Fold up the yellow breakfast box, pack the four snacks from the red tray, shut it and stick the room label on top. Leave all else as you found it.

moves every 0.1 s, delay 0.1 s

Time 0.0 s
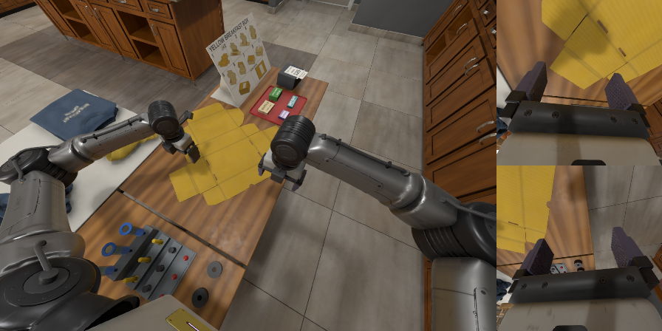C561 R517612299500600500588500453094e585574254 L435631333500600500588500453094e364593295 E528561

hold
R500498500 L500499500
R500495500e500495500 L500495500e500495500
R500490500e500490500 L500489500e500489500
R500485500e500484500 L500484501e500484500
R500480500e500481500 L500481500e500481500
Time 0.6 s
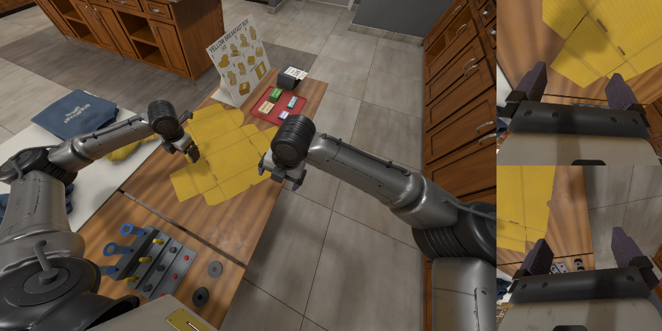C561 R517612299500600500588500453094e585572254 L435631333500600500588500453094e364592295 E528561

R500476500e500477500 L500476500e500478500
R500472500e500475500 L500472500e500476501
R500476500e500477500 L500476500e500478501
R500481501e500481500 L500481500e500481500
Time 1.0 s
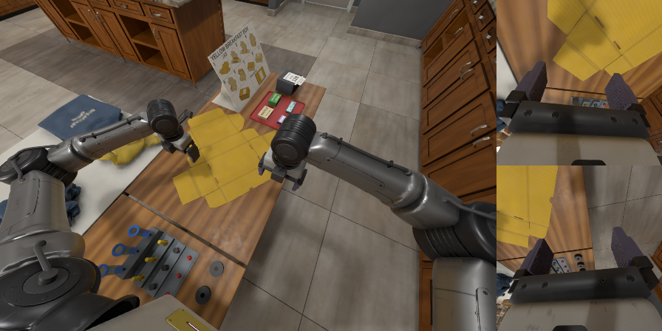C561 R517610299500600500588500453094e585571254 L435629333500600500588500453094e364591295 E528561

R500482500e500481500 L500482500e500481500
R500481500e500481500 L500481500e500481500
R500481500e500481500 L500481500e500481500
R500482500e500482500 L500481500e500481500
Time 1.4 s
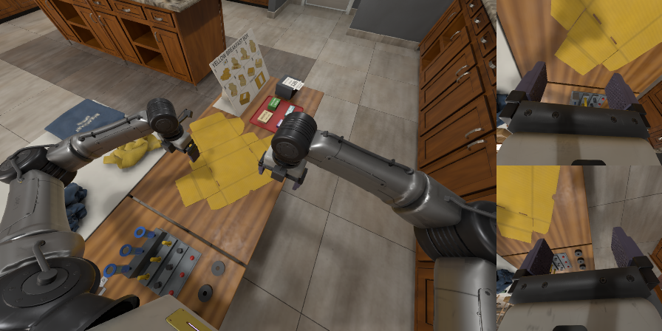C561 R517610299500600500588500453094e585571254 L435629333500600500588500453094e364591295 E528561

R500481500e500481500 L500481500e500481500
R500481500e500481500 L500481500e500481500
R500480500e500481500 L500481500e500481500
R500481500e500481500 L500481500e500481500
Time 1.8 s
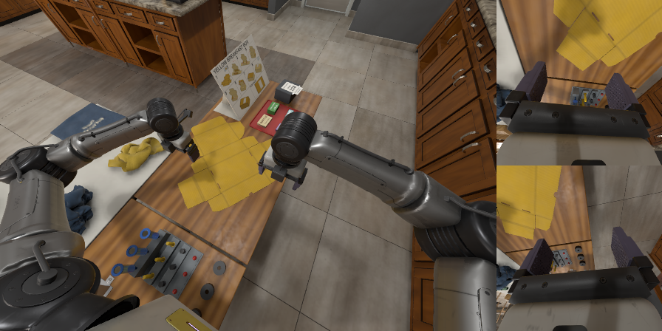C561 R517610299500600500588500453094e585571254 L435629333500600500588500453094e364591295 E528561

R500481500e500481500 L500481500e500481500
R500481500e500481500 L500481500e500481500
R500481500e500481500 L500481500e500481500
R500482500e500482500 L500482500e500481500
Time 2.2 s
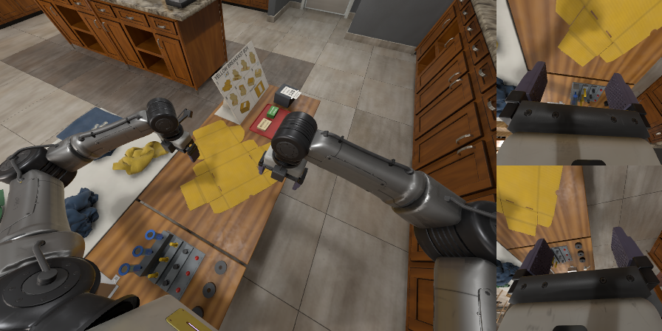C561 R517610299500600500588500453094e585571254 L435629333500600500588500453094e364591295 E528561

R500482500e500482500 L500482500e500481500
R500482500e500481500 L500481500e500481500
R500481500e500480500 L500481500e500481500
R500481500e500481500 L500481500e500482500
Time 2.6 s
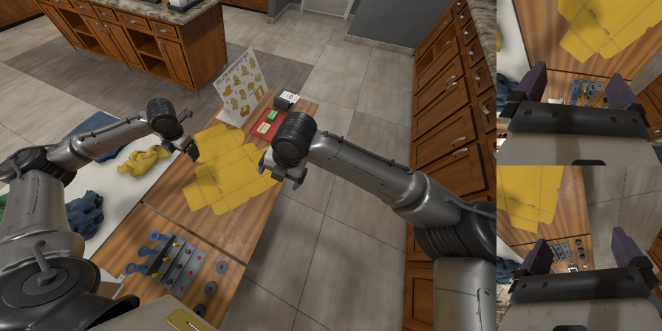C561 R517610299500600500588500453094e585571254 L435629333500600500588500453094e364591295 E528561

R500482500e500483500 L500483500e500482500
R500483500e500483500 L500483500e500482499
R500481500e500480500 L500481500e500480499
R500481500e500479500 L500481500e500479499
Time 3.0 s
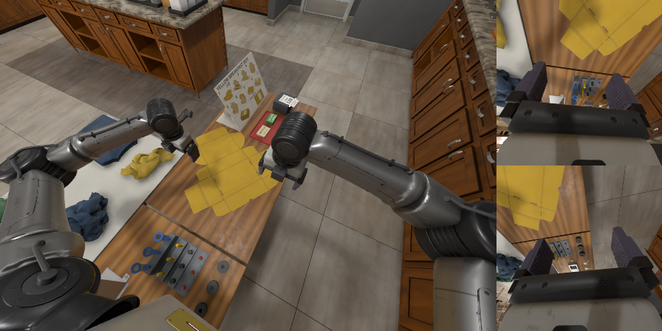C561 R517611299500600500588500453094e585572254 L435630333500600500588500453094e364591295 E528561

R500485500e500482500 L500485500e500480499
R500490500e500488500 L500490500e500487500
hold
hold
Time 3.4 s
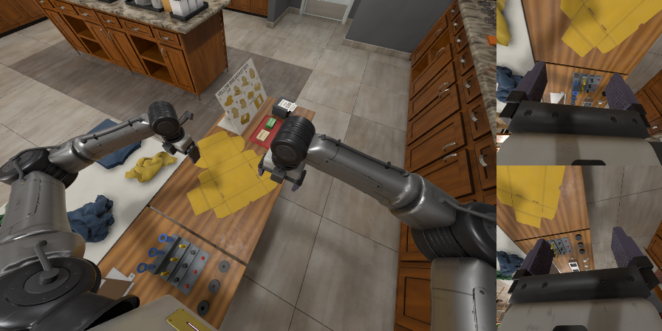C561 R517612299500600500588500453094e585574254 L435631333500600500588500453094e364593295 E528561

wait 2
R500499500
L500499500
B502500504
B507500511
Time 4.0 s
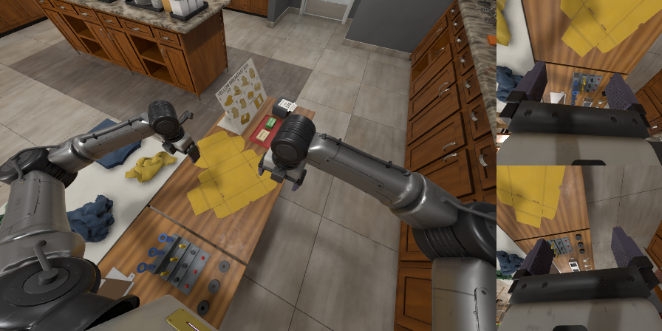C561 R517612299500600500588500453094e585573254 L435631333500600500588500453094e364592295 E528561

B513500522
R500499501 B520500532
B526499542
B532498550
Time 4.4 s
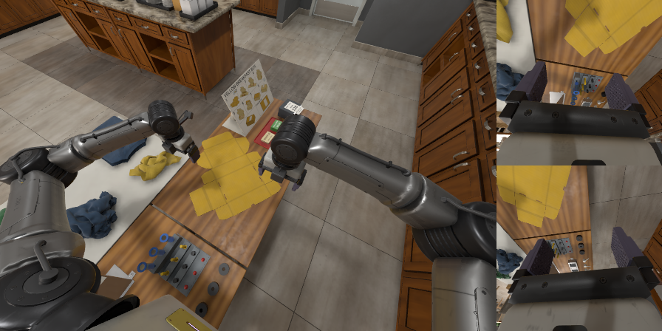C561 R517612299500600500588500453094e585573257 L435631333500600500588500453094e363592294 E528561

B538497558
B543495565
B547493572
B550489577
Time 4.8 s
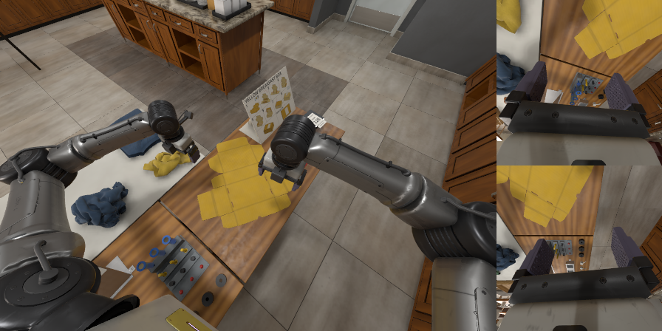C561 R517612299500600500588500453094e585573259 L435631333500600500588500453094e363592294 E528561

B553485581
B554482583
B554479584
B553475584
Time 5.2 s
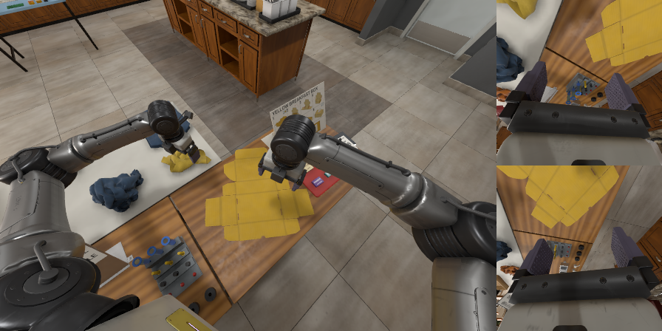C561 R517612299500600500588500453094e585573259 L435631333500600500588500453094e363592293 E528561

B550472583
B547470581
B543469578
B538469573
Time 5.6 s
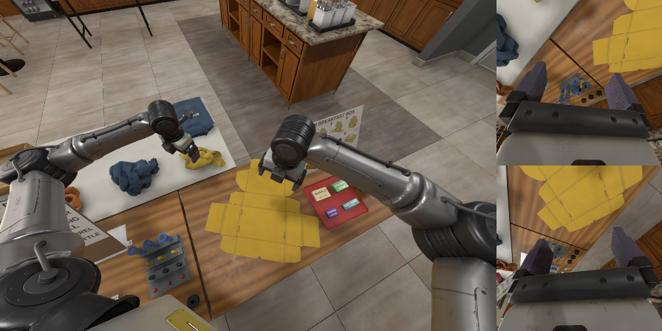C561 R517612299500600500588500453094e586573258 L435631333500600500588500453094e363592292 E528561

B533470567
B528472559
B523475552
B517478543
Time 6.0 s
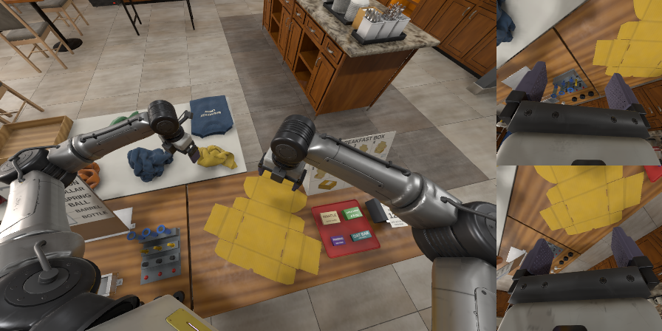C561 R517612299500600500588500453094e585573256 L435631333500600500588500453094e364592293 E528561

B512483534
B509488524
B505493514
hold
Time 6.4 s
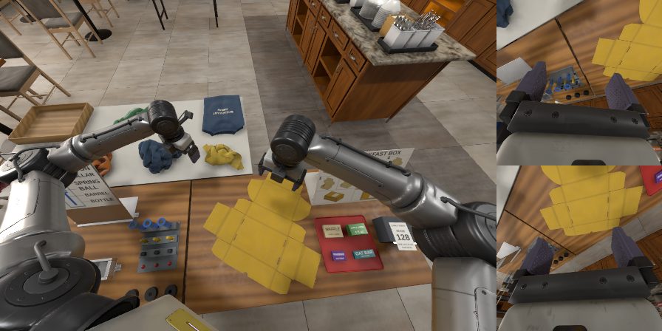C561 R517612299500600500588500453094e585573254 L435631334500600500588500453094e364592294 E528561

hold
hold
hold
hold
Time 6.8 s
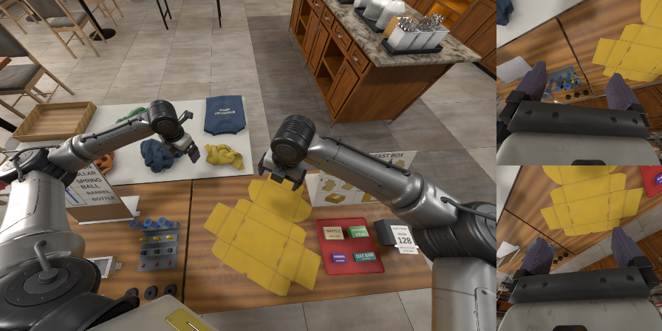C561 R517612299500600500588500453094e585573254 L435631334500600500588500453094e364592295 E528561

hold
hold
E494502
E473508
E442517
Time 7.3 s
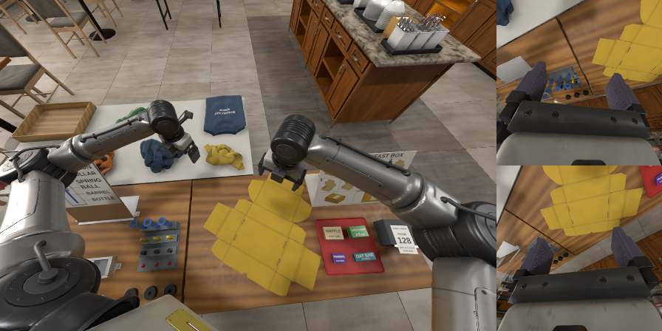C561 R517612299500600500589500454094e585573255 L434631333500600500589500454094e363592293 E527561

E414525
E403528
E415524
E444516
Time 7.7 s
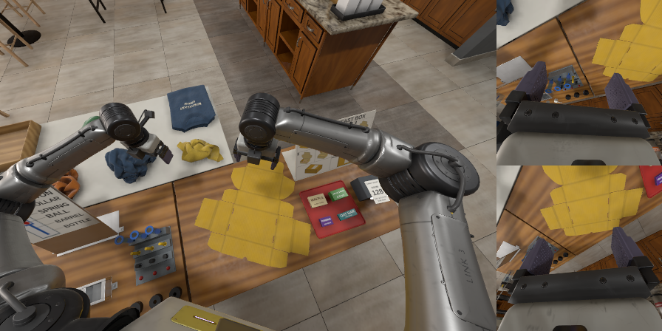C567 R493610305500600500599500485094e572571285 L404629310500600500599500485094e350591249 E508566

hold
hold
hold
hold
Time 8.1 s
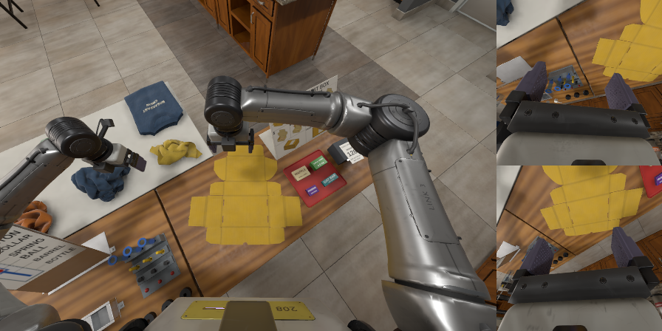C569 R483609305500600500600500499094e564571296 L394628297500600500600500499094e349590229 E500569

hold
hold
R515523498500500500460 L503528500500500500460
R530546497500500500460 L506556500500500500460
R539559495500500500460 L509571498500500500460
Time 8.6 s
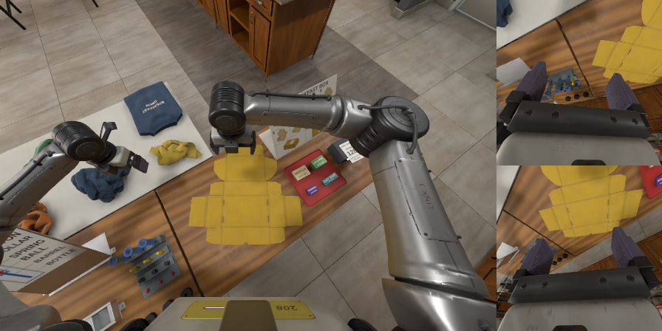C569 R488618304500600500600500500094e570576294 L395639297500600500600500500091e350594229 E500569

R538557495500500500500 L508569499500500500460
R536557496 L506569501500500500460
R537557496500500500460e532526483 L508569500500500500460
R537557495500500500460e531523482 L510569499500500500460
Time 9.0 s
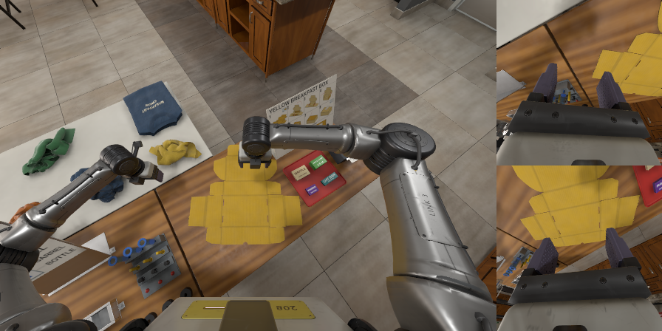C569 R504642302500600500600500500068e584589288 L398668297500600499600500500055e356607229 E500569

R537556496500500500460 L512566500501500500460
R536556496500500500460 L519557501501500500460
R537556496500500500460 L530547500500500500463
R537556496500499500460 L544535501
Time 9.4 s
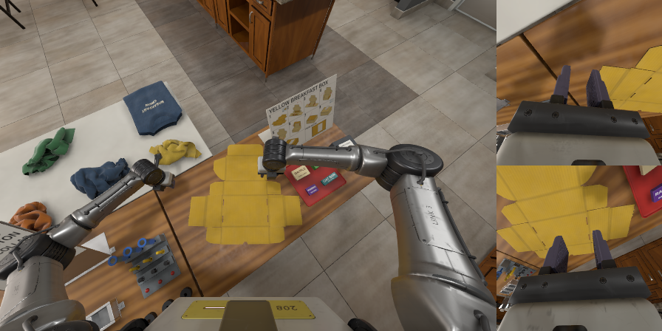C569 R519666300500600500600500500032e596599279 L406692297500600499600500500019e365621231 E500569

R536556496e518518480 L554526502
R533553496e513516483 L560519502
R529551497e509517485 L560518502
R523548498e504518487 L552522501
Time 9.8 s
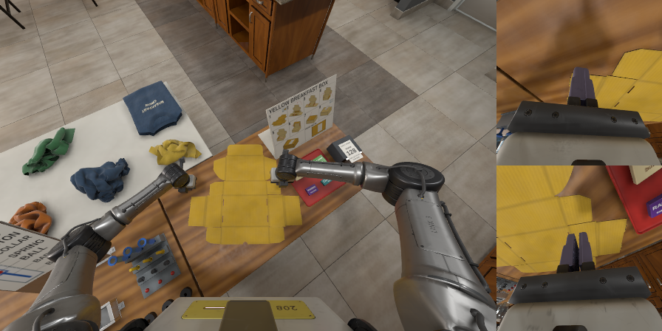C569 R533688299500600500600500501000e601606272 L430702297500600500600500500000e380633236 E500569

R518544498 L540525500
R515542498 L521517500
R514539498 L507506500
R508525499
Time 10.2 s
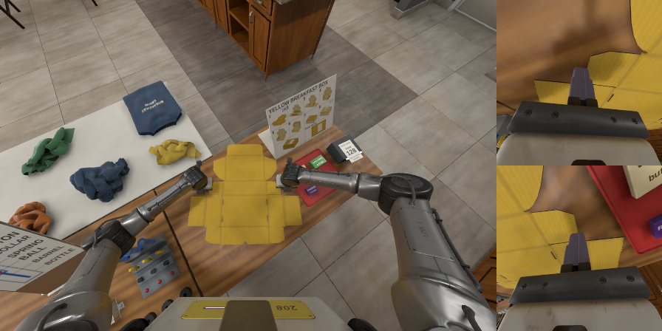C569 R540706298500600500600500501000e600614267 L441709297500600500600500500000e389638239 E500569

hold
hold
hold
R500500500
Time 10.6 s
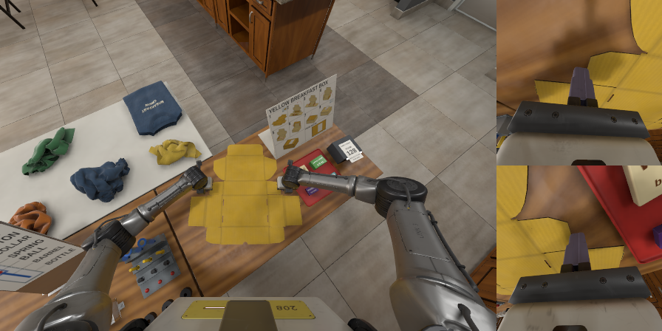C569 R541709298500600500600500501000e600615267 L441709297500600500600500500000e389638239 E500569

hold
R500504500 L500505500
R500512500 L500513500501499500500
R500516499 L501517500
R499514499 L501514499
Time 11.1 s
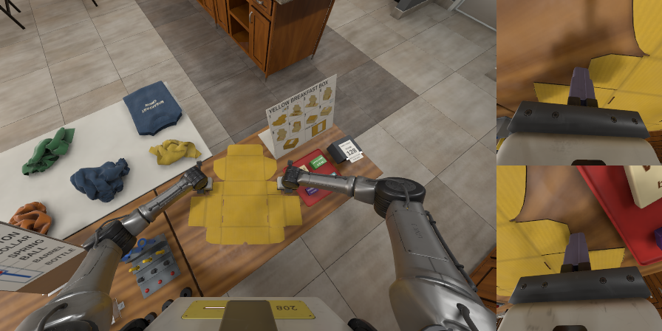C569 R541712298500600500600500500000e598617266 L441712297500600500600500501000e391639238 E500569

R496508500 L502508500
R491503501e491501505 L504503501
R489501500 L505502501500500500500
R491499500500500500500
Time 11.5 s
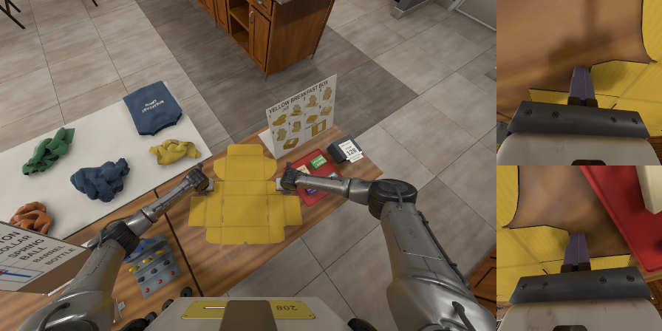C569 R539715298500600500600500500000e596618267 L441715297500600500600500501000e392640239 E500569

R493493500
R492484500
R489477501
R485475500
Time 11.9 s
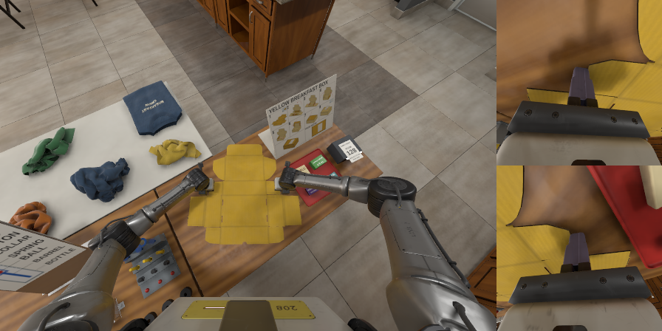C569 R538710298502600500600498500000e597616268 L441714297499600500600501501000e392640239 E500569

R480475500
R475477500
R470482500
R466488500
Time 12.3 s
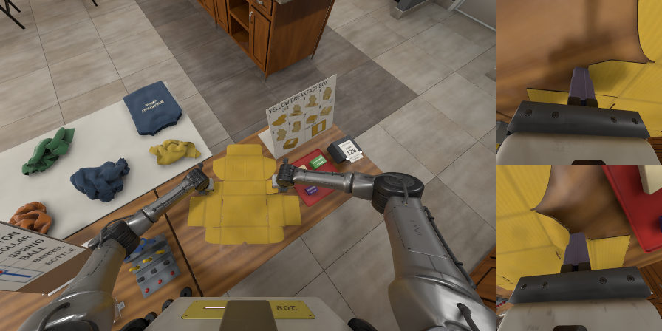C569 R532700298502600500600498500000e596613271 L441714297499600500600501501000e392640239 E500569

R466497499500500503500e479505509
R467504500500500506500e479507506
R467515500500500511500
R469525499500500516500
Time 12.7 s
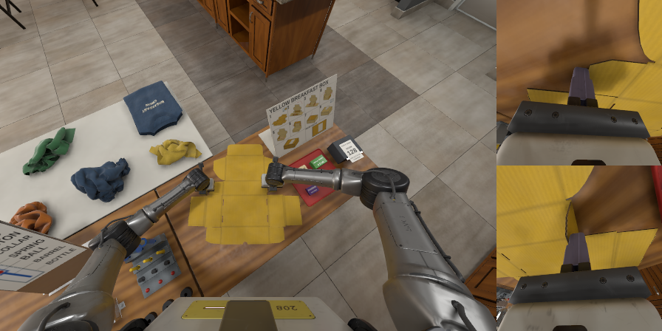C569 R517700298495600500600505500000e587617273 L441714297499600500600501501000e392640239 E500569

R477528500500500516500
R487526500500500512500
R495519501500500507500 L507502501
R499512500 L510502501
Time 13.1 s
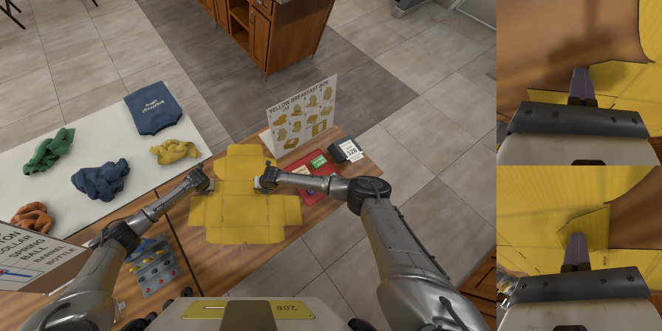C569 R508711298476597500597524500000e583624269 L441714297499600500600501501000e393640239 E500569

R501506500 L511501501
R501505500 L511499500
L511493500
L512484500
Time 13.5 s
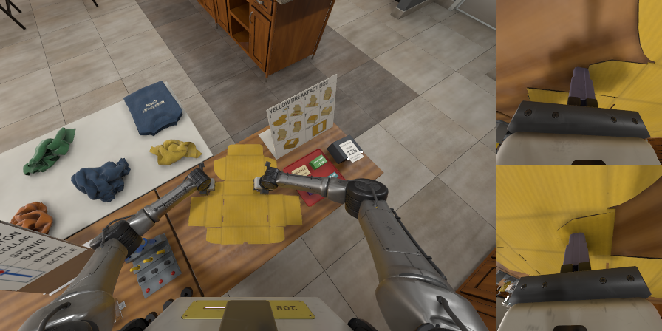C569 R508712298475597500597525500000e583625268 L442714297498600500600502501000e393640239 E500569

R498505498500500501500 L513478500
L516475499e497496506
L520476499
L525478499
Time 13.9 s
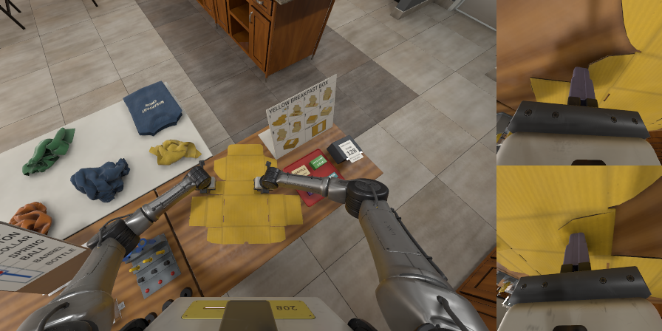C569 R509712298475597500597525500000e583625268 L445705298498600500600502501000e391638241 E500569

L530483499
L535489499
L535497499500500497500
L534504500500500494500
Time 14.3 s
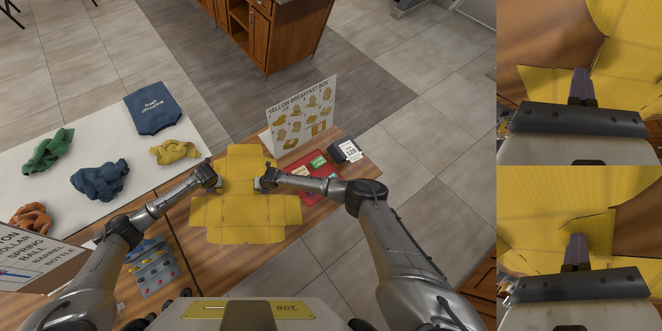C569 R508712298474597500597526500000e583625268 L457699297500600500600500501000e397641244 E500569

L533515500500500489500
L532525499500500485500
L524530499500500484500
L514528499500500488500
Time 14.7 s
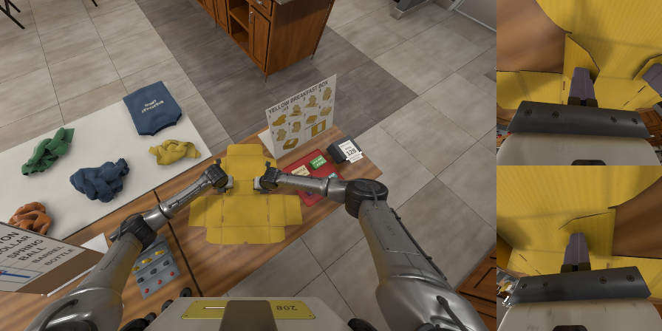C569 R508712298474597500597526500000e583625268 L471706298517599500599483501000e405645242 E500569

R500491497 L506521499501500493500
R504467496e519482506 L502513499
R511451492500500499500e529474506 L498493499500500499500
R520453486500500497500e533475502 L494468498
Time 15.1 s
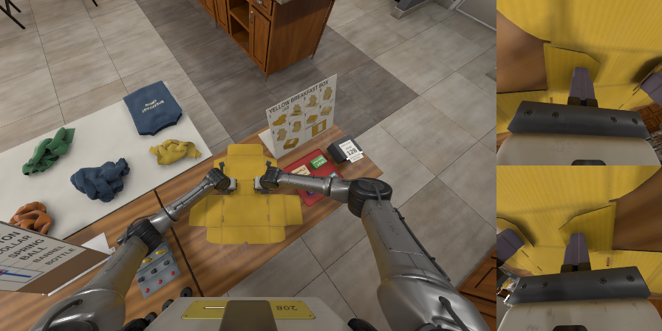C569 R509703297474597500597526500000e590619270 L474712298526597501597474501000e407646240 E500569

R525470472500500495500e532483494 L488451493500500501500
R530488458500500492500 L481452485500500503500
R536500449500500490500 L476469471500500505500
R539505445499500489500 L470488457499500508500e466491478
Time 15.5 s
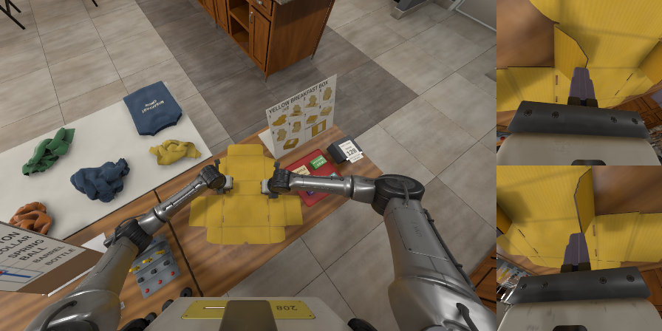C569 R520693284483598500599517500000e602615265 L468695294524597501597476501000e395642237 E500569

R537507446499500489500 L465501448499500510500
R533509449500500490500e519503479 L462505446500500511500
R527514451500500493500e515506478 L464506446500500511500
R521520453500500495500e510511478 L468509447499500510500
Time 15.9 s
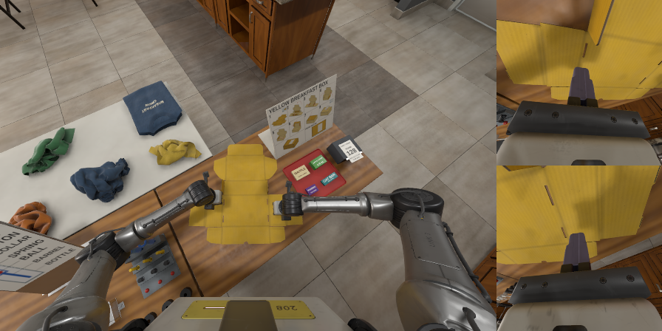C569 R535696262497600500600503500000e611617255 L454694273510600501600490501000e381638225 E500569

R516526455e506515477 L473514450499500507500
R511530457 L479521453500500505500
R508524467 L485526455
R504512483 L489530456
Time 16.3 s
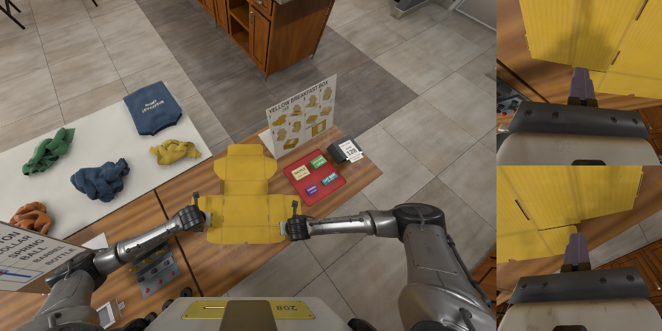C569 R540707244500600500600500500000e613623246 L443701252500600501600500501000e374635212 E500569

L493524467
L496512485
hold
L500500501
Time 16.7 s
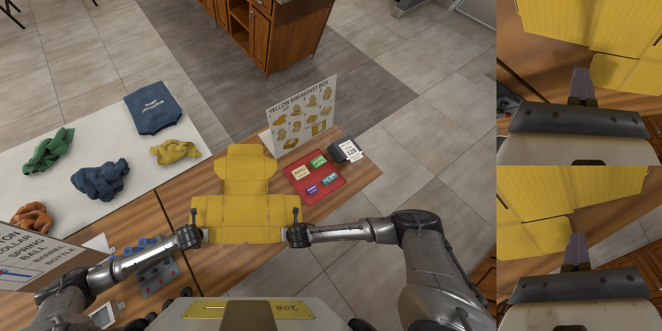C569 R541709242500600500600500500000e613623245 L441709241500600501600500501000e373634206 E500569

hold
R501505501 L501505500
R502513503 L503513502499500501500
R502517503500499500500 L504516502
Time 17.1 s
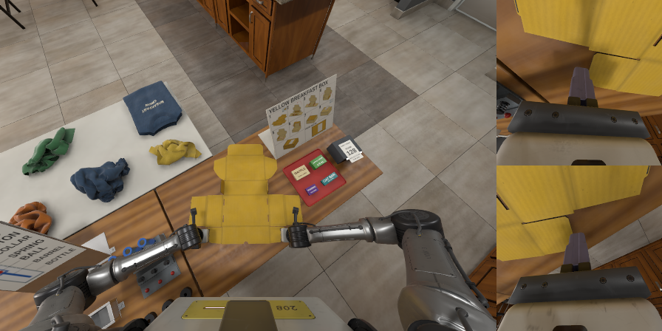C569 R541710242500600500600500500000e612624245 L441710241500600500600500501000e374636206 E500569

R501514501 L503513501
R496508500 L502508500
R490503500 L503504500
R488501500 L505502500
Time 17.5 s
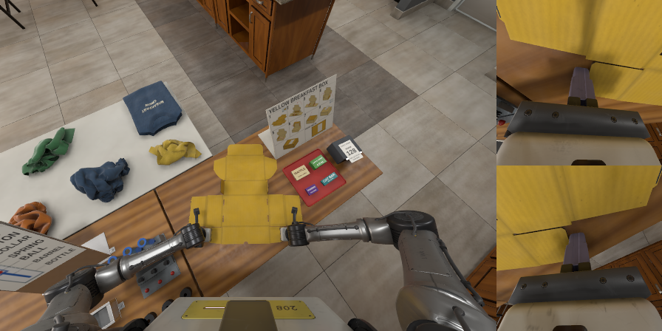C569 R541715243501600500600499501000e610626245 L442715242499600500600501501000e376637206 E500569

R492499500
R492493500e497499505
R491484500e500496506
R489477500e501495506
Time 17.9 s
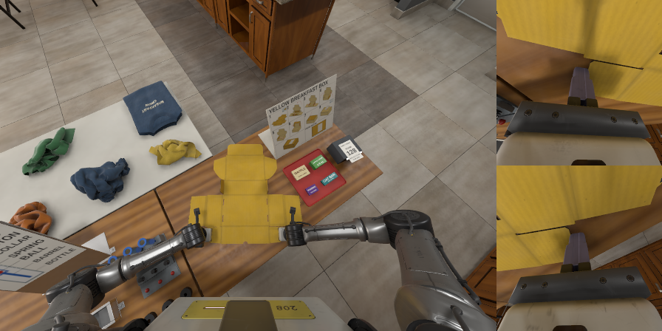C569 R540713242502600500600498501000e610625247 L442715242498600500600502501000e376637206 E500569

R485475500e499497506
R480475500e495499508
R475477500
R470482500500500502500
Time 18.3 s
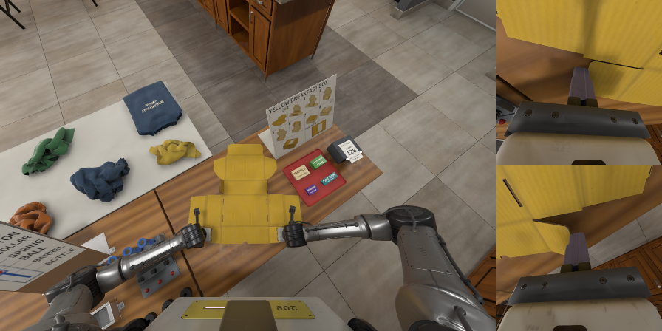C569 R535703243502600500600498501000e609624250 L442714242498600500600502501000e376637206 E500569

R466489500
R466498499500500503500
R468504499500500506500e477513505
R468515499500500511500e482512500
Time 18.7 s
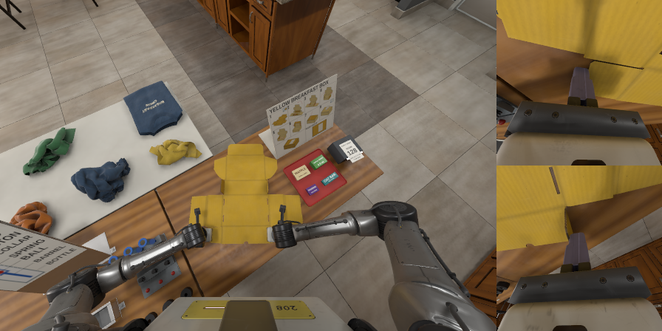C569 R522699242498600500600502500000e600630253 L442714242498600500600502501000e377638206 E500569

R469525500500500516500
R476528499500500516500
R487526499500500512500
R495519500500500507500 L507502500
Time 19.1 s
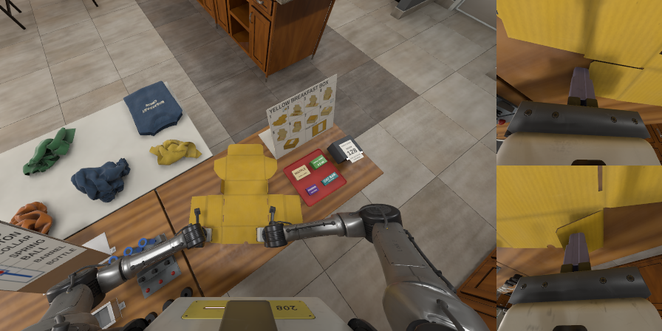C569 R509709242479598500598521500000e596635249 L442714242498600500600502501000e377638206 E500569

R500512500500500503500 L510502500
R501506500 L511501500
L511499500
L511493500
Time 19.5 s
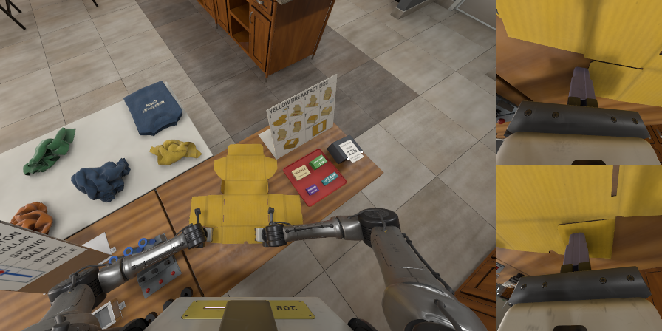C569 R509712242474597500597526500000e596635248 L443715242497600500600503501000e377638206 E500569

R501505500 L512485500500501497500e498498505
L514478501
L517475501
L521475500
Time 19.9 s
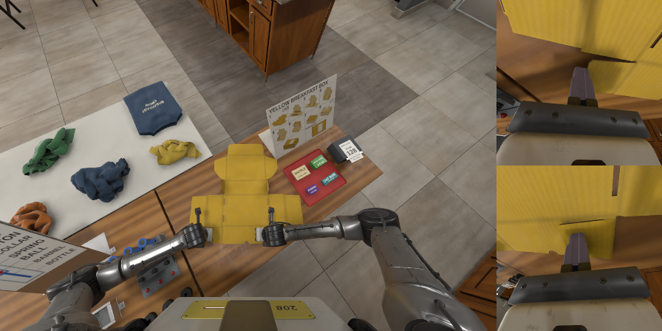C569 R509712242475597500597525500000e596635248 L445708242498600500600502501000e376637208 E500569

L526478500
L532483500
L535489501
L538499501500500496500
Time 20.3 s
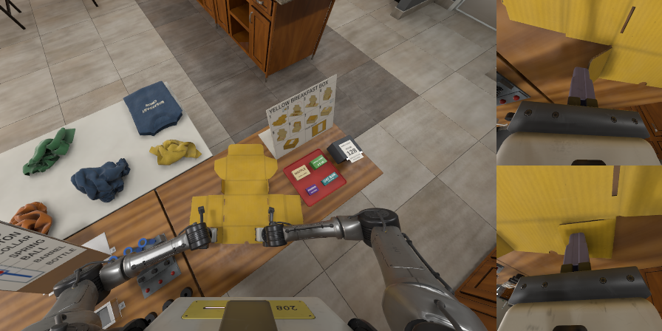C569 R509712242475597500597525500000e596635248 L454699242499600500600501501000e382642209 E500569

L535506500500500494500
L533515500500500489500
L532525500501500484500e511507497
L524529500501500484500
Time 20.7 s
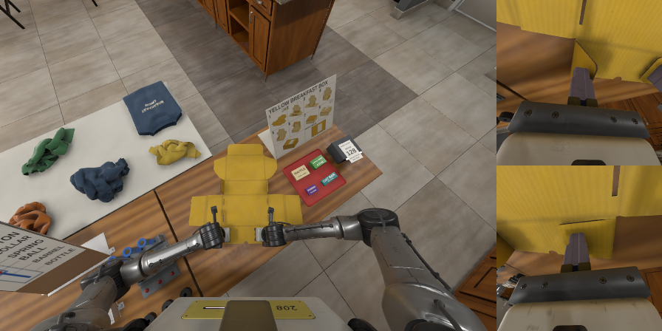C569 R509712242474597500597526500000e595635248 L469703242510599500599490501000e390647209 E500569

L514528500500500488500
R502493499 L506521499500500493500
R506472498e512488506 L502512499500500497500
R509455496500498500500e517482509 L502496504500500499500
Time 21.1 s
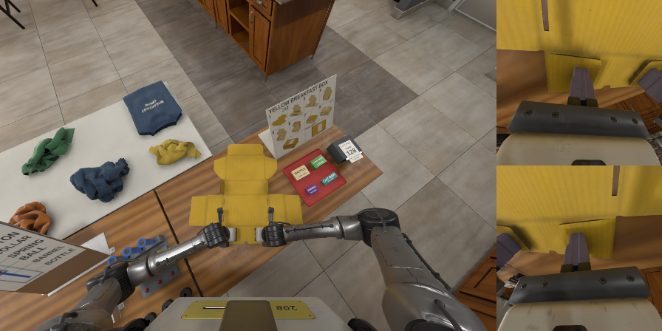C569 R509710242474597500597526500000e598633249 L475712242525597500597475501000e392648208 E500569

R512451495501495499500e516481510 L504477512
R512463490503486495500e507485513 L509466522500500500500
R512479485507472490500e493489520 L512470527498500501500
R512493481509460486500 L519487530496500502500
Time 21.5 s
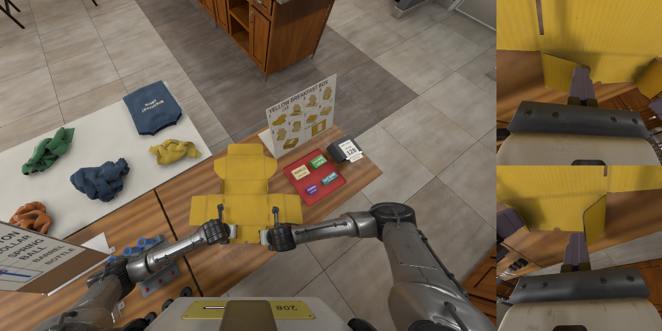C569 R514693239479598500597521515000e601627254 L477703248526597500597474501000e394648214 E500569

R513500479510454484500 L525505533494500503500
R513503479510452483500e466499525 L528517534494500503500
R513505481510453484500e466503518 L525521530495500503500
R509509486509456487500e479511501 L516522520497501502500
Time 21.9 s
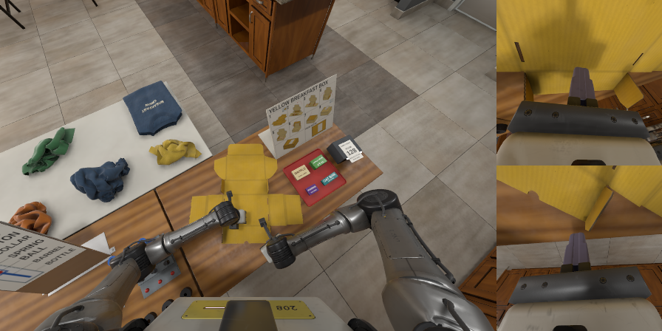C569 R519693230499600507568495573000e588627263 L488706261522597492598478503000e409652226 E500569

R506517490506460491500e495515487 L507521508
R503525495503462495500e504514482 L501518500499500500500
R500530501502465498500e509511482 L499513499
R499525504501474500500e508507486 L500508501
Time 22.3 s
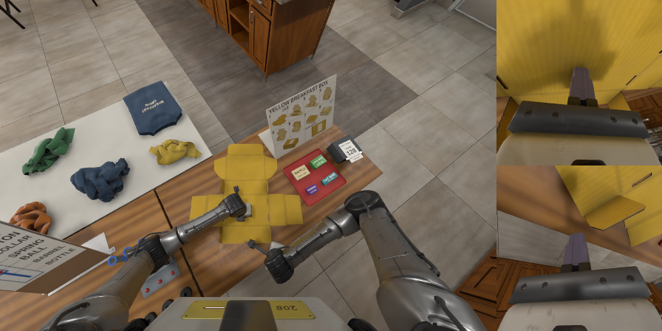C569 R521701227503599517517483597000e588633257 L491713265520597489598480503000e413653228 E500569

R500513502500487500500e505503493
R501503501500496500500
hold
hold
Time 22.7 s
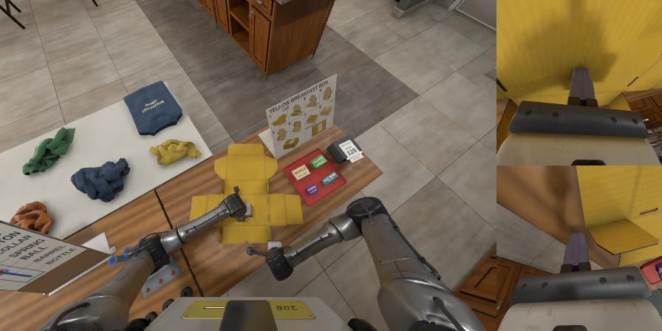C569 R521706228500598517499483598000e589634256 L491713265521597490598480503000e413653228 E500569

hold
hold
R501499501
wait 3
R498500501 L496506500
R494500500 L493506499
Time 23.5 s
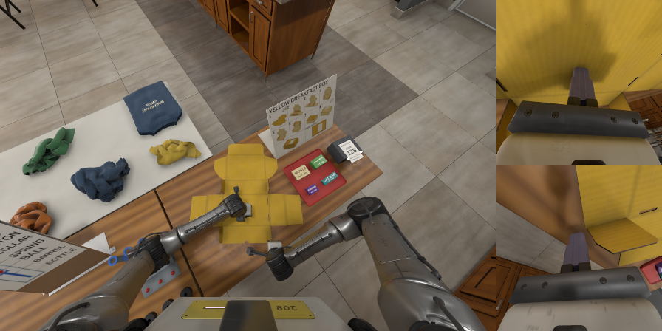C569 R521705228500598517499483598000e589634256 L491713265521597490598479503000e413653228 E500569

R491500498 L489506499
R490500497 L487506498
L488507497
L492507497
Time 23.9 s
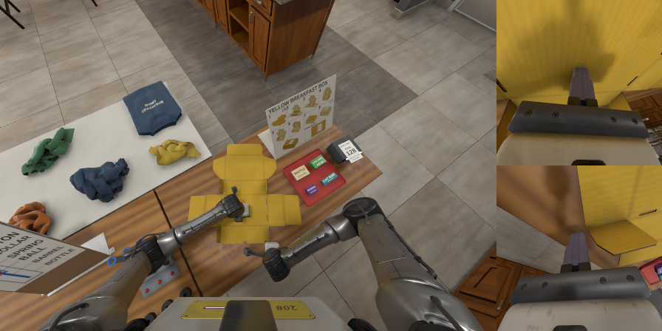C569 R518705227500598518499482598000e586635255 L488713265522597490598478502000e410652227 E500569

R499500499
hold
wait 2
R498500499
R497501498
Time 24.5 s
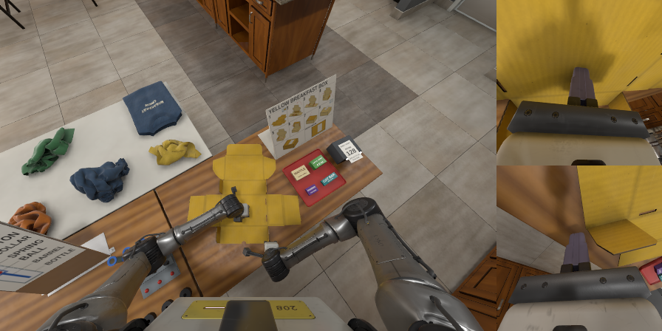C569 R518705227500598518499482598000e586635255 L488713265522597490598478502000e410652227 E500569

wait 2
R499500499
hold
R499500500
R501500506
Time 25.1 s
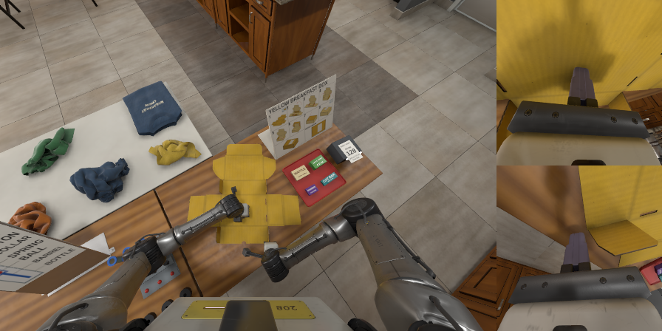C569 R517706227500598518499482598000e586635255 L488713265522597490598478502000e410652227 E500569

R503498512500501501500
R502492514502501501500
R500485514505500500500
R498481518507500500500
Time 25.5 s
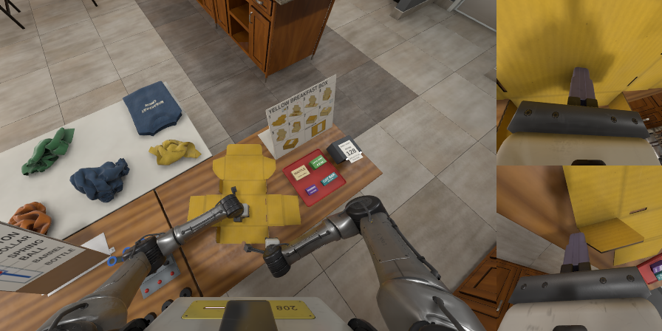C569 R518702232500598520500480598000e588633257 L488713265522597490598478502000e410652227 E500569

R498480524509500500500e501489513
R499482531510500500500e500487515
R499485537511500500500
R499492540511501500500
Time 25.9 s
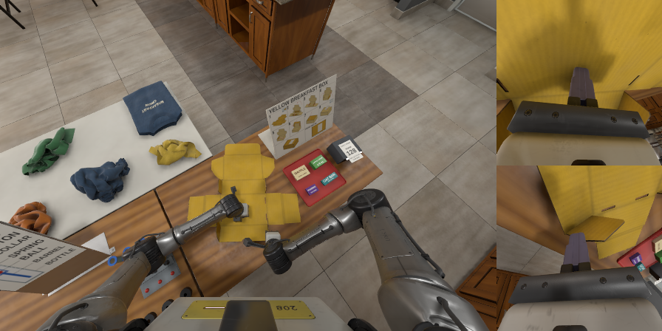C569 R518695243500595533500467595000e589628262 L488713265521597491598479502000e410652227 E500569

R498498539511501500500
R498503536510500500500
R498506530509500500500e497494508
R499508524507500500500
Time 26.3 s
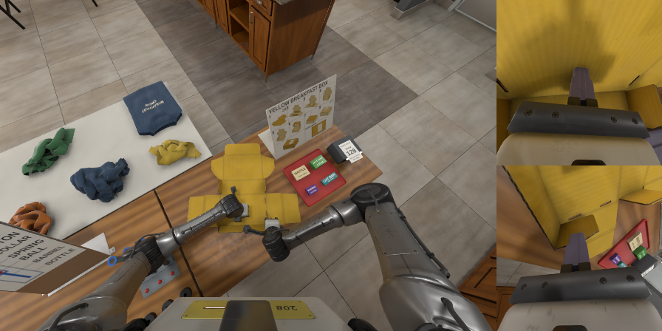C569 R518694258500589546500454589000e589625266 L488713265521597491598479502000e410652227 E500569

R499506518505500500500
R501490516502500500500
R502475521498500500500
R502479539490500499500e510467521
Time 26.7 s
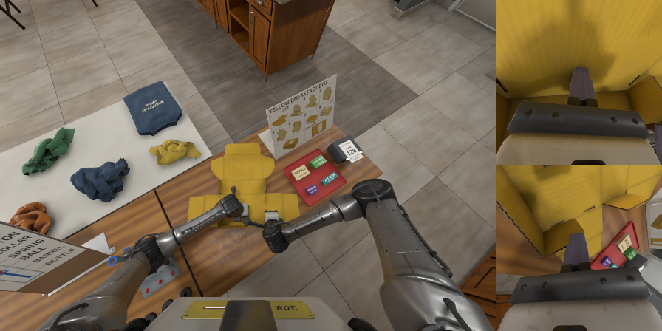C569 R518690266500588548500452588000e590620269 L488713265521597491598479502000e410652227 E500569

R500493556482500499500e505462525
R499501566479500500500e500462525
R498502566478500501500
R498502566478500500500
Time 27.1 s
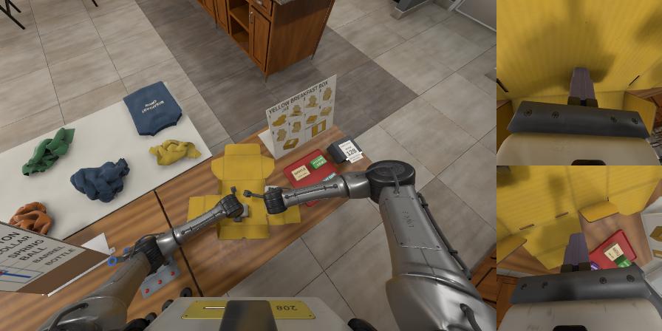C569 R518688291500597523500477597000e590606279 L488713265521597491598479502000e410652227 E500569

R498504563479500500500
R498515545485500501500
R499529525492500501500
R500542509496500500500
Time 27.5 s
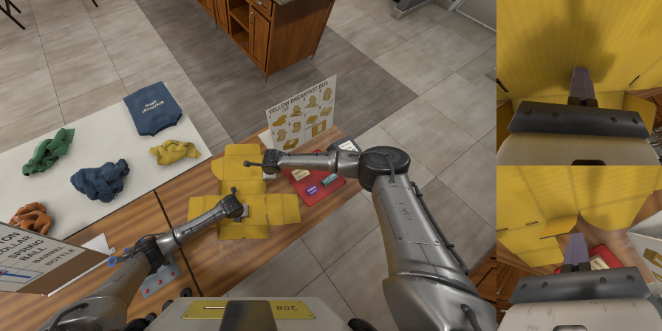C569 R518694312500600501500499600000e581604283 L488713265521597491598479502000e410652227 E500569

R500543502
R500529495
R501510490
R501495488e507494502
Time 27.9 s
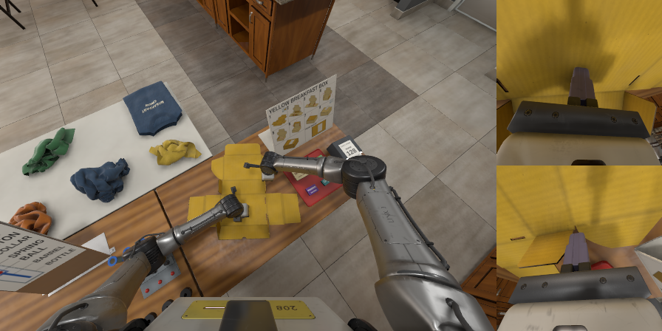C569 R518706312500600500500500600000e576611281 L488713265521597491598479502000e410652227 E500569

R501488486
R500484481
R500483477
R500483474501500500500
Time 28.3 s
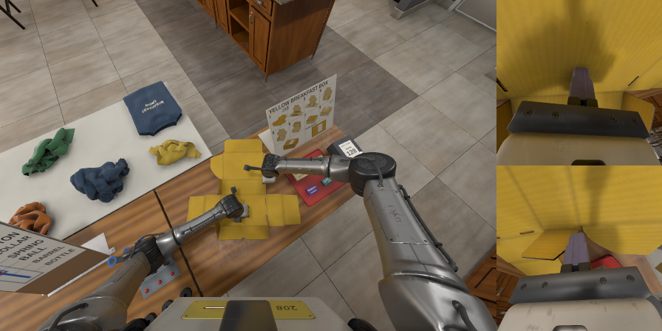C569 R518699306500600501500499600000e581607282 L487713265521597490598479502000e410652226 E500569

R500485471503500500500
R500489468508500500500
R499493467512500500500
R499498466513500500500
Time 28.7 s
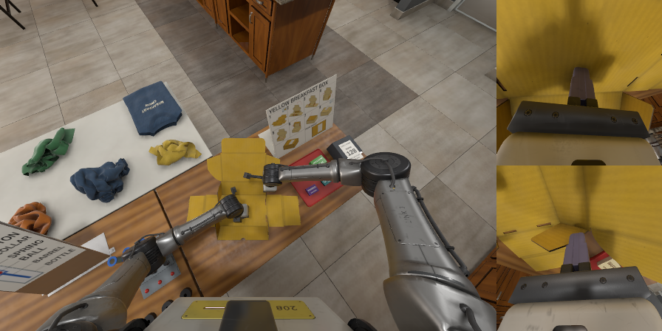C569 R518693296500599513500487599000e587606280 L487713265521597490598479502000e410652226 E500569

R499503467513500500500
R499507470513500500500
R499510473512500500500e499517489
R500512478510500500500
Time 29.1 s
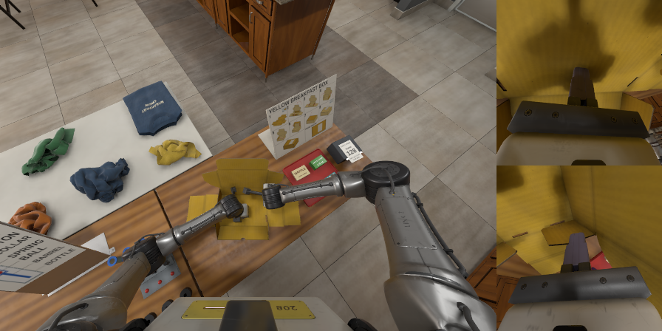C569 R517694284500595531500469595000e589612275 L487713265521597490598479502000e410652227 E500569

R500512485507500500500 L497500498500500502500
R500509492504500500500 L493476497503500507500
L487450495506501513540
L484440493511501514540
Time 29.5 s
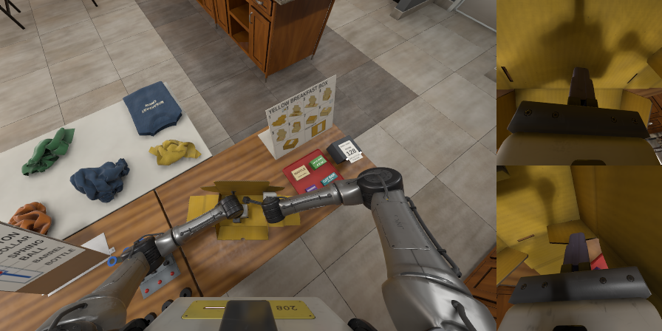C569 R517696281499592538501462592000e589615273 L485704264512599495599488501000e408651227 E500569

L481448488516500513540e483494502
L475469479526499508540
L470487473535500504540e460491470
L469496467539500502540e458488464
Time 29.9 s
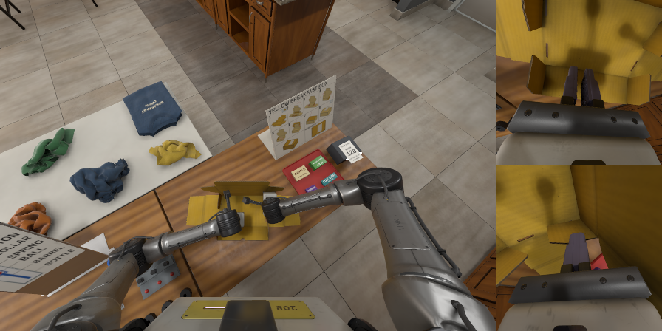C569 R517696281499593538501462593000e589615273 L476689257500596529600500500019e397648222 E500569

L470496469539500500500e463487463
L469499471536500500500e467485461
L467501473533500500500e472484464
L476501480523501500500e481488477
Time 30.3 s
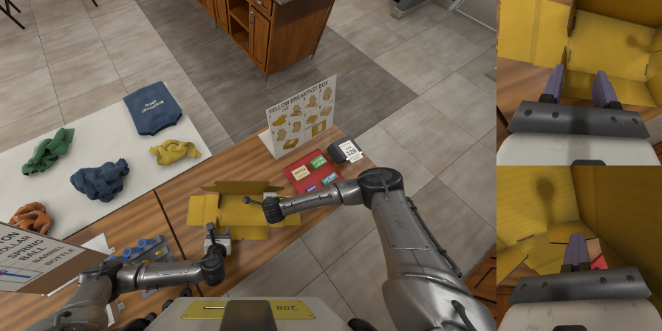C569 R517696281499592538501462592000e589615273 L463689245499568573600500501050e383642207 E500569

hold
L499500500503500500500
L500500500
hold
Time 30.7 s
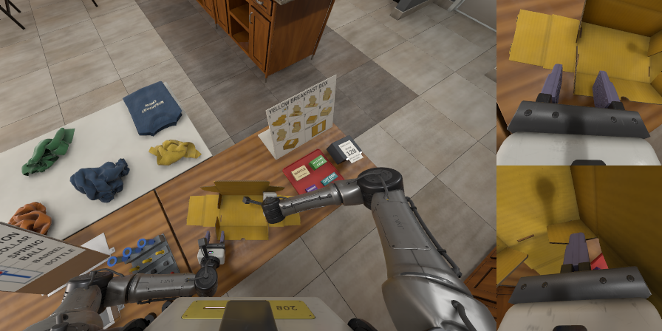C569 R517696281499592538501462592000e589615273 L460689243500561579600500500050e381641204 E500569

hold
hold
L499500498
L498500498
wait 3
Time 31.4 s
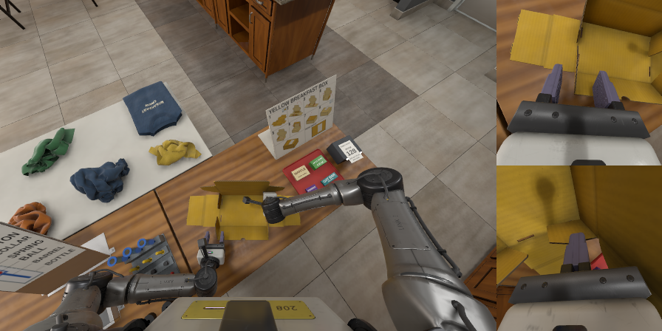C569 R517696281499592538501462592000e589615273 L460689243500561579600500500050e380641204 E500569

L499510512499500500500
L498520526
L497525534498500500500
L498523532496501500500e504501521
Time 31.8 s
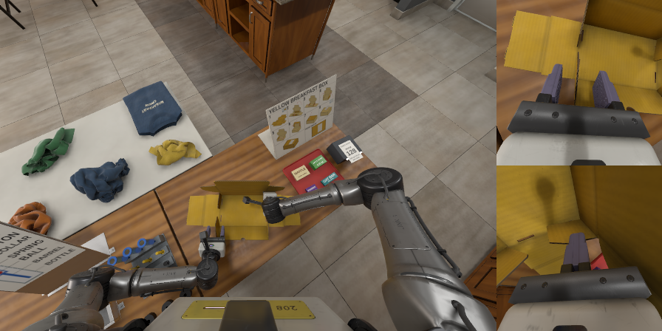C569 R517696281499592538501462592000e589615273 L459695252500562578600500500050e382642208 E500569

L499519528489501500500e503499524
L499515524483500500500e501497525
L499513519478500500500e501496525
L498513516476500500500e501496527
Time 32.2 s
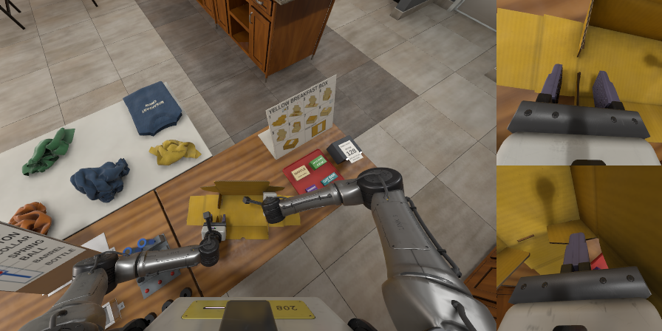C569 R517696281500592538501462592000e589615273 L459702263500578563600500499050e383641219 E500569

L498516515476500500500e504497527
L498517513476500501500e506497527
L499519510476500501500e509498525
L500520508477500500495e511499523
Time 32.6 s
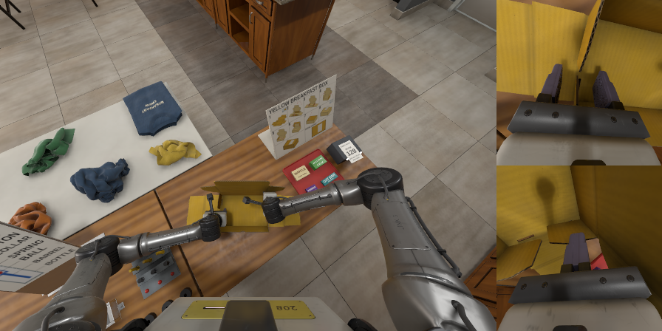C569 R517696281500593538501462593000e589615273 L459707269500595532600500499050e385639230 E500569

L500518503484500500500e509501515
L500515499492500500495
hold
L500508494500500501495
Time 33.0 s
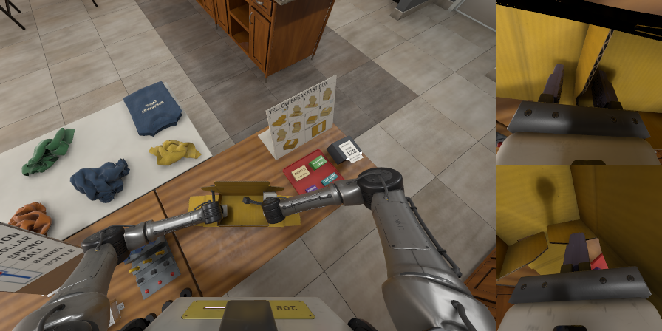C569 R517696281500593538501462593000e589615273 L460711271501599516600499499045e387639235 E500569

L499507495
L499507495501500501495
hold
L499507495502500501495
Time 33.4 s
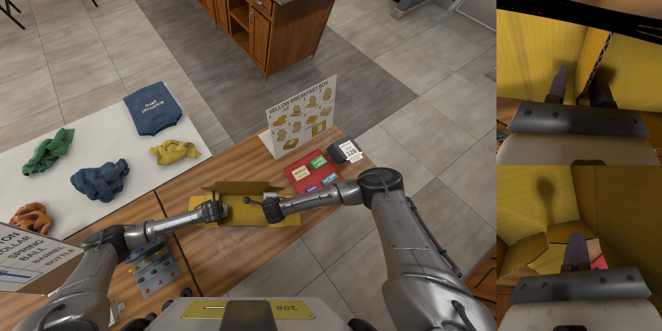C569 R517696281500593538501462593000e589615273 L460711271501599516600500499037e387639235 E500569

hold
L500507495501500501495
hold
L500507496502500500495
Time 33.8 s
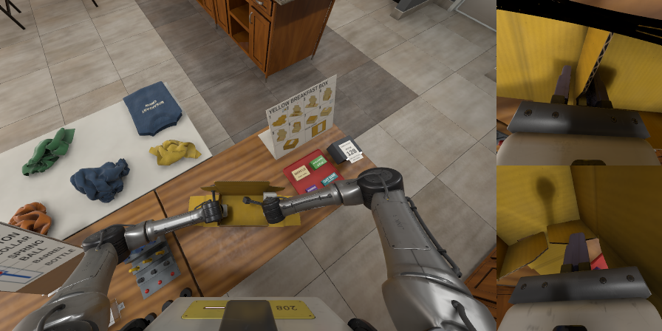C569 R517696281500593538501462593000e589615273 L460711271500599515600500499027e388639235 E500569

hold
L499507496502499501495
hold
L499507495501500501495
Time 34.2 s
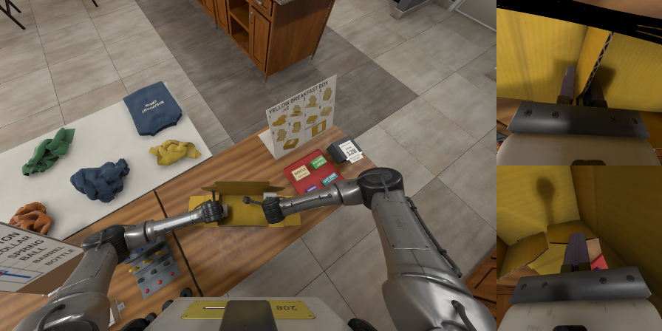C569 R517696281500593538501462593000e589615273 L460711271501599516600499499017e387639235 E500569

hold
L499507495502500501496
hold
L500507495502500500497
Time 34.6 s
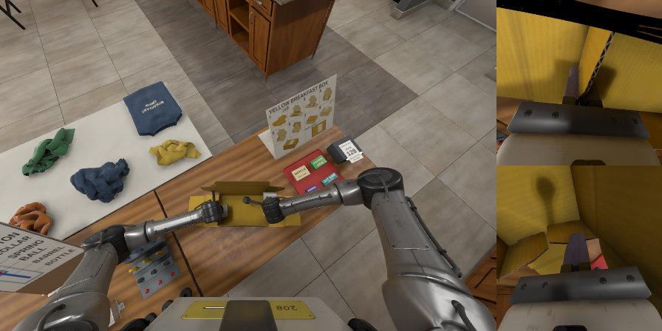C569 R517696281500593538501462593000e589615273 L460711271500599516600500500007e388639235 E500569

hold
R501505496
R502496495
R506488494498504500500 L499507495501500501497
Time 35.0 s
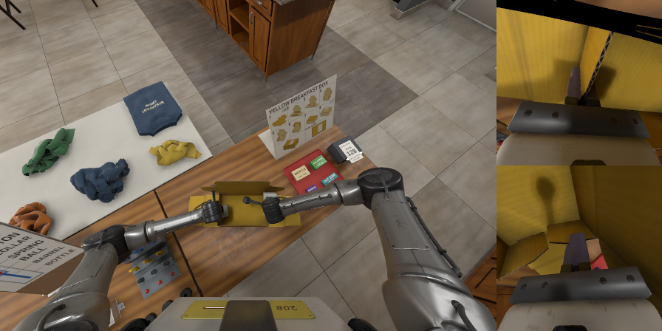C569 R517695281500593538501462593000e590615273 L460711271501599516600500499003e388639235 E500569

R518489492496519503500
R531495491493534506500e528502481
R539503487491544508500e535504473 L498507495501500500504
R541505488491548509500e537503469
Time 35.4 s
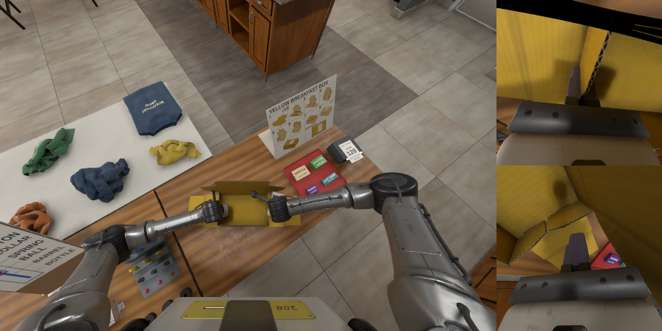C569 R528692278506596528541472587000e600615267 L460711271501599516600499499003e388639235 E500569

R542506487490550510500e538501467
R542505487490549510500e537498466
R540506488491548509500e535495466
R538508488491546508500e531493467
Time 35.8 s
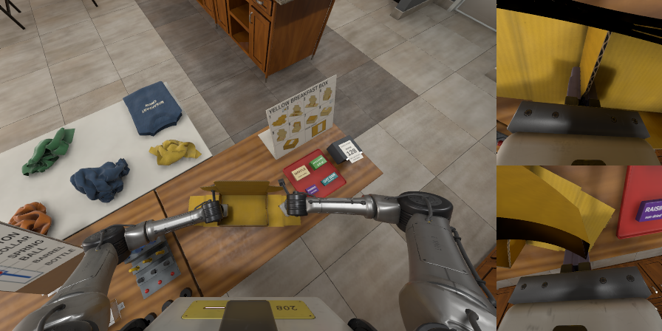C569 R545694273506599509591491540000e615615252 L460711271501599516600499499003e388639235 E500569

R535514491493537507500e524494472
R531521493495527505500
R526530496497514503500
R521533497
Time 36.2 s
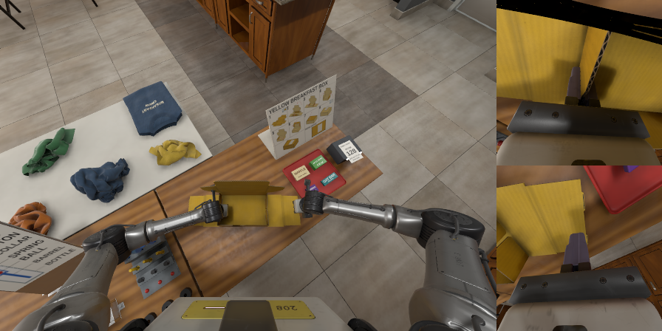C569 R558703270500600500600500500000e622614243 L460711271501599516600499499003e388639235 E500569

R513523498
R504509498500500500500
hold
hold
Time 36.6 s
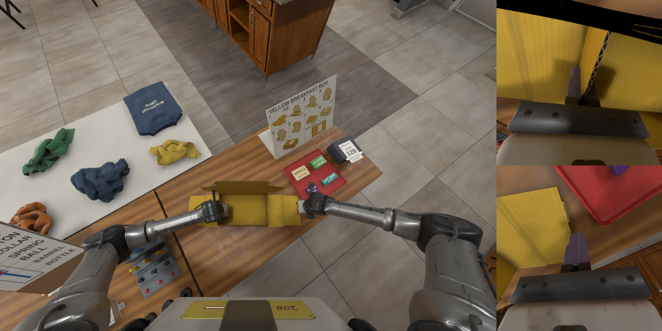C569 R562708270500600500600500499000e622615241 L460711271501599516600499499003e388639235 E500569

hold
hold
R501501499
R501501498
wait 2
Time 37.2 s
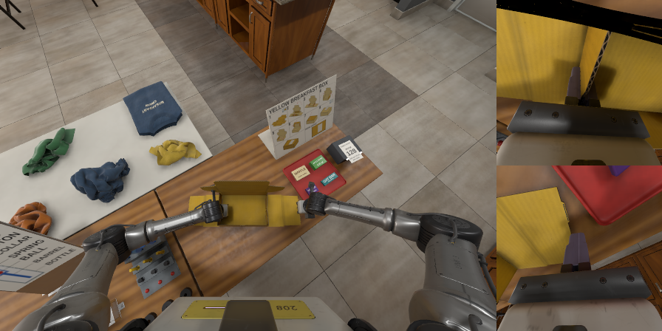C569 R562709270500600500600500499000e622615241 L460711271501599516600499499003e388639235 E500569

hold
R500507499
R500513499
R499516499
R499515499
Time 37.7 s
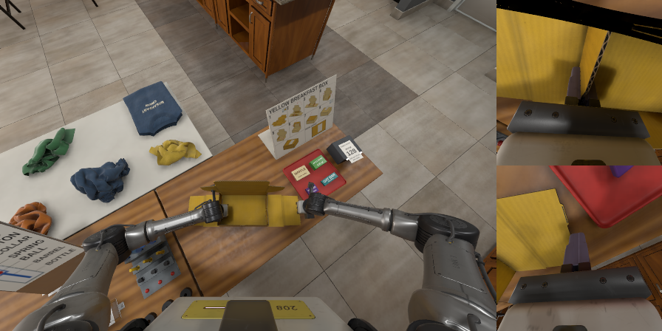C569 R562712270500600500600500499000e621617241 L460711271501599516600499499003e388639235 E500569

R494509499
R490502499
R490497499
R491491499500499501500
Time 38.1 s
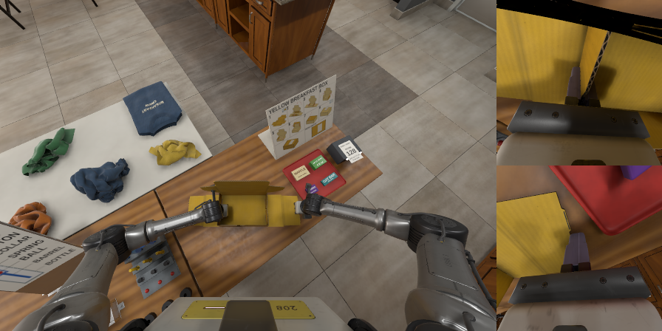C569 R561715270501600500600499499000e619619242 L460711271500599516600500499003e387639235 E500569

R489484499e503493505
R487479499
R484477499
R480477499
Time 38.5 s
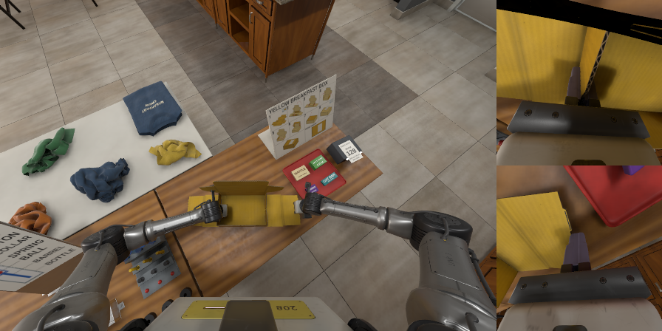C569 R558708270501600500600499500000e620616243 L459711271500599516600500499003e387639235 E500569

R476480498
R473484498500500502540
R472489498500500502540
R475495498500500503540
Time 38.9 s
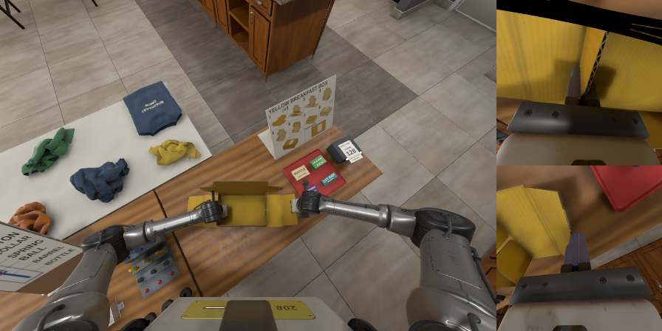C569 R551699270501600500600499500000e618617246 L459711271500599516600500499003e387639235 E500569

R486500499500500506540
R497503499500500509540
R502503499500500507536
hold
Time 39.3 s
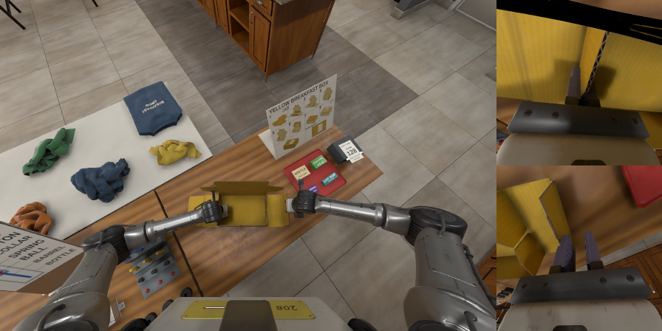C569 R546699270492600500600508500029e619617245 L460711271500599516600500499003e387639235 E500569

hold
hold
hold
R500501499
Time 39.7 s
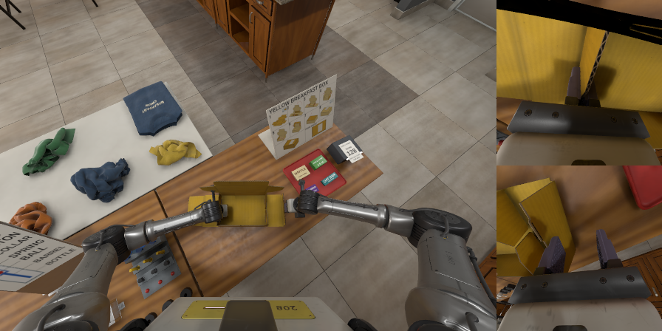C569 R546699270491600500600509500051e619617245 L460711271500599516600500499003e388639235 E500569

R500505499500500505500
R500510499500500510500
R501512499500500509500
R502512499500500505500
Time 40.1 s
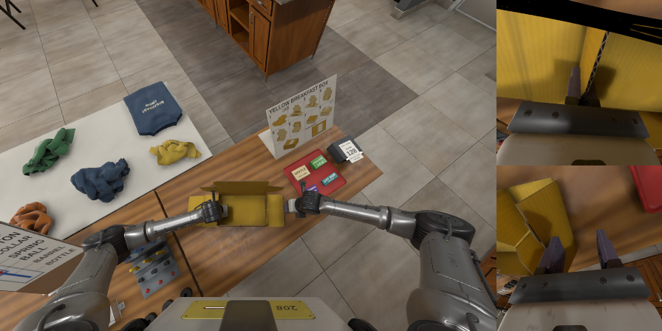C569 R546702270481598500598519500051e620617243 L460711271500599516600500500003e387639235 E500569

R502512498e499501500
R503512498500500501500
R502507499
hold
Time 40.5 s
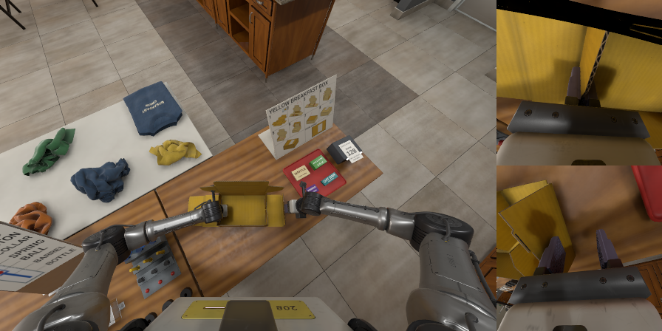C569 R547706270479598500598521500051e620617242 L460711271500599516600500500003e388639235 E500569

hold
hold
R492490499499500493500 L501507497502500501490
R485478500500500487500
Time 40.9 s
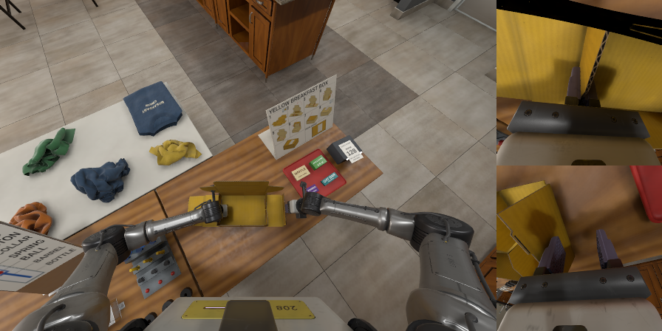C569 R546705270482598500598518500051e619618243 L460711271500599516600500499003e387639235 E500569

R478473500500499485500
R477475500500499487500
R471479500500500492500
R468483500e476508519
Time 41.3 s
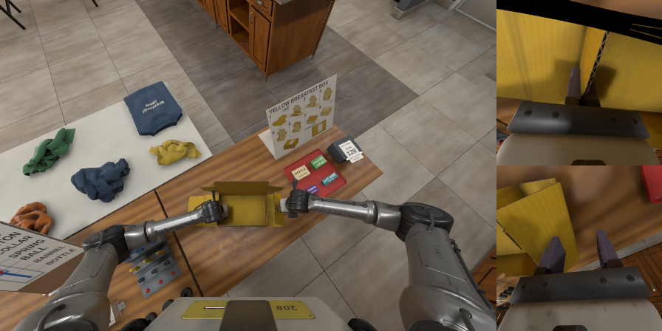C569 R536695270499600500600501501051e611621251 L460711271500599516600500499003e388639235 E500569

R466488499e475509518
R465494499
R465501499
R467507499
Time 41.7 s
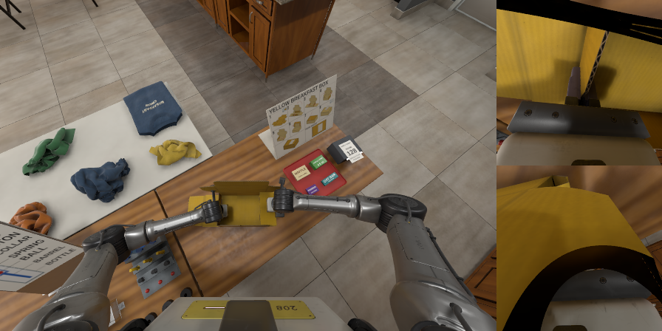C569 R522692270500600500600500500051e600625257 L460711271500599516600500499003e388639235 E500569

R477514499
R487521499500500499478
R498525499500500495500 L501507496501500500500
R504526498500500491500
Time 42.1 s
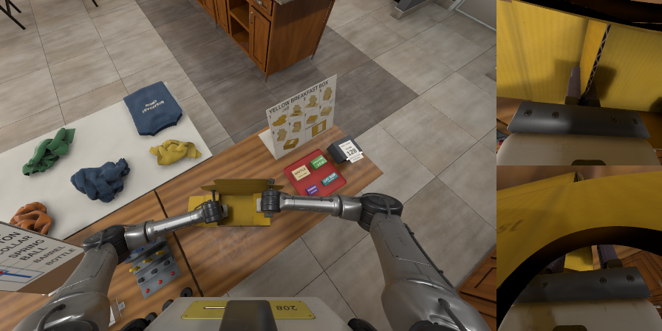C569 R515698271502600500600498500045e592630258 L460711271500599516600500500003e388639235 E500569

R508524498500500488500 L500506497
R510522498500500487500e482505504 L500505497
R510521498500499487500 L500503497
R511521498500499487500 L501502497
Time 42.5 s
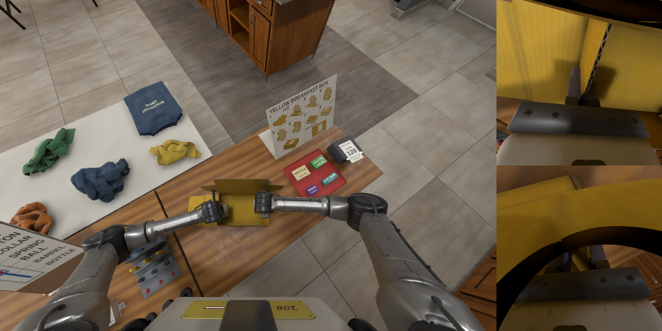C569 R516706270517599500599483500031e585633260 L460711271500599516600500500003e388639235 E500569

R511523496500500490497
R509522495
R507518494 L500501497
R505512495
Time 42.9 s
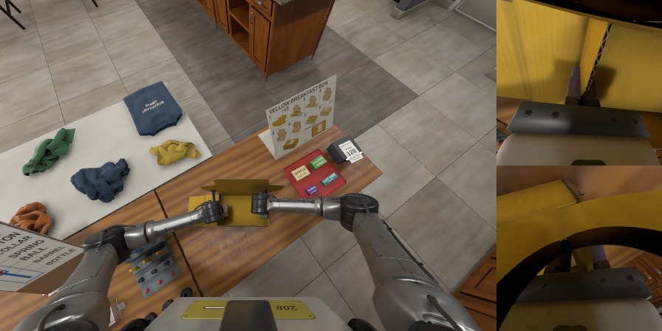C569 R518710270524597500597476500030e581634259 L460711271500599516600500500003e388639234 E500569

R504506497
R503501499500499498490
R503500499500499499490
R501502499
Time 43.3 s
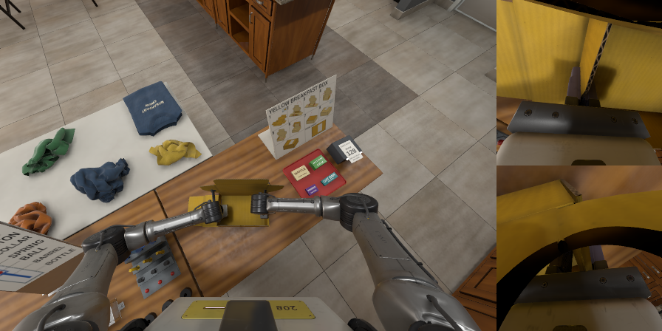C569 R518709270525597500597475500026e581634259 L460711271500599516600500500003e387639235 E500569

R502506498
R503510497
R503514495
R504518494500500498507
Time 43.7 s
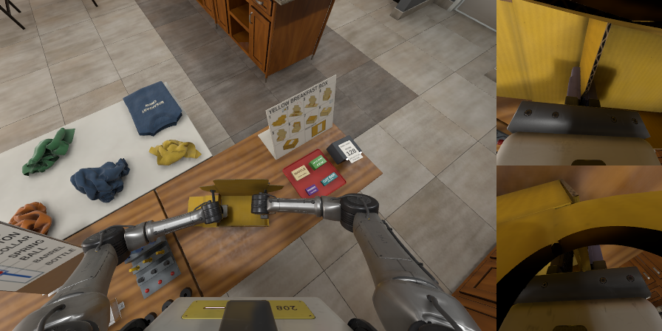C569 R518710270525597500597475500025e582635259 L460711270500599516600500500003e387639234 E500569

R504519494
hold
hold
hold
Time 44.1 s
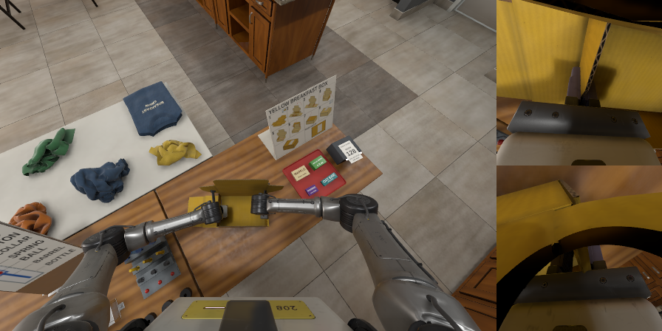C569 R518710270525597500597475500025e581635259 L460711270500599516600500500003e387639234 E500569

hold
hold
R502509497
R500501499e500498503
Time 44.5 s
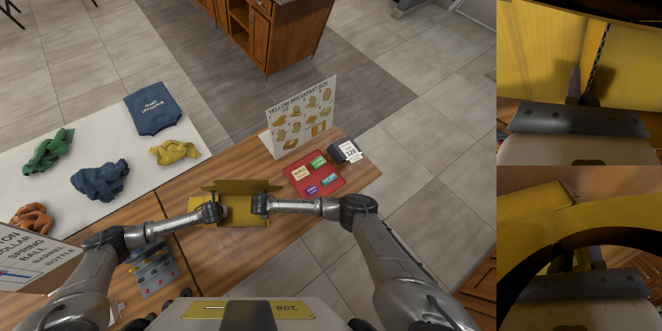C569 R518710270526597500597474500025e581635259 L460711270500599516600500500003e387639234 E500569

R500499499
hold
hold
hold
R500500500500500500510 L501502499501501500507
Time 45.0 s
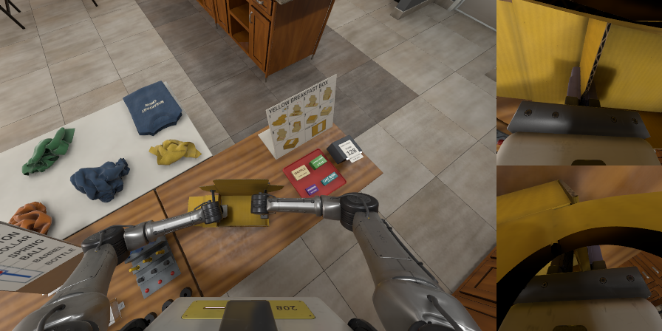C569 R518709270526597500597474500024e581634260 L460711270500599516600500500003e387639234 E500569

R500500500500500500504
R500501500
R501504499
R502507497
R503510495
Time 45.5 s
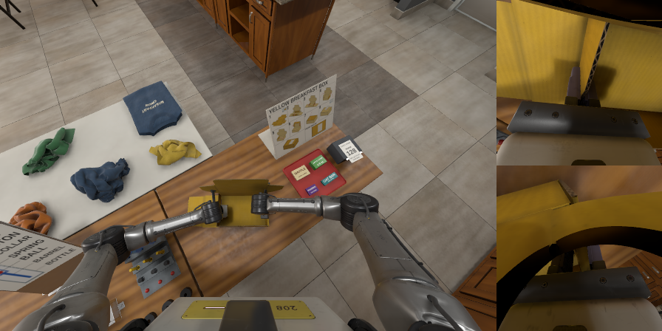C569 R518709270525597500597475500024e581634259 L460711270500599516600500499003e387639234 E500569

R503513493
R503513493
R504512493 L500502499
hold
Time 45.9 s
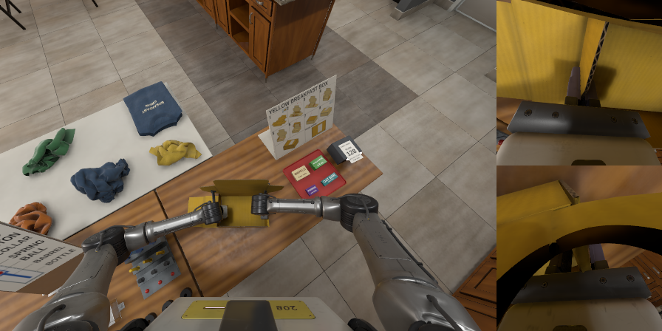C569 R518710270525597500597475500028e582634259 L460711270500599516600500499003e387639234 E500569

hold
R503508494
R503505495500500499495
hold
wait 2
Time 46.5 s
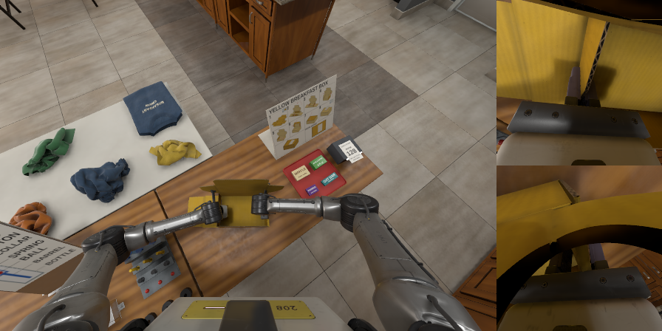C569 R518710270525597500597475500028e582634259 L460711270500599516600500499003e387639234 E500569

hold
R502506496500500499497
hold
hold
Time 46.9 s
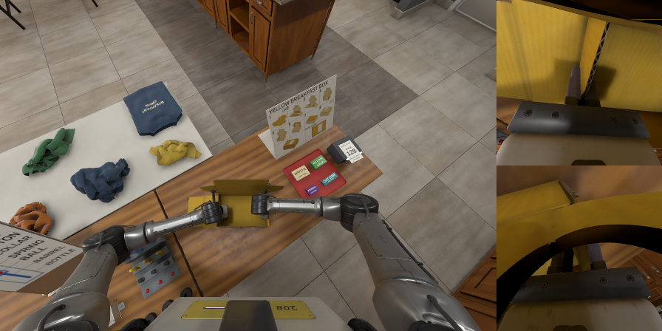C569 R518710270526597500597474500024e581634259 L460711270500599516600500499003e387639234 E500569

hold
R502508495
R502511494
R503513494
R503515493
hold
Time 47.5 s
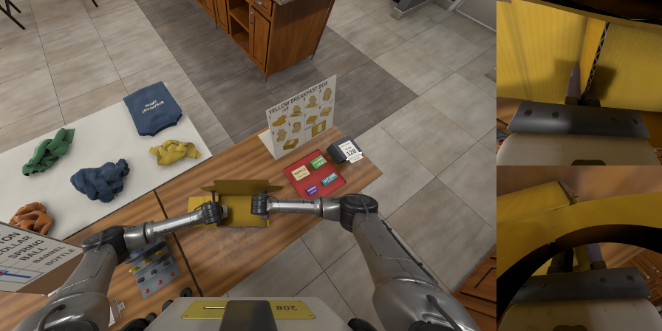C569 R518710270526597500597474500024e581635259 L460711270500599516600500499003e387639234 E500569

R503515493
hold
hold
R502509494
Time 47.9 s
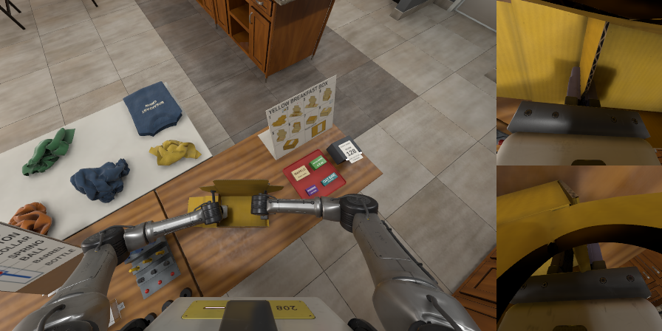C569 R518710270525597500597475500024e581635259 L460711270500599516600500499003e387639234 E500569

R502505496500499499490
R502504496500499499490
R501504496500500500490
R501504496
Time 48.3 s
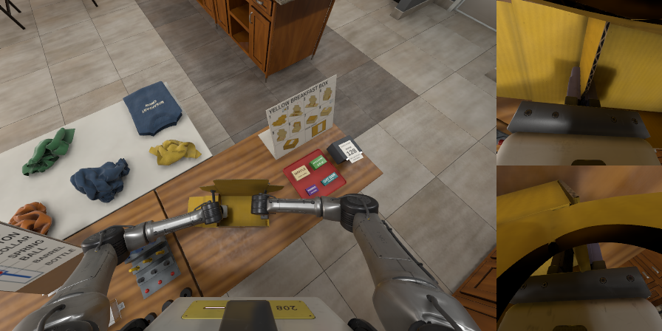C569 R518710270526597500597474500023e582635259 L460711270500599516600500499003e387639234 E500569

hold
R501504496500500498494
hold
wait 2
R502507496
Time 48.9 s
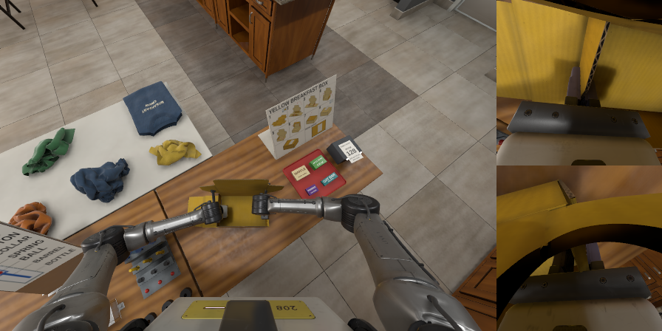C569 R518710270524597500597476500021e582635258 L460711270500599516600500499003e387639234 E500569

R502510495
R503513494
R503516493
hold
R503517493
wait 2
R503517493500499497509
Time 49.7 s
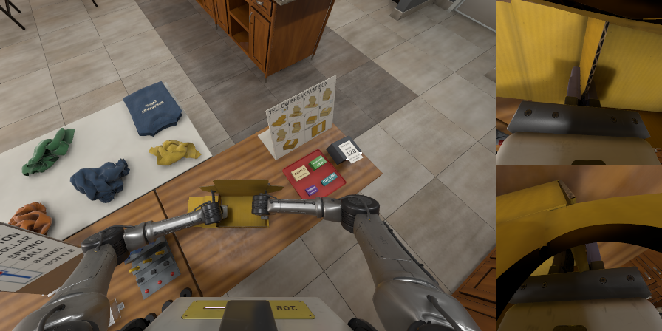C569 R518710270524597500597476500021e582635258 L460711270500599516600500499003e387639234 E500569

hold
hold
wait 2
R503516493500499498509
hold
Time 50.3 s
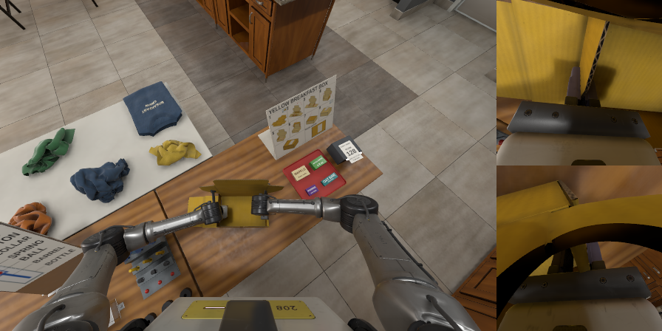C569 R518711270525597500597475500023e581635258 L460711270500599516600500499003e387639234 E500569

hold
L499500497500500500500
hold
hold
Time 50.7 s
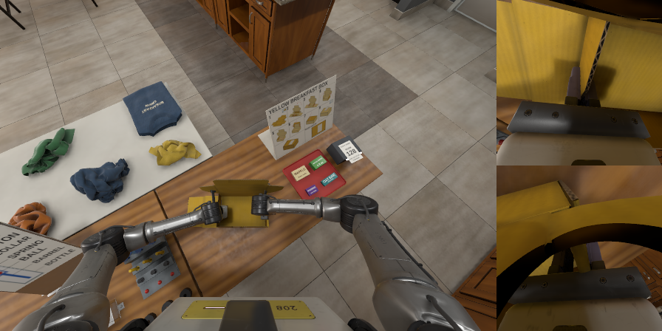C569 R518711270525597500597475500023e581635258 L459711270500599516600500499003e387639234 E500569

hold
R503514493500500499505 L500501498500500500511
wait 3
R503514493500500499504
L498501497
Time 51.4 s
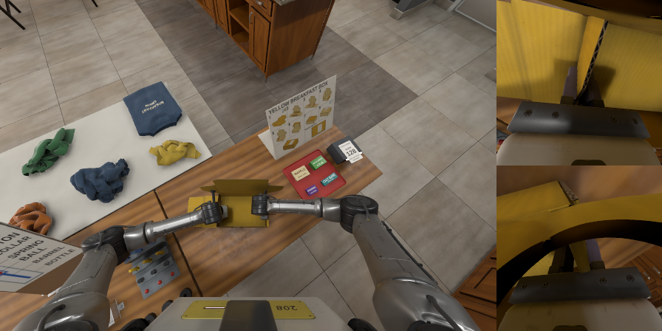C569 R518711270525597500597475500022e581635258 L460711270500599516600500499014e387639234 E500569

R503512493500499501500 L498493497
R500509494500499508500 L498474498501500501500
R498505496500499515500 L499456498
R497501497500500518507 L500448497
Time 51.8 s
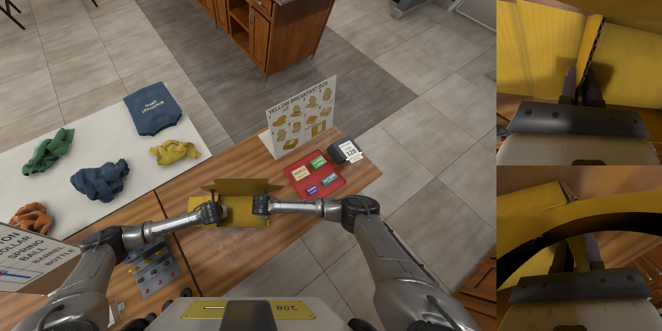C569 R518710270518598500598482500020e586634257 L460703270500599517600500499014e385637235 E500569

R498500498500500516490 L492454497499500500486e484485507
R499501499 L475472498497500500500e475478502
R500501500500500503500 L457491500494499500500
L443504500492499500500
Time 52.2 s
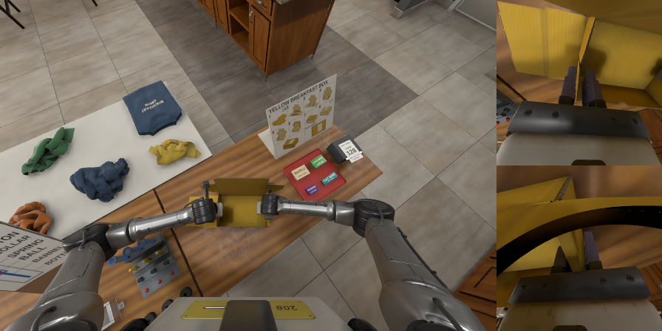C569 R517710269501600500600499501018e591633254 L453688269500599514600500499014e375629235 E500569

R501502499 L439512499492500500500
R501506498 L441516499492500500500
R502508498500500500497 L448520499493500500500
R502508497 L457526499
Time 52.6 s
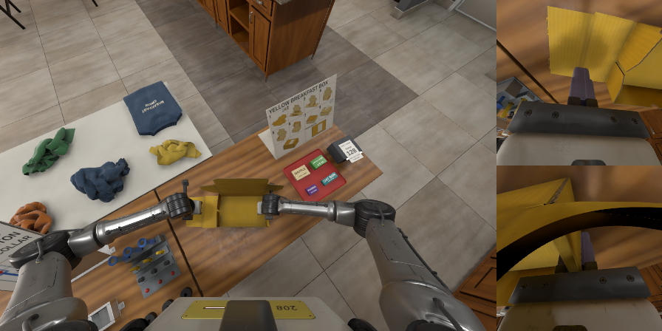C569 R517710269500600500600500500009e591634254 L429693269500600503600500500000e362617229 E500569

L467531499498500500500
L474536498
L482532498e503505499
L491518498
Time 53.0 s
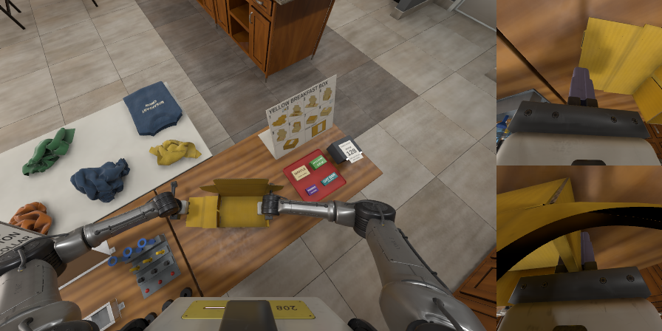C569 R517710269500600500600500500009e591634254 L416706269500600500600500500000e361617226 E500569

L497505500
hold
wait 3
L501500499
hold
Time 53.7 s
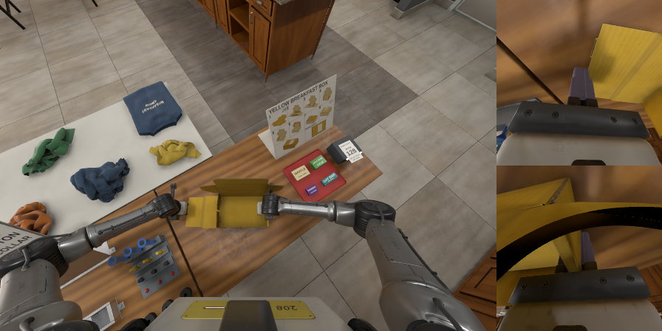C569 R517710269500600500600500500009e591634254 L414708269500600500600500500000e361617226 E500569

hold
hold
L500507498
L500513497
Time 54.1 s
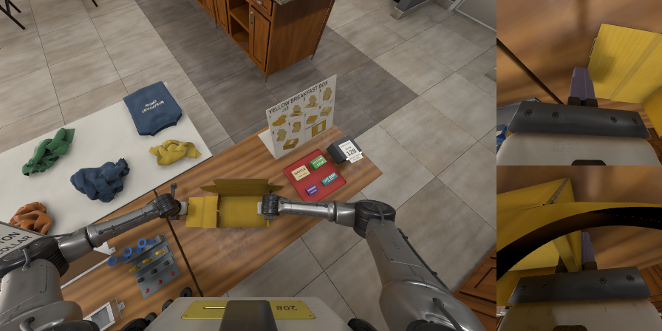C569 R517710269500600500600500500009e591634254 L415709269500600500600500500000e362618227 E500569

L501516496499499500500
L502515497
L506510498
L509503498
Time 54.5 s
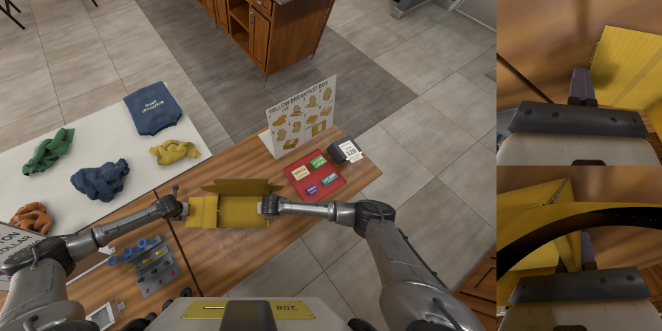C569 R517710269500600500600500500009e591634254 L415715269500600499600500501000e364621227 E500569

L509496499
L509490498
L511484499
L514480499
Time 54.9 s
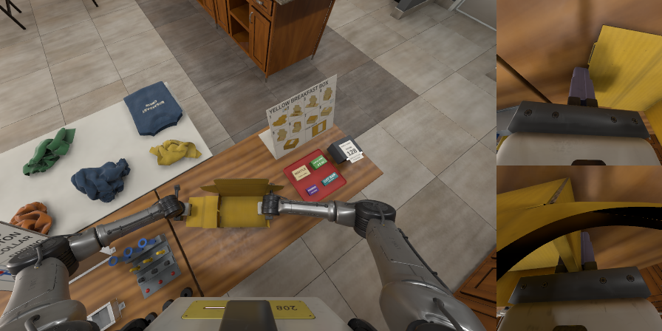C569 R517710269500600500600500500009e592634254 L417712269498600500600502501000e364620227 E500569

L519478499
L523478499
L527481499
L530485499500500498540
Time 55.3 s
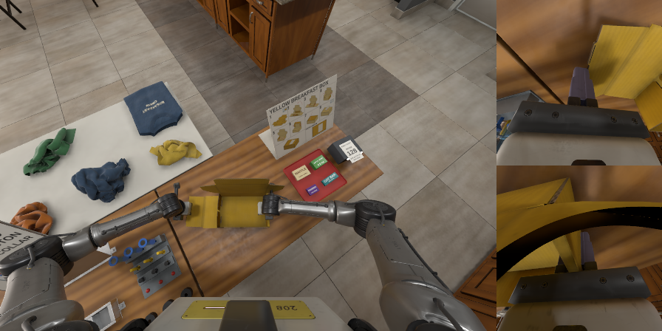C569 R517710269500600500600500500009e592634254 L421702269498600500600502501000e363619228 E500569

L531490499500500497540
L528496499500500496540
L513500499500500494540
L503502499501500491540
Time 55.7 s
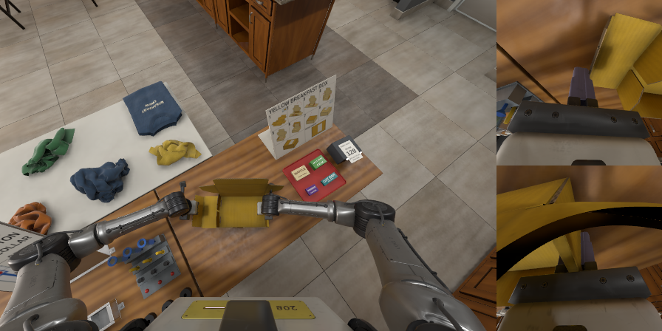C569 R517710269500600500600500500009e591634254 L431698269501600499600499501006e365621229 E500569

L499503499500500493540
L500502499500500497532
L501501499
hold
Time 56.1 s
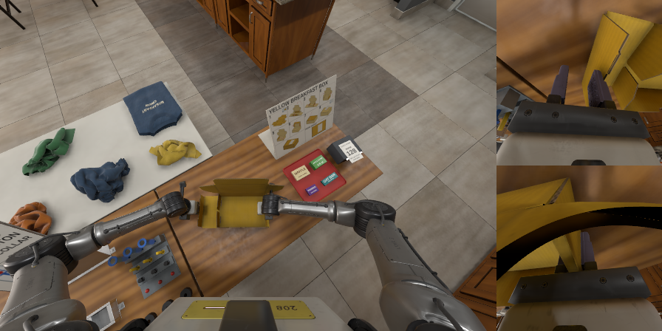C569 R517710269500600500600500500009e591634254 L431699269509600500600491500042e364620228 E500569

hold
L500501499
L500505499500500495500
L501510499500500491500e496496497
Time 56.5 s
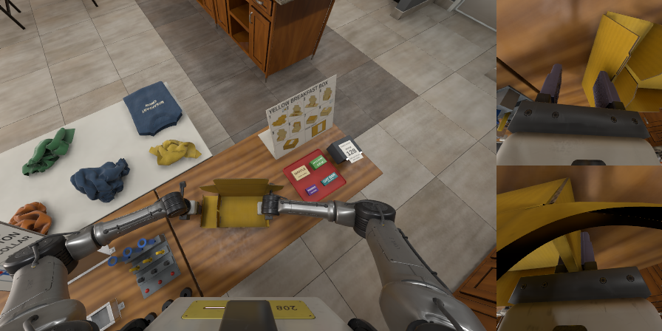C569 R517710269500600500600500500009e591634254 L431699269509600500600491500052e364620228 E500569

L500512499500499491500
L499512499500500494500
L497512498
L497511498
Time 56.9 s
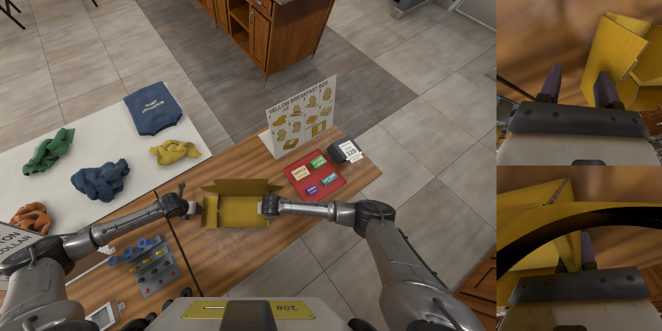C569 R517710269500600500600500500009e591634254 L431704269520598500598480500052e363620227 E500569

L498508498
hold
hold
hold
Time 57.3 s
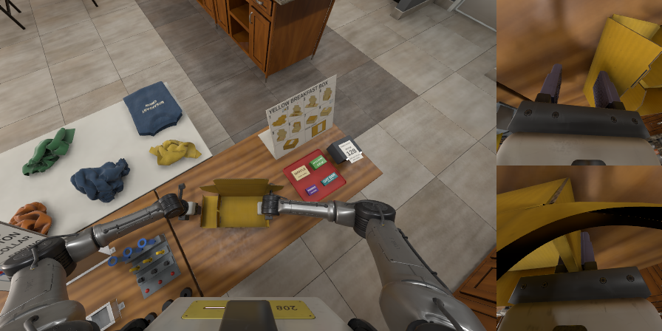C569 R517710269500600500600500500009e591634254 L430706269521598500598479500052e363620227 E500569

L507488498500499507500
L513476497500499513500
L520472498500499515500
L524475499500500512500
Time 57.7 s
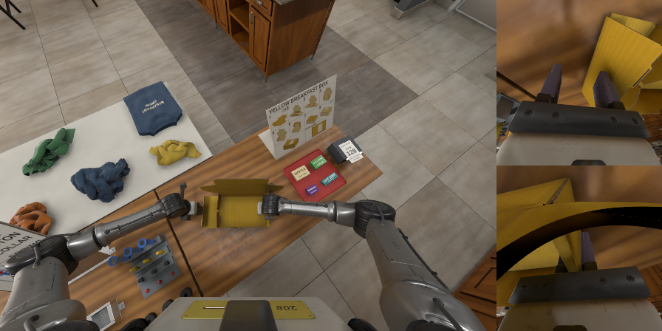C569 R517710269500600500600500500009e591634254 L433700268509600500600491501052e366622229 E500569

L529480499500500507500
L532484500500500503500
L535490500
L537495500e525517516
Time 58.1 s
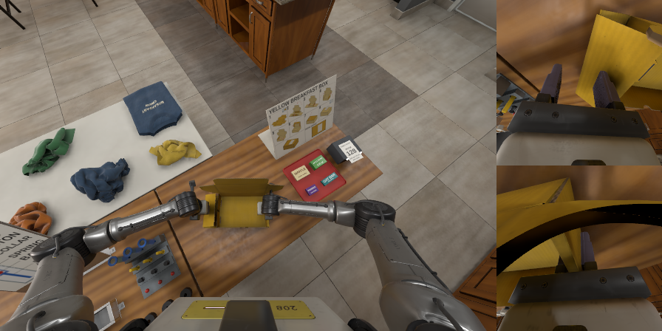C569 R517710269500600500600500500009e591634254 L445692268500600500600500501052e374628235 E500569

L537502500e528517515
L533507500
L523515499
L511522499500500502477
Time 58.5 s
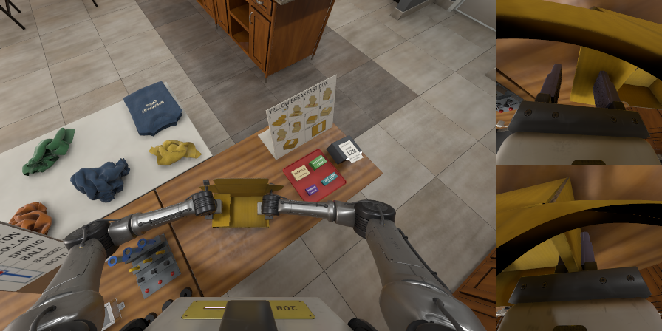C569 R517710269500600500600500500009e591634254 L459694269500600500600500501052e384635239 E500569

L501524499499500505500
L497523499499500508500
L494521498500500511500
L493519498500500512500
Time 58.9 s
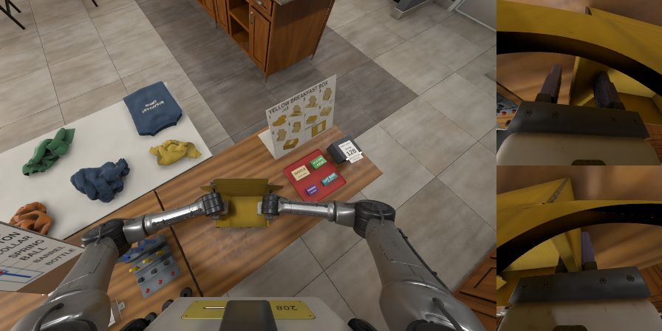C569 R517710269500600500600500500009e591634254 L460703269492600500600508501046e390638240 E500569

L493517498499500513500
L490519497499500513500
L491519496499500509500
L492517494499499505500
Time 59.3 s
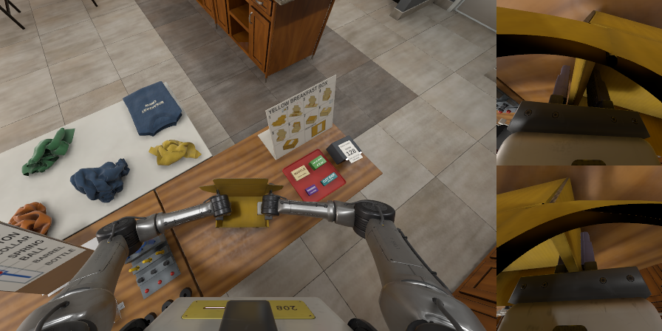C569 R517710269500600500600500500009e591634254 L458709269477597500597523501029e396641241 E500569

L494513494
hold
L495507495
L496504496499499500490
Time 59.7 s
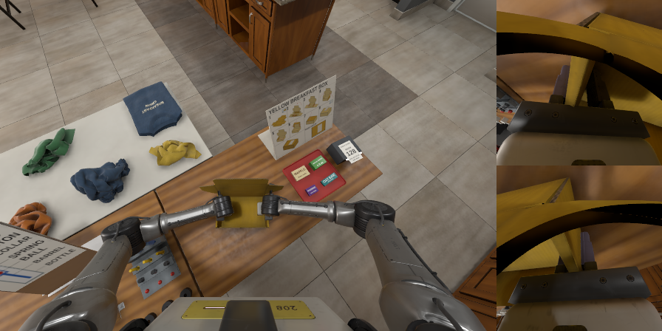C569 R517710269500600500600500500009e591634253 L458710269474597500597526501030e397642241 E500569

L496503497499499500490
L496503497500499500490
hold
hold
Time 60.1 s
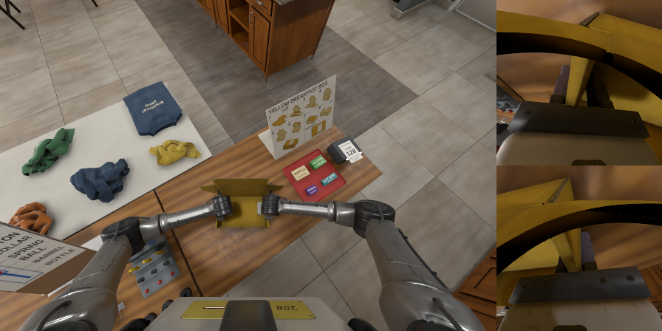C569 R517710269500600500600500500009e591634254 L458710269475597500597525501025e396641241 E500569

L496504497499499501490
hold
hold
hold
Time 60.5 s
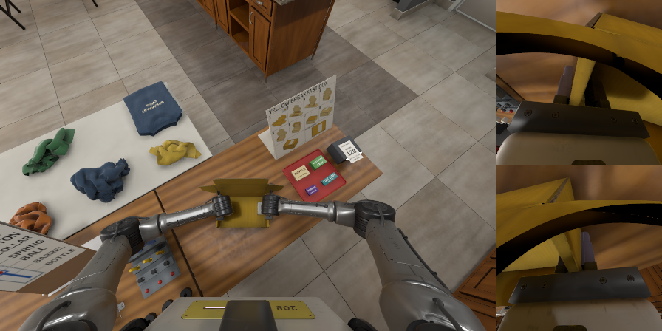C569 R517710269500600500600500500009e591634254 L458710269475597500597525501022e396641241 E500569

hold
hold
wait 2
L497507496
L497509495e502501502
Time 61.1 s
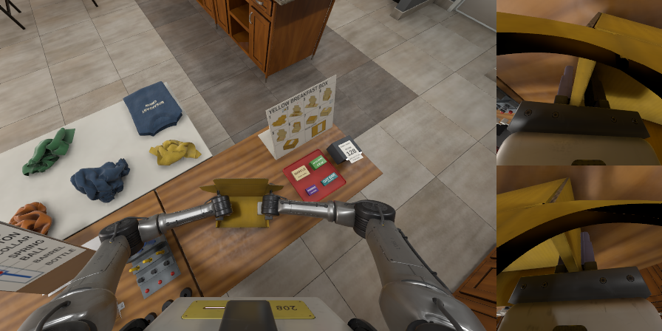C569 R517710269500600500600500500009e591634254 L458710269476597500597524500021e396641241 E500569

L496512494
L496514494
L496515493499499503505
hold
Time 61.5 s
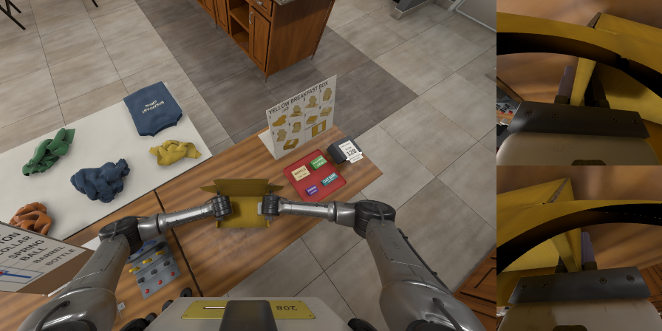C569 R517710269500600500600500500009e591634253 L458710269476597500597524500021e396641241 E500569

hold
hold
hold
hold
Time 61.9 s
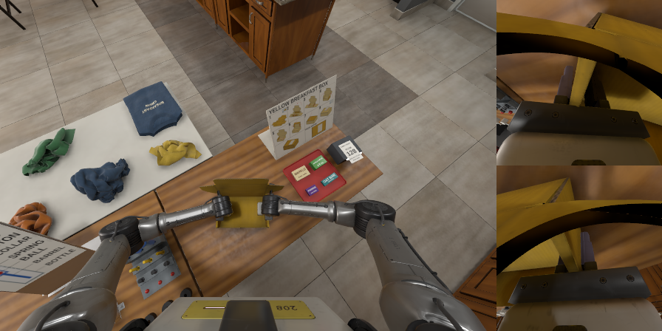C569 R517710269500600500600500500009e591634253 L458710269475597500597525501021e396641241 E500569

hold
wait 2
L496514493499499502509
L496515493
hold
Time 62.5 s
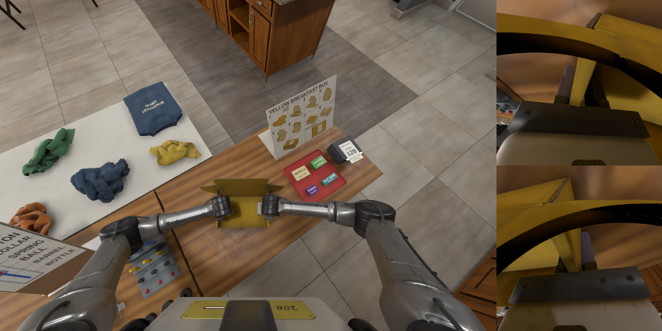C569 R517710269500600500600500500009e591634253 L458710269476597500597524501021e396641241 E500569

hold
L496514493499499502509
hold
hold
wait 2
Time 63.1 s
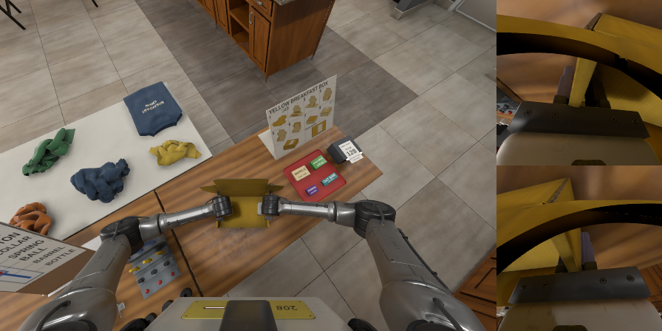C569 R517710269500600500600500500009e591634253 L458711269475597500597525501023e396641241 E500569

R500505498500499500500 L498510494499499494504
R500503498 L501507496499499487500
R499502498 L502503497500499483500
L502500499500499482490
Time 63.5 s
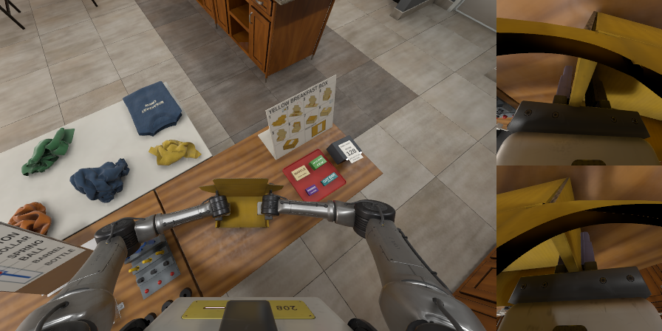C569 R517710269500600500600500501009e591634254 L459710269489599500599511501020e391640239 E500569

L501502499499499488489
hold
L500502499500500498497
L500502499500499499500
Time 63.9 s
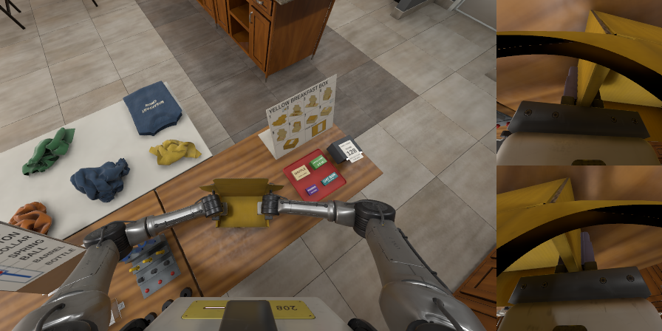C569 R517710269500600500600500500009e591634254 L459710269499600500600501501009e388638237 E500569

hold
R500500499 L500500500
R500493500500499500500 L501493501
R501486505 L501486504
R503488520500497500500e502489512 L504488517500497500500
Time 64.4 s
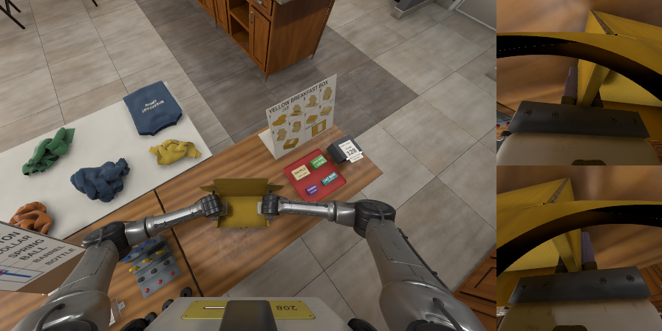C569 R517708269500600500600500501009e592633255 L459708268500600499600500501009e388638238 E500569

R505495535500496500500e498487517 L506494530500496500500
R507500545500495500500 L508499538500495500500
R507501548500495500500 L509501540500495500500
R507502549500494500500 L509503540500494500500e520499522
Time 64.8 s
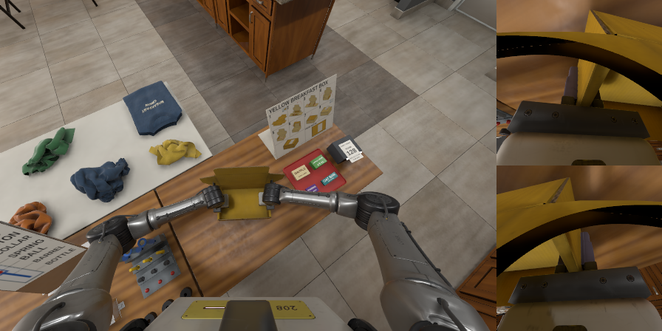C569 R519706284500600500600500506009e590628262 L462706280500600499600500506009e393638245 E500569

R507502549500494500500 L509502540500494500500
R507502550500495500500 L509501541501494500500
R507503548500495500500 L508502540501494500500
R506504543500495500500e482492515 L508504535501495500500
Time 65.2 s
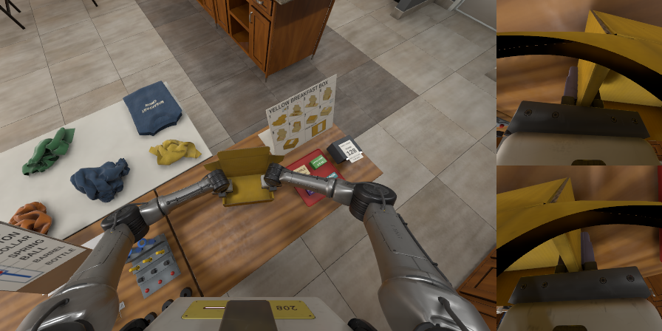C569 R522707305500600500599500513009e585624268 L466707297500600499599500513009e403637253 E500569

R505505536500496500500 L506505530501495500500
R502507521500497500500 L504507518
R500510507500498500511 L501509506500498501511
R499508498 L500508499
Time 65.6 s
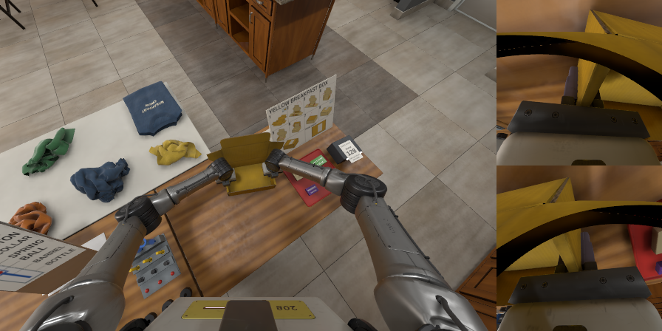C569 R524709318500600500598500517009e579624271 L468709307500600499598500517009e409637257 E500569

hold
hold
hold
R501502499500500500500 L499502498500500500500
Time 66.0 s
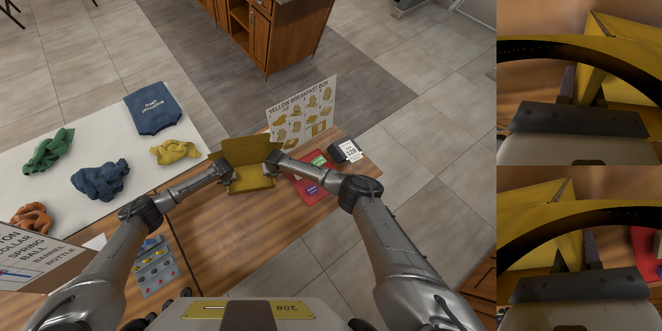C569 R524710317500600500598500518020e579624271 L468710307500600500598501518020e409637257 E500569

hold
hold
hold
R501480498 L500480498
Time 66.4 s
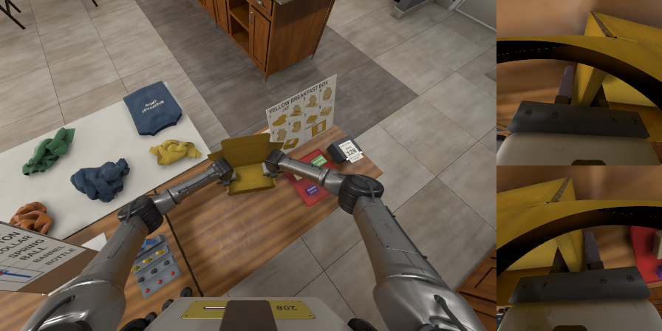C569 R524710317500600500598500518020e579624271 L468710307500600500598500518020e409637257 E500569

R501457498 L501458498
R501444501e525475509 L501445500e481485509
R501446501500499500540e522474509 L500445500500501500510e482483510
R505457500500493500540 L494452499501506499500
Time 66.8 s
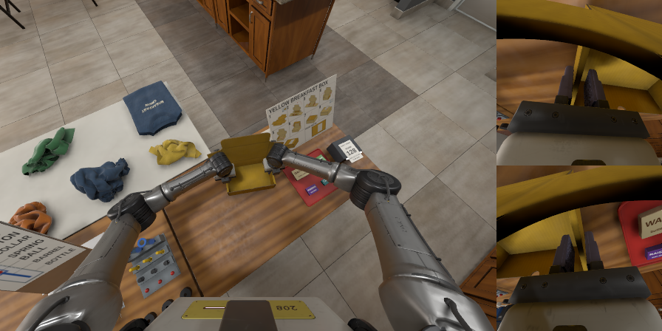C569 R524690317500600501598500519020e588615274 L468690307500600500598500518020e402632260 E500569

R509471498499486500540 L488461499503513498500
R513486499499478500540 L481472499505521496500
R516498500500472500540 L476479501506527495500
R519504500500469500540 L473483501507530495500
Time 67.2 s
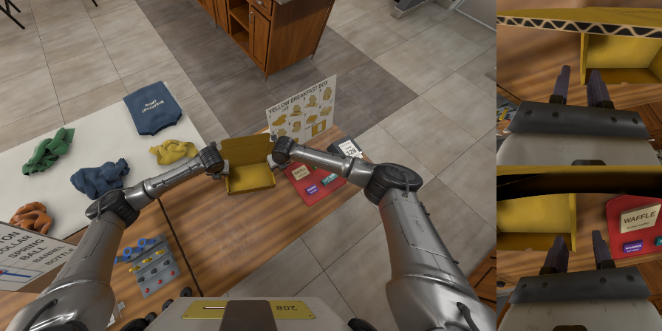C569 R529683317500600500589500546049e594609274 L461677307506600506599495490030e391625259 E500569

R519506499500468499535 L473483501508531495500
R519505500500468500500 L474483500508531494500
R518505500500468500500 L476484500507528495500
R518504500500468500500e510490499 L485490500504518497500
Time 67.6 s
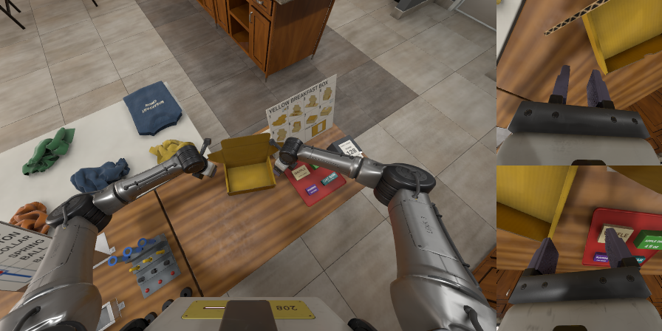C569 R537685317500600500559500581084e599607273 L450670308518598512585491449030e376616255 E500569

R519504500500468500500e510489500 L495496500
R520504501500468500500
R520505500500468500500
R518505499500468500500
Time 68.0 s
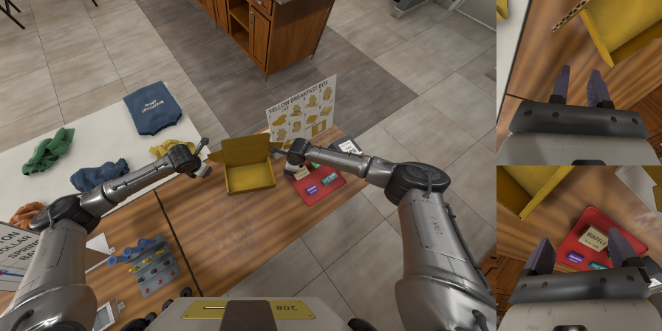C569 R545687317500600500516500599084e603603272 L449669308519597512582491444030e374615254 E500569

R518504500500468500500
R519504500500468499500
R519505501500469500500
R521510501500475500500
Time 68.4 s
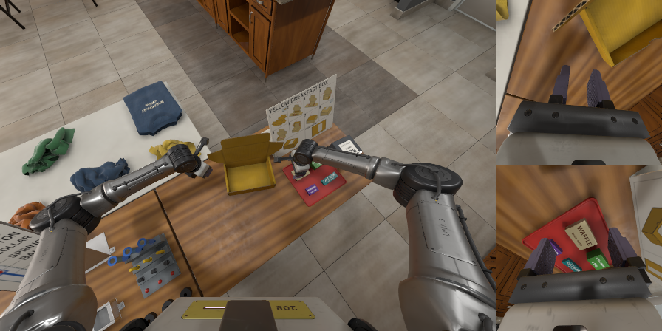C569 R553689317500600500471500596084e607601271 L449669308519597512582491444030e375615254 E500569

R524515502500481500500
R528521503500489500500
R529524505500495500500e502505495
R520517503
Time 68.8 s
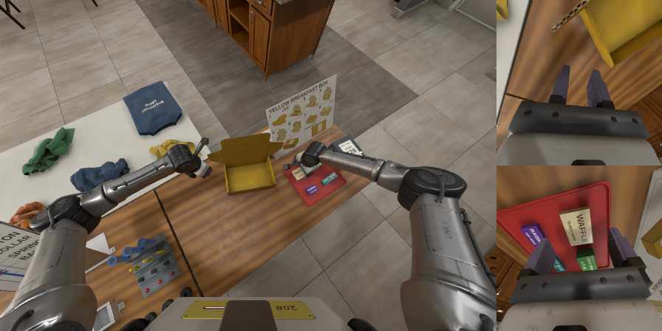C569 R564697318500600500454500589084e608603269 L449669308519597512582491444030e375615254 E500569

hold
hold
hold
hold
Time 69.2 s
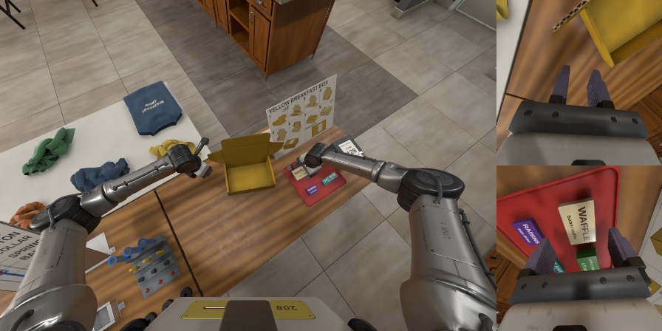C569 R566698318500600500454500589084e608603268 L449669308519597512582491444030e375615254 E500569

hold
R500500501 L499500501
R500499502
L500500501
R500500501
hold
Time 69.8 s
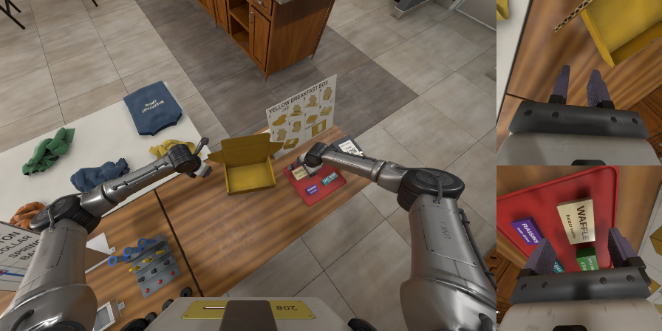C569 R566698319500600500454500589084e608603269 L449669308519597512582491444030e375615254 E500569

hold
R500513499500500500495
R500525499500499500500
R499528498500499500495
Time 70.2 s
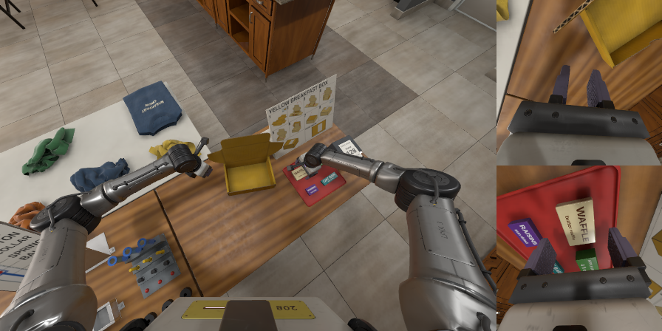C569 R566703319500600500453500588079e606606269 L449669308519597512582491444030e375615254 E500569

R499523499500500500494
R500520500
R500518500
R500511500
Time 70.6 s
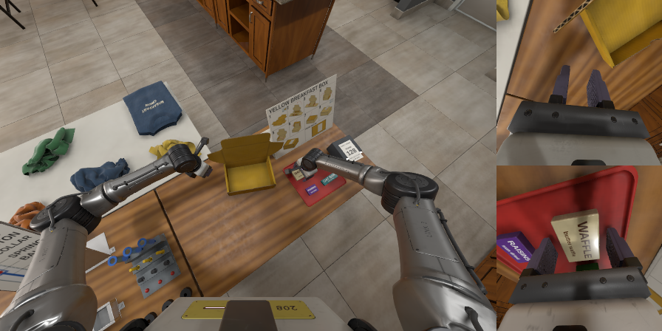C569 R566712318500600500453500588079e601612268 L449669308519597512582491444030e375615254 E500569

R500504500
hold
R500500500500500500495
R500500500
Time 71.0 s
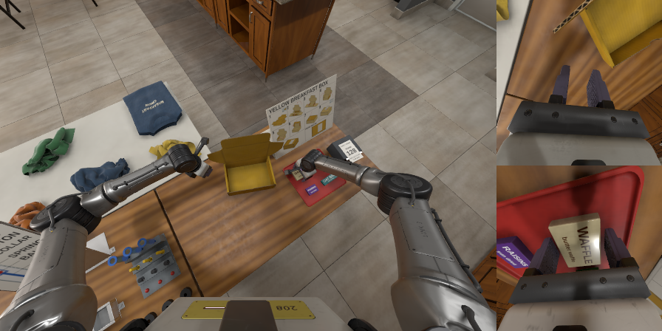C569 R566713318500600500453500588068e600612268 L449669308519597512582491444030e375615254 E500569

R500500500500500500495
hold
R500500500500500500495
hold
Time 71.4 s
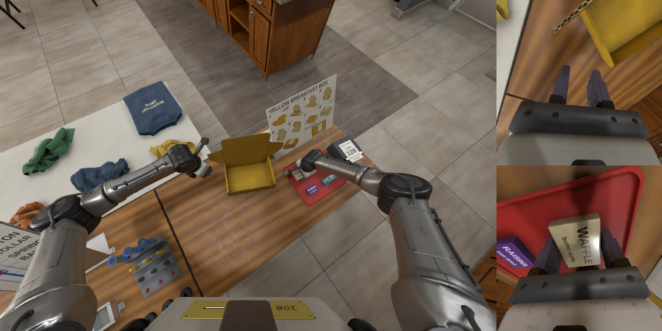C569 R566713318500600500453500588058e600612268 L449669308519597512582491444030e375615254 E500569

R500500500500500500496
hold
hold
R500482500
R499465500500501500497
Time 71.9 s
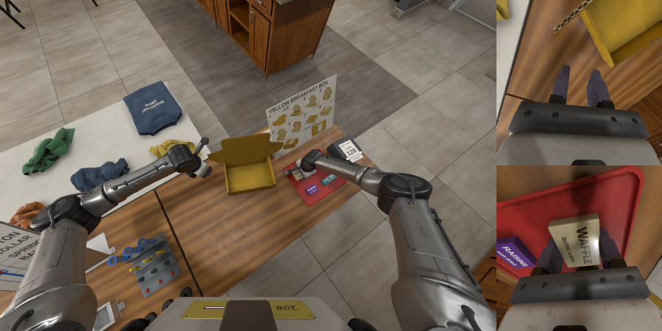C569 R565711318500600500453500588057e602611268 L449669308519597512582491444030e375615254 E500569

R496459502501506500500e517475504
R491465502500511500500
R485470502500515500500
R481473501500516500500
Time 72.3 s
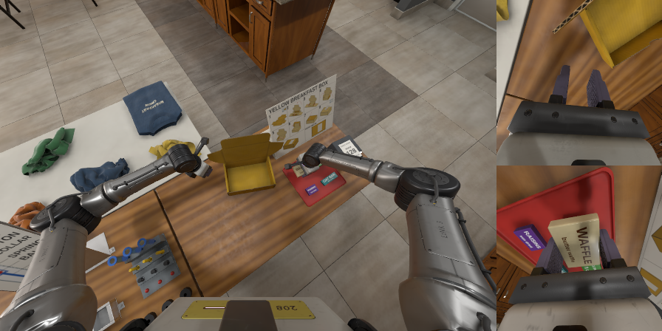C569 R562696319500600500466500594057e607602269 L449669308519597512582491444030e375615254 E500569

R474479499500514500500
R467485497500511500500
R457491494500506500500
R451496492499503500500
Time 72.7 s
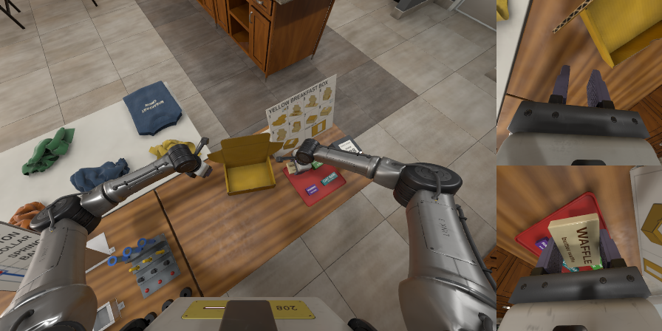C569 R549689318500600501481500598057e604602272 L449669308519597512582491444030e375615254 E500569

R448500491e470508515
R446501490e468508515
R446500490e466509513
R446500489e464510512
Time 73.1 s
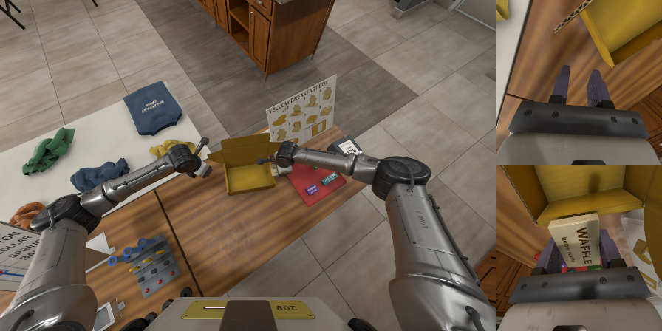C569 R527689314501600500482500598057e591606279 L449669308519597512582491444030e375615254 E500569

R445500490e462509511
R445501490e460510509
R446500490e459509507
R446501490e457509505
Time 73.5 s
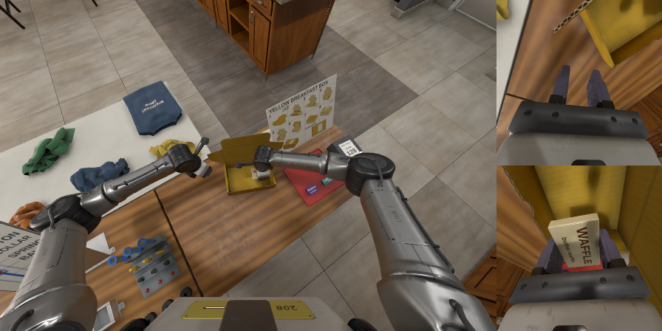C569 R504689310500600500482500598057e574610283 L449669308519597512582491444030e375615254 E500569

R446504490e454509503
R450506490
R469504494
R489502498501500501500
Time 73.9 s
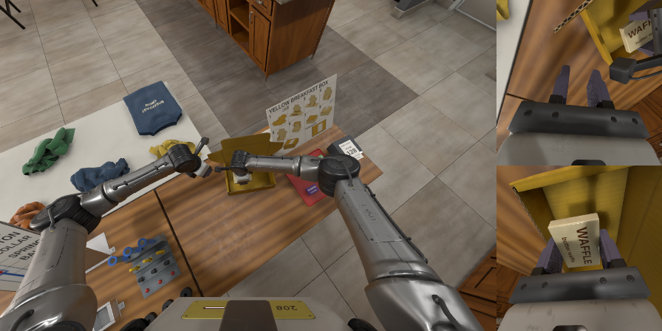C569 R485690306500600499482501598057e557613283 L449669308519597512582491444030e375615254 E500569

hold
R502500500
R500502500
R500513501
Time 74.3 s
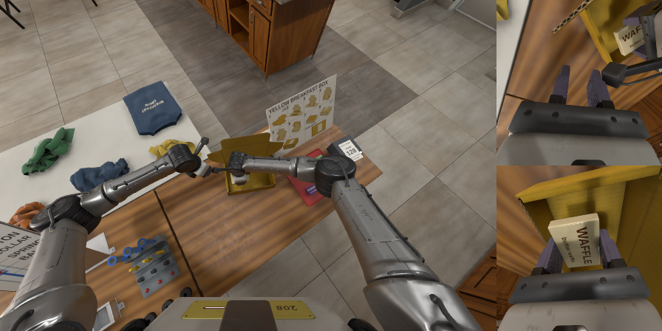C569 R485691306500600500482500598057e557614283 L449669308519597512582491444030e375615254 E500569

R500526501
R500533500
R500533500
R500531500500501500500
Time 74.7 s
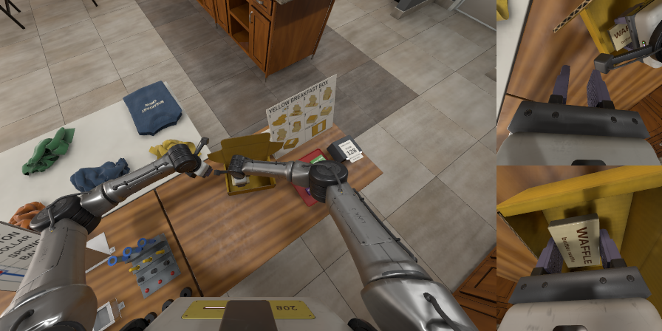C569 R485703306500600500482500598057e552620279 L449669308519597512582491444030e375615254 E500569

R500528500
R500521500
R500514501500500500513
R500507501
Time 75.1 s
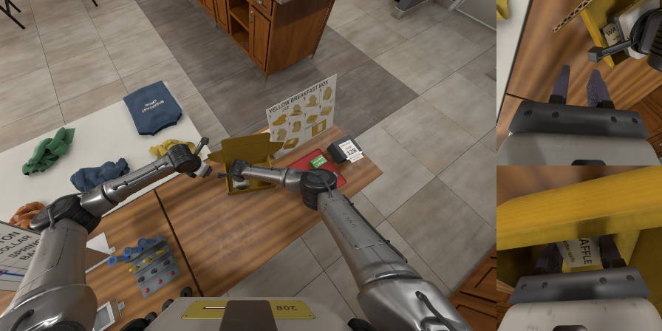C569 R485713306500600500483500599057e548624275 L449669308519597512582491444030e375615254 E500569

hold
hold
hold
hold
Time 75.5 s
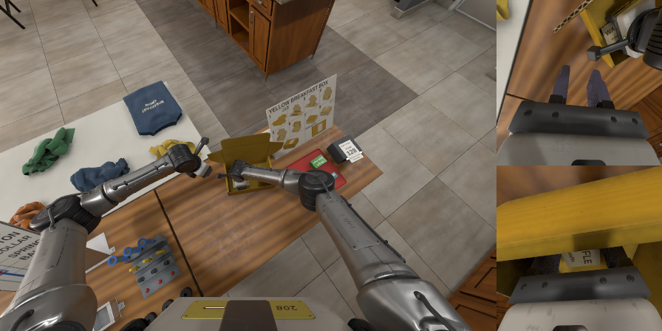C569 R485713306500600500483500599070e547624275 L449669308519597512582491444030e375615254 E500569

hold
hold
R500477500e511487511
R501454500e522476519
R503443502e525472520
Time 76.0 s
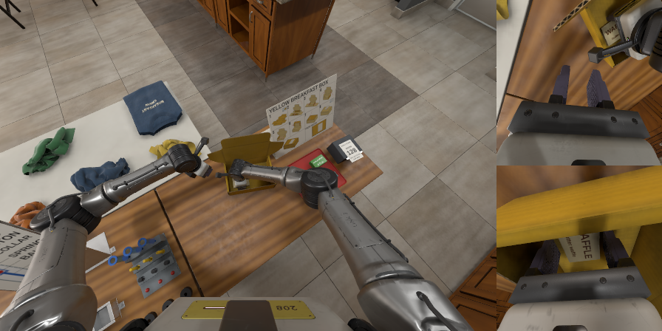C569 R485704306500600500483500599070e552620279 L449669308519597512582491444030e375615254 E500569

R507449501500500500506e524475516
R520464502
R536479506
R550492509
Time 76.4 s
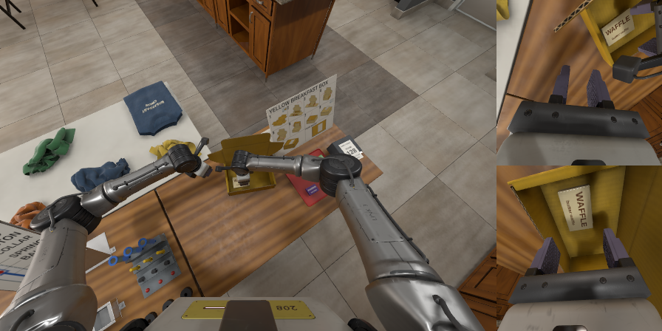C569 R493689308500600501483499599070e565611284 L449669308519597512582491444030e375615254 E500569

R554498510
R556500509
R556500509
R556500510e540488491
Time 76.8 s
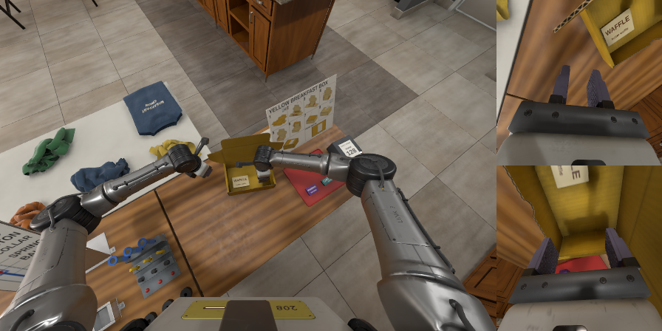C569 R515688312500600500483500599076e583608280 L449669308519597512582491444030e375615254 E500569

R556500510e537487491
R556500511
R556500510
R556500511500499500500
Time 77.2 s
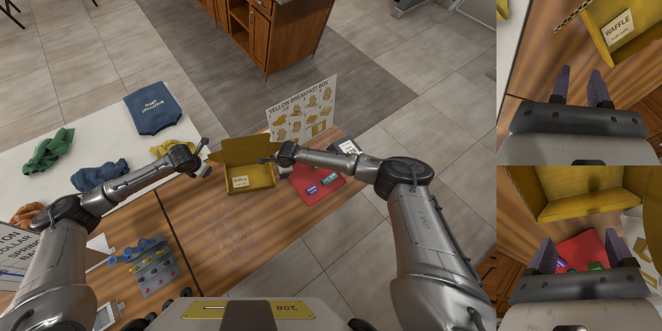C569 R539688316500600500483500599076e599603275 L449669308519597512582491444030e375615254 E500569

R555501512500497499500
R555501515500493499500
R553501517500489500500
R552502521500483500500e512491495
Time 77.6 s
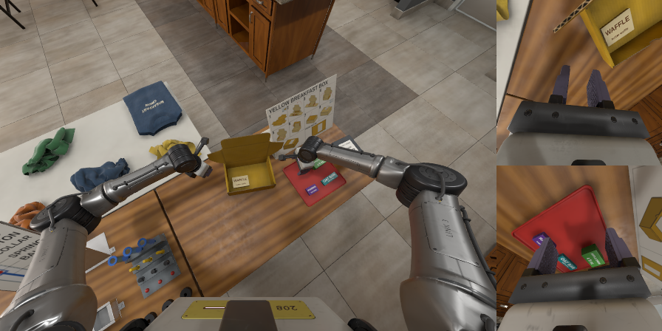C569 R562688322500600500474500597076e609600270 L449669308519597512582491444030e375615254 E500569

R550504524500479500500
R546508524500480500500
R543513519500484500500
R539520513500490500500
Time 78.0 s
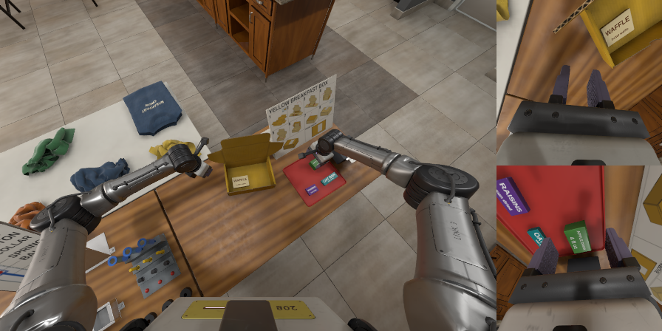C569 R582691331500600500449500586076e610600269 L449669308519597512582491444030e375615254 E500569

R534524508
R520518504
hold
hold
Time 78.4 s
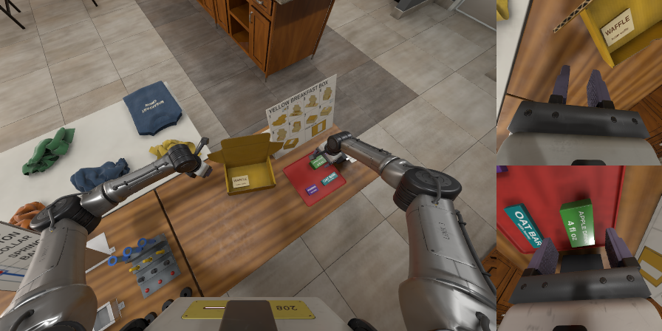C569 R591698333499600500446500584076e607604269 L449669308519597512582491444030e375615254 E500569

hold
R500513499500500499495
R500525499
R498529499500500500495
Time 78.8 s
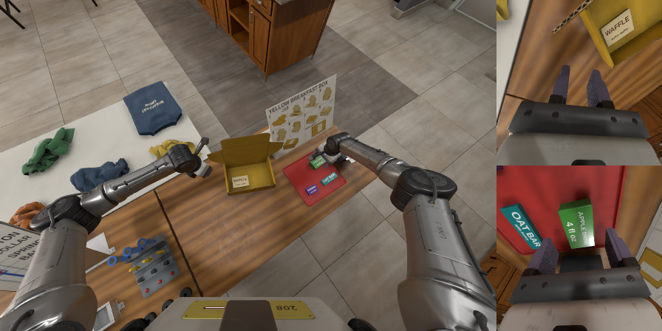C569 R591703333500600499446501584076e604608269 L449669308519597512582491444030e375615254 E500569

R499524500 L499500500
R500520500501500499495
R500517500
R500511500
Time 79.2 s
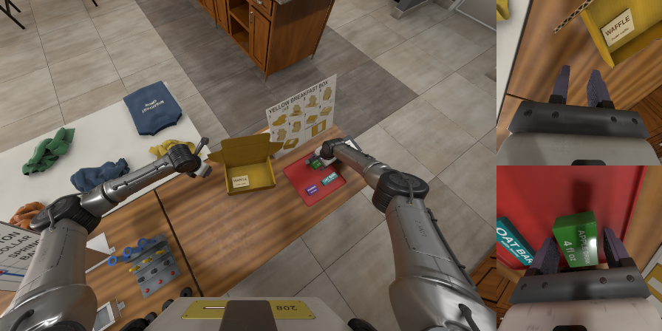C569 R591712333501600500446500584071e597614270 L449669308519597512582491444030e375615254 E500569

hold
hold
R500499500500500500495
hold
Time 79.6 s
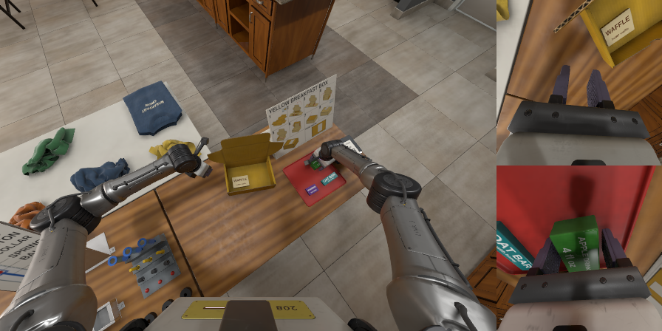C569 R591713333501600500446500584061e596615270 L449669308519597512582491444030e375615254 E500569

R500500500500500500495
hold
R500500500500500500495
hold
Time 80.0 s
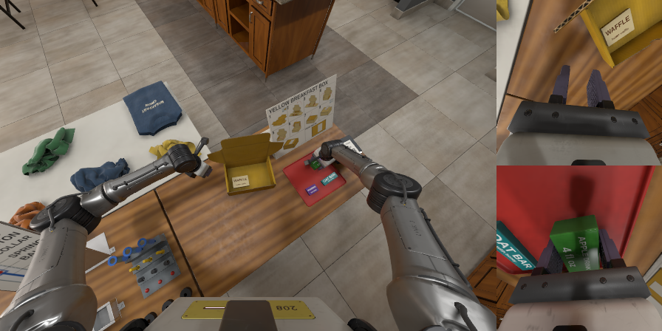C569 R591713333501600500446500584051e596615270 L449669308519597512582491444030e375615254 E500569

R500500500500500500496
hold
hold
hold
R499482499500500500497e517483501
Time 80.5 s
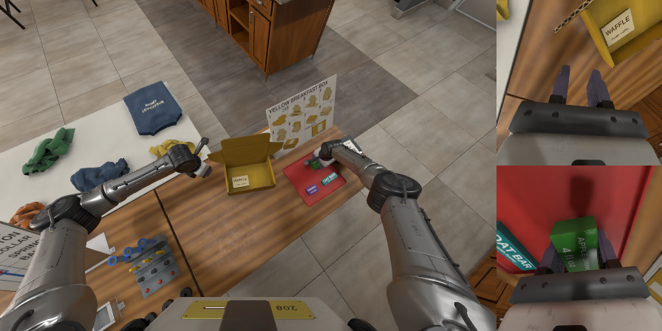C569 R591713333501600500446500584049e596615270 L449669308519597512582491444030e375615254 E500569

R496464498500502500500
R490459494500508500500
R480466488500513500500
R470473482500517501500
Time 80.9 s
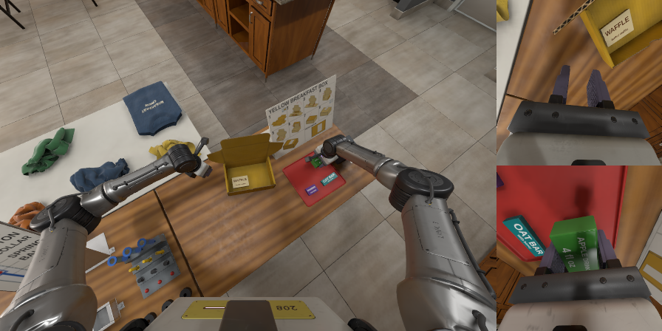C569 R586699330501600501455500589049e608604268 L449669308519597512582491444030e375615254 E500569

R466476481499518501500
R463479482499517500500
R459483483500514500500e500492505
R453489485500510500500
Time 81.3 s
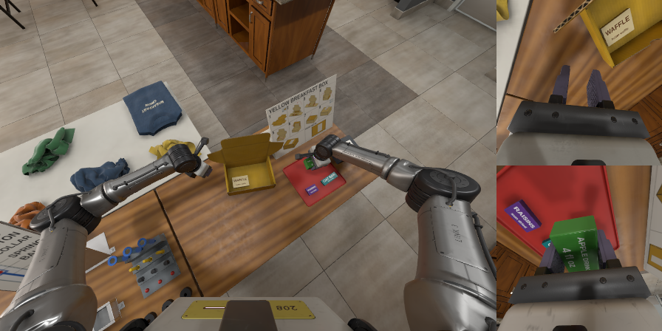C569 R571690323501600500477500597049e611599268 L449669308519597512582491444030e375615254 E500569

R449494487500506501500
R445497489
R442500489500501500500
R441501490
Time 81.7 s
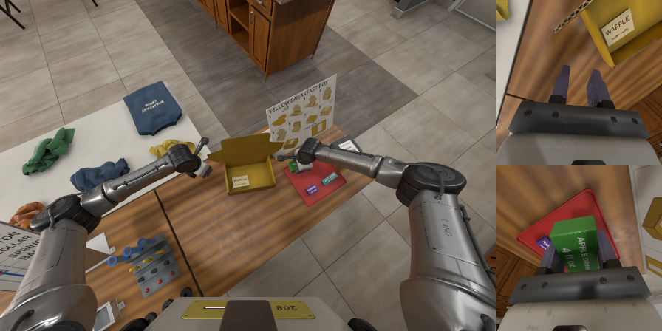C569 R549689318501600501483500598049e603602273 L449669308519597512582491444030e375615254 E500569

R441501490e466509517
R442501489e463508517
R442501490
R442504490
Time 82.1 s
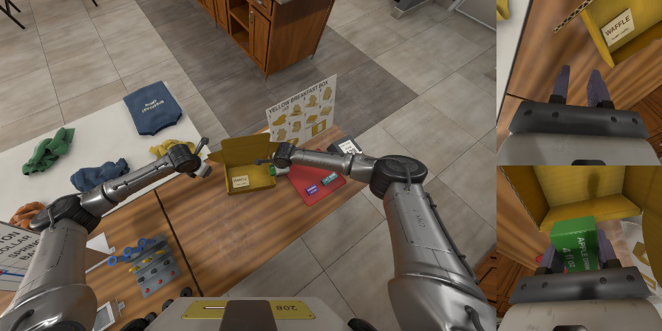C569 R524689313501600501483500599049e588606280 L449669308519597512582491444030e375615254 E500569

R446506490
R466505493
R487501498
hold
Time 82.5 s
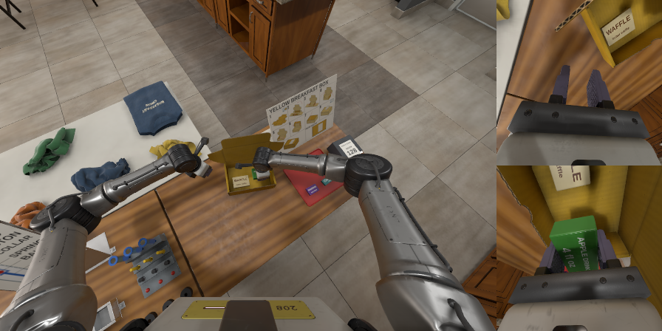C569 R509691311501600500483500599049e577610282 L449669308519597512582491444030e375615254 E500569

hold
hold
hold
R501513500
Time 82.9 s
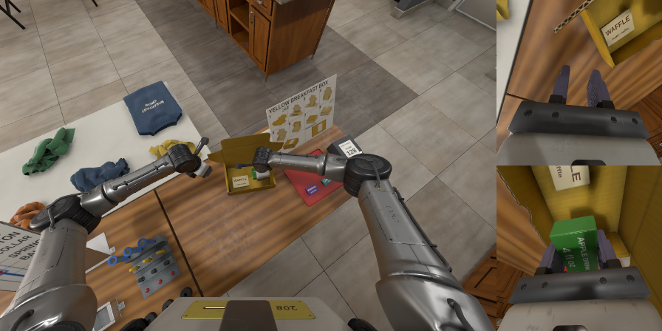C569 R509691311501600500483500599049e577610282 L449669308519597512582491444030e375615254 E500569

R501527500
R499535498499500501500
R499533499
R500530500e486513494
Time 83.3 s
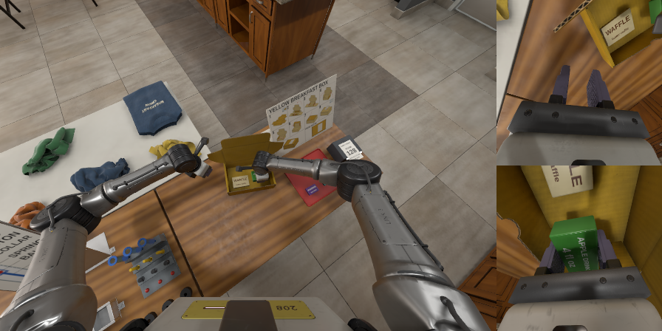C569 R509704310500600499483501599049e572617279 L449669308519597512582491444030e375615254 E500569

R500527501e486511495
R500521500
R500514500500500500513
R500506500
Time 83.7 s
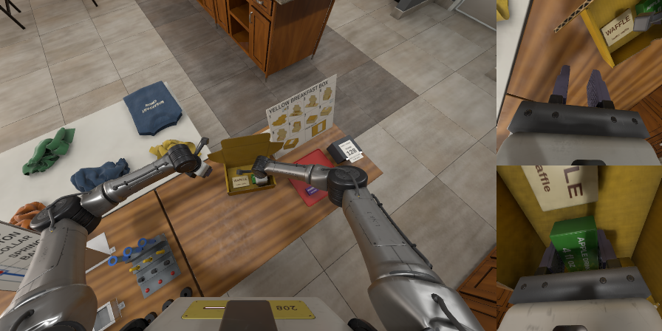C569 R509713310500600499483501598049e568621277 L449669308519597512582491444030e375615254 E500569

hold
hold
hold
hold
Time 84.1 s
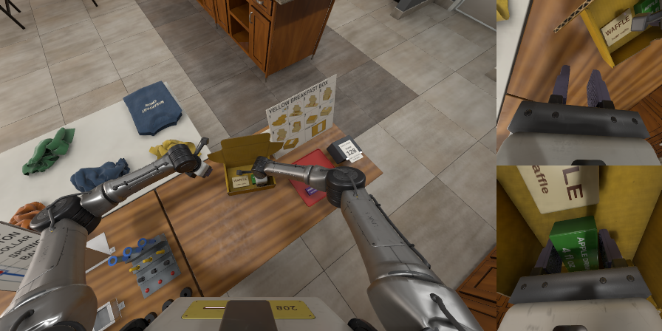C569 R509713311500600500483500598062e567621277 L449669308519597512582491444030e375615254 E500569

hold
hold
R500478500
R500456500
R502444502
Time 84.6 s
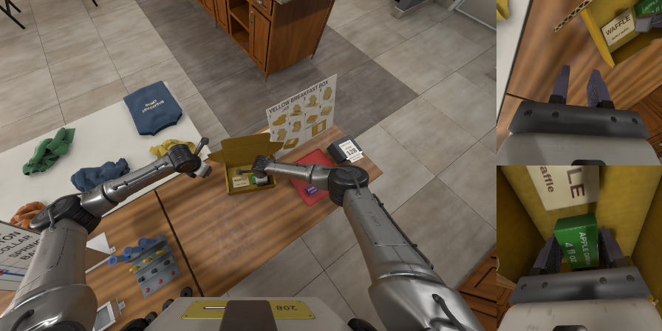C569 R509705310500600500483500599062e572617279 L449669308519597512582491444030e375615254 E500569

R506449500500499500504e524472511
R518463495500497500500e529476506
R532478490500495500500
R545492486499494499500
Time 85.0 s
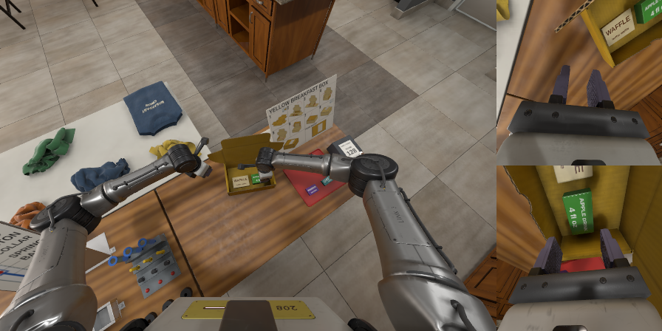C569 R516689309500600500479500598062e584607281 L449669308519597512582491444030e375615254 E500569

R551498485499493500500
R553501485500492500500
R553502485500492500500
R553502485500492500500e540486479
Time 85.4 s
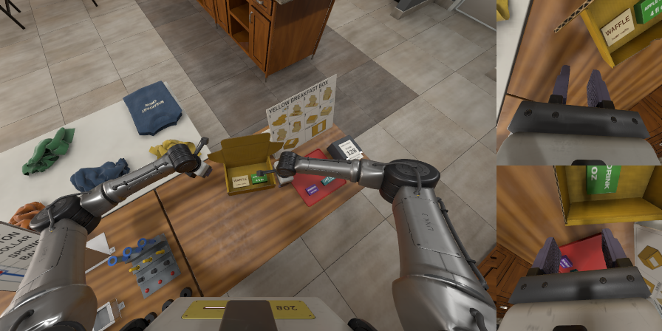C569 R537688302500600500469500595066e603603273 L449669308519597512582491444030e375615254 E500569

R553502485500492500500e538484478
R553501485500492500500
R552502486499492500500
R549507489500494500500
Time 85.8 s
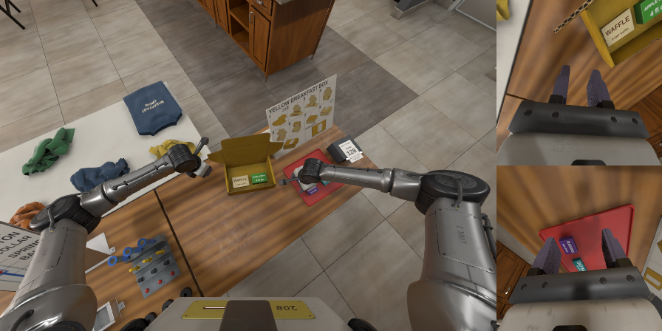C569 R559689296500600500458500591066e618597262 L449669308519597512582491444030e375615254 E500569

R544512494500496500500
R539520498500497499500
R533524502
R520517503
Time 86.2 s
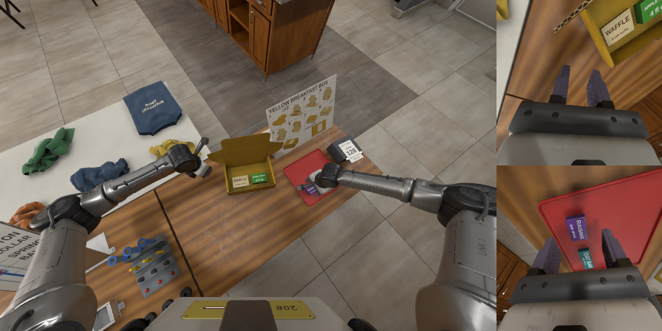C569 R576697295500600500453500588066e624597256 L449669308519597512582491444030e375615254 E500569

R508506502
hold
hold
R499513500500500500495
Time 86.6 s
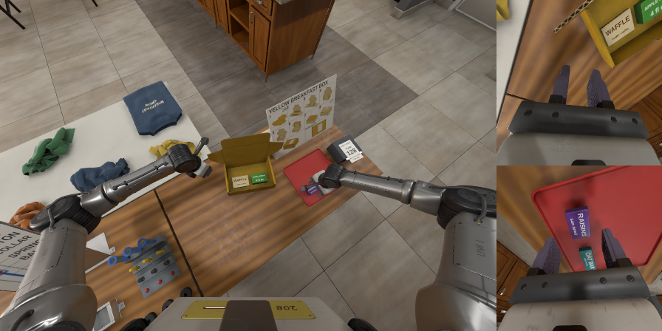C569 R578698295500600500454500589066e624597255 L449669308519597512582491444030e375615254 E500569

R500525500
R499528499500500500495
R499523499e490511505
R500520500
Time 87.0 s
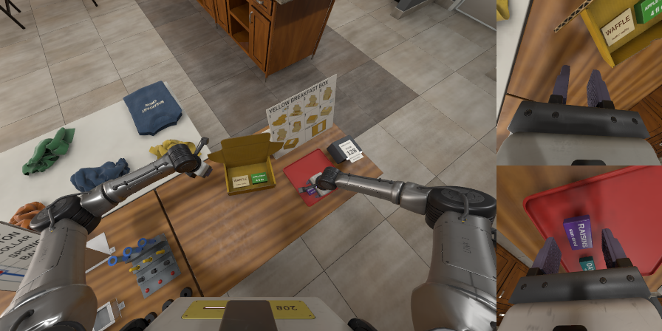C569 R578708295500600500454500589061e620603257 L449669308519597512582491444030e375615254 E500569

R501517501500500500495
R500511500
hold
hold
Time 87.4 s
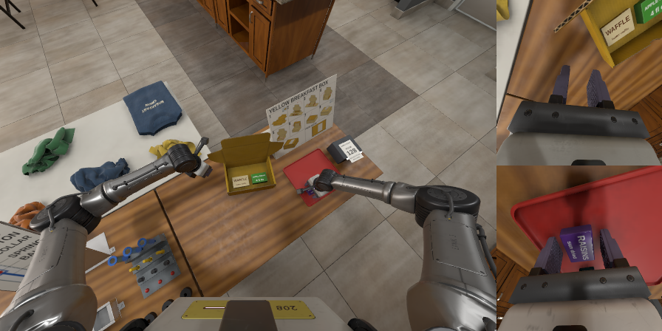C569 R578713295500600500454500589056e617605258 L449669308519597512582491444030e375615254 E500569

R500499500500500500495
hold
R500500500500500500495
hold
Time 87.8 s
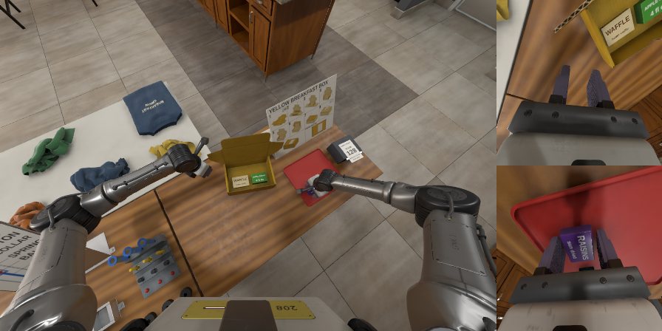C569 R578713295500600500453500589046e617605258 L449669308519597512582491444030e375615254 E500569

R500500500500500500495
hold
R500500500500500500496
hold
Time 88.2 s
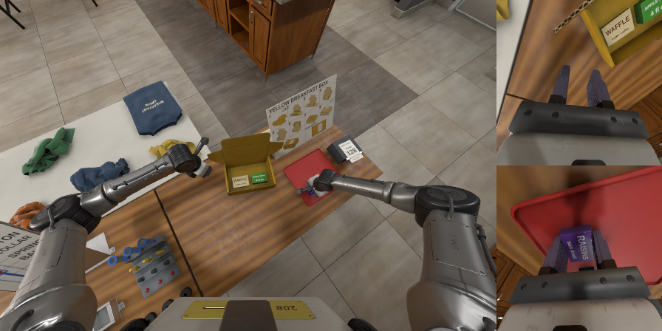C569 R578713295500600500453500589039e617605258 L449669308519597512582491444030e375615254 E500569

R500500500500500500496
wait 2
R499482500
R495464501500502500500
R482460504500506500500
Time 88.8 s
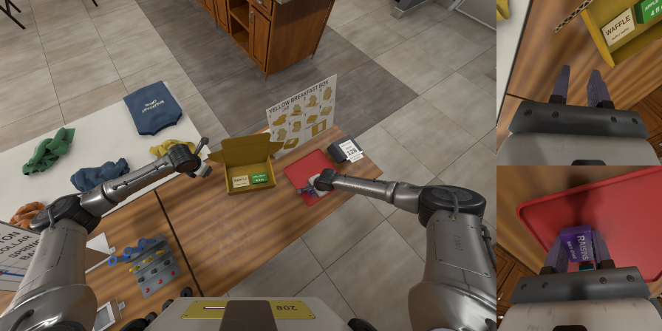C569 R577706295500600500454500589039e620601257 L449669308519597512582491444030e375615254 E500569

R465468505500510500500
R450474507500513500500
R446477508500514500500e479501522
R446480508500513500500
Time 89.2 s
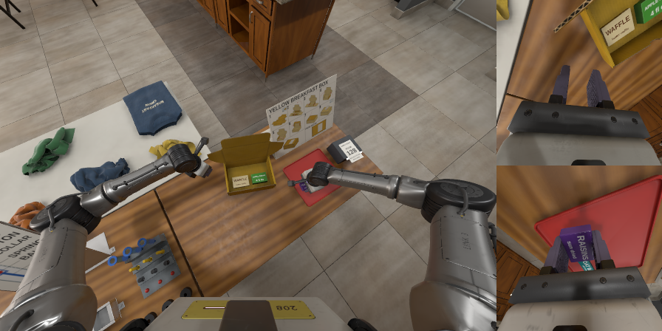C569 R559694298500600500470500595039e616600263 L449669308519597512582491444030e375615254 E500569

R445484508500511500500
R442489508499508501500
R442493508500505501500
R442496508e457510523
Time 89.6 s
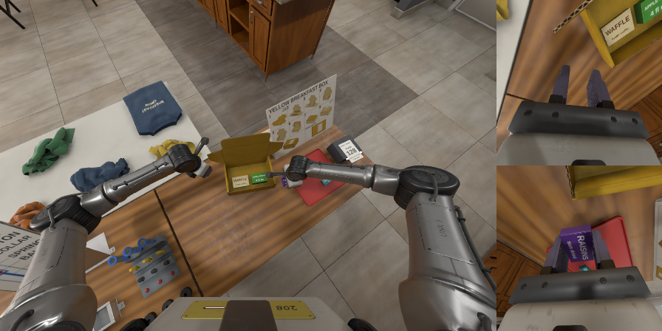C569 R536689301500600500482500598039e602604272 L449669308519597512582491444030e375615254 E500569

R442499508500501500500e453510522
R441500509e450510520
R441501508e449511516
R441501508e447509514
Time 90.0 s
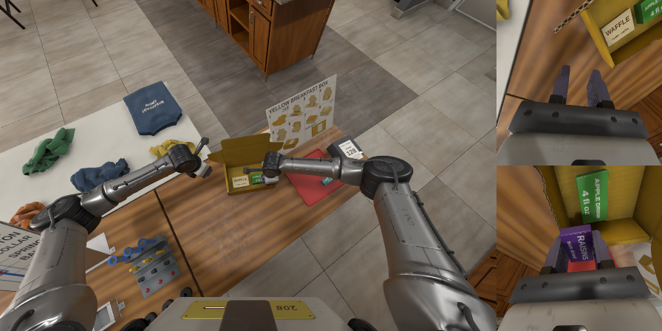C569 R511689305500600500483500599039e582609281 L449669308519597512582491444030e375615254 E500569

R442501507
R441504504
R446506499
R465505497
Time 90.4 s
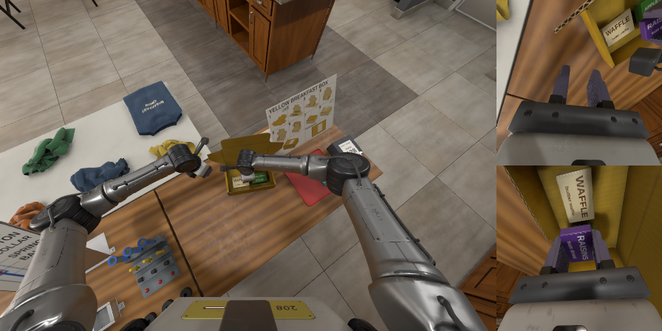C569 R487690307500600499483501599039e559613283 L449669308519597512582491444030e375615254 E500569

hold
hold
hold
hold
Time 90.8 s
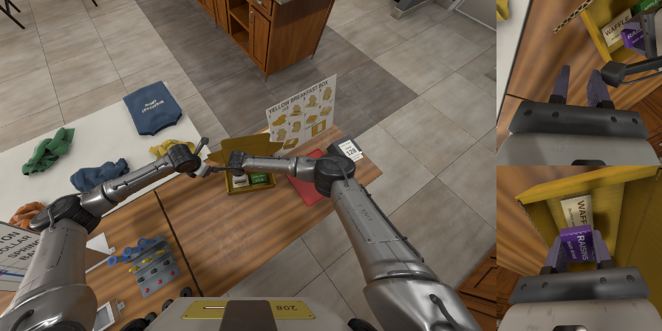C569 R484691306500600500483500599039e556613283 L449669308519597512582491444030e375615254 E500569

R499500500
R500508501
R500523501
R500535499
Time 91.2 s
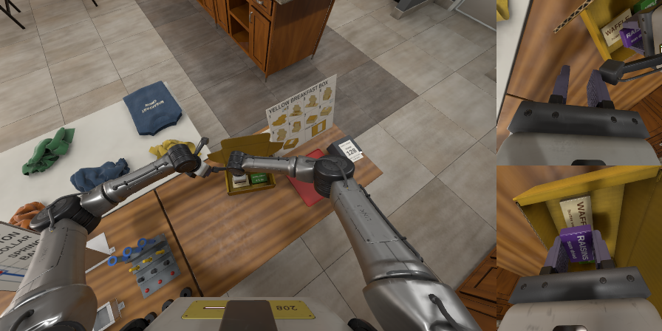C569 R484695307500600500483500599039e555615282 L449669308519597512582491444030e375615254 E500569

R500538499
R500532500
R500522501
R500511500501500500513
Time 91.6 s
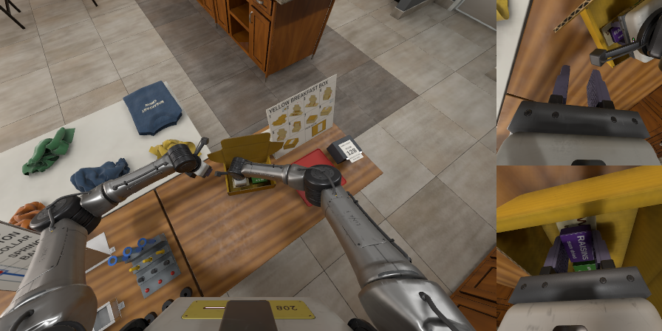C569 R484708307500600500483500599039e549622277 L449669308519597512582491444030e375615254 E500569

R500504500
hold
hold
hold
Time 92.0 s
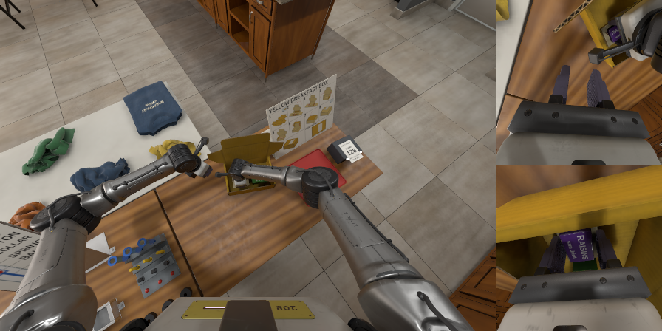C569 R484709307500600500483500599052e549622277 L449669308519597512582491444030e375615254 E500569

hold
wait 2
R500477500e509486511
R501454500500500500506
R508446502
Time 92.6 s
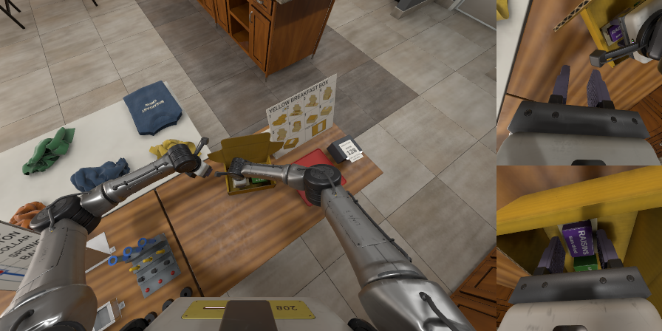C569 R484700306500600501483499599052e553617281 L449669308519597512582491444030e375615254 E500569

R517456501499499500500
R533475500499496499500
R548490501499495500500
R558499501500494500500e551488496
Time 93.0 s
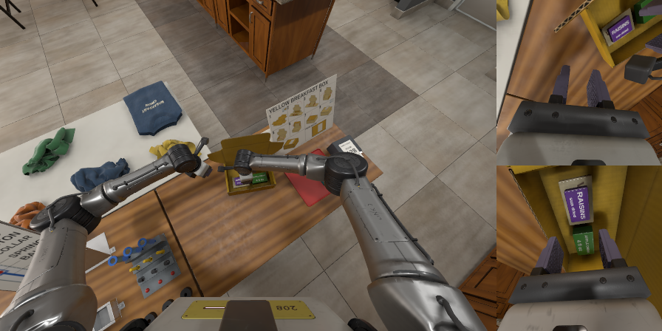C569 R497688307500600500479500598058e569610283 L449669308519597512582491444030e375615254 E500569

R561501501500494500500
R559501501500494500500
R559501501499494500500
R559501501499494500500
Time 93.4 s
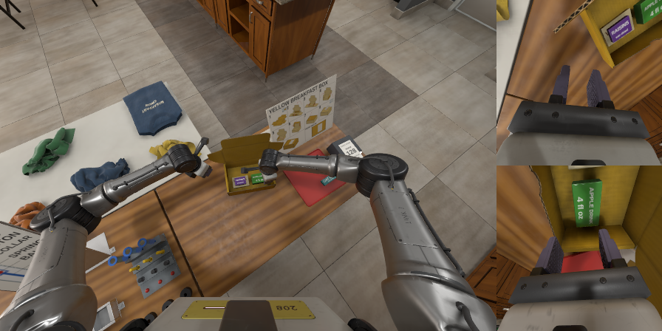C569 R521688307500600500470500595058e589606279 L449669308519597512582491444030e375615254 E500569

R559501502500494499500
R559501501500494500500e540485483
R559501501500494500500e537485482
R559501502500494500500e535485481
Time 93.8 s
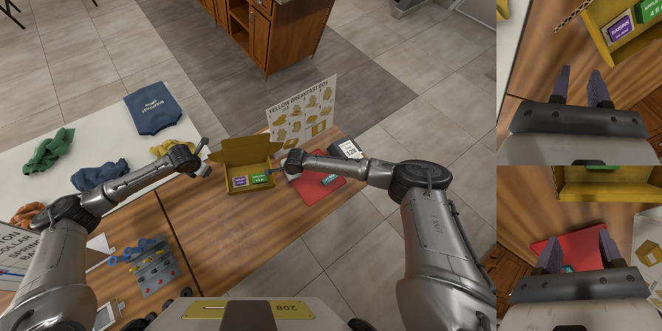C569 R546689308500600500462500592058e606600272 L449669308519597512582491444030e375615254 E500569

R558501502500494500500
R558501501500494500500
R559500501500494500500
R559501501500494499500
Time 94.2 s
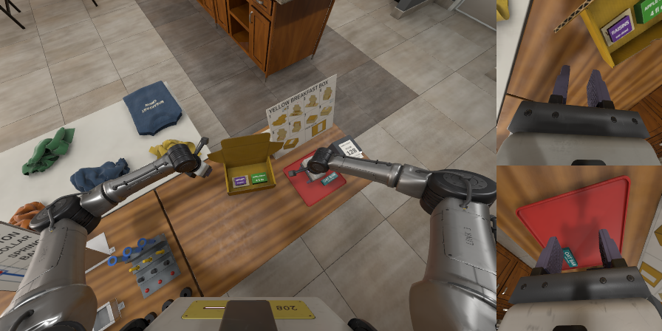C569 R571689308500600500454500589058e619595262 L449669308519597512582491444030e375615254 E500569

R558502502500494499500
R555506502500495500500e515492485
R550511503500496500500
R543519505
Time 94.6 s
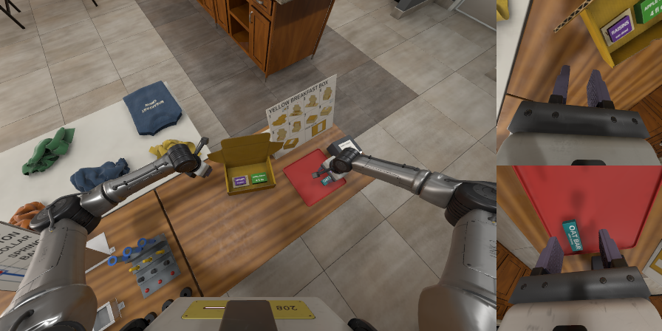C569 R594691309500600500447500585058e626592256 L449669308519597512582491444030e375615254 E500569

R536524505
R521517503
R508506501
hold
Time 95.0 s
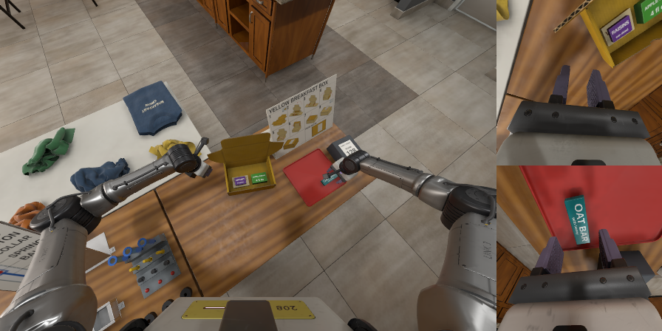C569 R604698310500600500447500585058e625596255 L449669308519597512582491444030e375615254 E500569

hold
R499513499500500500495
R499526499
R498529499500499500495
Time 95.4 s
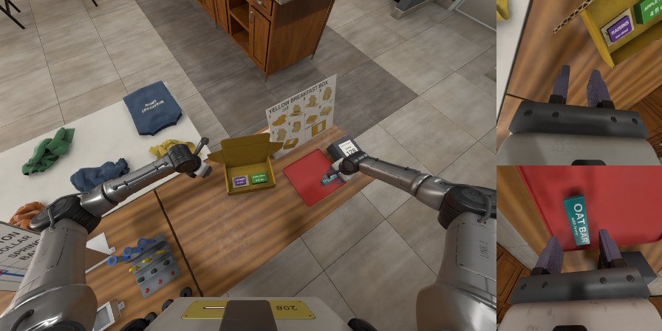C569 R604703310500600500447500585058e623599256 L449669308519597512582491444030e375615254 E500569

R499523500
R501520500500500500495
R500518499500500500495
R499511500
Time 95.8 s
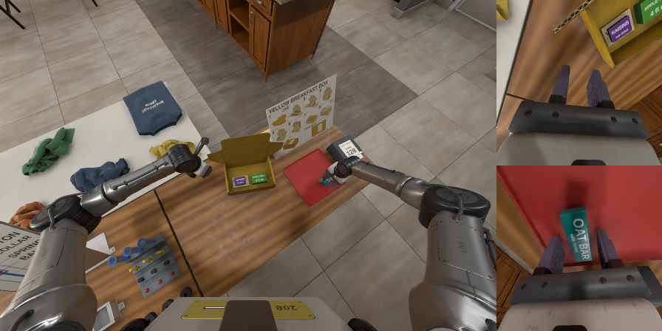C569 R603712310500600500446500584053e618605257 L449669308519597512582491444030e375615254 E500569

hold
R501500501
R501499500500500500495
hold
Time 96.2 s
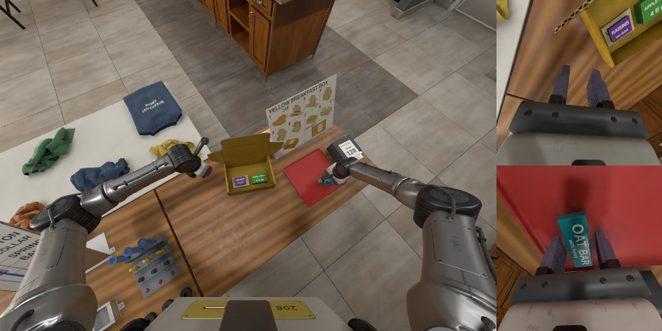C569 R603713310500600500446500584043e617606257 L449669308519597512582491444030e375615254 E500569

R500500500500500500495
hold
R500500500500500500495
hold
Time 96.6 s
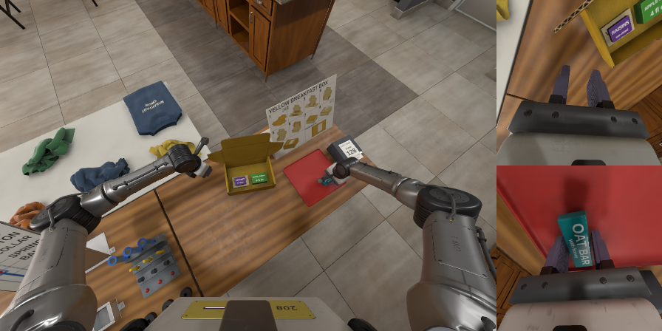C569 R603713310500600500446500584033e617606257 L449669308519597512582491444030e375615254 E500569

R500500500500500500496
hold
hold
hold
R499481500500501500497
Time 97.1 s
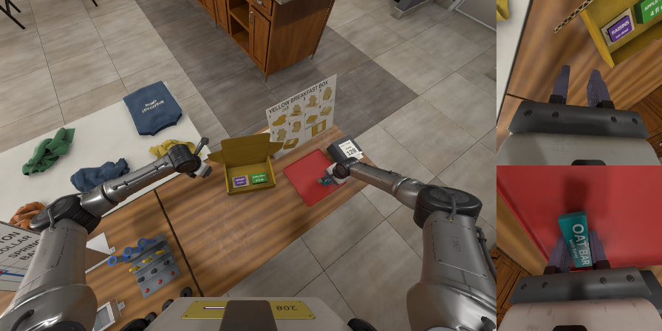C569 R603713310500600500446500584031e617606257 L449669308519597512582491444030e375615254 E500569

R494464500500502500500e518473497
R481460501501507500500e515472500
R464468501500512500500
R450474501500516500500
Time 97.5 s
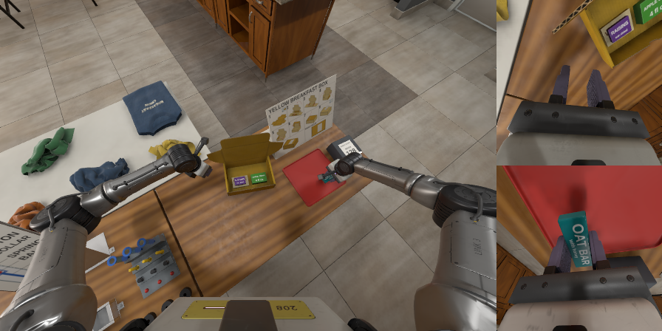C569 R596699310500600500455500589031e623597257 L449669308519597512582491444030e375615254 E500569

R445477501499518500500
R445480501500517500500
R444484501500514500500e483501518
R442489501500511501500e478502522
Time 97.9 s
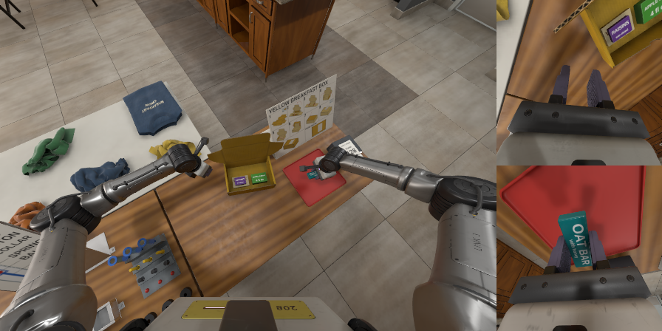C569 R573690311500600500476500597031e618596263 L449669308519597512582491444030e375615254 E500569

R441493501500507501500e474507522
R441497501e470511522
R440499501499501500500
R440501501
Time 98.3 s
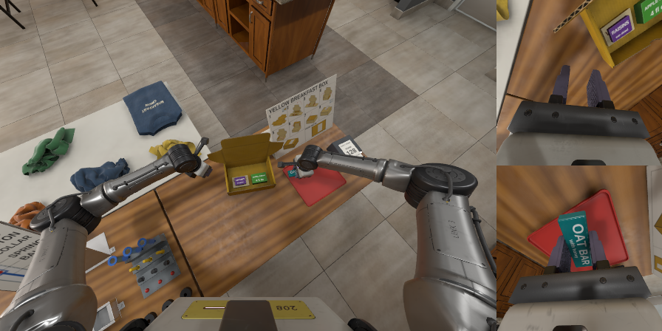C569 R548688311500600500483500598031e606599272 L449669308519597512582491444030e375615254 E500569

R440501501
R440501501
R441501500e455510518
R441504498e454510515
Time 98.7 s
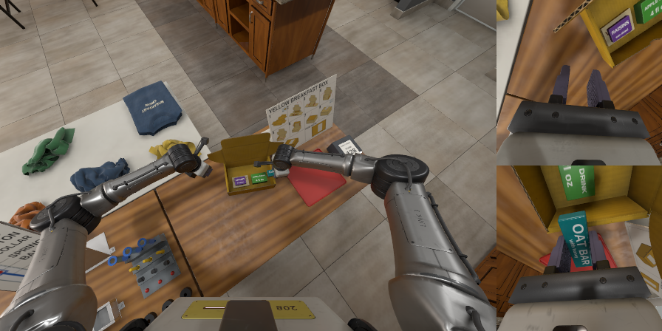C569 R523689312500600499483501599031e588605280 L449669308519597512582491444030e375615254 E500569

R445506496e455511511
R465505496
hold
hold
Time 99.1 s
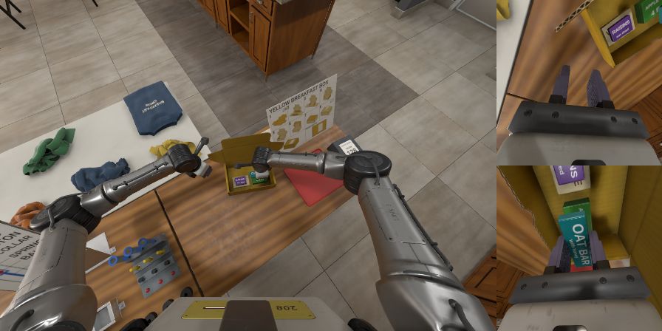C569 R508691310500600500483500599031e576608283 L449669308519597512582491444030e375615254 E500569

hold
hold
R499500500
hold
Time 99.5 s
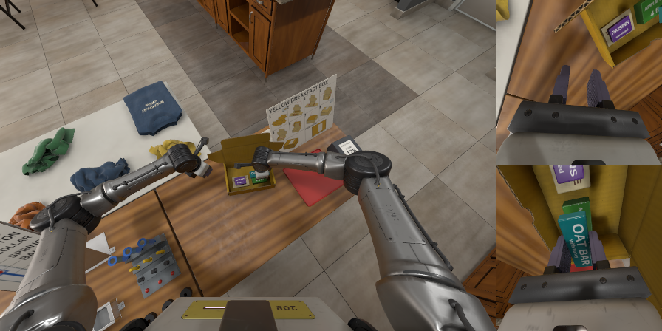C569 R508691311500600500483500599031e576608283 L449669308519597512582491444030e375615254 E500569

hold
hold
R499513500
R500526500
R499532498
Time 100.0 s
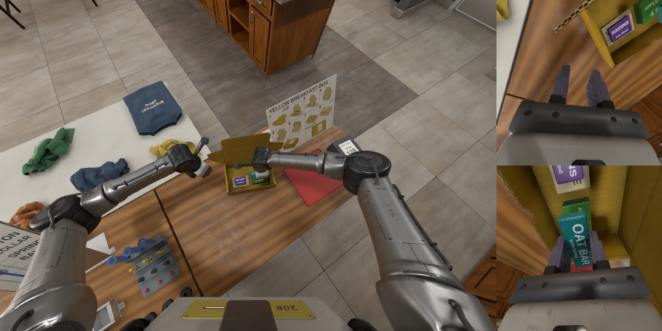C569 R508694311500600500483500599031e574611282 L449669308519597512582491444030e375615254 E500569

R500527499501500500500
R500520501
R500514501501500500513
R500507500
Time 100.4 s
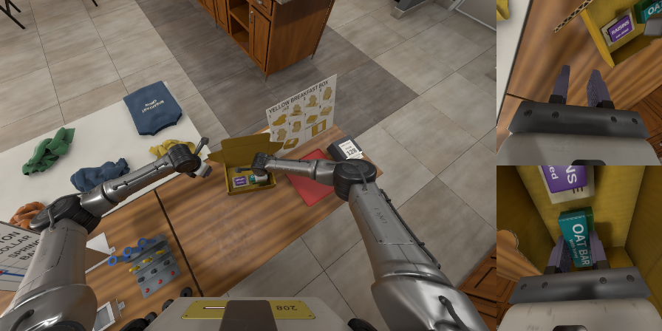C569 R508705311500600500483500599031e570616280 L449669308519597512582491444030e375615254 E500569

hold
hold
hold
hold
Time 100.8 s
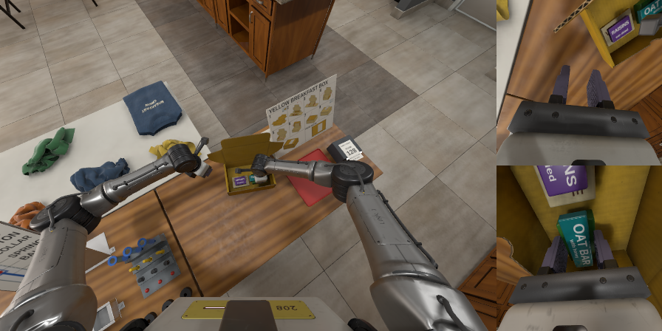C569 R508706310500600501483499599044e570616279 L449669308519597512582491444030e375615254 E500569

hold
hold
R501500501
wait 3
R500477500 L500495506503512497500
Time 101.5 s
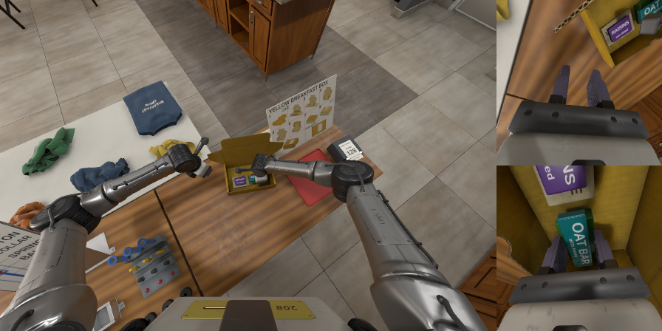C569 R508706311500600501483499599044e570616279 L449669308519597512582491444030e375615254 E500569

R501454500499500500495e519474511 L499490511506524495500
R507444503499500503500e529468510 L498486515507529494500
R514449504498500506495e535471504 L498487514506529494500
R525456505497501510500e544475496 L499487513506529494500
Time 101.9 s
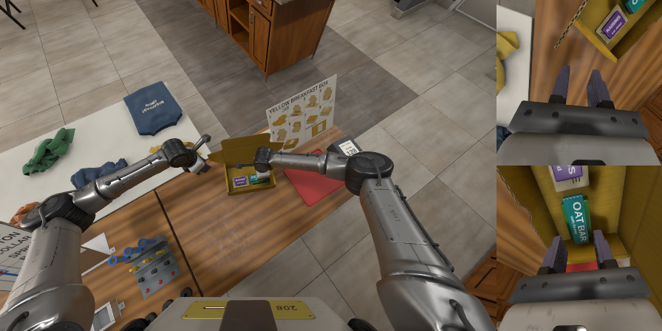C569 R511686311496600499483500599042e581605283 L448664313531594511555491417030e372611255 E500569

R533460508496501514500 L500488512506528494500
R538461510496500516495 L501488515506525495500
R539462511496500516500 L502491516505520496500
R537465512496500516495 L503495520503512498500
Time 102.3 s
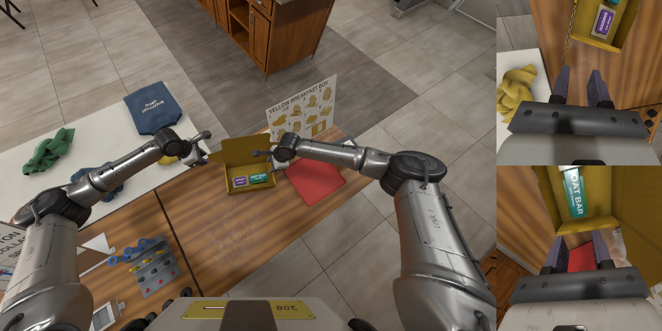C569 R525670315475597494483501599034e602597276 L449660319541591505522496403030e373608258 E500569

R533468516496500515495 L504498521501506499500
R524476526497500511500 L504499514
R513485538498500507500
R501494547
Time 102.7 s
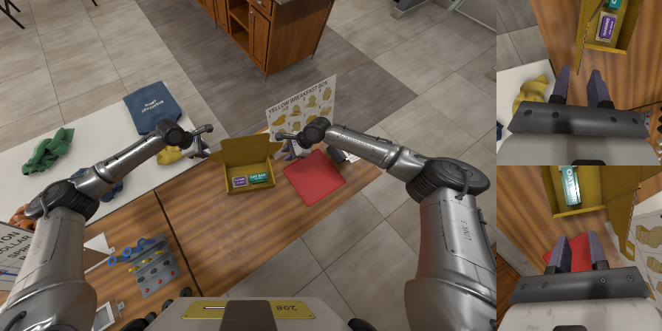C569 R536659325459591491483503599029e608594273 L450659325542591504517496401030e376608262 E500569

R496499549e467500523
R497500534
hold
hold
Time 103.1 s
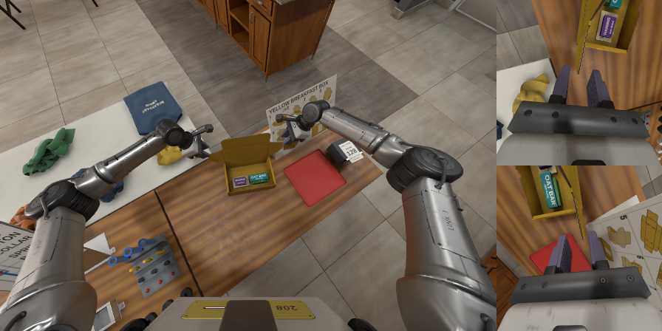C569 R535659339459591490483503598029e599594279 L450659325542591504517496402030e377608262 E500569

hold
hold
L500500501
R498504501499500500495 L502505500500499500495
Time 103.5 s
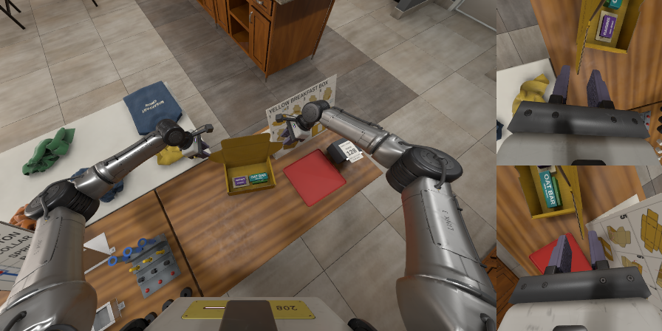C569 R535659339459591490483503598029e599594279 L450659325542591504517496402030e377608262 E500569

R494512501 L505512501499499500500
R491517501499499500495 L508517501499499500495
R491519499 L509518501
R492517498500500500495 L508518500500500500500
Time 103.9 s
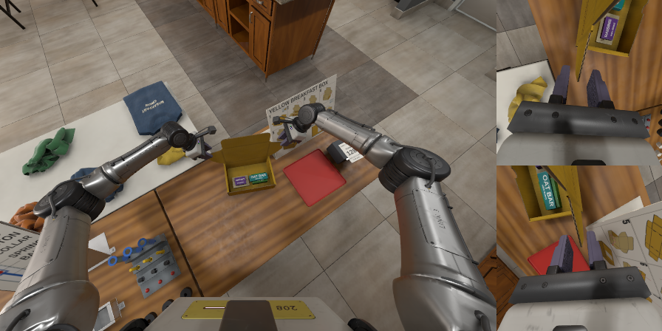C569 R532665339459590489482504598024e595598280 L453665325542591504518495402025e380611263 E500569

R492518497 L508517501500500500495e508505503
R494514498500500500495 L506514500
L503506500500500500495
R500501500500500500496
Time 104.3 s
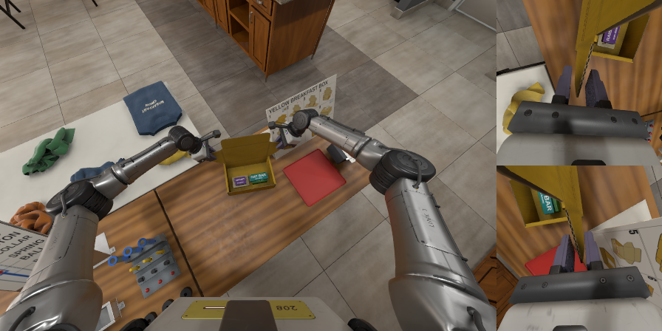C569 R530670339459590489482504598019e592601280 L455671325542591503518495402025e382613264 E500569

R500500500
R500500500500500500495 L500500500500500500495
hold
L500500500500500500495
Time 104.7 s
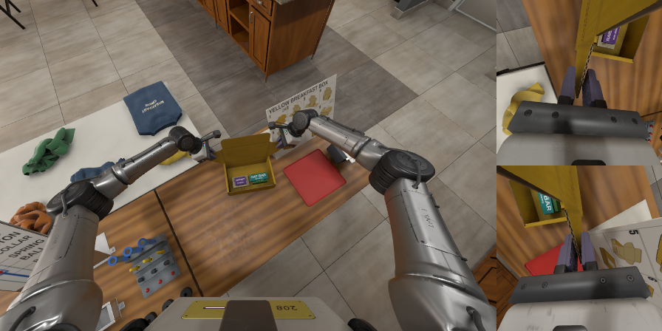C569 R530670339459590489482504598010e592601280 L455671325542591503518495402015e382613264 E500569

hold
L500500500500500500497
hold
R500500500500500500503 L500500500500500500497
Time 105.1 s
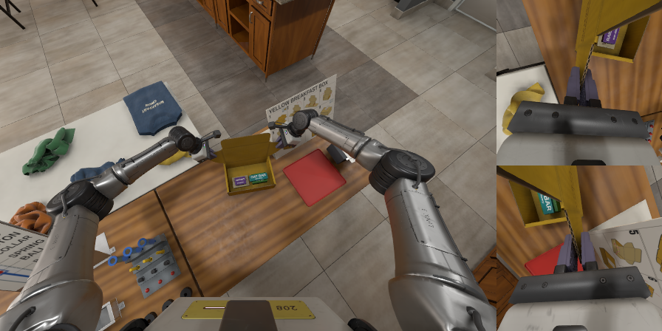C569 R530670339459590489482504598010e592601280 L455671325542591503518495402004e382613264 E500569

hold
L500500500
hold
R500500500500500500503
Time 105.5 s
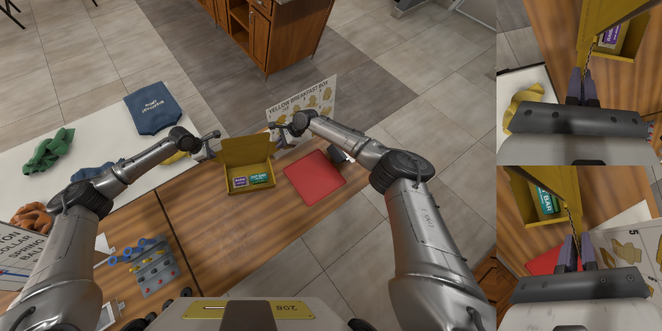C569 R530670339459590489482504598013e592601280 L455671325542591504518496402002e382613264 E500569

R500500500500500500496 L500500500500500500504
hold
R500500500500500500496
hold
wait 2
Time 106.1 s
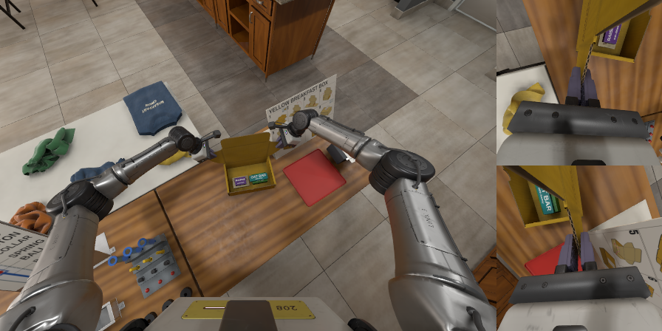C569 R530670339459590489482504598009e592601280 L455671325542591504518496402002e382613264 E500569

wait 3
R500500496500512499503 L502500496500489501500
R500500491501524499503 L503500491500477501500
R501500486501529499496e525494489 L504500487500471501500
R500500486501529499500 L505500488500470501500
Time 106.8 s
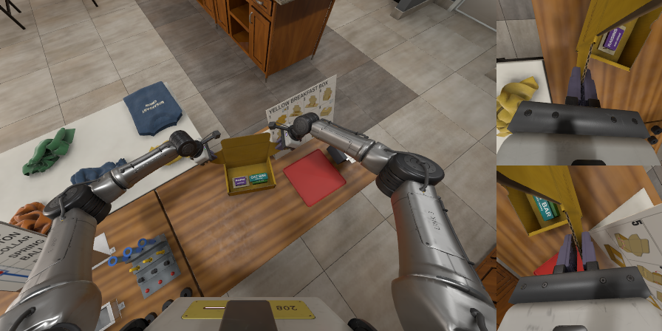C569 R530670335459591501509503600012e599600277 L456670322539591515543497410002e380615260 E500569

R498499489501529499500 L506500491500470501500
R496500489500530500500 L508500491500470501500
R495500490500530500500 L509500491500471501500
R494500490500530500500 L510500492499471501500
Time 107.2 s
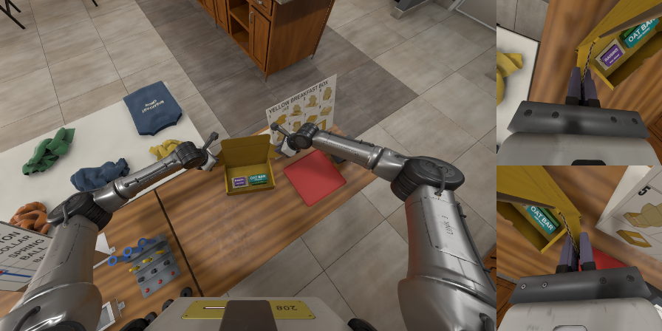C569 R529670331464591518549502587007e604599274 L459670318527591530577499436002e381620256 E500569

R493500491501530500500 L511500494499471500500
R492500491501530500500 L512501495500471500500
R491500492500530500500 L512500496500471501500
R490500493500530500500 L512500497500471501500
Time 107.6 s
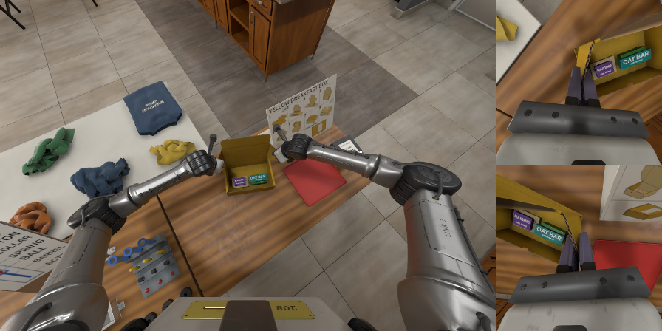C569 R526670327475591532580501560006e604603272 L463670316512591539596500473002e388628255 E500569

R489500495501530499500e486514502 L512500498500471500500
R489501496501530499500e483514503 L513501499500471500500
R488501497500531500500e479516504 L513501501500471500500
R488502496503531501500e478519502 L512501500501473500500
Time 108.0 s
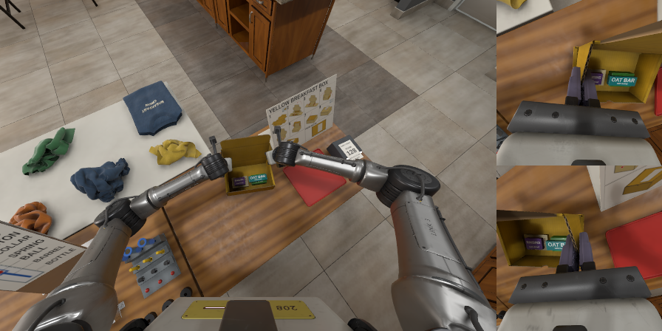C569 R521670325492591540598500520006e597609272 L468670316494591541599500515002e400635255 E500569

R493507490514521503500 L509505493508483501500
R499512483527509504500 L506509486516494503500e502509487
R504518478533502504500 L505512481521500504500e495508482
R503519479535500504500 L504514482522501505500e496509481
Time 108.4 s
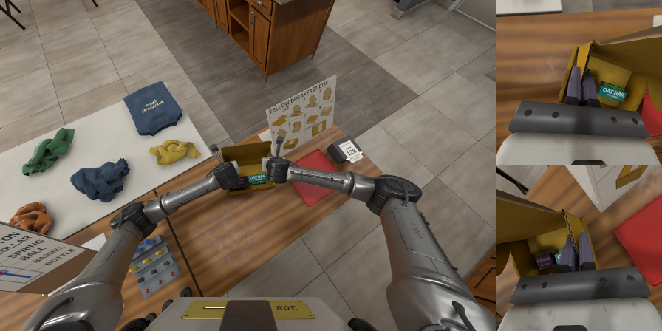C569 R520674319497574568600503502006e597620265 L470673311484580557595497530002e403639251 E500569

R503520483536499504500 L503515484522502505500e497510481
R504522485536496503497 L502516485521504506500
R506524487536493501500e496526471 L501517486520507508500
R507523490534490499500e493519480 L500517488519508509500
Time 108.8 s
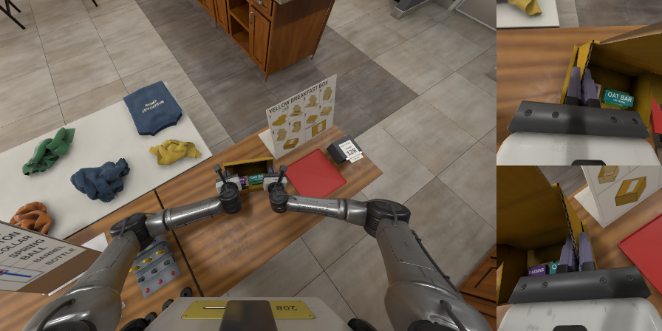C569 R522682313490531595600505509003e597632251 L471679305482557580597496524002e402643243 E500569

R506516494522492498500 L499512493512505506500
R502508497
L499500501
L500500500498500500500
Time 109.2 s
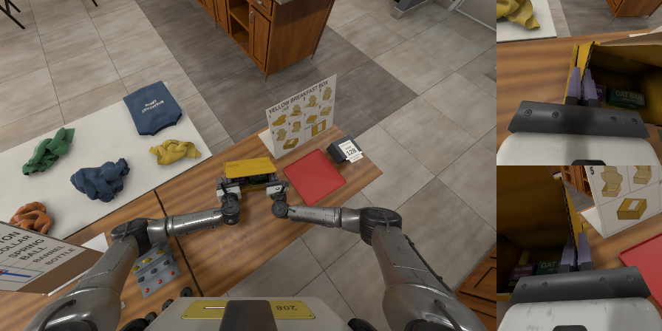C569 R523686312484512598599501516002e596635248 L471682303484546587598498519002e401644241 E500569

R500503499500500500500
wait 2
L500500500498500500510
L500500500498500500509
hold
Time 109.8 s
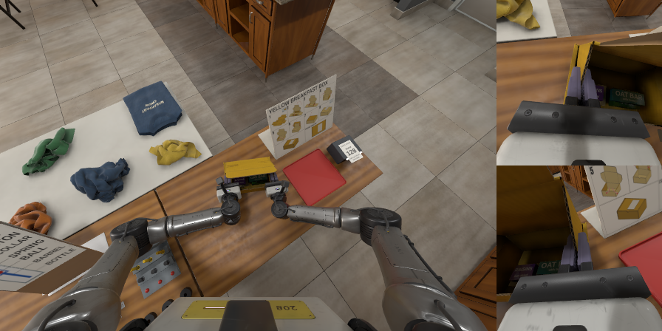C569 R523686312484512598599501516002e596635248 L471682303484546587598499519002e401644241 E500569

hold
hold
L500500499
L502495491
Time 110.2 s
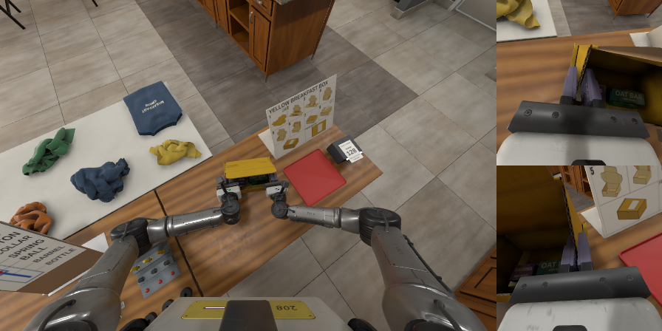C569 R523686312484511598599501516002e596635248 L471682303484547587598499519011e401644241 E500569

L504487476
L496486471497504503500
L477492479491512508500e462482498
L462496494487520512540e447466507
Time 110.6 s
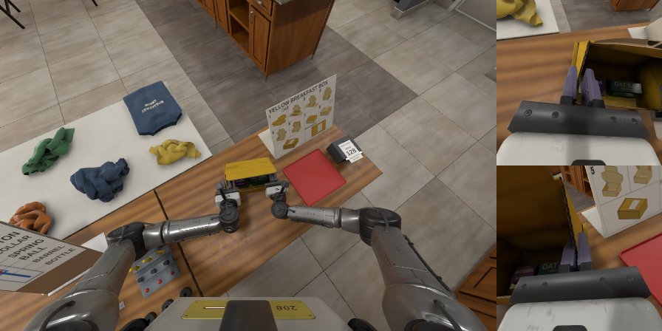C569 R523686311483511598599501517002e595635248 L468678294488551585599505512011e394642238 E500569

L458496505484525514540e444456512
L468493514482527516540e455453520
L482487524480529517540e470453532
L492483531479530517538e484453539
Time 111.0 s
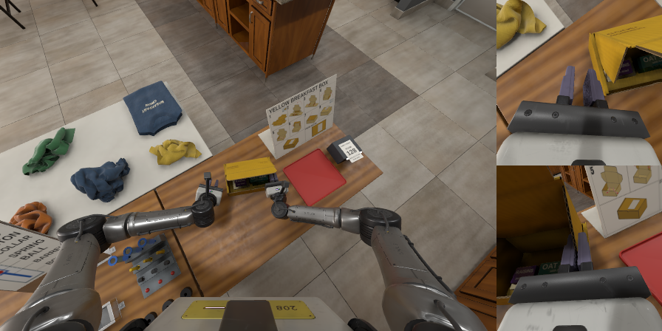C569 R523686311484511598599501516002e596635248 L455675299504570571592524471026e376623247 E500569

L494482534479531518500e492452542
L495482532479531518500
L497481529479530517500
L506480523481527515500
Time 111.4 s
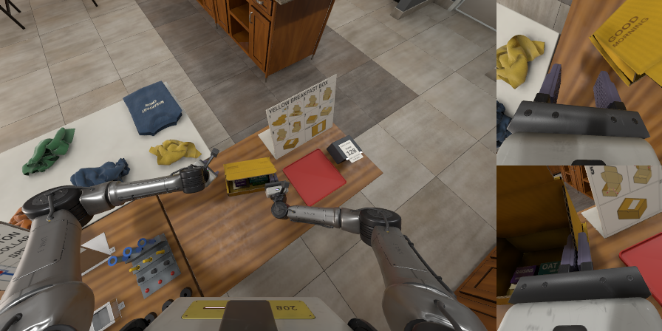C569 R523686311484511598599501516002e596635248 L453667312509589544562529428055e375604263 E500569

L518480515484523513500
L532482506487519512500
L543481500489516510500
L550481496490514508500
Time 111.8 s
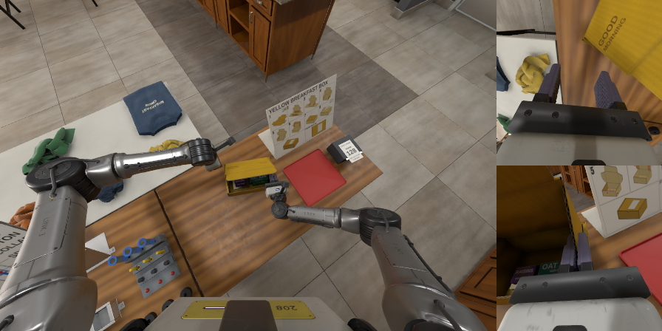C569 R523686311484511598599501516002e596635248 L465659316503597524533521408055e388597278 E500569

L552481494491513507500e549490530
L552485494493510506500e551492526
L553491493496506504500e551498520
L542497493
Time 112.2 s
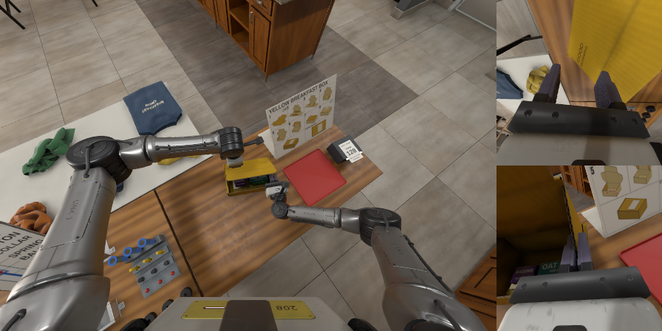C569 R523686311484511598599501516002e596635248 L487653314497599514518514403055e409594289 E500569

L522499496
hold
hold
hold
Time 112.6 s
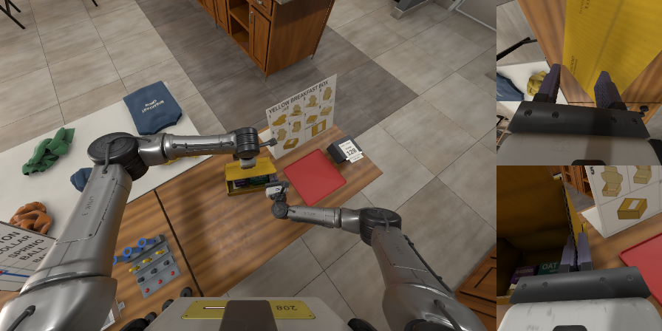C569 R523686311484511598599501516002e596635248 L492652313497599514518514403055e414595290 E500569

L501506492
L503513484
L503518481
L503519484
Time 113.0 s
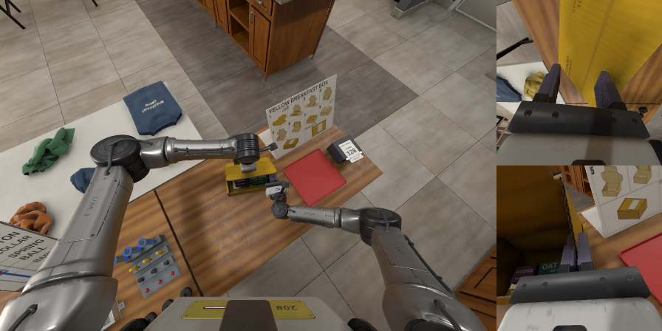C569 R523686311484511598599501516002e596635248 L493657308497599514518514403055e415598289 E500569

L502521489
L501526492
L500528498
L499528503500500500500
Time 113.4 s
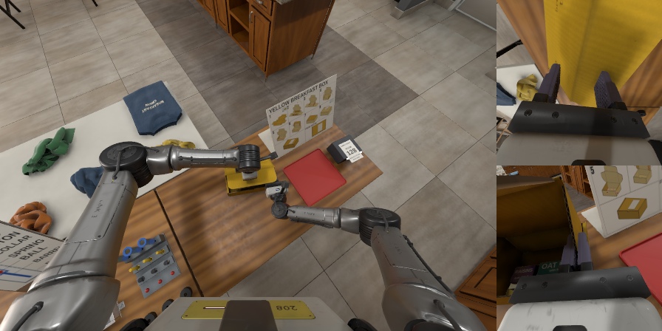C569 R523686311484511598599501516002e596635248 L494665304498599513518513402056e416603287 E500569

L498526508498500500500
L497524510496500499500
L496521510497499500500
L496518508
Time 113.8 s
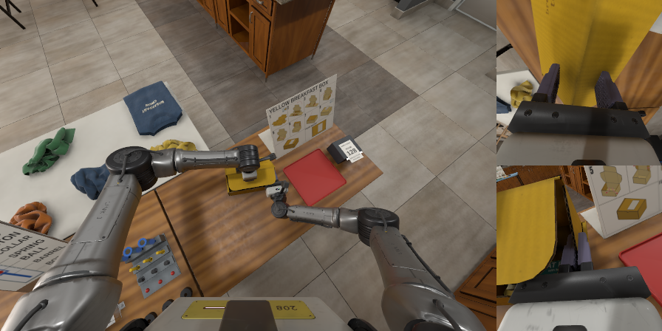C569 R523687312485509598599500516002e595636248 L494670305499600505517505402058e417606286 E500569

hold
hold
L496504506506499501500e499497501
L497492506508499502500
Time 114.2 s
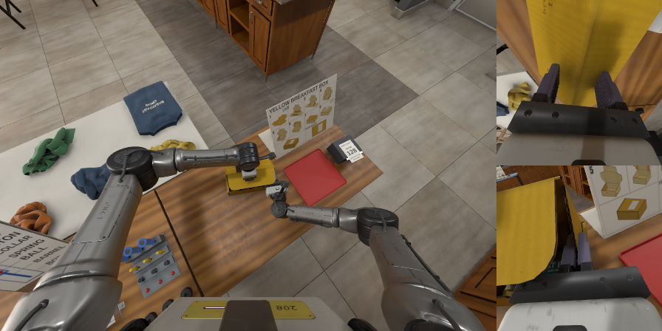C569 R523687312485510598599500515002e595636248 L494670306499600504517504401057e417605286 E500569

L497482506
L499475503506499501500
L499472502505499501500
L500473501504499501500
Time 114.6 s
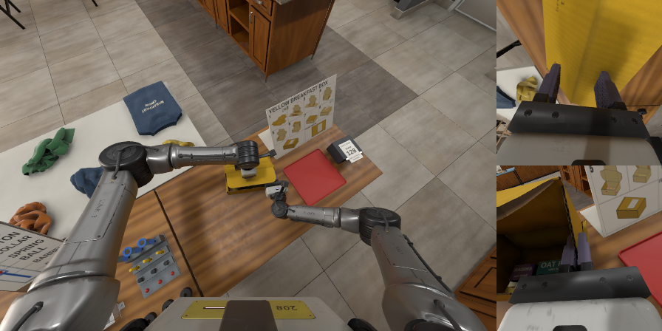C569 R523687312484512598599500516002e596635248 L493661307498599511517512402055e415600288 E500569

L500483500
R501500500
L500500500
hold
hold
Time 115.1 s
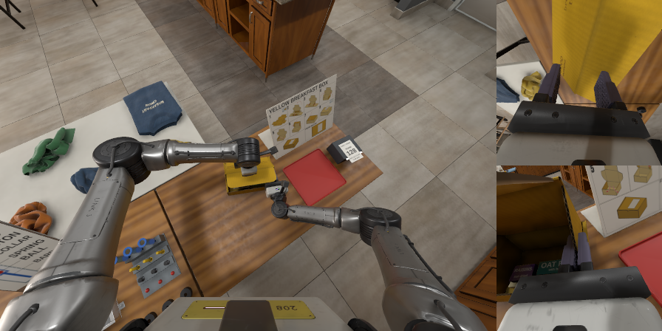C569 R523687312484513598599500516002e596635248 L493656307497599513518513403055e415598289 E500569

hold
R500498501498500501500 L500502499500501500500
R500496502496500500500 L499505499500502500500
R500494502495500500500 L499507498500502500500
R500495502495500500510 L499506498500502500500
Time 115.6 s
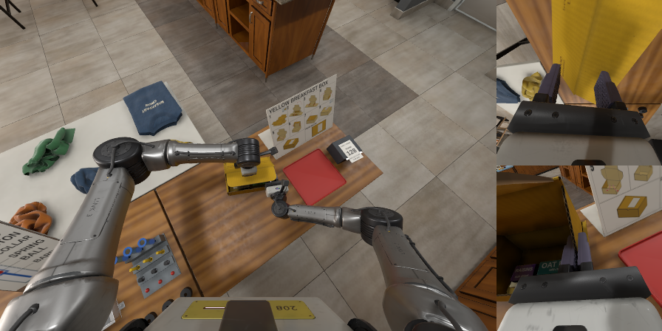C569 R523686312484517597599500516002e597634249 L493658307497599513516513402055e415599288 E500569

R500497501497500501507 L499503499
L499501500
R500499500
hold
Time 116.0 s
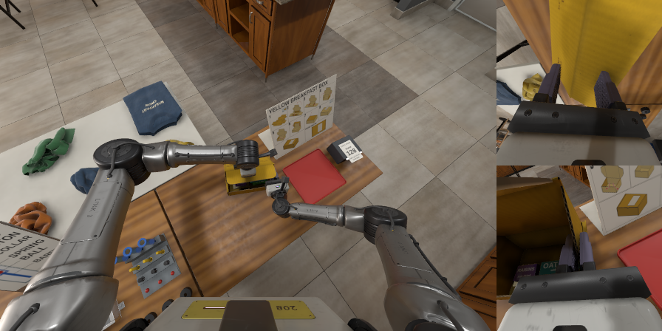C569 R523685312484521597599501516012e598633249 L493659306498599513515513402055e414599288 E500569

R499502498503501500500
R499504495505501500500
R499505494506502501500
R499505494505502501500
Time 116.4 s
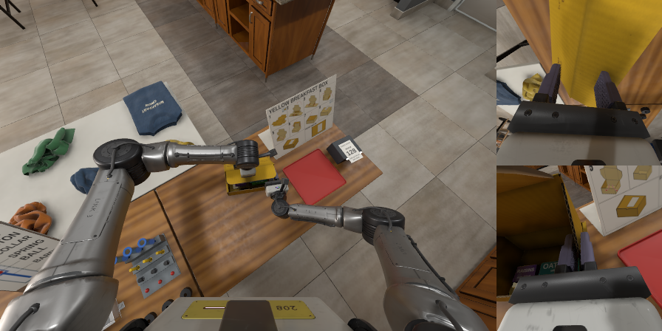C569 R523685311485516598599501515009e596635248 L493659306498599513515513402055e414599288 E500569

R499503496503501501500
hold
hold
hold
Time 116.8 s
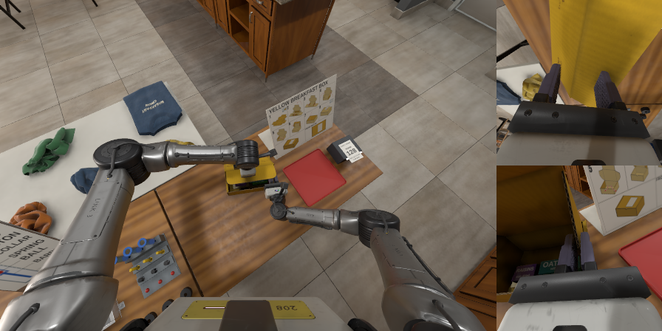C569 R523686310487513598599501513009e595636247 L493659306498599513515513402055e414599288 E500569

R500500500500500500497
hold
hold
hold
R499500500500500500497
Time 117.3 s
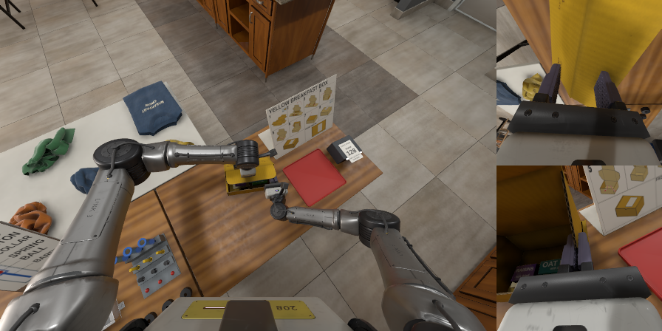C569 R523686310487513598599501513003e595636247 L493659306498599513515513402055e414599288 E500569

hold
hold
R499500500500500500504
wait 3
R500500500
hold
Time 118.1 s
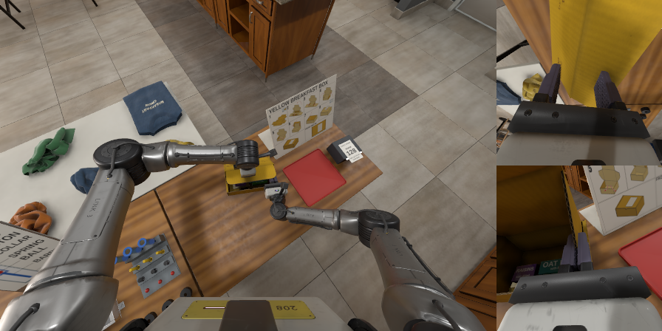C569 R523686310487513598599501513002e595636247 L493659306498599513515513402055e414599288 E500569

hold
L501510496
L501521494
L501527495
L500527500
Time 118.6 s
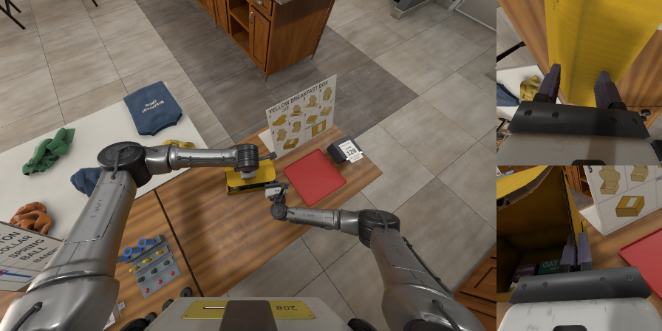C569 R523687310486512598599502513002e595636247 L493665305498599513515513402055e415603287 E500569

L499527505497500499500
L498525508495500499500e503508497
L498516506496500499500e503504499
L498507503
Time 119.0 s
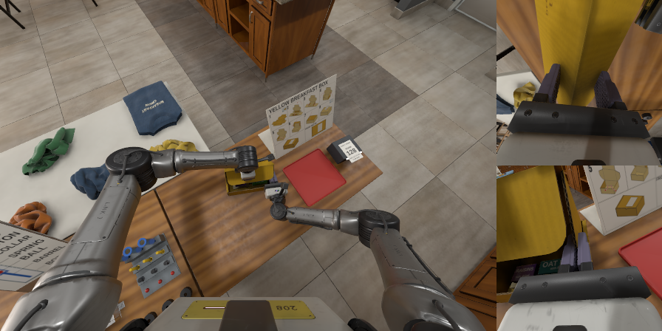C569 R523687310486512598599501513002e595636247 L493673307499600508515508401056e417606286 E500569

hold
L499504500500500501497
L499504500500500501496
L499504500500500500508
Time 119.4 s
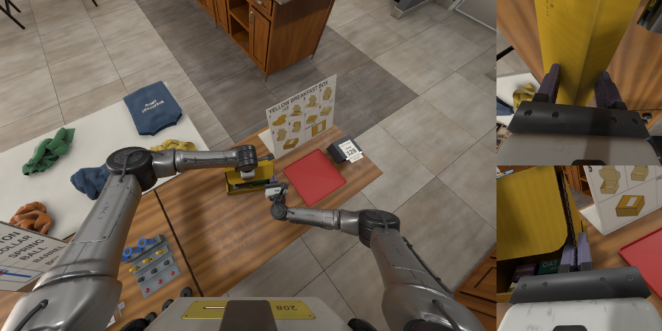C569 R523687310486512598599501513002e595636247 L493673307499600508515508401056e417606286 E500569

hold
L499503500500500500490
R500499500500500500510
R500499500500500500507 L499503499
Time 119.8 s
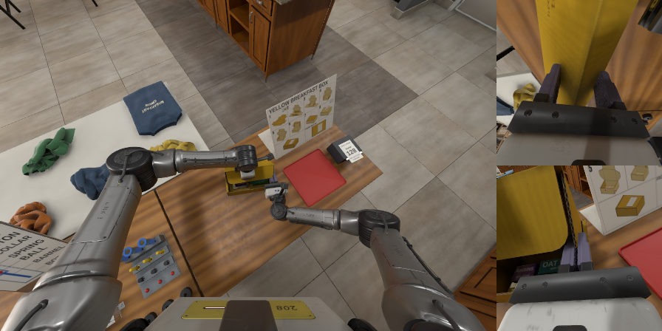C569 R523687310486513598599502514002e595636247 L493674308499600509515509402055e417606286 E500569

hold
L500503497499500500507
R499500497
R502498481
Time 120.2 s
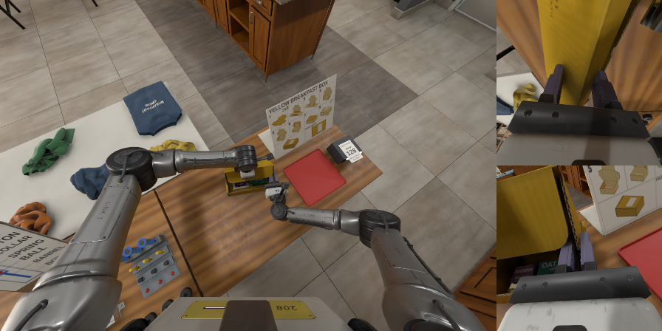C569 R523686310486512598599501513008e596636247 L493674308499600509515509402047e416606286 E500569

R507496465e514500486 L500503498500501501496
R516495463500500500500e520496485 L500506500507500502495
R525496475e523492487 L500508500514500502495
R534495490e527486489 L500509500518500502500
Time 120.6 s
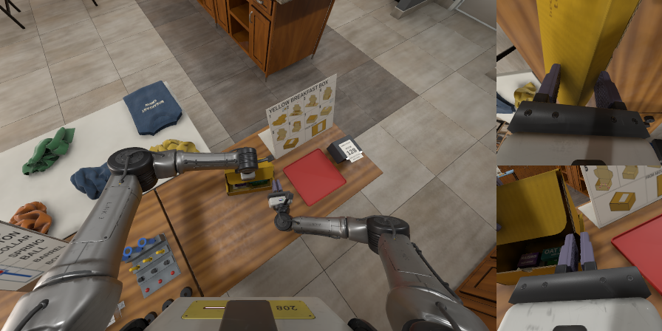C569 R529684297487512598599501513009e603634241 L493675307497598517515517403054e417607285 E500569

R538496498e527482492 L500510499519500503500
R528497502 L500512497518500503495
L501514495518500503500
L500516494518500503500
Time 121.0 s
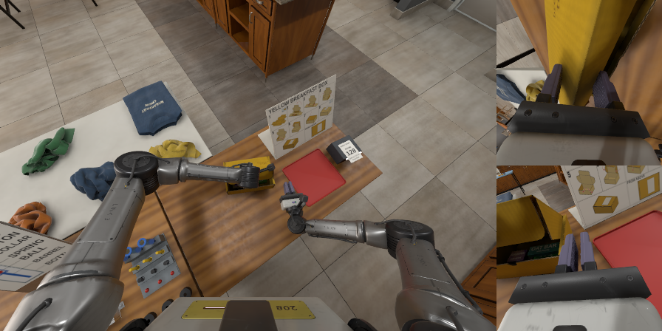C569 R540683297487512598599501513009e611630239 L493680306494591542513542410050e419611284 E500569

L500518493518500503500
L500518493518500503497
L500517494517500503500
L499511496511500502500
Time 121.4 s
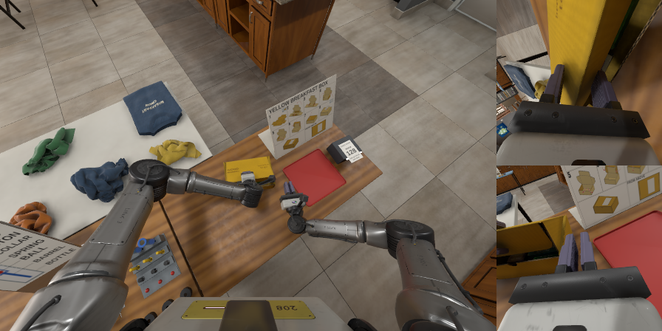C569 R540683297487512598599501513009e611630239 L493687303490577563511564424045e423618280 E500569

L499505498
hold
hold
R518501506501493485521 L500502496490500499515e497495504
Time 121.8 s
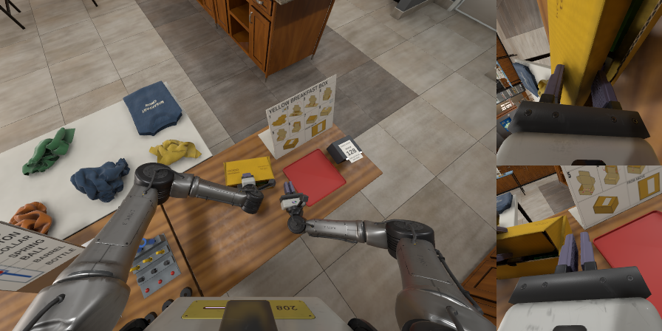C569 R540683297487512598599501513009e611630239 L494688303490574566511567426045e424619279 E500569

R536502512502485470500 L500502492481500497500e493492505
R548502516503481463500 L502502492476500496500
R547502515503481463500 L503503492476500496500
R546503511503483465500 L501505493476500496500
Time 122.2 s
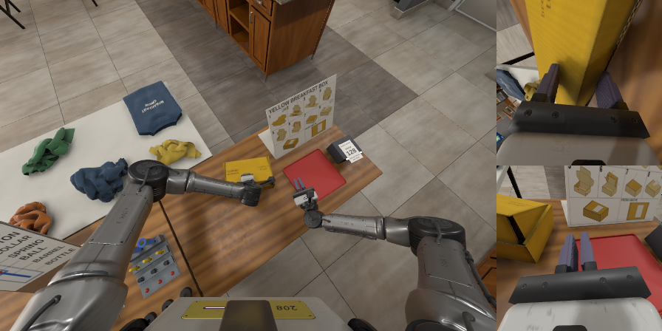C569 R556684302471519594583457535017e622616240 L494688299494591541513542410060e421616281 E500569

R548503508504485467500e522467498 L501508492475500496500
R551502503505487469500e519471497 L501512492475500496500
R552501501506488472500 L501514493477500497500
R554501497507489474500 L500514495484500498500
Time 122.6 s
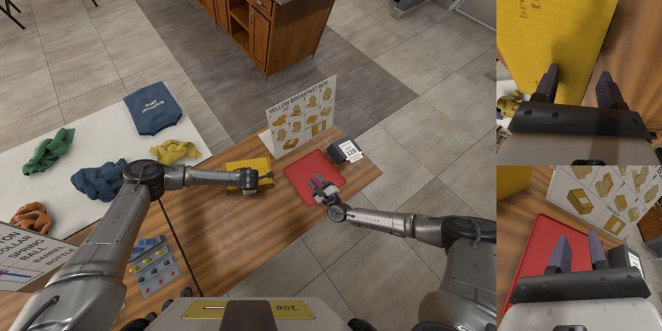C569 R577685305463528589547423543030e631604238 L494692297498600509515509401060e420616281 E500569

R554501495507490475500 L500510497491500498500
R554501495508491475500 L500495498496500499500
R555501495508491475500 L498478500498499500495
R555501496508490475500e507488494 L491471502
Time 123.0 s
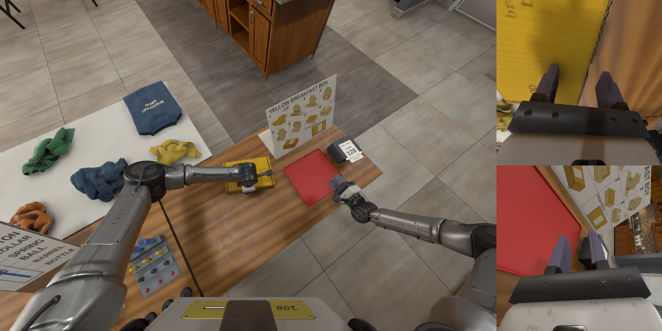C569 R600685302462532587510408538030e636597232 L494690296500600500515500401060e419615281 E500569

R551500497508491477500 L480475502500500500495
R532500498505494485500 L464485502e466484499
R512501498 L451491502
L443494502500501501495
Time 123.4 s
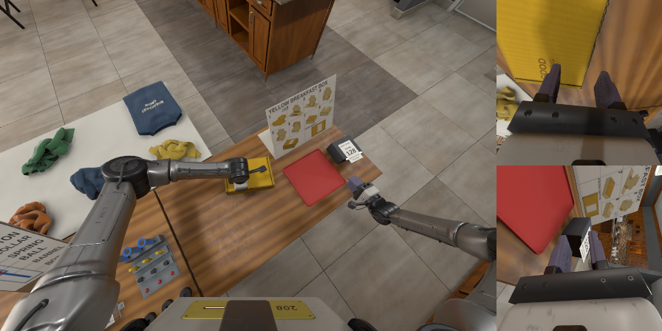C569 R614685301461535585485406531030e638594231 L481683297500600500515500401055e405609281 E500569

L443494503
L444495502500501500495
L444495502
L444494502500501500495e458481480
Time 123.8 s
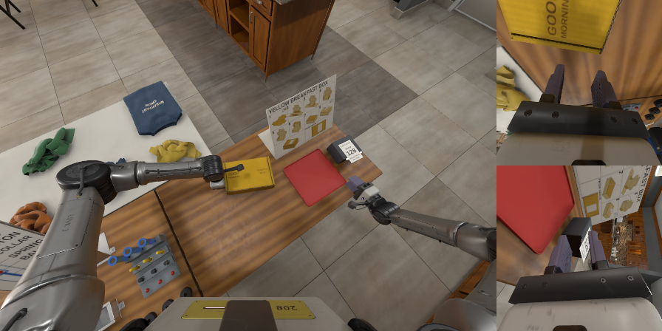C569 R614685301461534585486406531030e638594231 L457681298500600500514500401045e386603273 E500569

L448494503e464481481
L467496502500500500495
L488499500
L501501500499500500495
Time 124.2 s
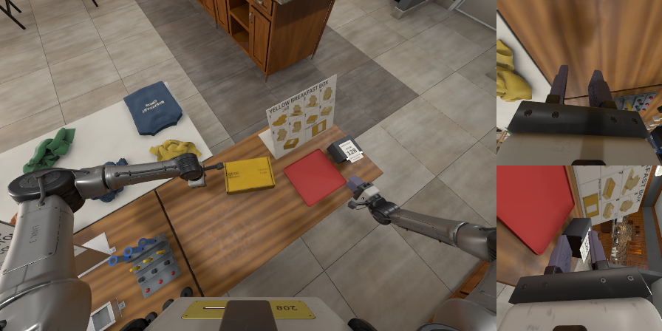C569 R614685301461534586486406531030e638594231 L443679299500600500513500401035e376598268 E500569

hold
L500500500500500500495
hold
L500500500500500500495
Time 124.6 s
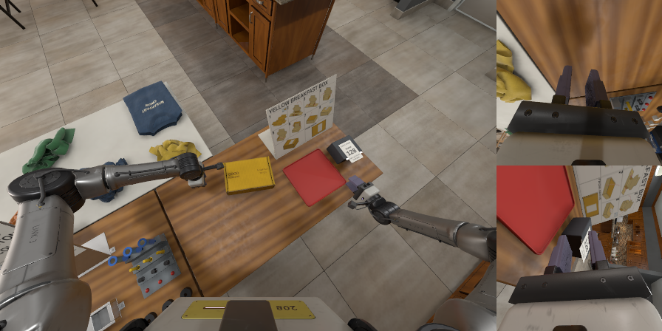C569 R614685301461534586486406531030e638594231 L443679299500600500513500401025e376598268 E500569

hold
L500500500500500500495
hold
L500500500500500500495
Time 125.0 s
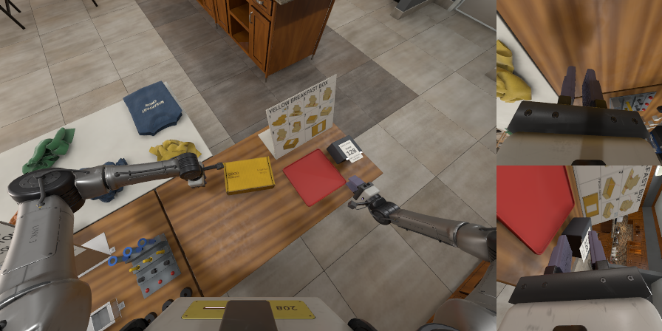C569 R614685301461534586486406531030e638594231 L443679299500600500513500401015e376598268 E500569

L500500500 B502498500
L500500500500500500497 B507490501
B515477502
L503500502500500500497 B523463503
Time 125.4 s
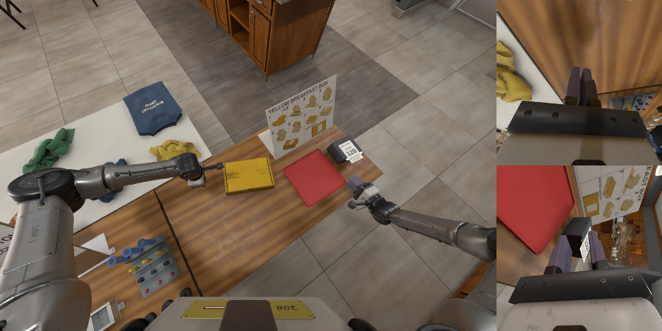C569 R613686301461534585486406532030e638594231 L442679298500600500513500401004e376598268 E500569

B529455503
L503500501 B531453504
B528456504
B522464503
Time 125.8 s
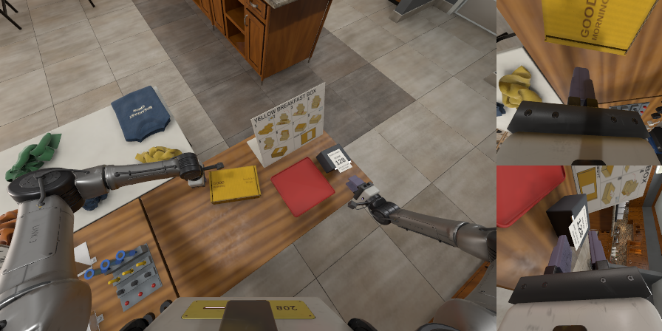C569 R614685302461534586486406531030e638594231 L443679299500600500513500401000e376598268 E500569

B515476502
hold
hold
hold
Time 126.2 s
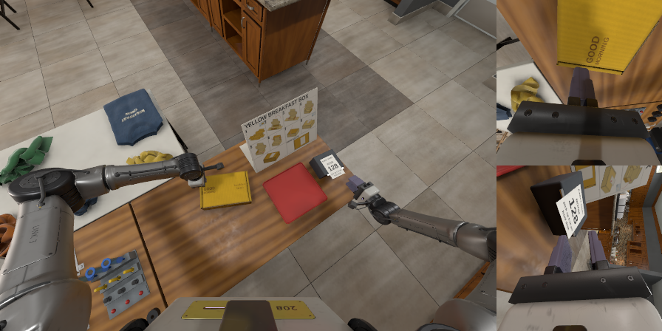C569 R614685302461534585486406531030e638594231 L443679299500600500513500401000e376598268 E500569

hold
hold
hold
hold
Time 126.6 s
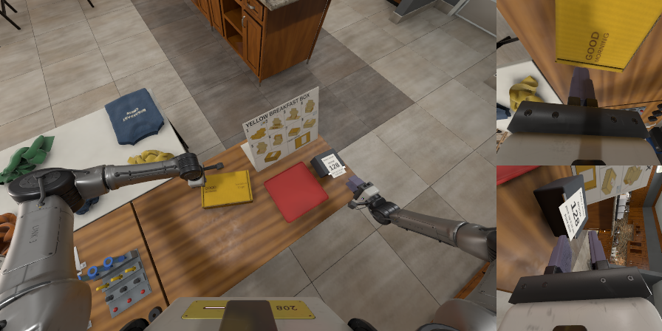C569 R614685301461534586486406531030e638594231 L443679299500600500513500401000e376598268 E500569

R498507504506500503500
R497514509513500506500
R494518510516499507500
R494517509516500507495
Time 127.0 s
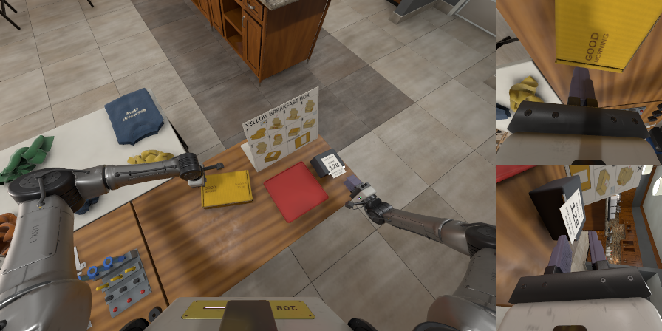C569 R613690304459519589492402517030e632604235 L443679299500600500513500401000e376598268 E500569

R496515509514500507500
R495513510511500506495
R494508512507500503500
R494504513503501501495
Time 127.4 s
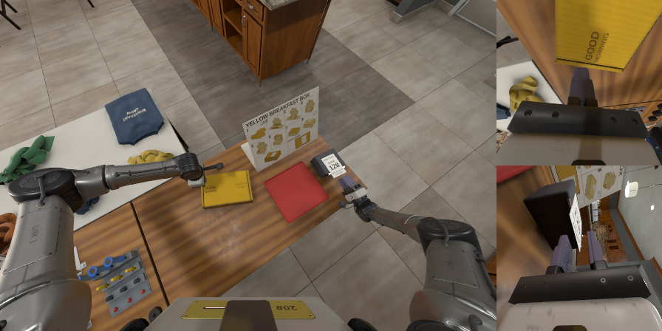C569 R611695308458501591500400501025e621618239 L443679299500600500513500401000e376598268 E500569

R495501514
R494501514500500500495
R495500509
hold
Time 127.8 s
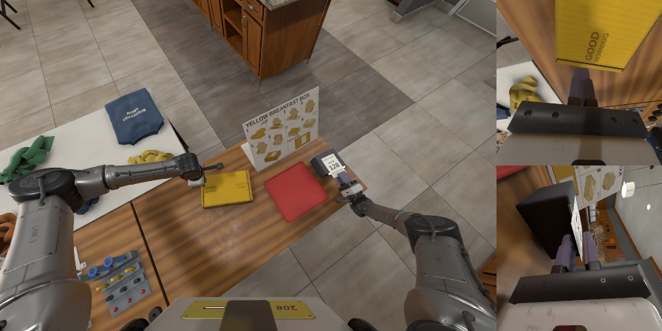C569 R608696314458500591500400500016e618620241 L443679299500600500513500401000e376598268 E500569

hold
R501501500500500500495
hold
R499500500500500500497
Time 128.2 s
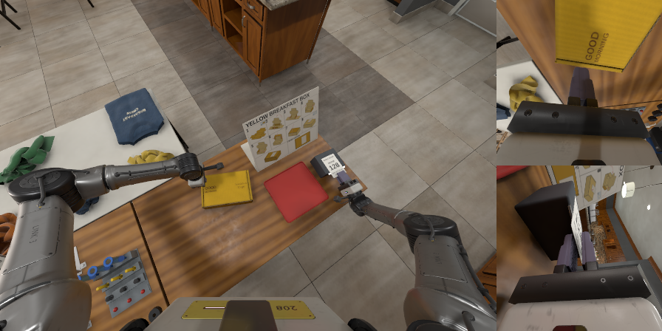C569 R609696314458500591500400500011e618620242 L443679299500600500513500401000e376598268 E500569

hold
R501500500500500500497
hold
hold
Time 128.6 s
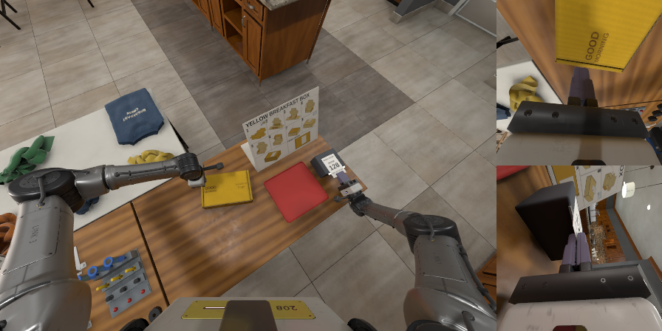C569 R609696314458500591500400500000e618620241 L443679299500600500513500401000e376598268 E500569

hold
R500492499
R500484498
R500480495
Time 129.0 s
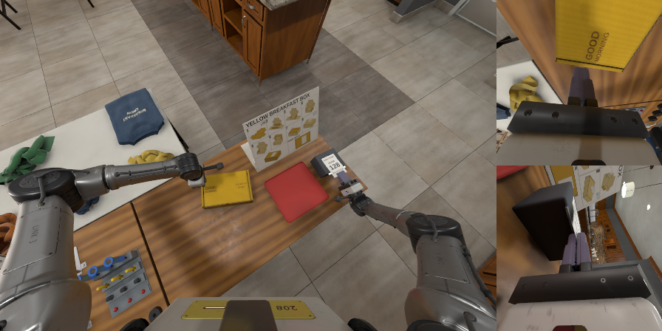C569 R608693313458500591500400500000e621617241 L443679299500600500513500401000e376598268 E500569

R498478492
R489472485
R478467478500501500500
R465475478500502500500e517479488
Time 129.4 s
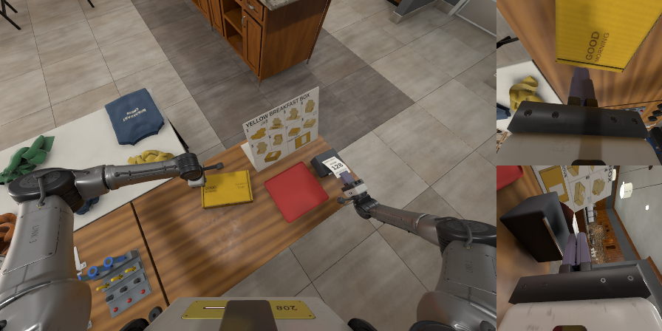C569 R604681308459501591500400501000e631606235 L443679299500600500513500401000e376598268 E500569

R453488483499503500500e505493496
R444497489499504500500
R442500491499504500500
R442501490499504500500
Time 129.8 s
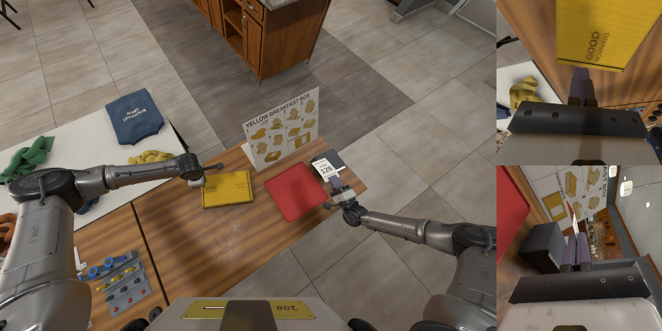C569 R583679302464502593500400502000e631606234 L443679299500600500513500401000e376598268 E500569

R442500490499504500500e485520509
R442500491499504499500e482522511
R442501491499504499500e479525511
R442501491499505500500e475528510
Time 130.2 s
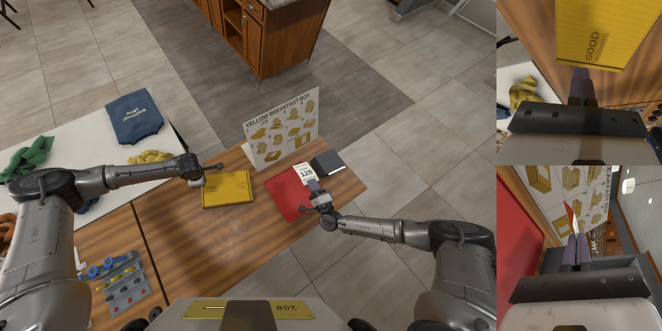C569 R559678298470504595499400504000e624615238 L443679299500600500513500401000e376598268 E500569

R442501490498505500500e471529509
R442500491498504500500e468529509
R443501491499504500500e464530509
R443500490499505500500e460531508
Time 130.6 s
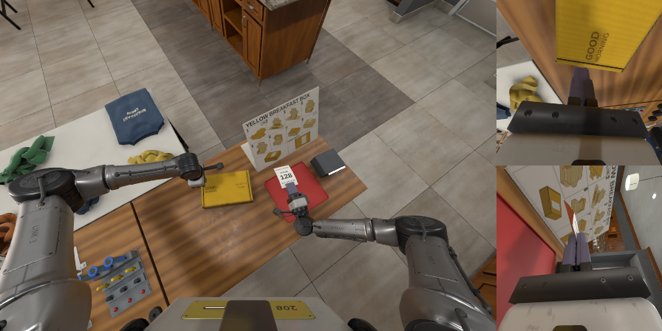C569 R535679295476506597499400506000e611627242 L443679299500600500513500401000e376598268 E500569

R442500490499505499500e457530506
R442501491499504499500e454529504
R443501491499504500500e451528503
R443501491499504500500e449525501
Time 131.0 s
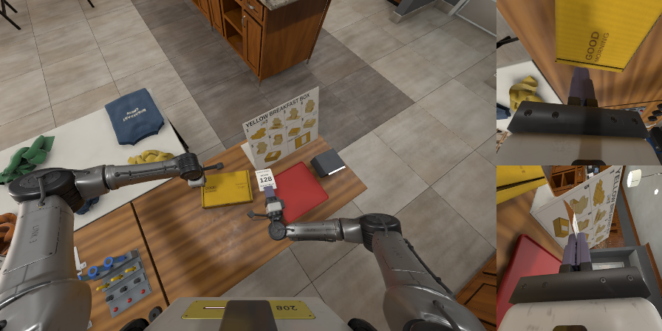C569 R511679291483507598499400507000e592640244 L443679299500600500513500401000e376598268 E500569

R442503490499503500500e447522499
R442504491499502500500e445519498
R442505491e445516497
R442506492e444512495
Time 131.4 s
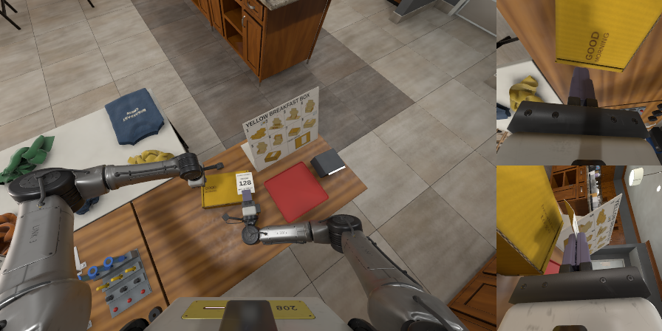C569 R486680287487508599499400508000e569648244 L443679299500600500513500401000e376598268 E500569

R446507492e447508494
R465504495
hold
hold
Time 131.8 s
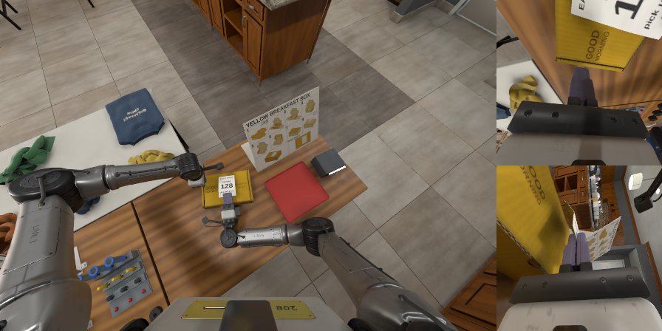C569 R471682285487508599499400508000e554650242 L443679299500600500513500401000e376598268 E500569

hold
R500505500 L519503508
R500511500 L538507515
R502514501 L550509519
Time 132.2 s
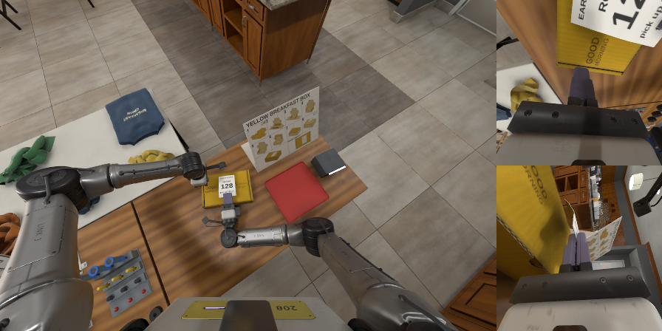C569 R471684285487509599499400509000e554650241 L450681302500600499513499401000e383601272 E500569

R502514501 L546511518
R499513500 L535516513
R500512500 L525521507
R501508500 L516522503
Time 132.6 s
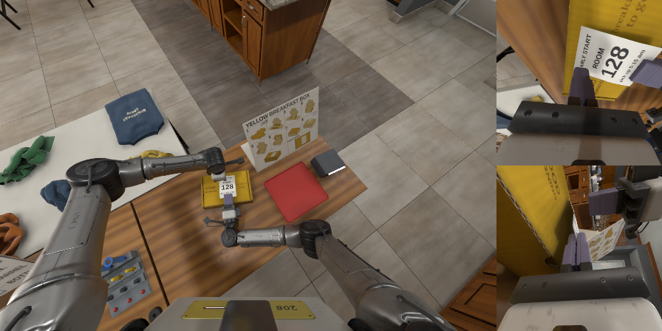C569 R472690285487508599499400508000e552651240 L466687307500600499513499401000e397607278 E500569

L510521501
L504517501e510507501
L502513500
R500500500 L500507501
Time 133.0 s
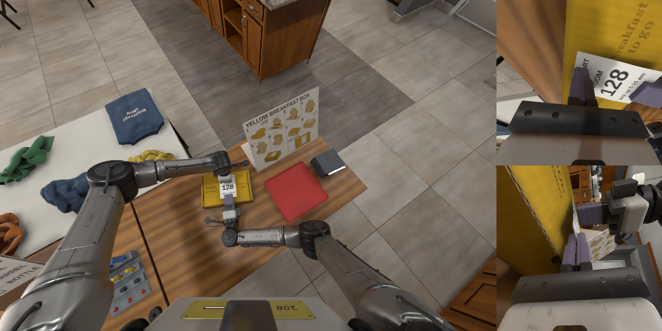C569 R472691285486509599499400509000e552651240 L469694307500600499513500401000e402611278 E500569

hold
L500503500
hold
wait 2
R500500499
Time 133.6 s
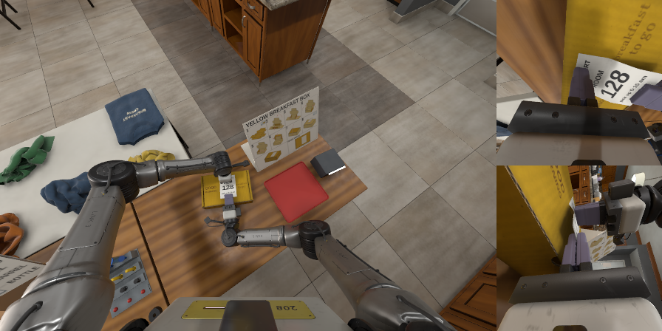C569 R472691285487509599499400509000e552651240 L469694307500600500513500401000e402611278 E500569

R500500498
hold
hold
R500500500
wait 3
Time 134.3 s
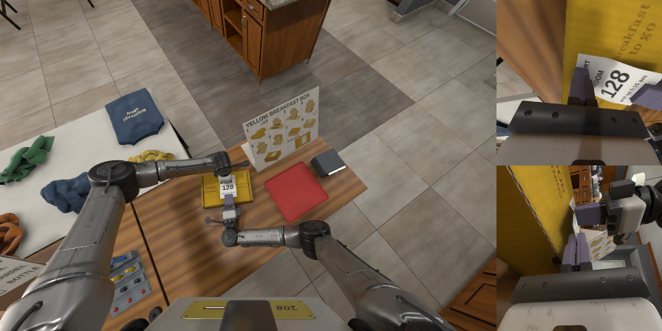C569 R472691285487509599499400509000e552651240 L469694307500600500513500401000e402611278 E500569

R500500500500500500510
hold
hold
hold
R501499493499500500500
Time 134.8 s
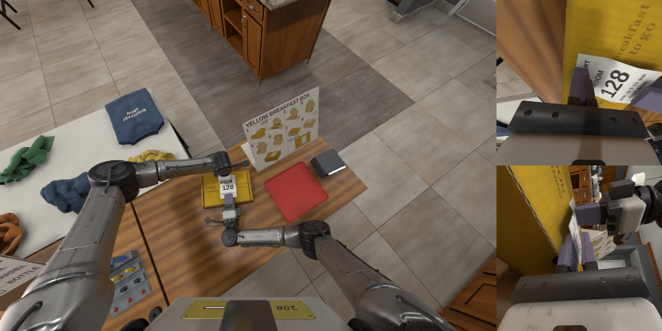C569 R472691285487509599499400509010e551651240 L469694307500600500513500401000e402611278 E500569

R503499477495500499500
R505498463492500499500
R507498458492500499500
R505504465489500498500e510505486
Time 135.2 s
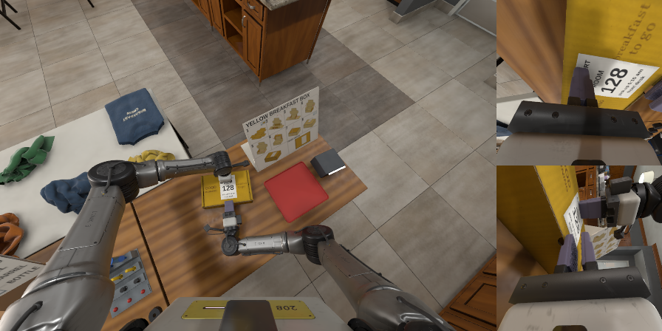C569 R473690273487518597498402518010e556654234 L469694308500600500513500401000e402611278 E500569

R503519483482500497500e505502493
R500527500479500497500
R500525509482500498500
R499516510488500498500 L500503497
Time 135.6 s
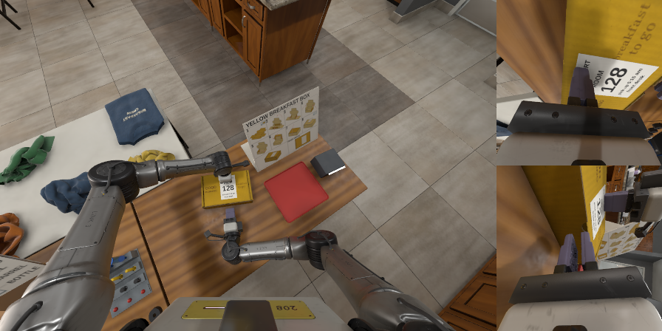C569 R474699270488543590494409542010e557654232 L469694307500600500513500401000e402611278 E500569

R499508512494500499500 L501503489
R498502511 L502504481
L503504476
L503504474
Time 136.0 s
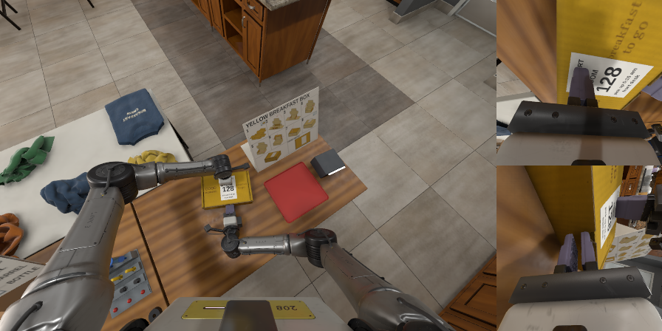C569 R473701273488547587494412547010e556654233 L469695303500600501513501401000e401612277 E500569

L503505474
L503505474
L503505473499500500500
L503505473
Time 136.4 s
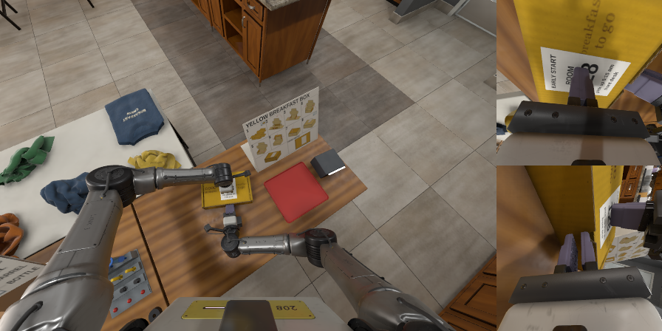C569 R473701273488547587494412547010e556654233 L471695294500600501513501401000e399614275 E500569

L503505474
L503505474
L503505473
L503505476e500504497
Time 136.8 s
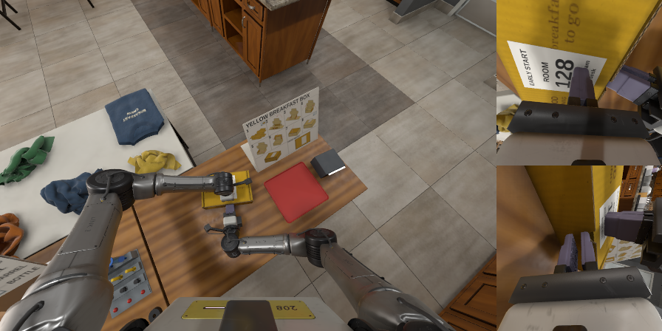C569 R473701273488547587494412547010e556654233 L472695286500600502513502401000e398616273 E500569

L502505484
R500501502
hold
hold
L500491494
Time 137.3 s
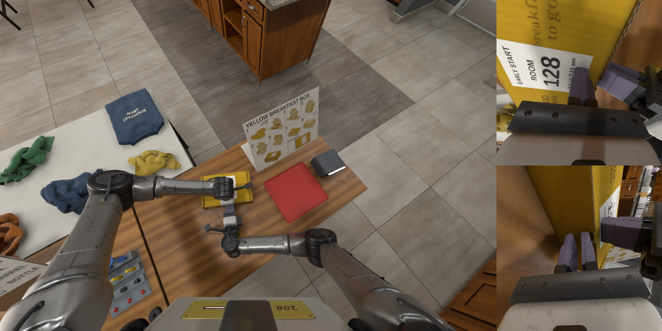C569 R473701273488547587494412547010e556654233 L472695283500600502514502401000e398616273 E500569

R502500501500500500540 L498479495498500500540
R509494494 L487474503499500500540
R519488488 L474478506500500500540
R533487490e535496501 L461484505500500500540
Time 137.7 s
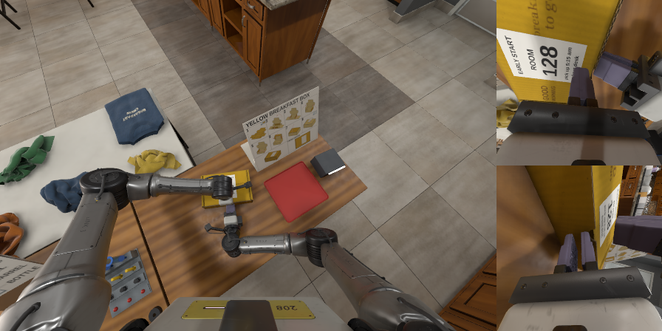C569 R475699272488547587494412547013e561654233 L468688283500600500513500401000e392610272 E500569

R544489499 L452489504500500500540
R550490508 L448491506500500500537
R552491510 L447491507
R553492508e550482504 L447492506e464475478
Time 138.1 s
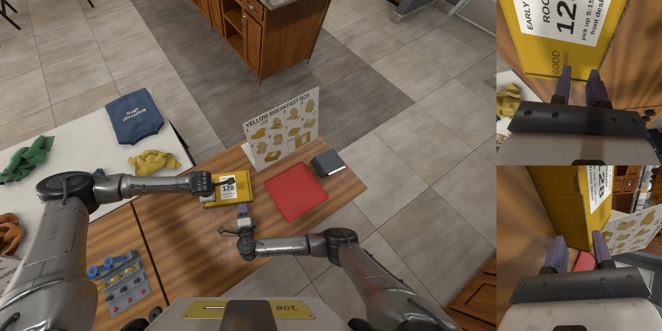C569 R494694272488547587494412547049e580649234 L449682285500600501513501401035e375602264 E500569

R554492509e549478504 L447491506
R553491510e548476501 L447491507
R549491509e543476498 L450492505
R531495505 L468495502
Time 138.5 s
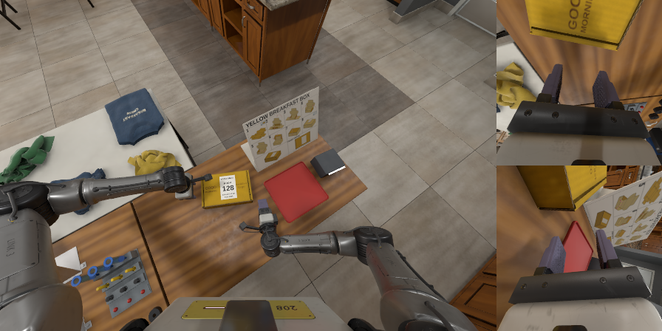C569 R516691276488547587494412547050e600640234 L427679288500600501513501401050e362592254 E500569

R512498502 L488498501
hold
hold
hold
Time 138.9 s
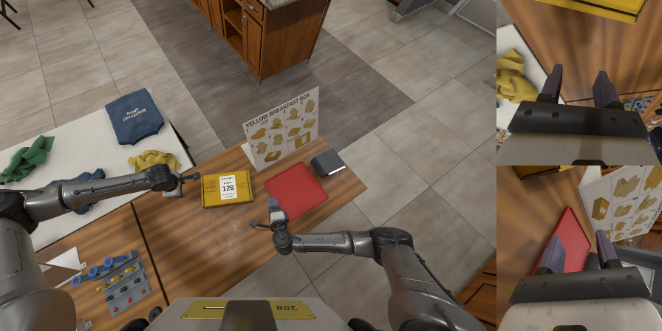C569 R521690277488547587494412547050e603638234 L421678288500600500513500401050e360591253 E500569

hold
R500501501
hold
hold
hold
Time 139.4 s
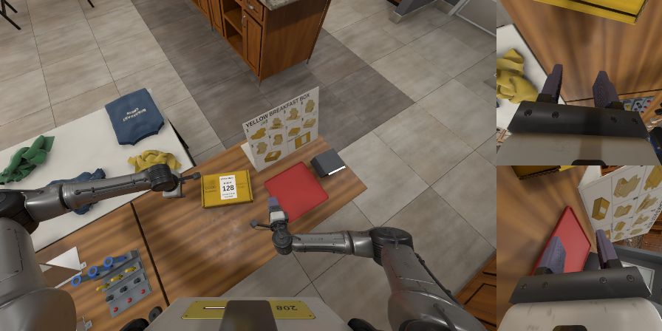C569 R521690277488547587494412547050e603638234 L421678288500600500513500401050e360591253 E500569

hold
hold
hold
hold
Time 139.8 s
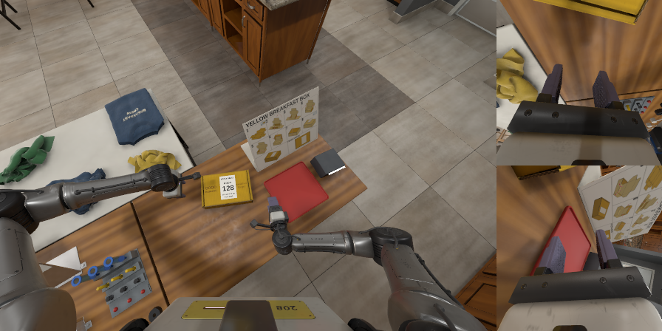C569 R521690277488547587494412547050e603638234 L421678288500600500513500401050e360591253 E500569

hold
hold
hold
hold
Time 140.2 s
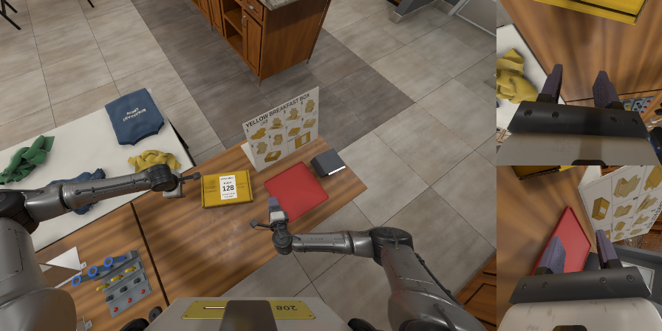C569 R521690277488547587494412547050e603638234 L421678288500600500513500401050e360591253 E500569

done
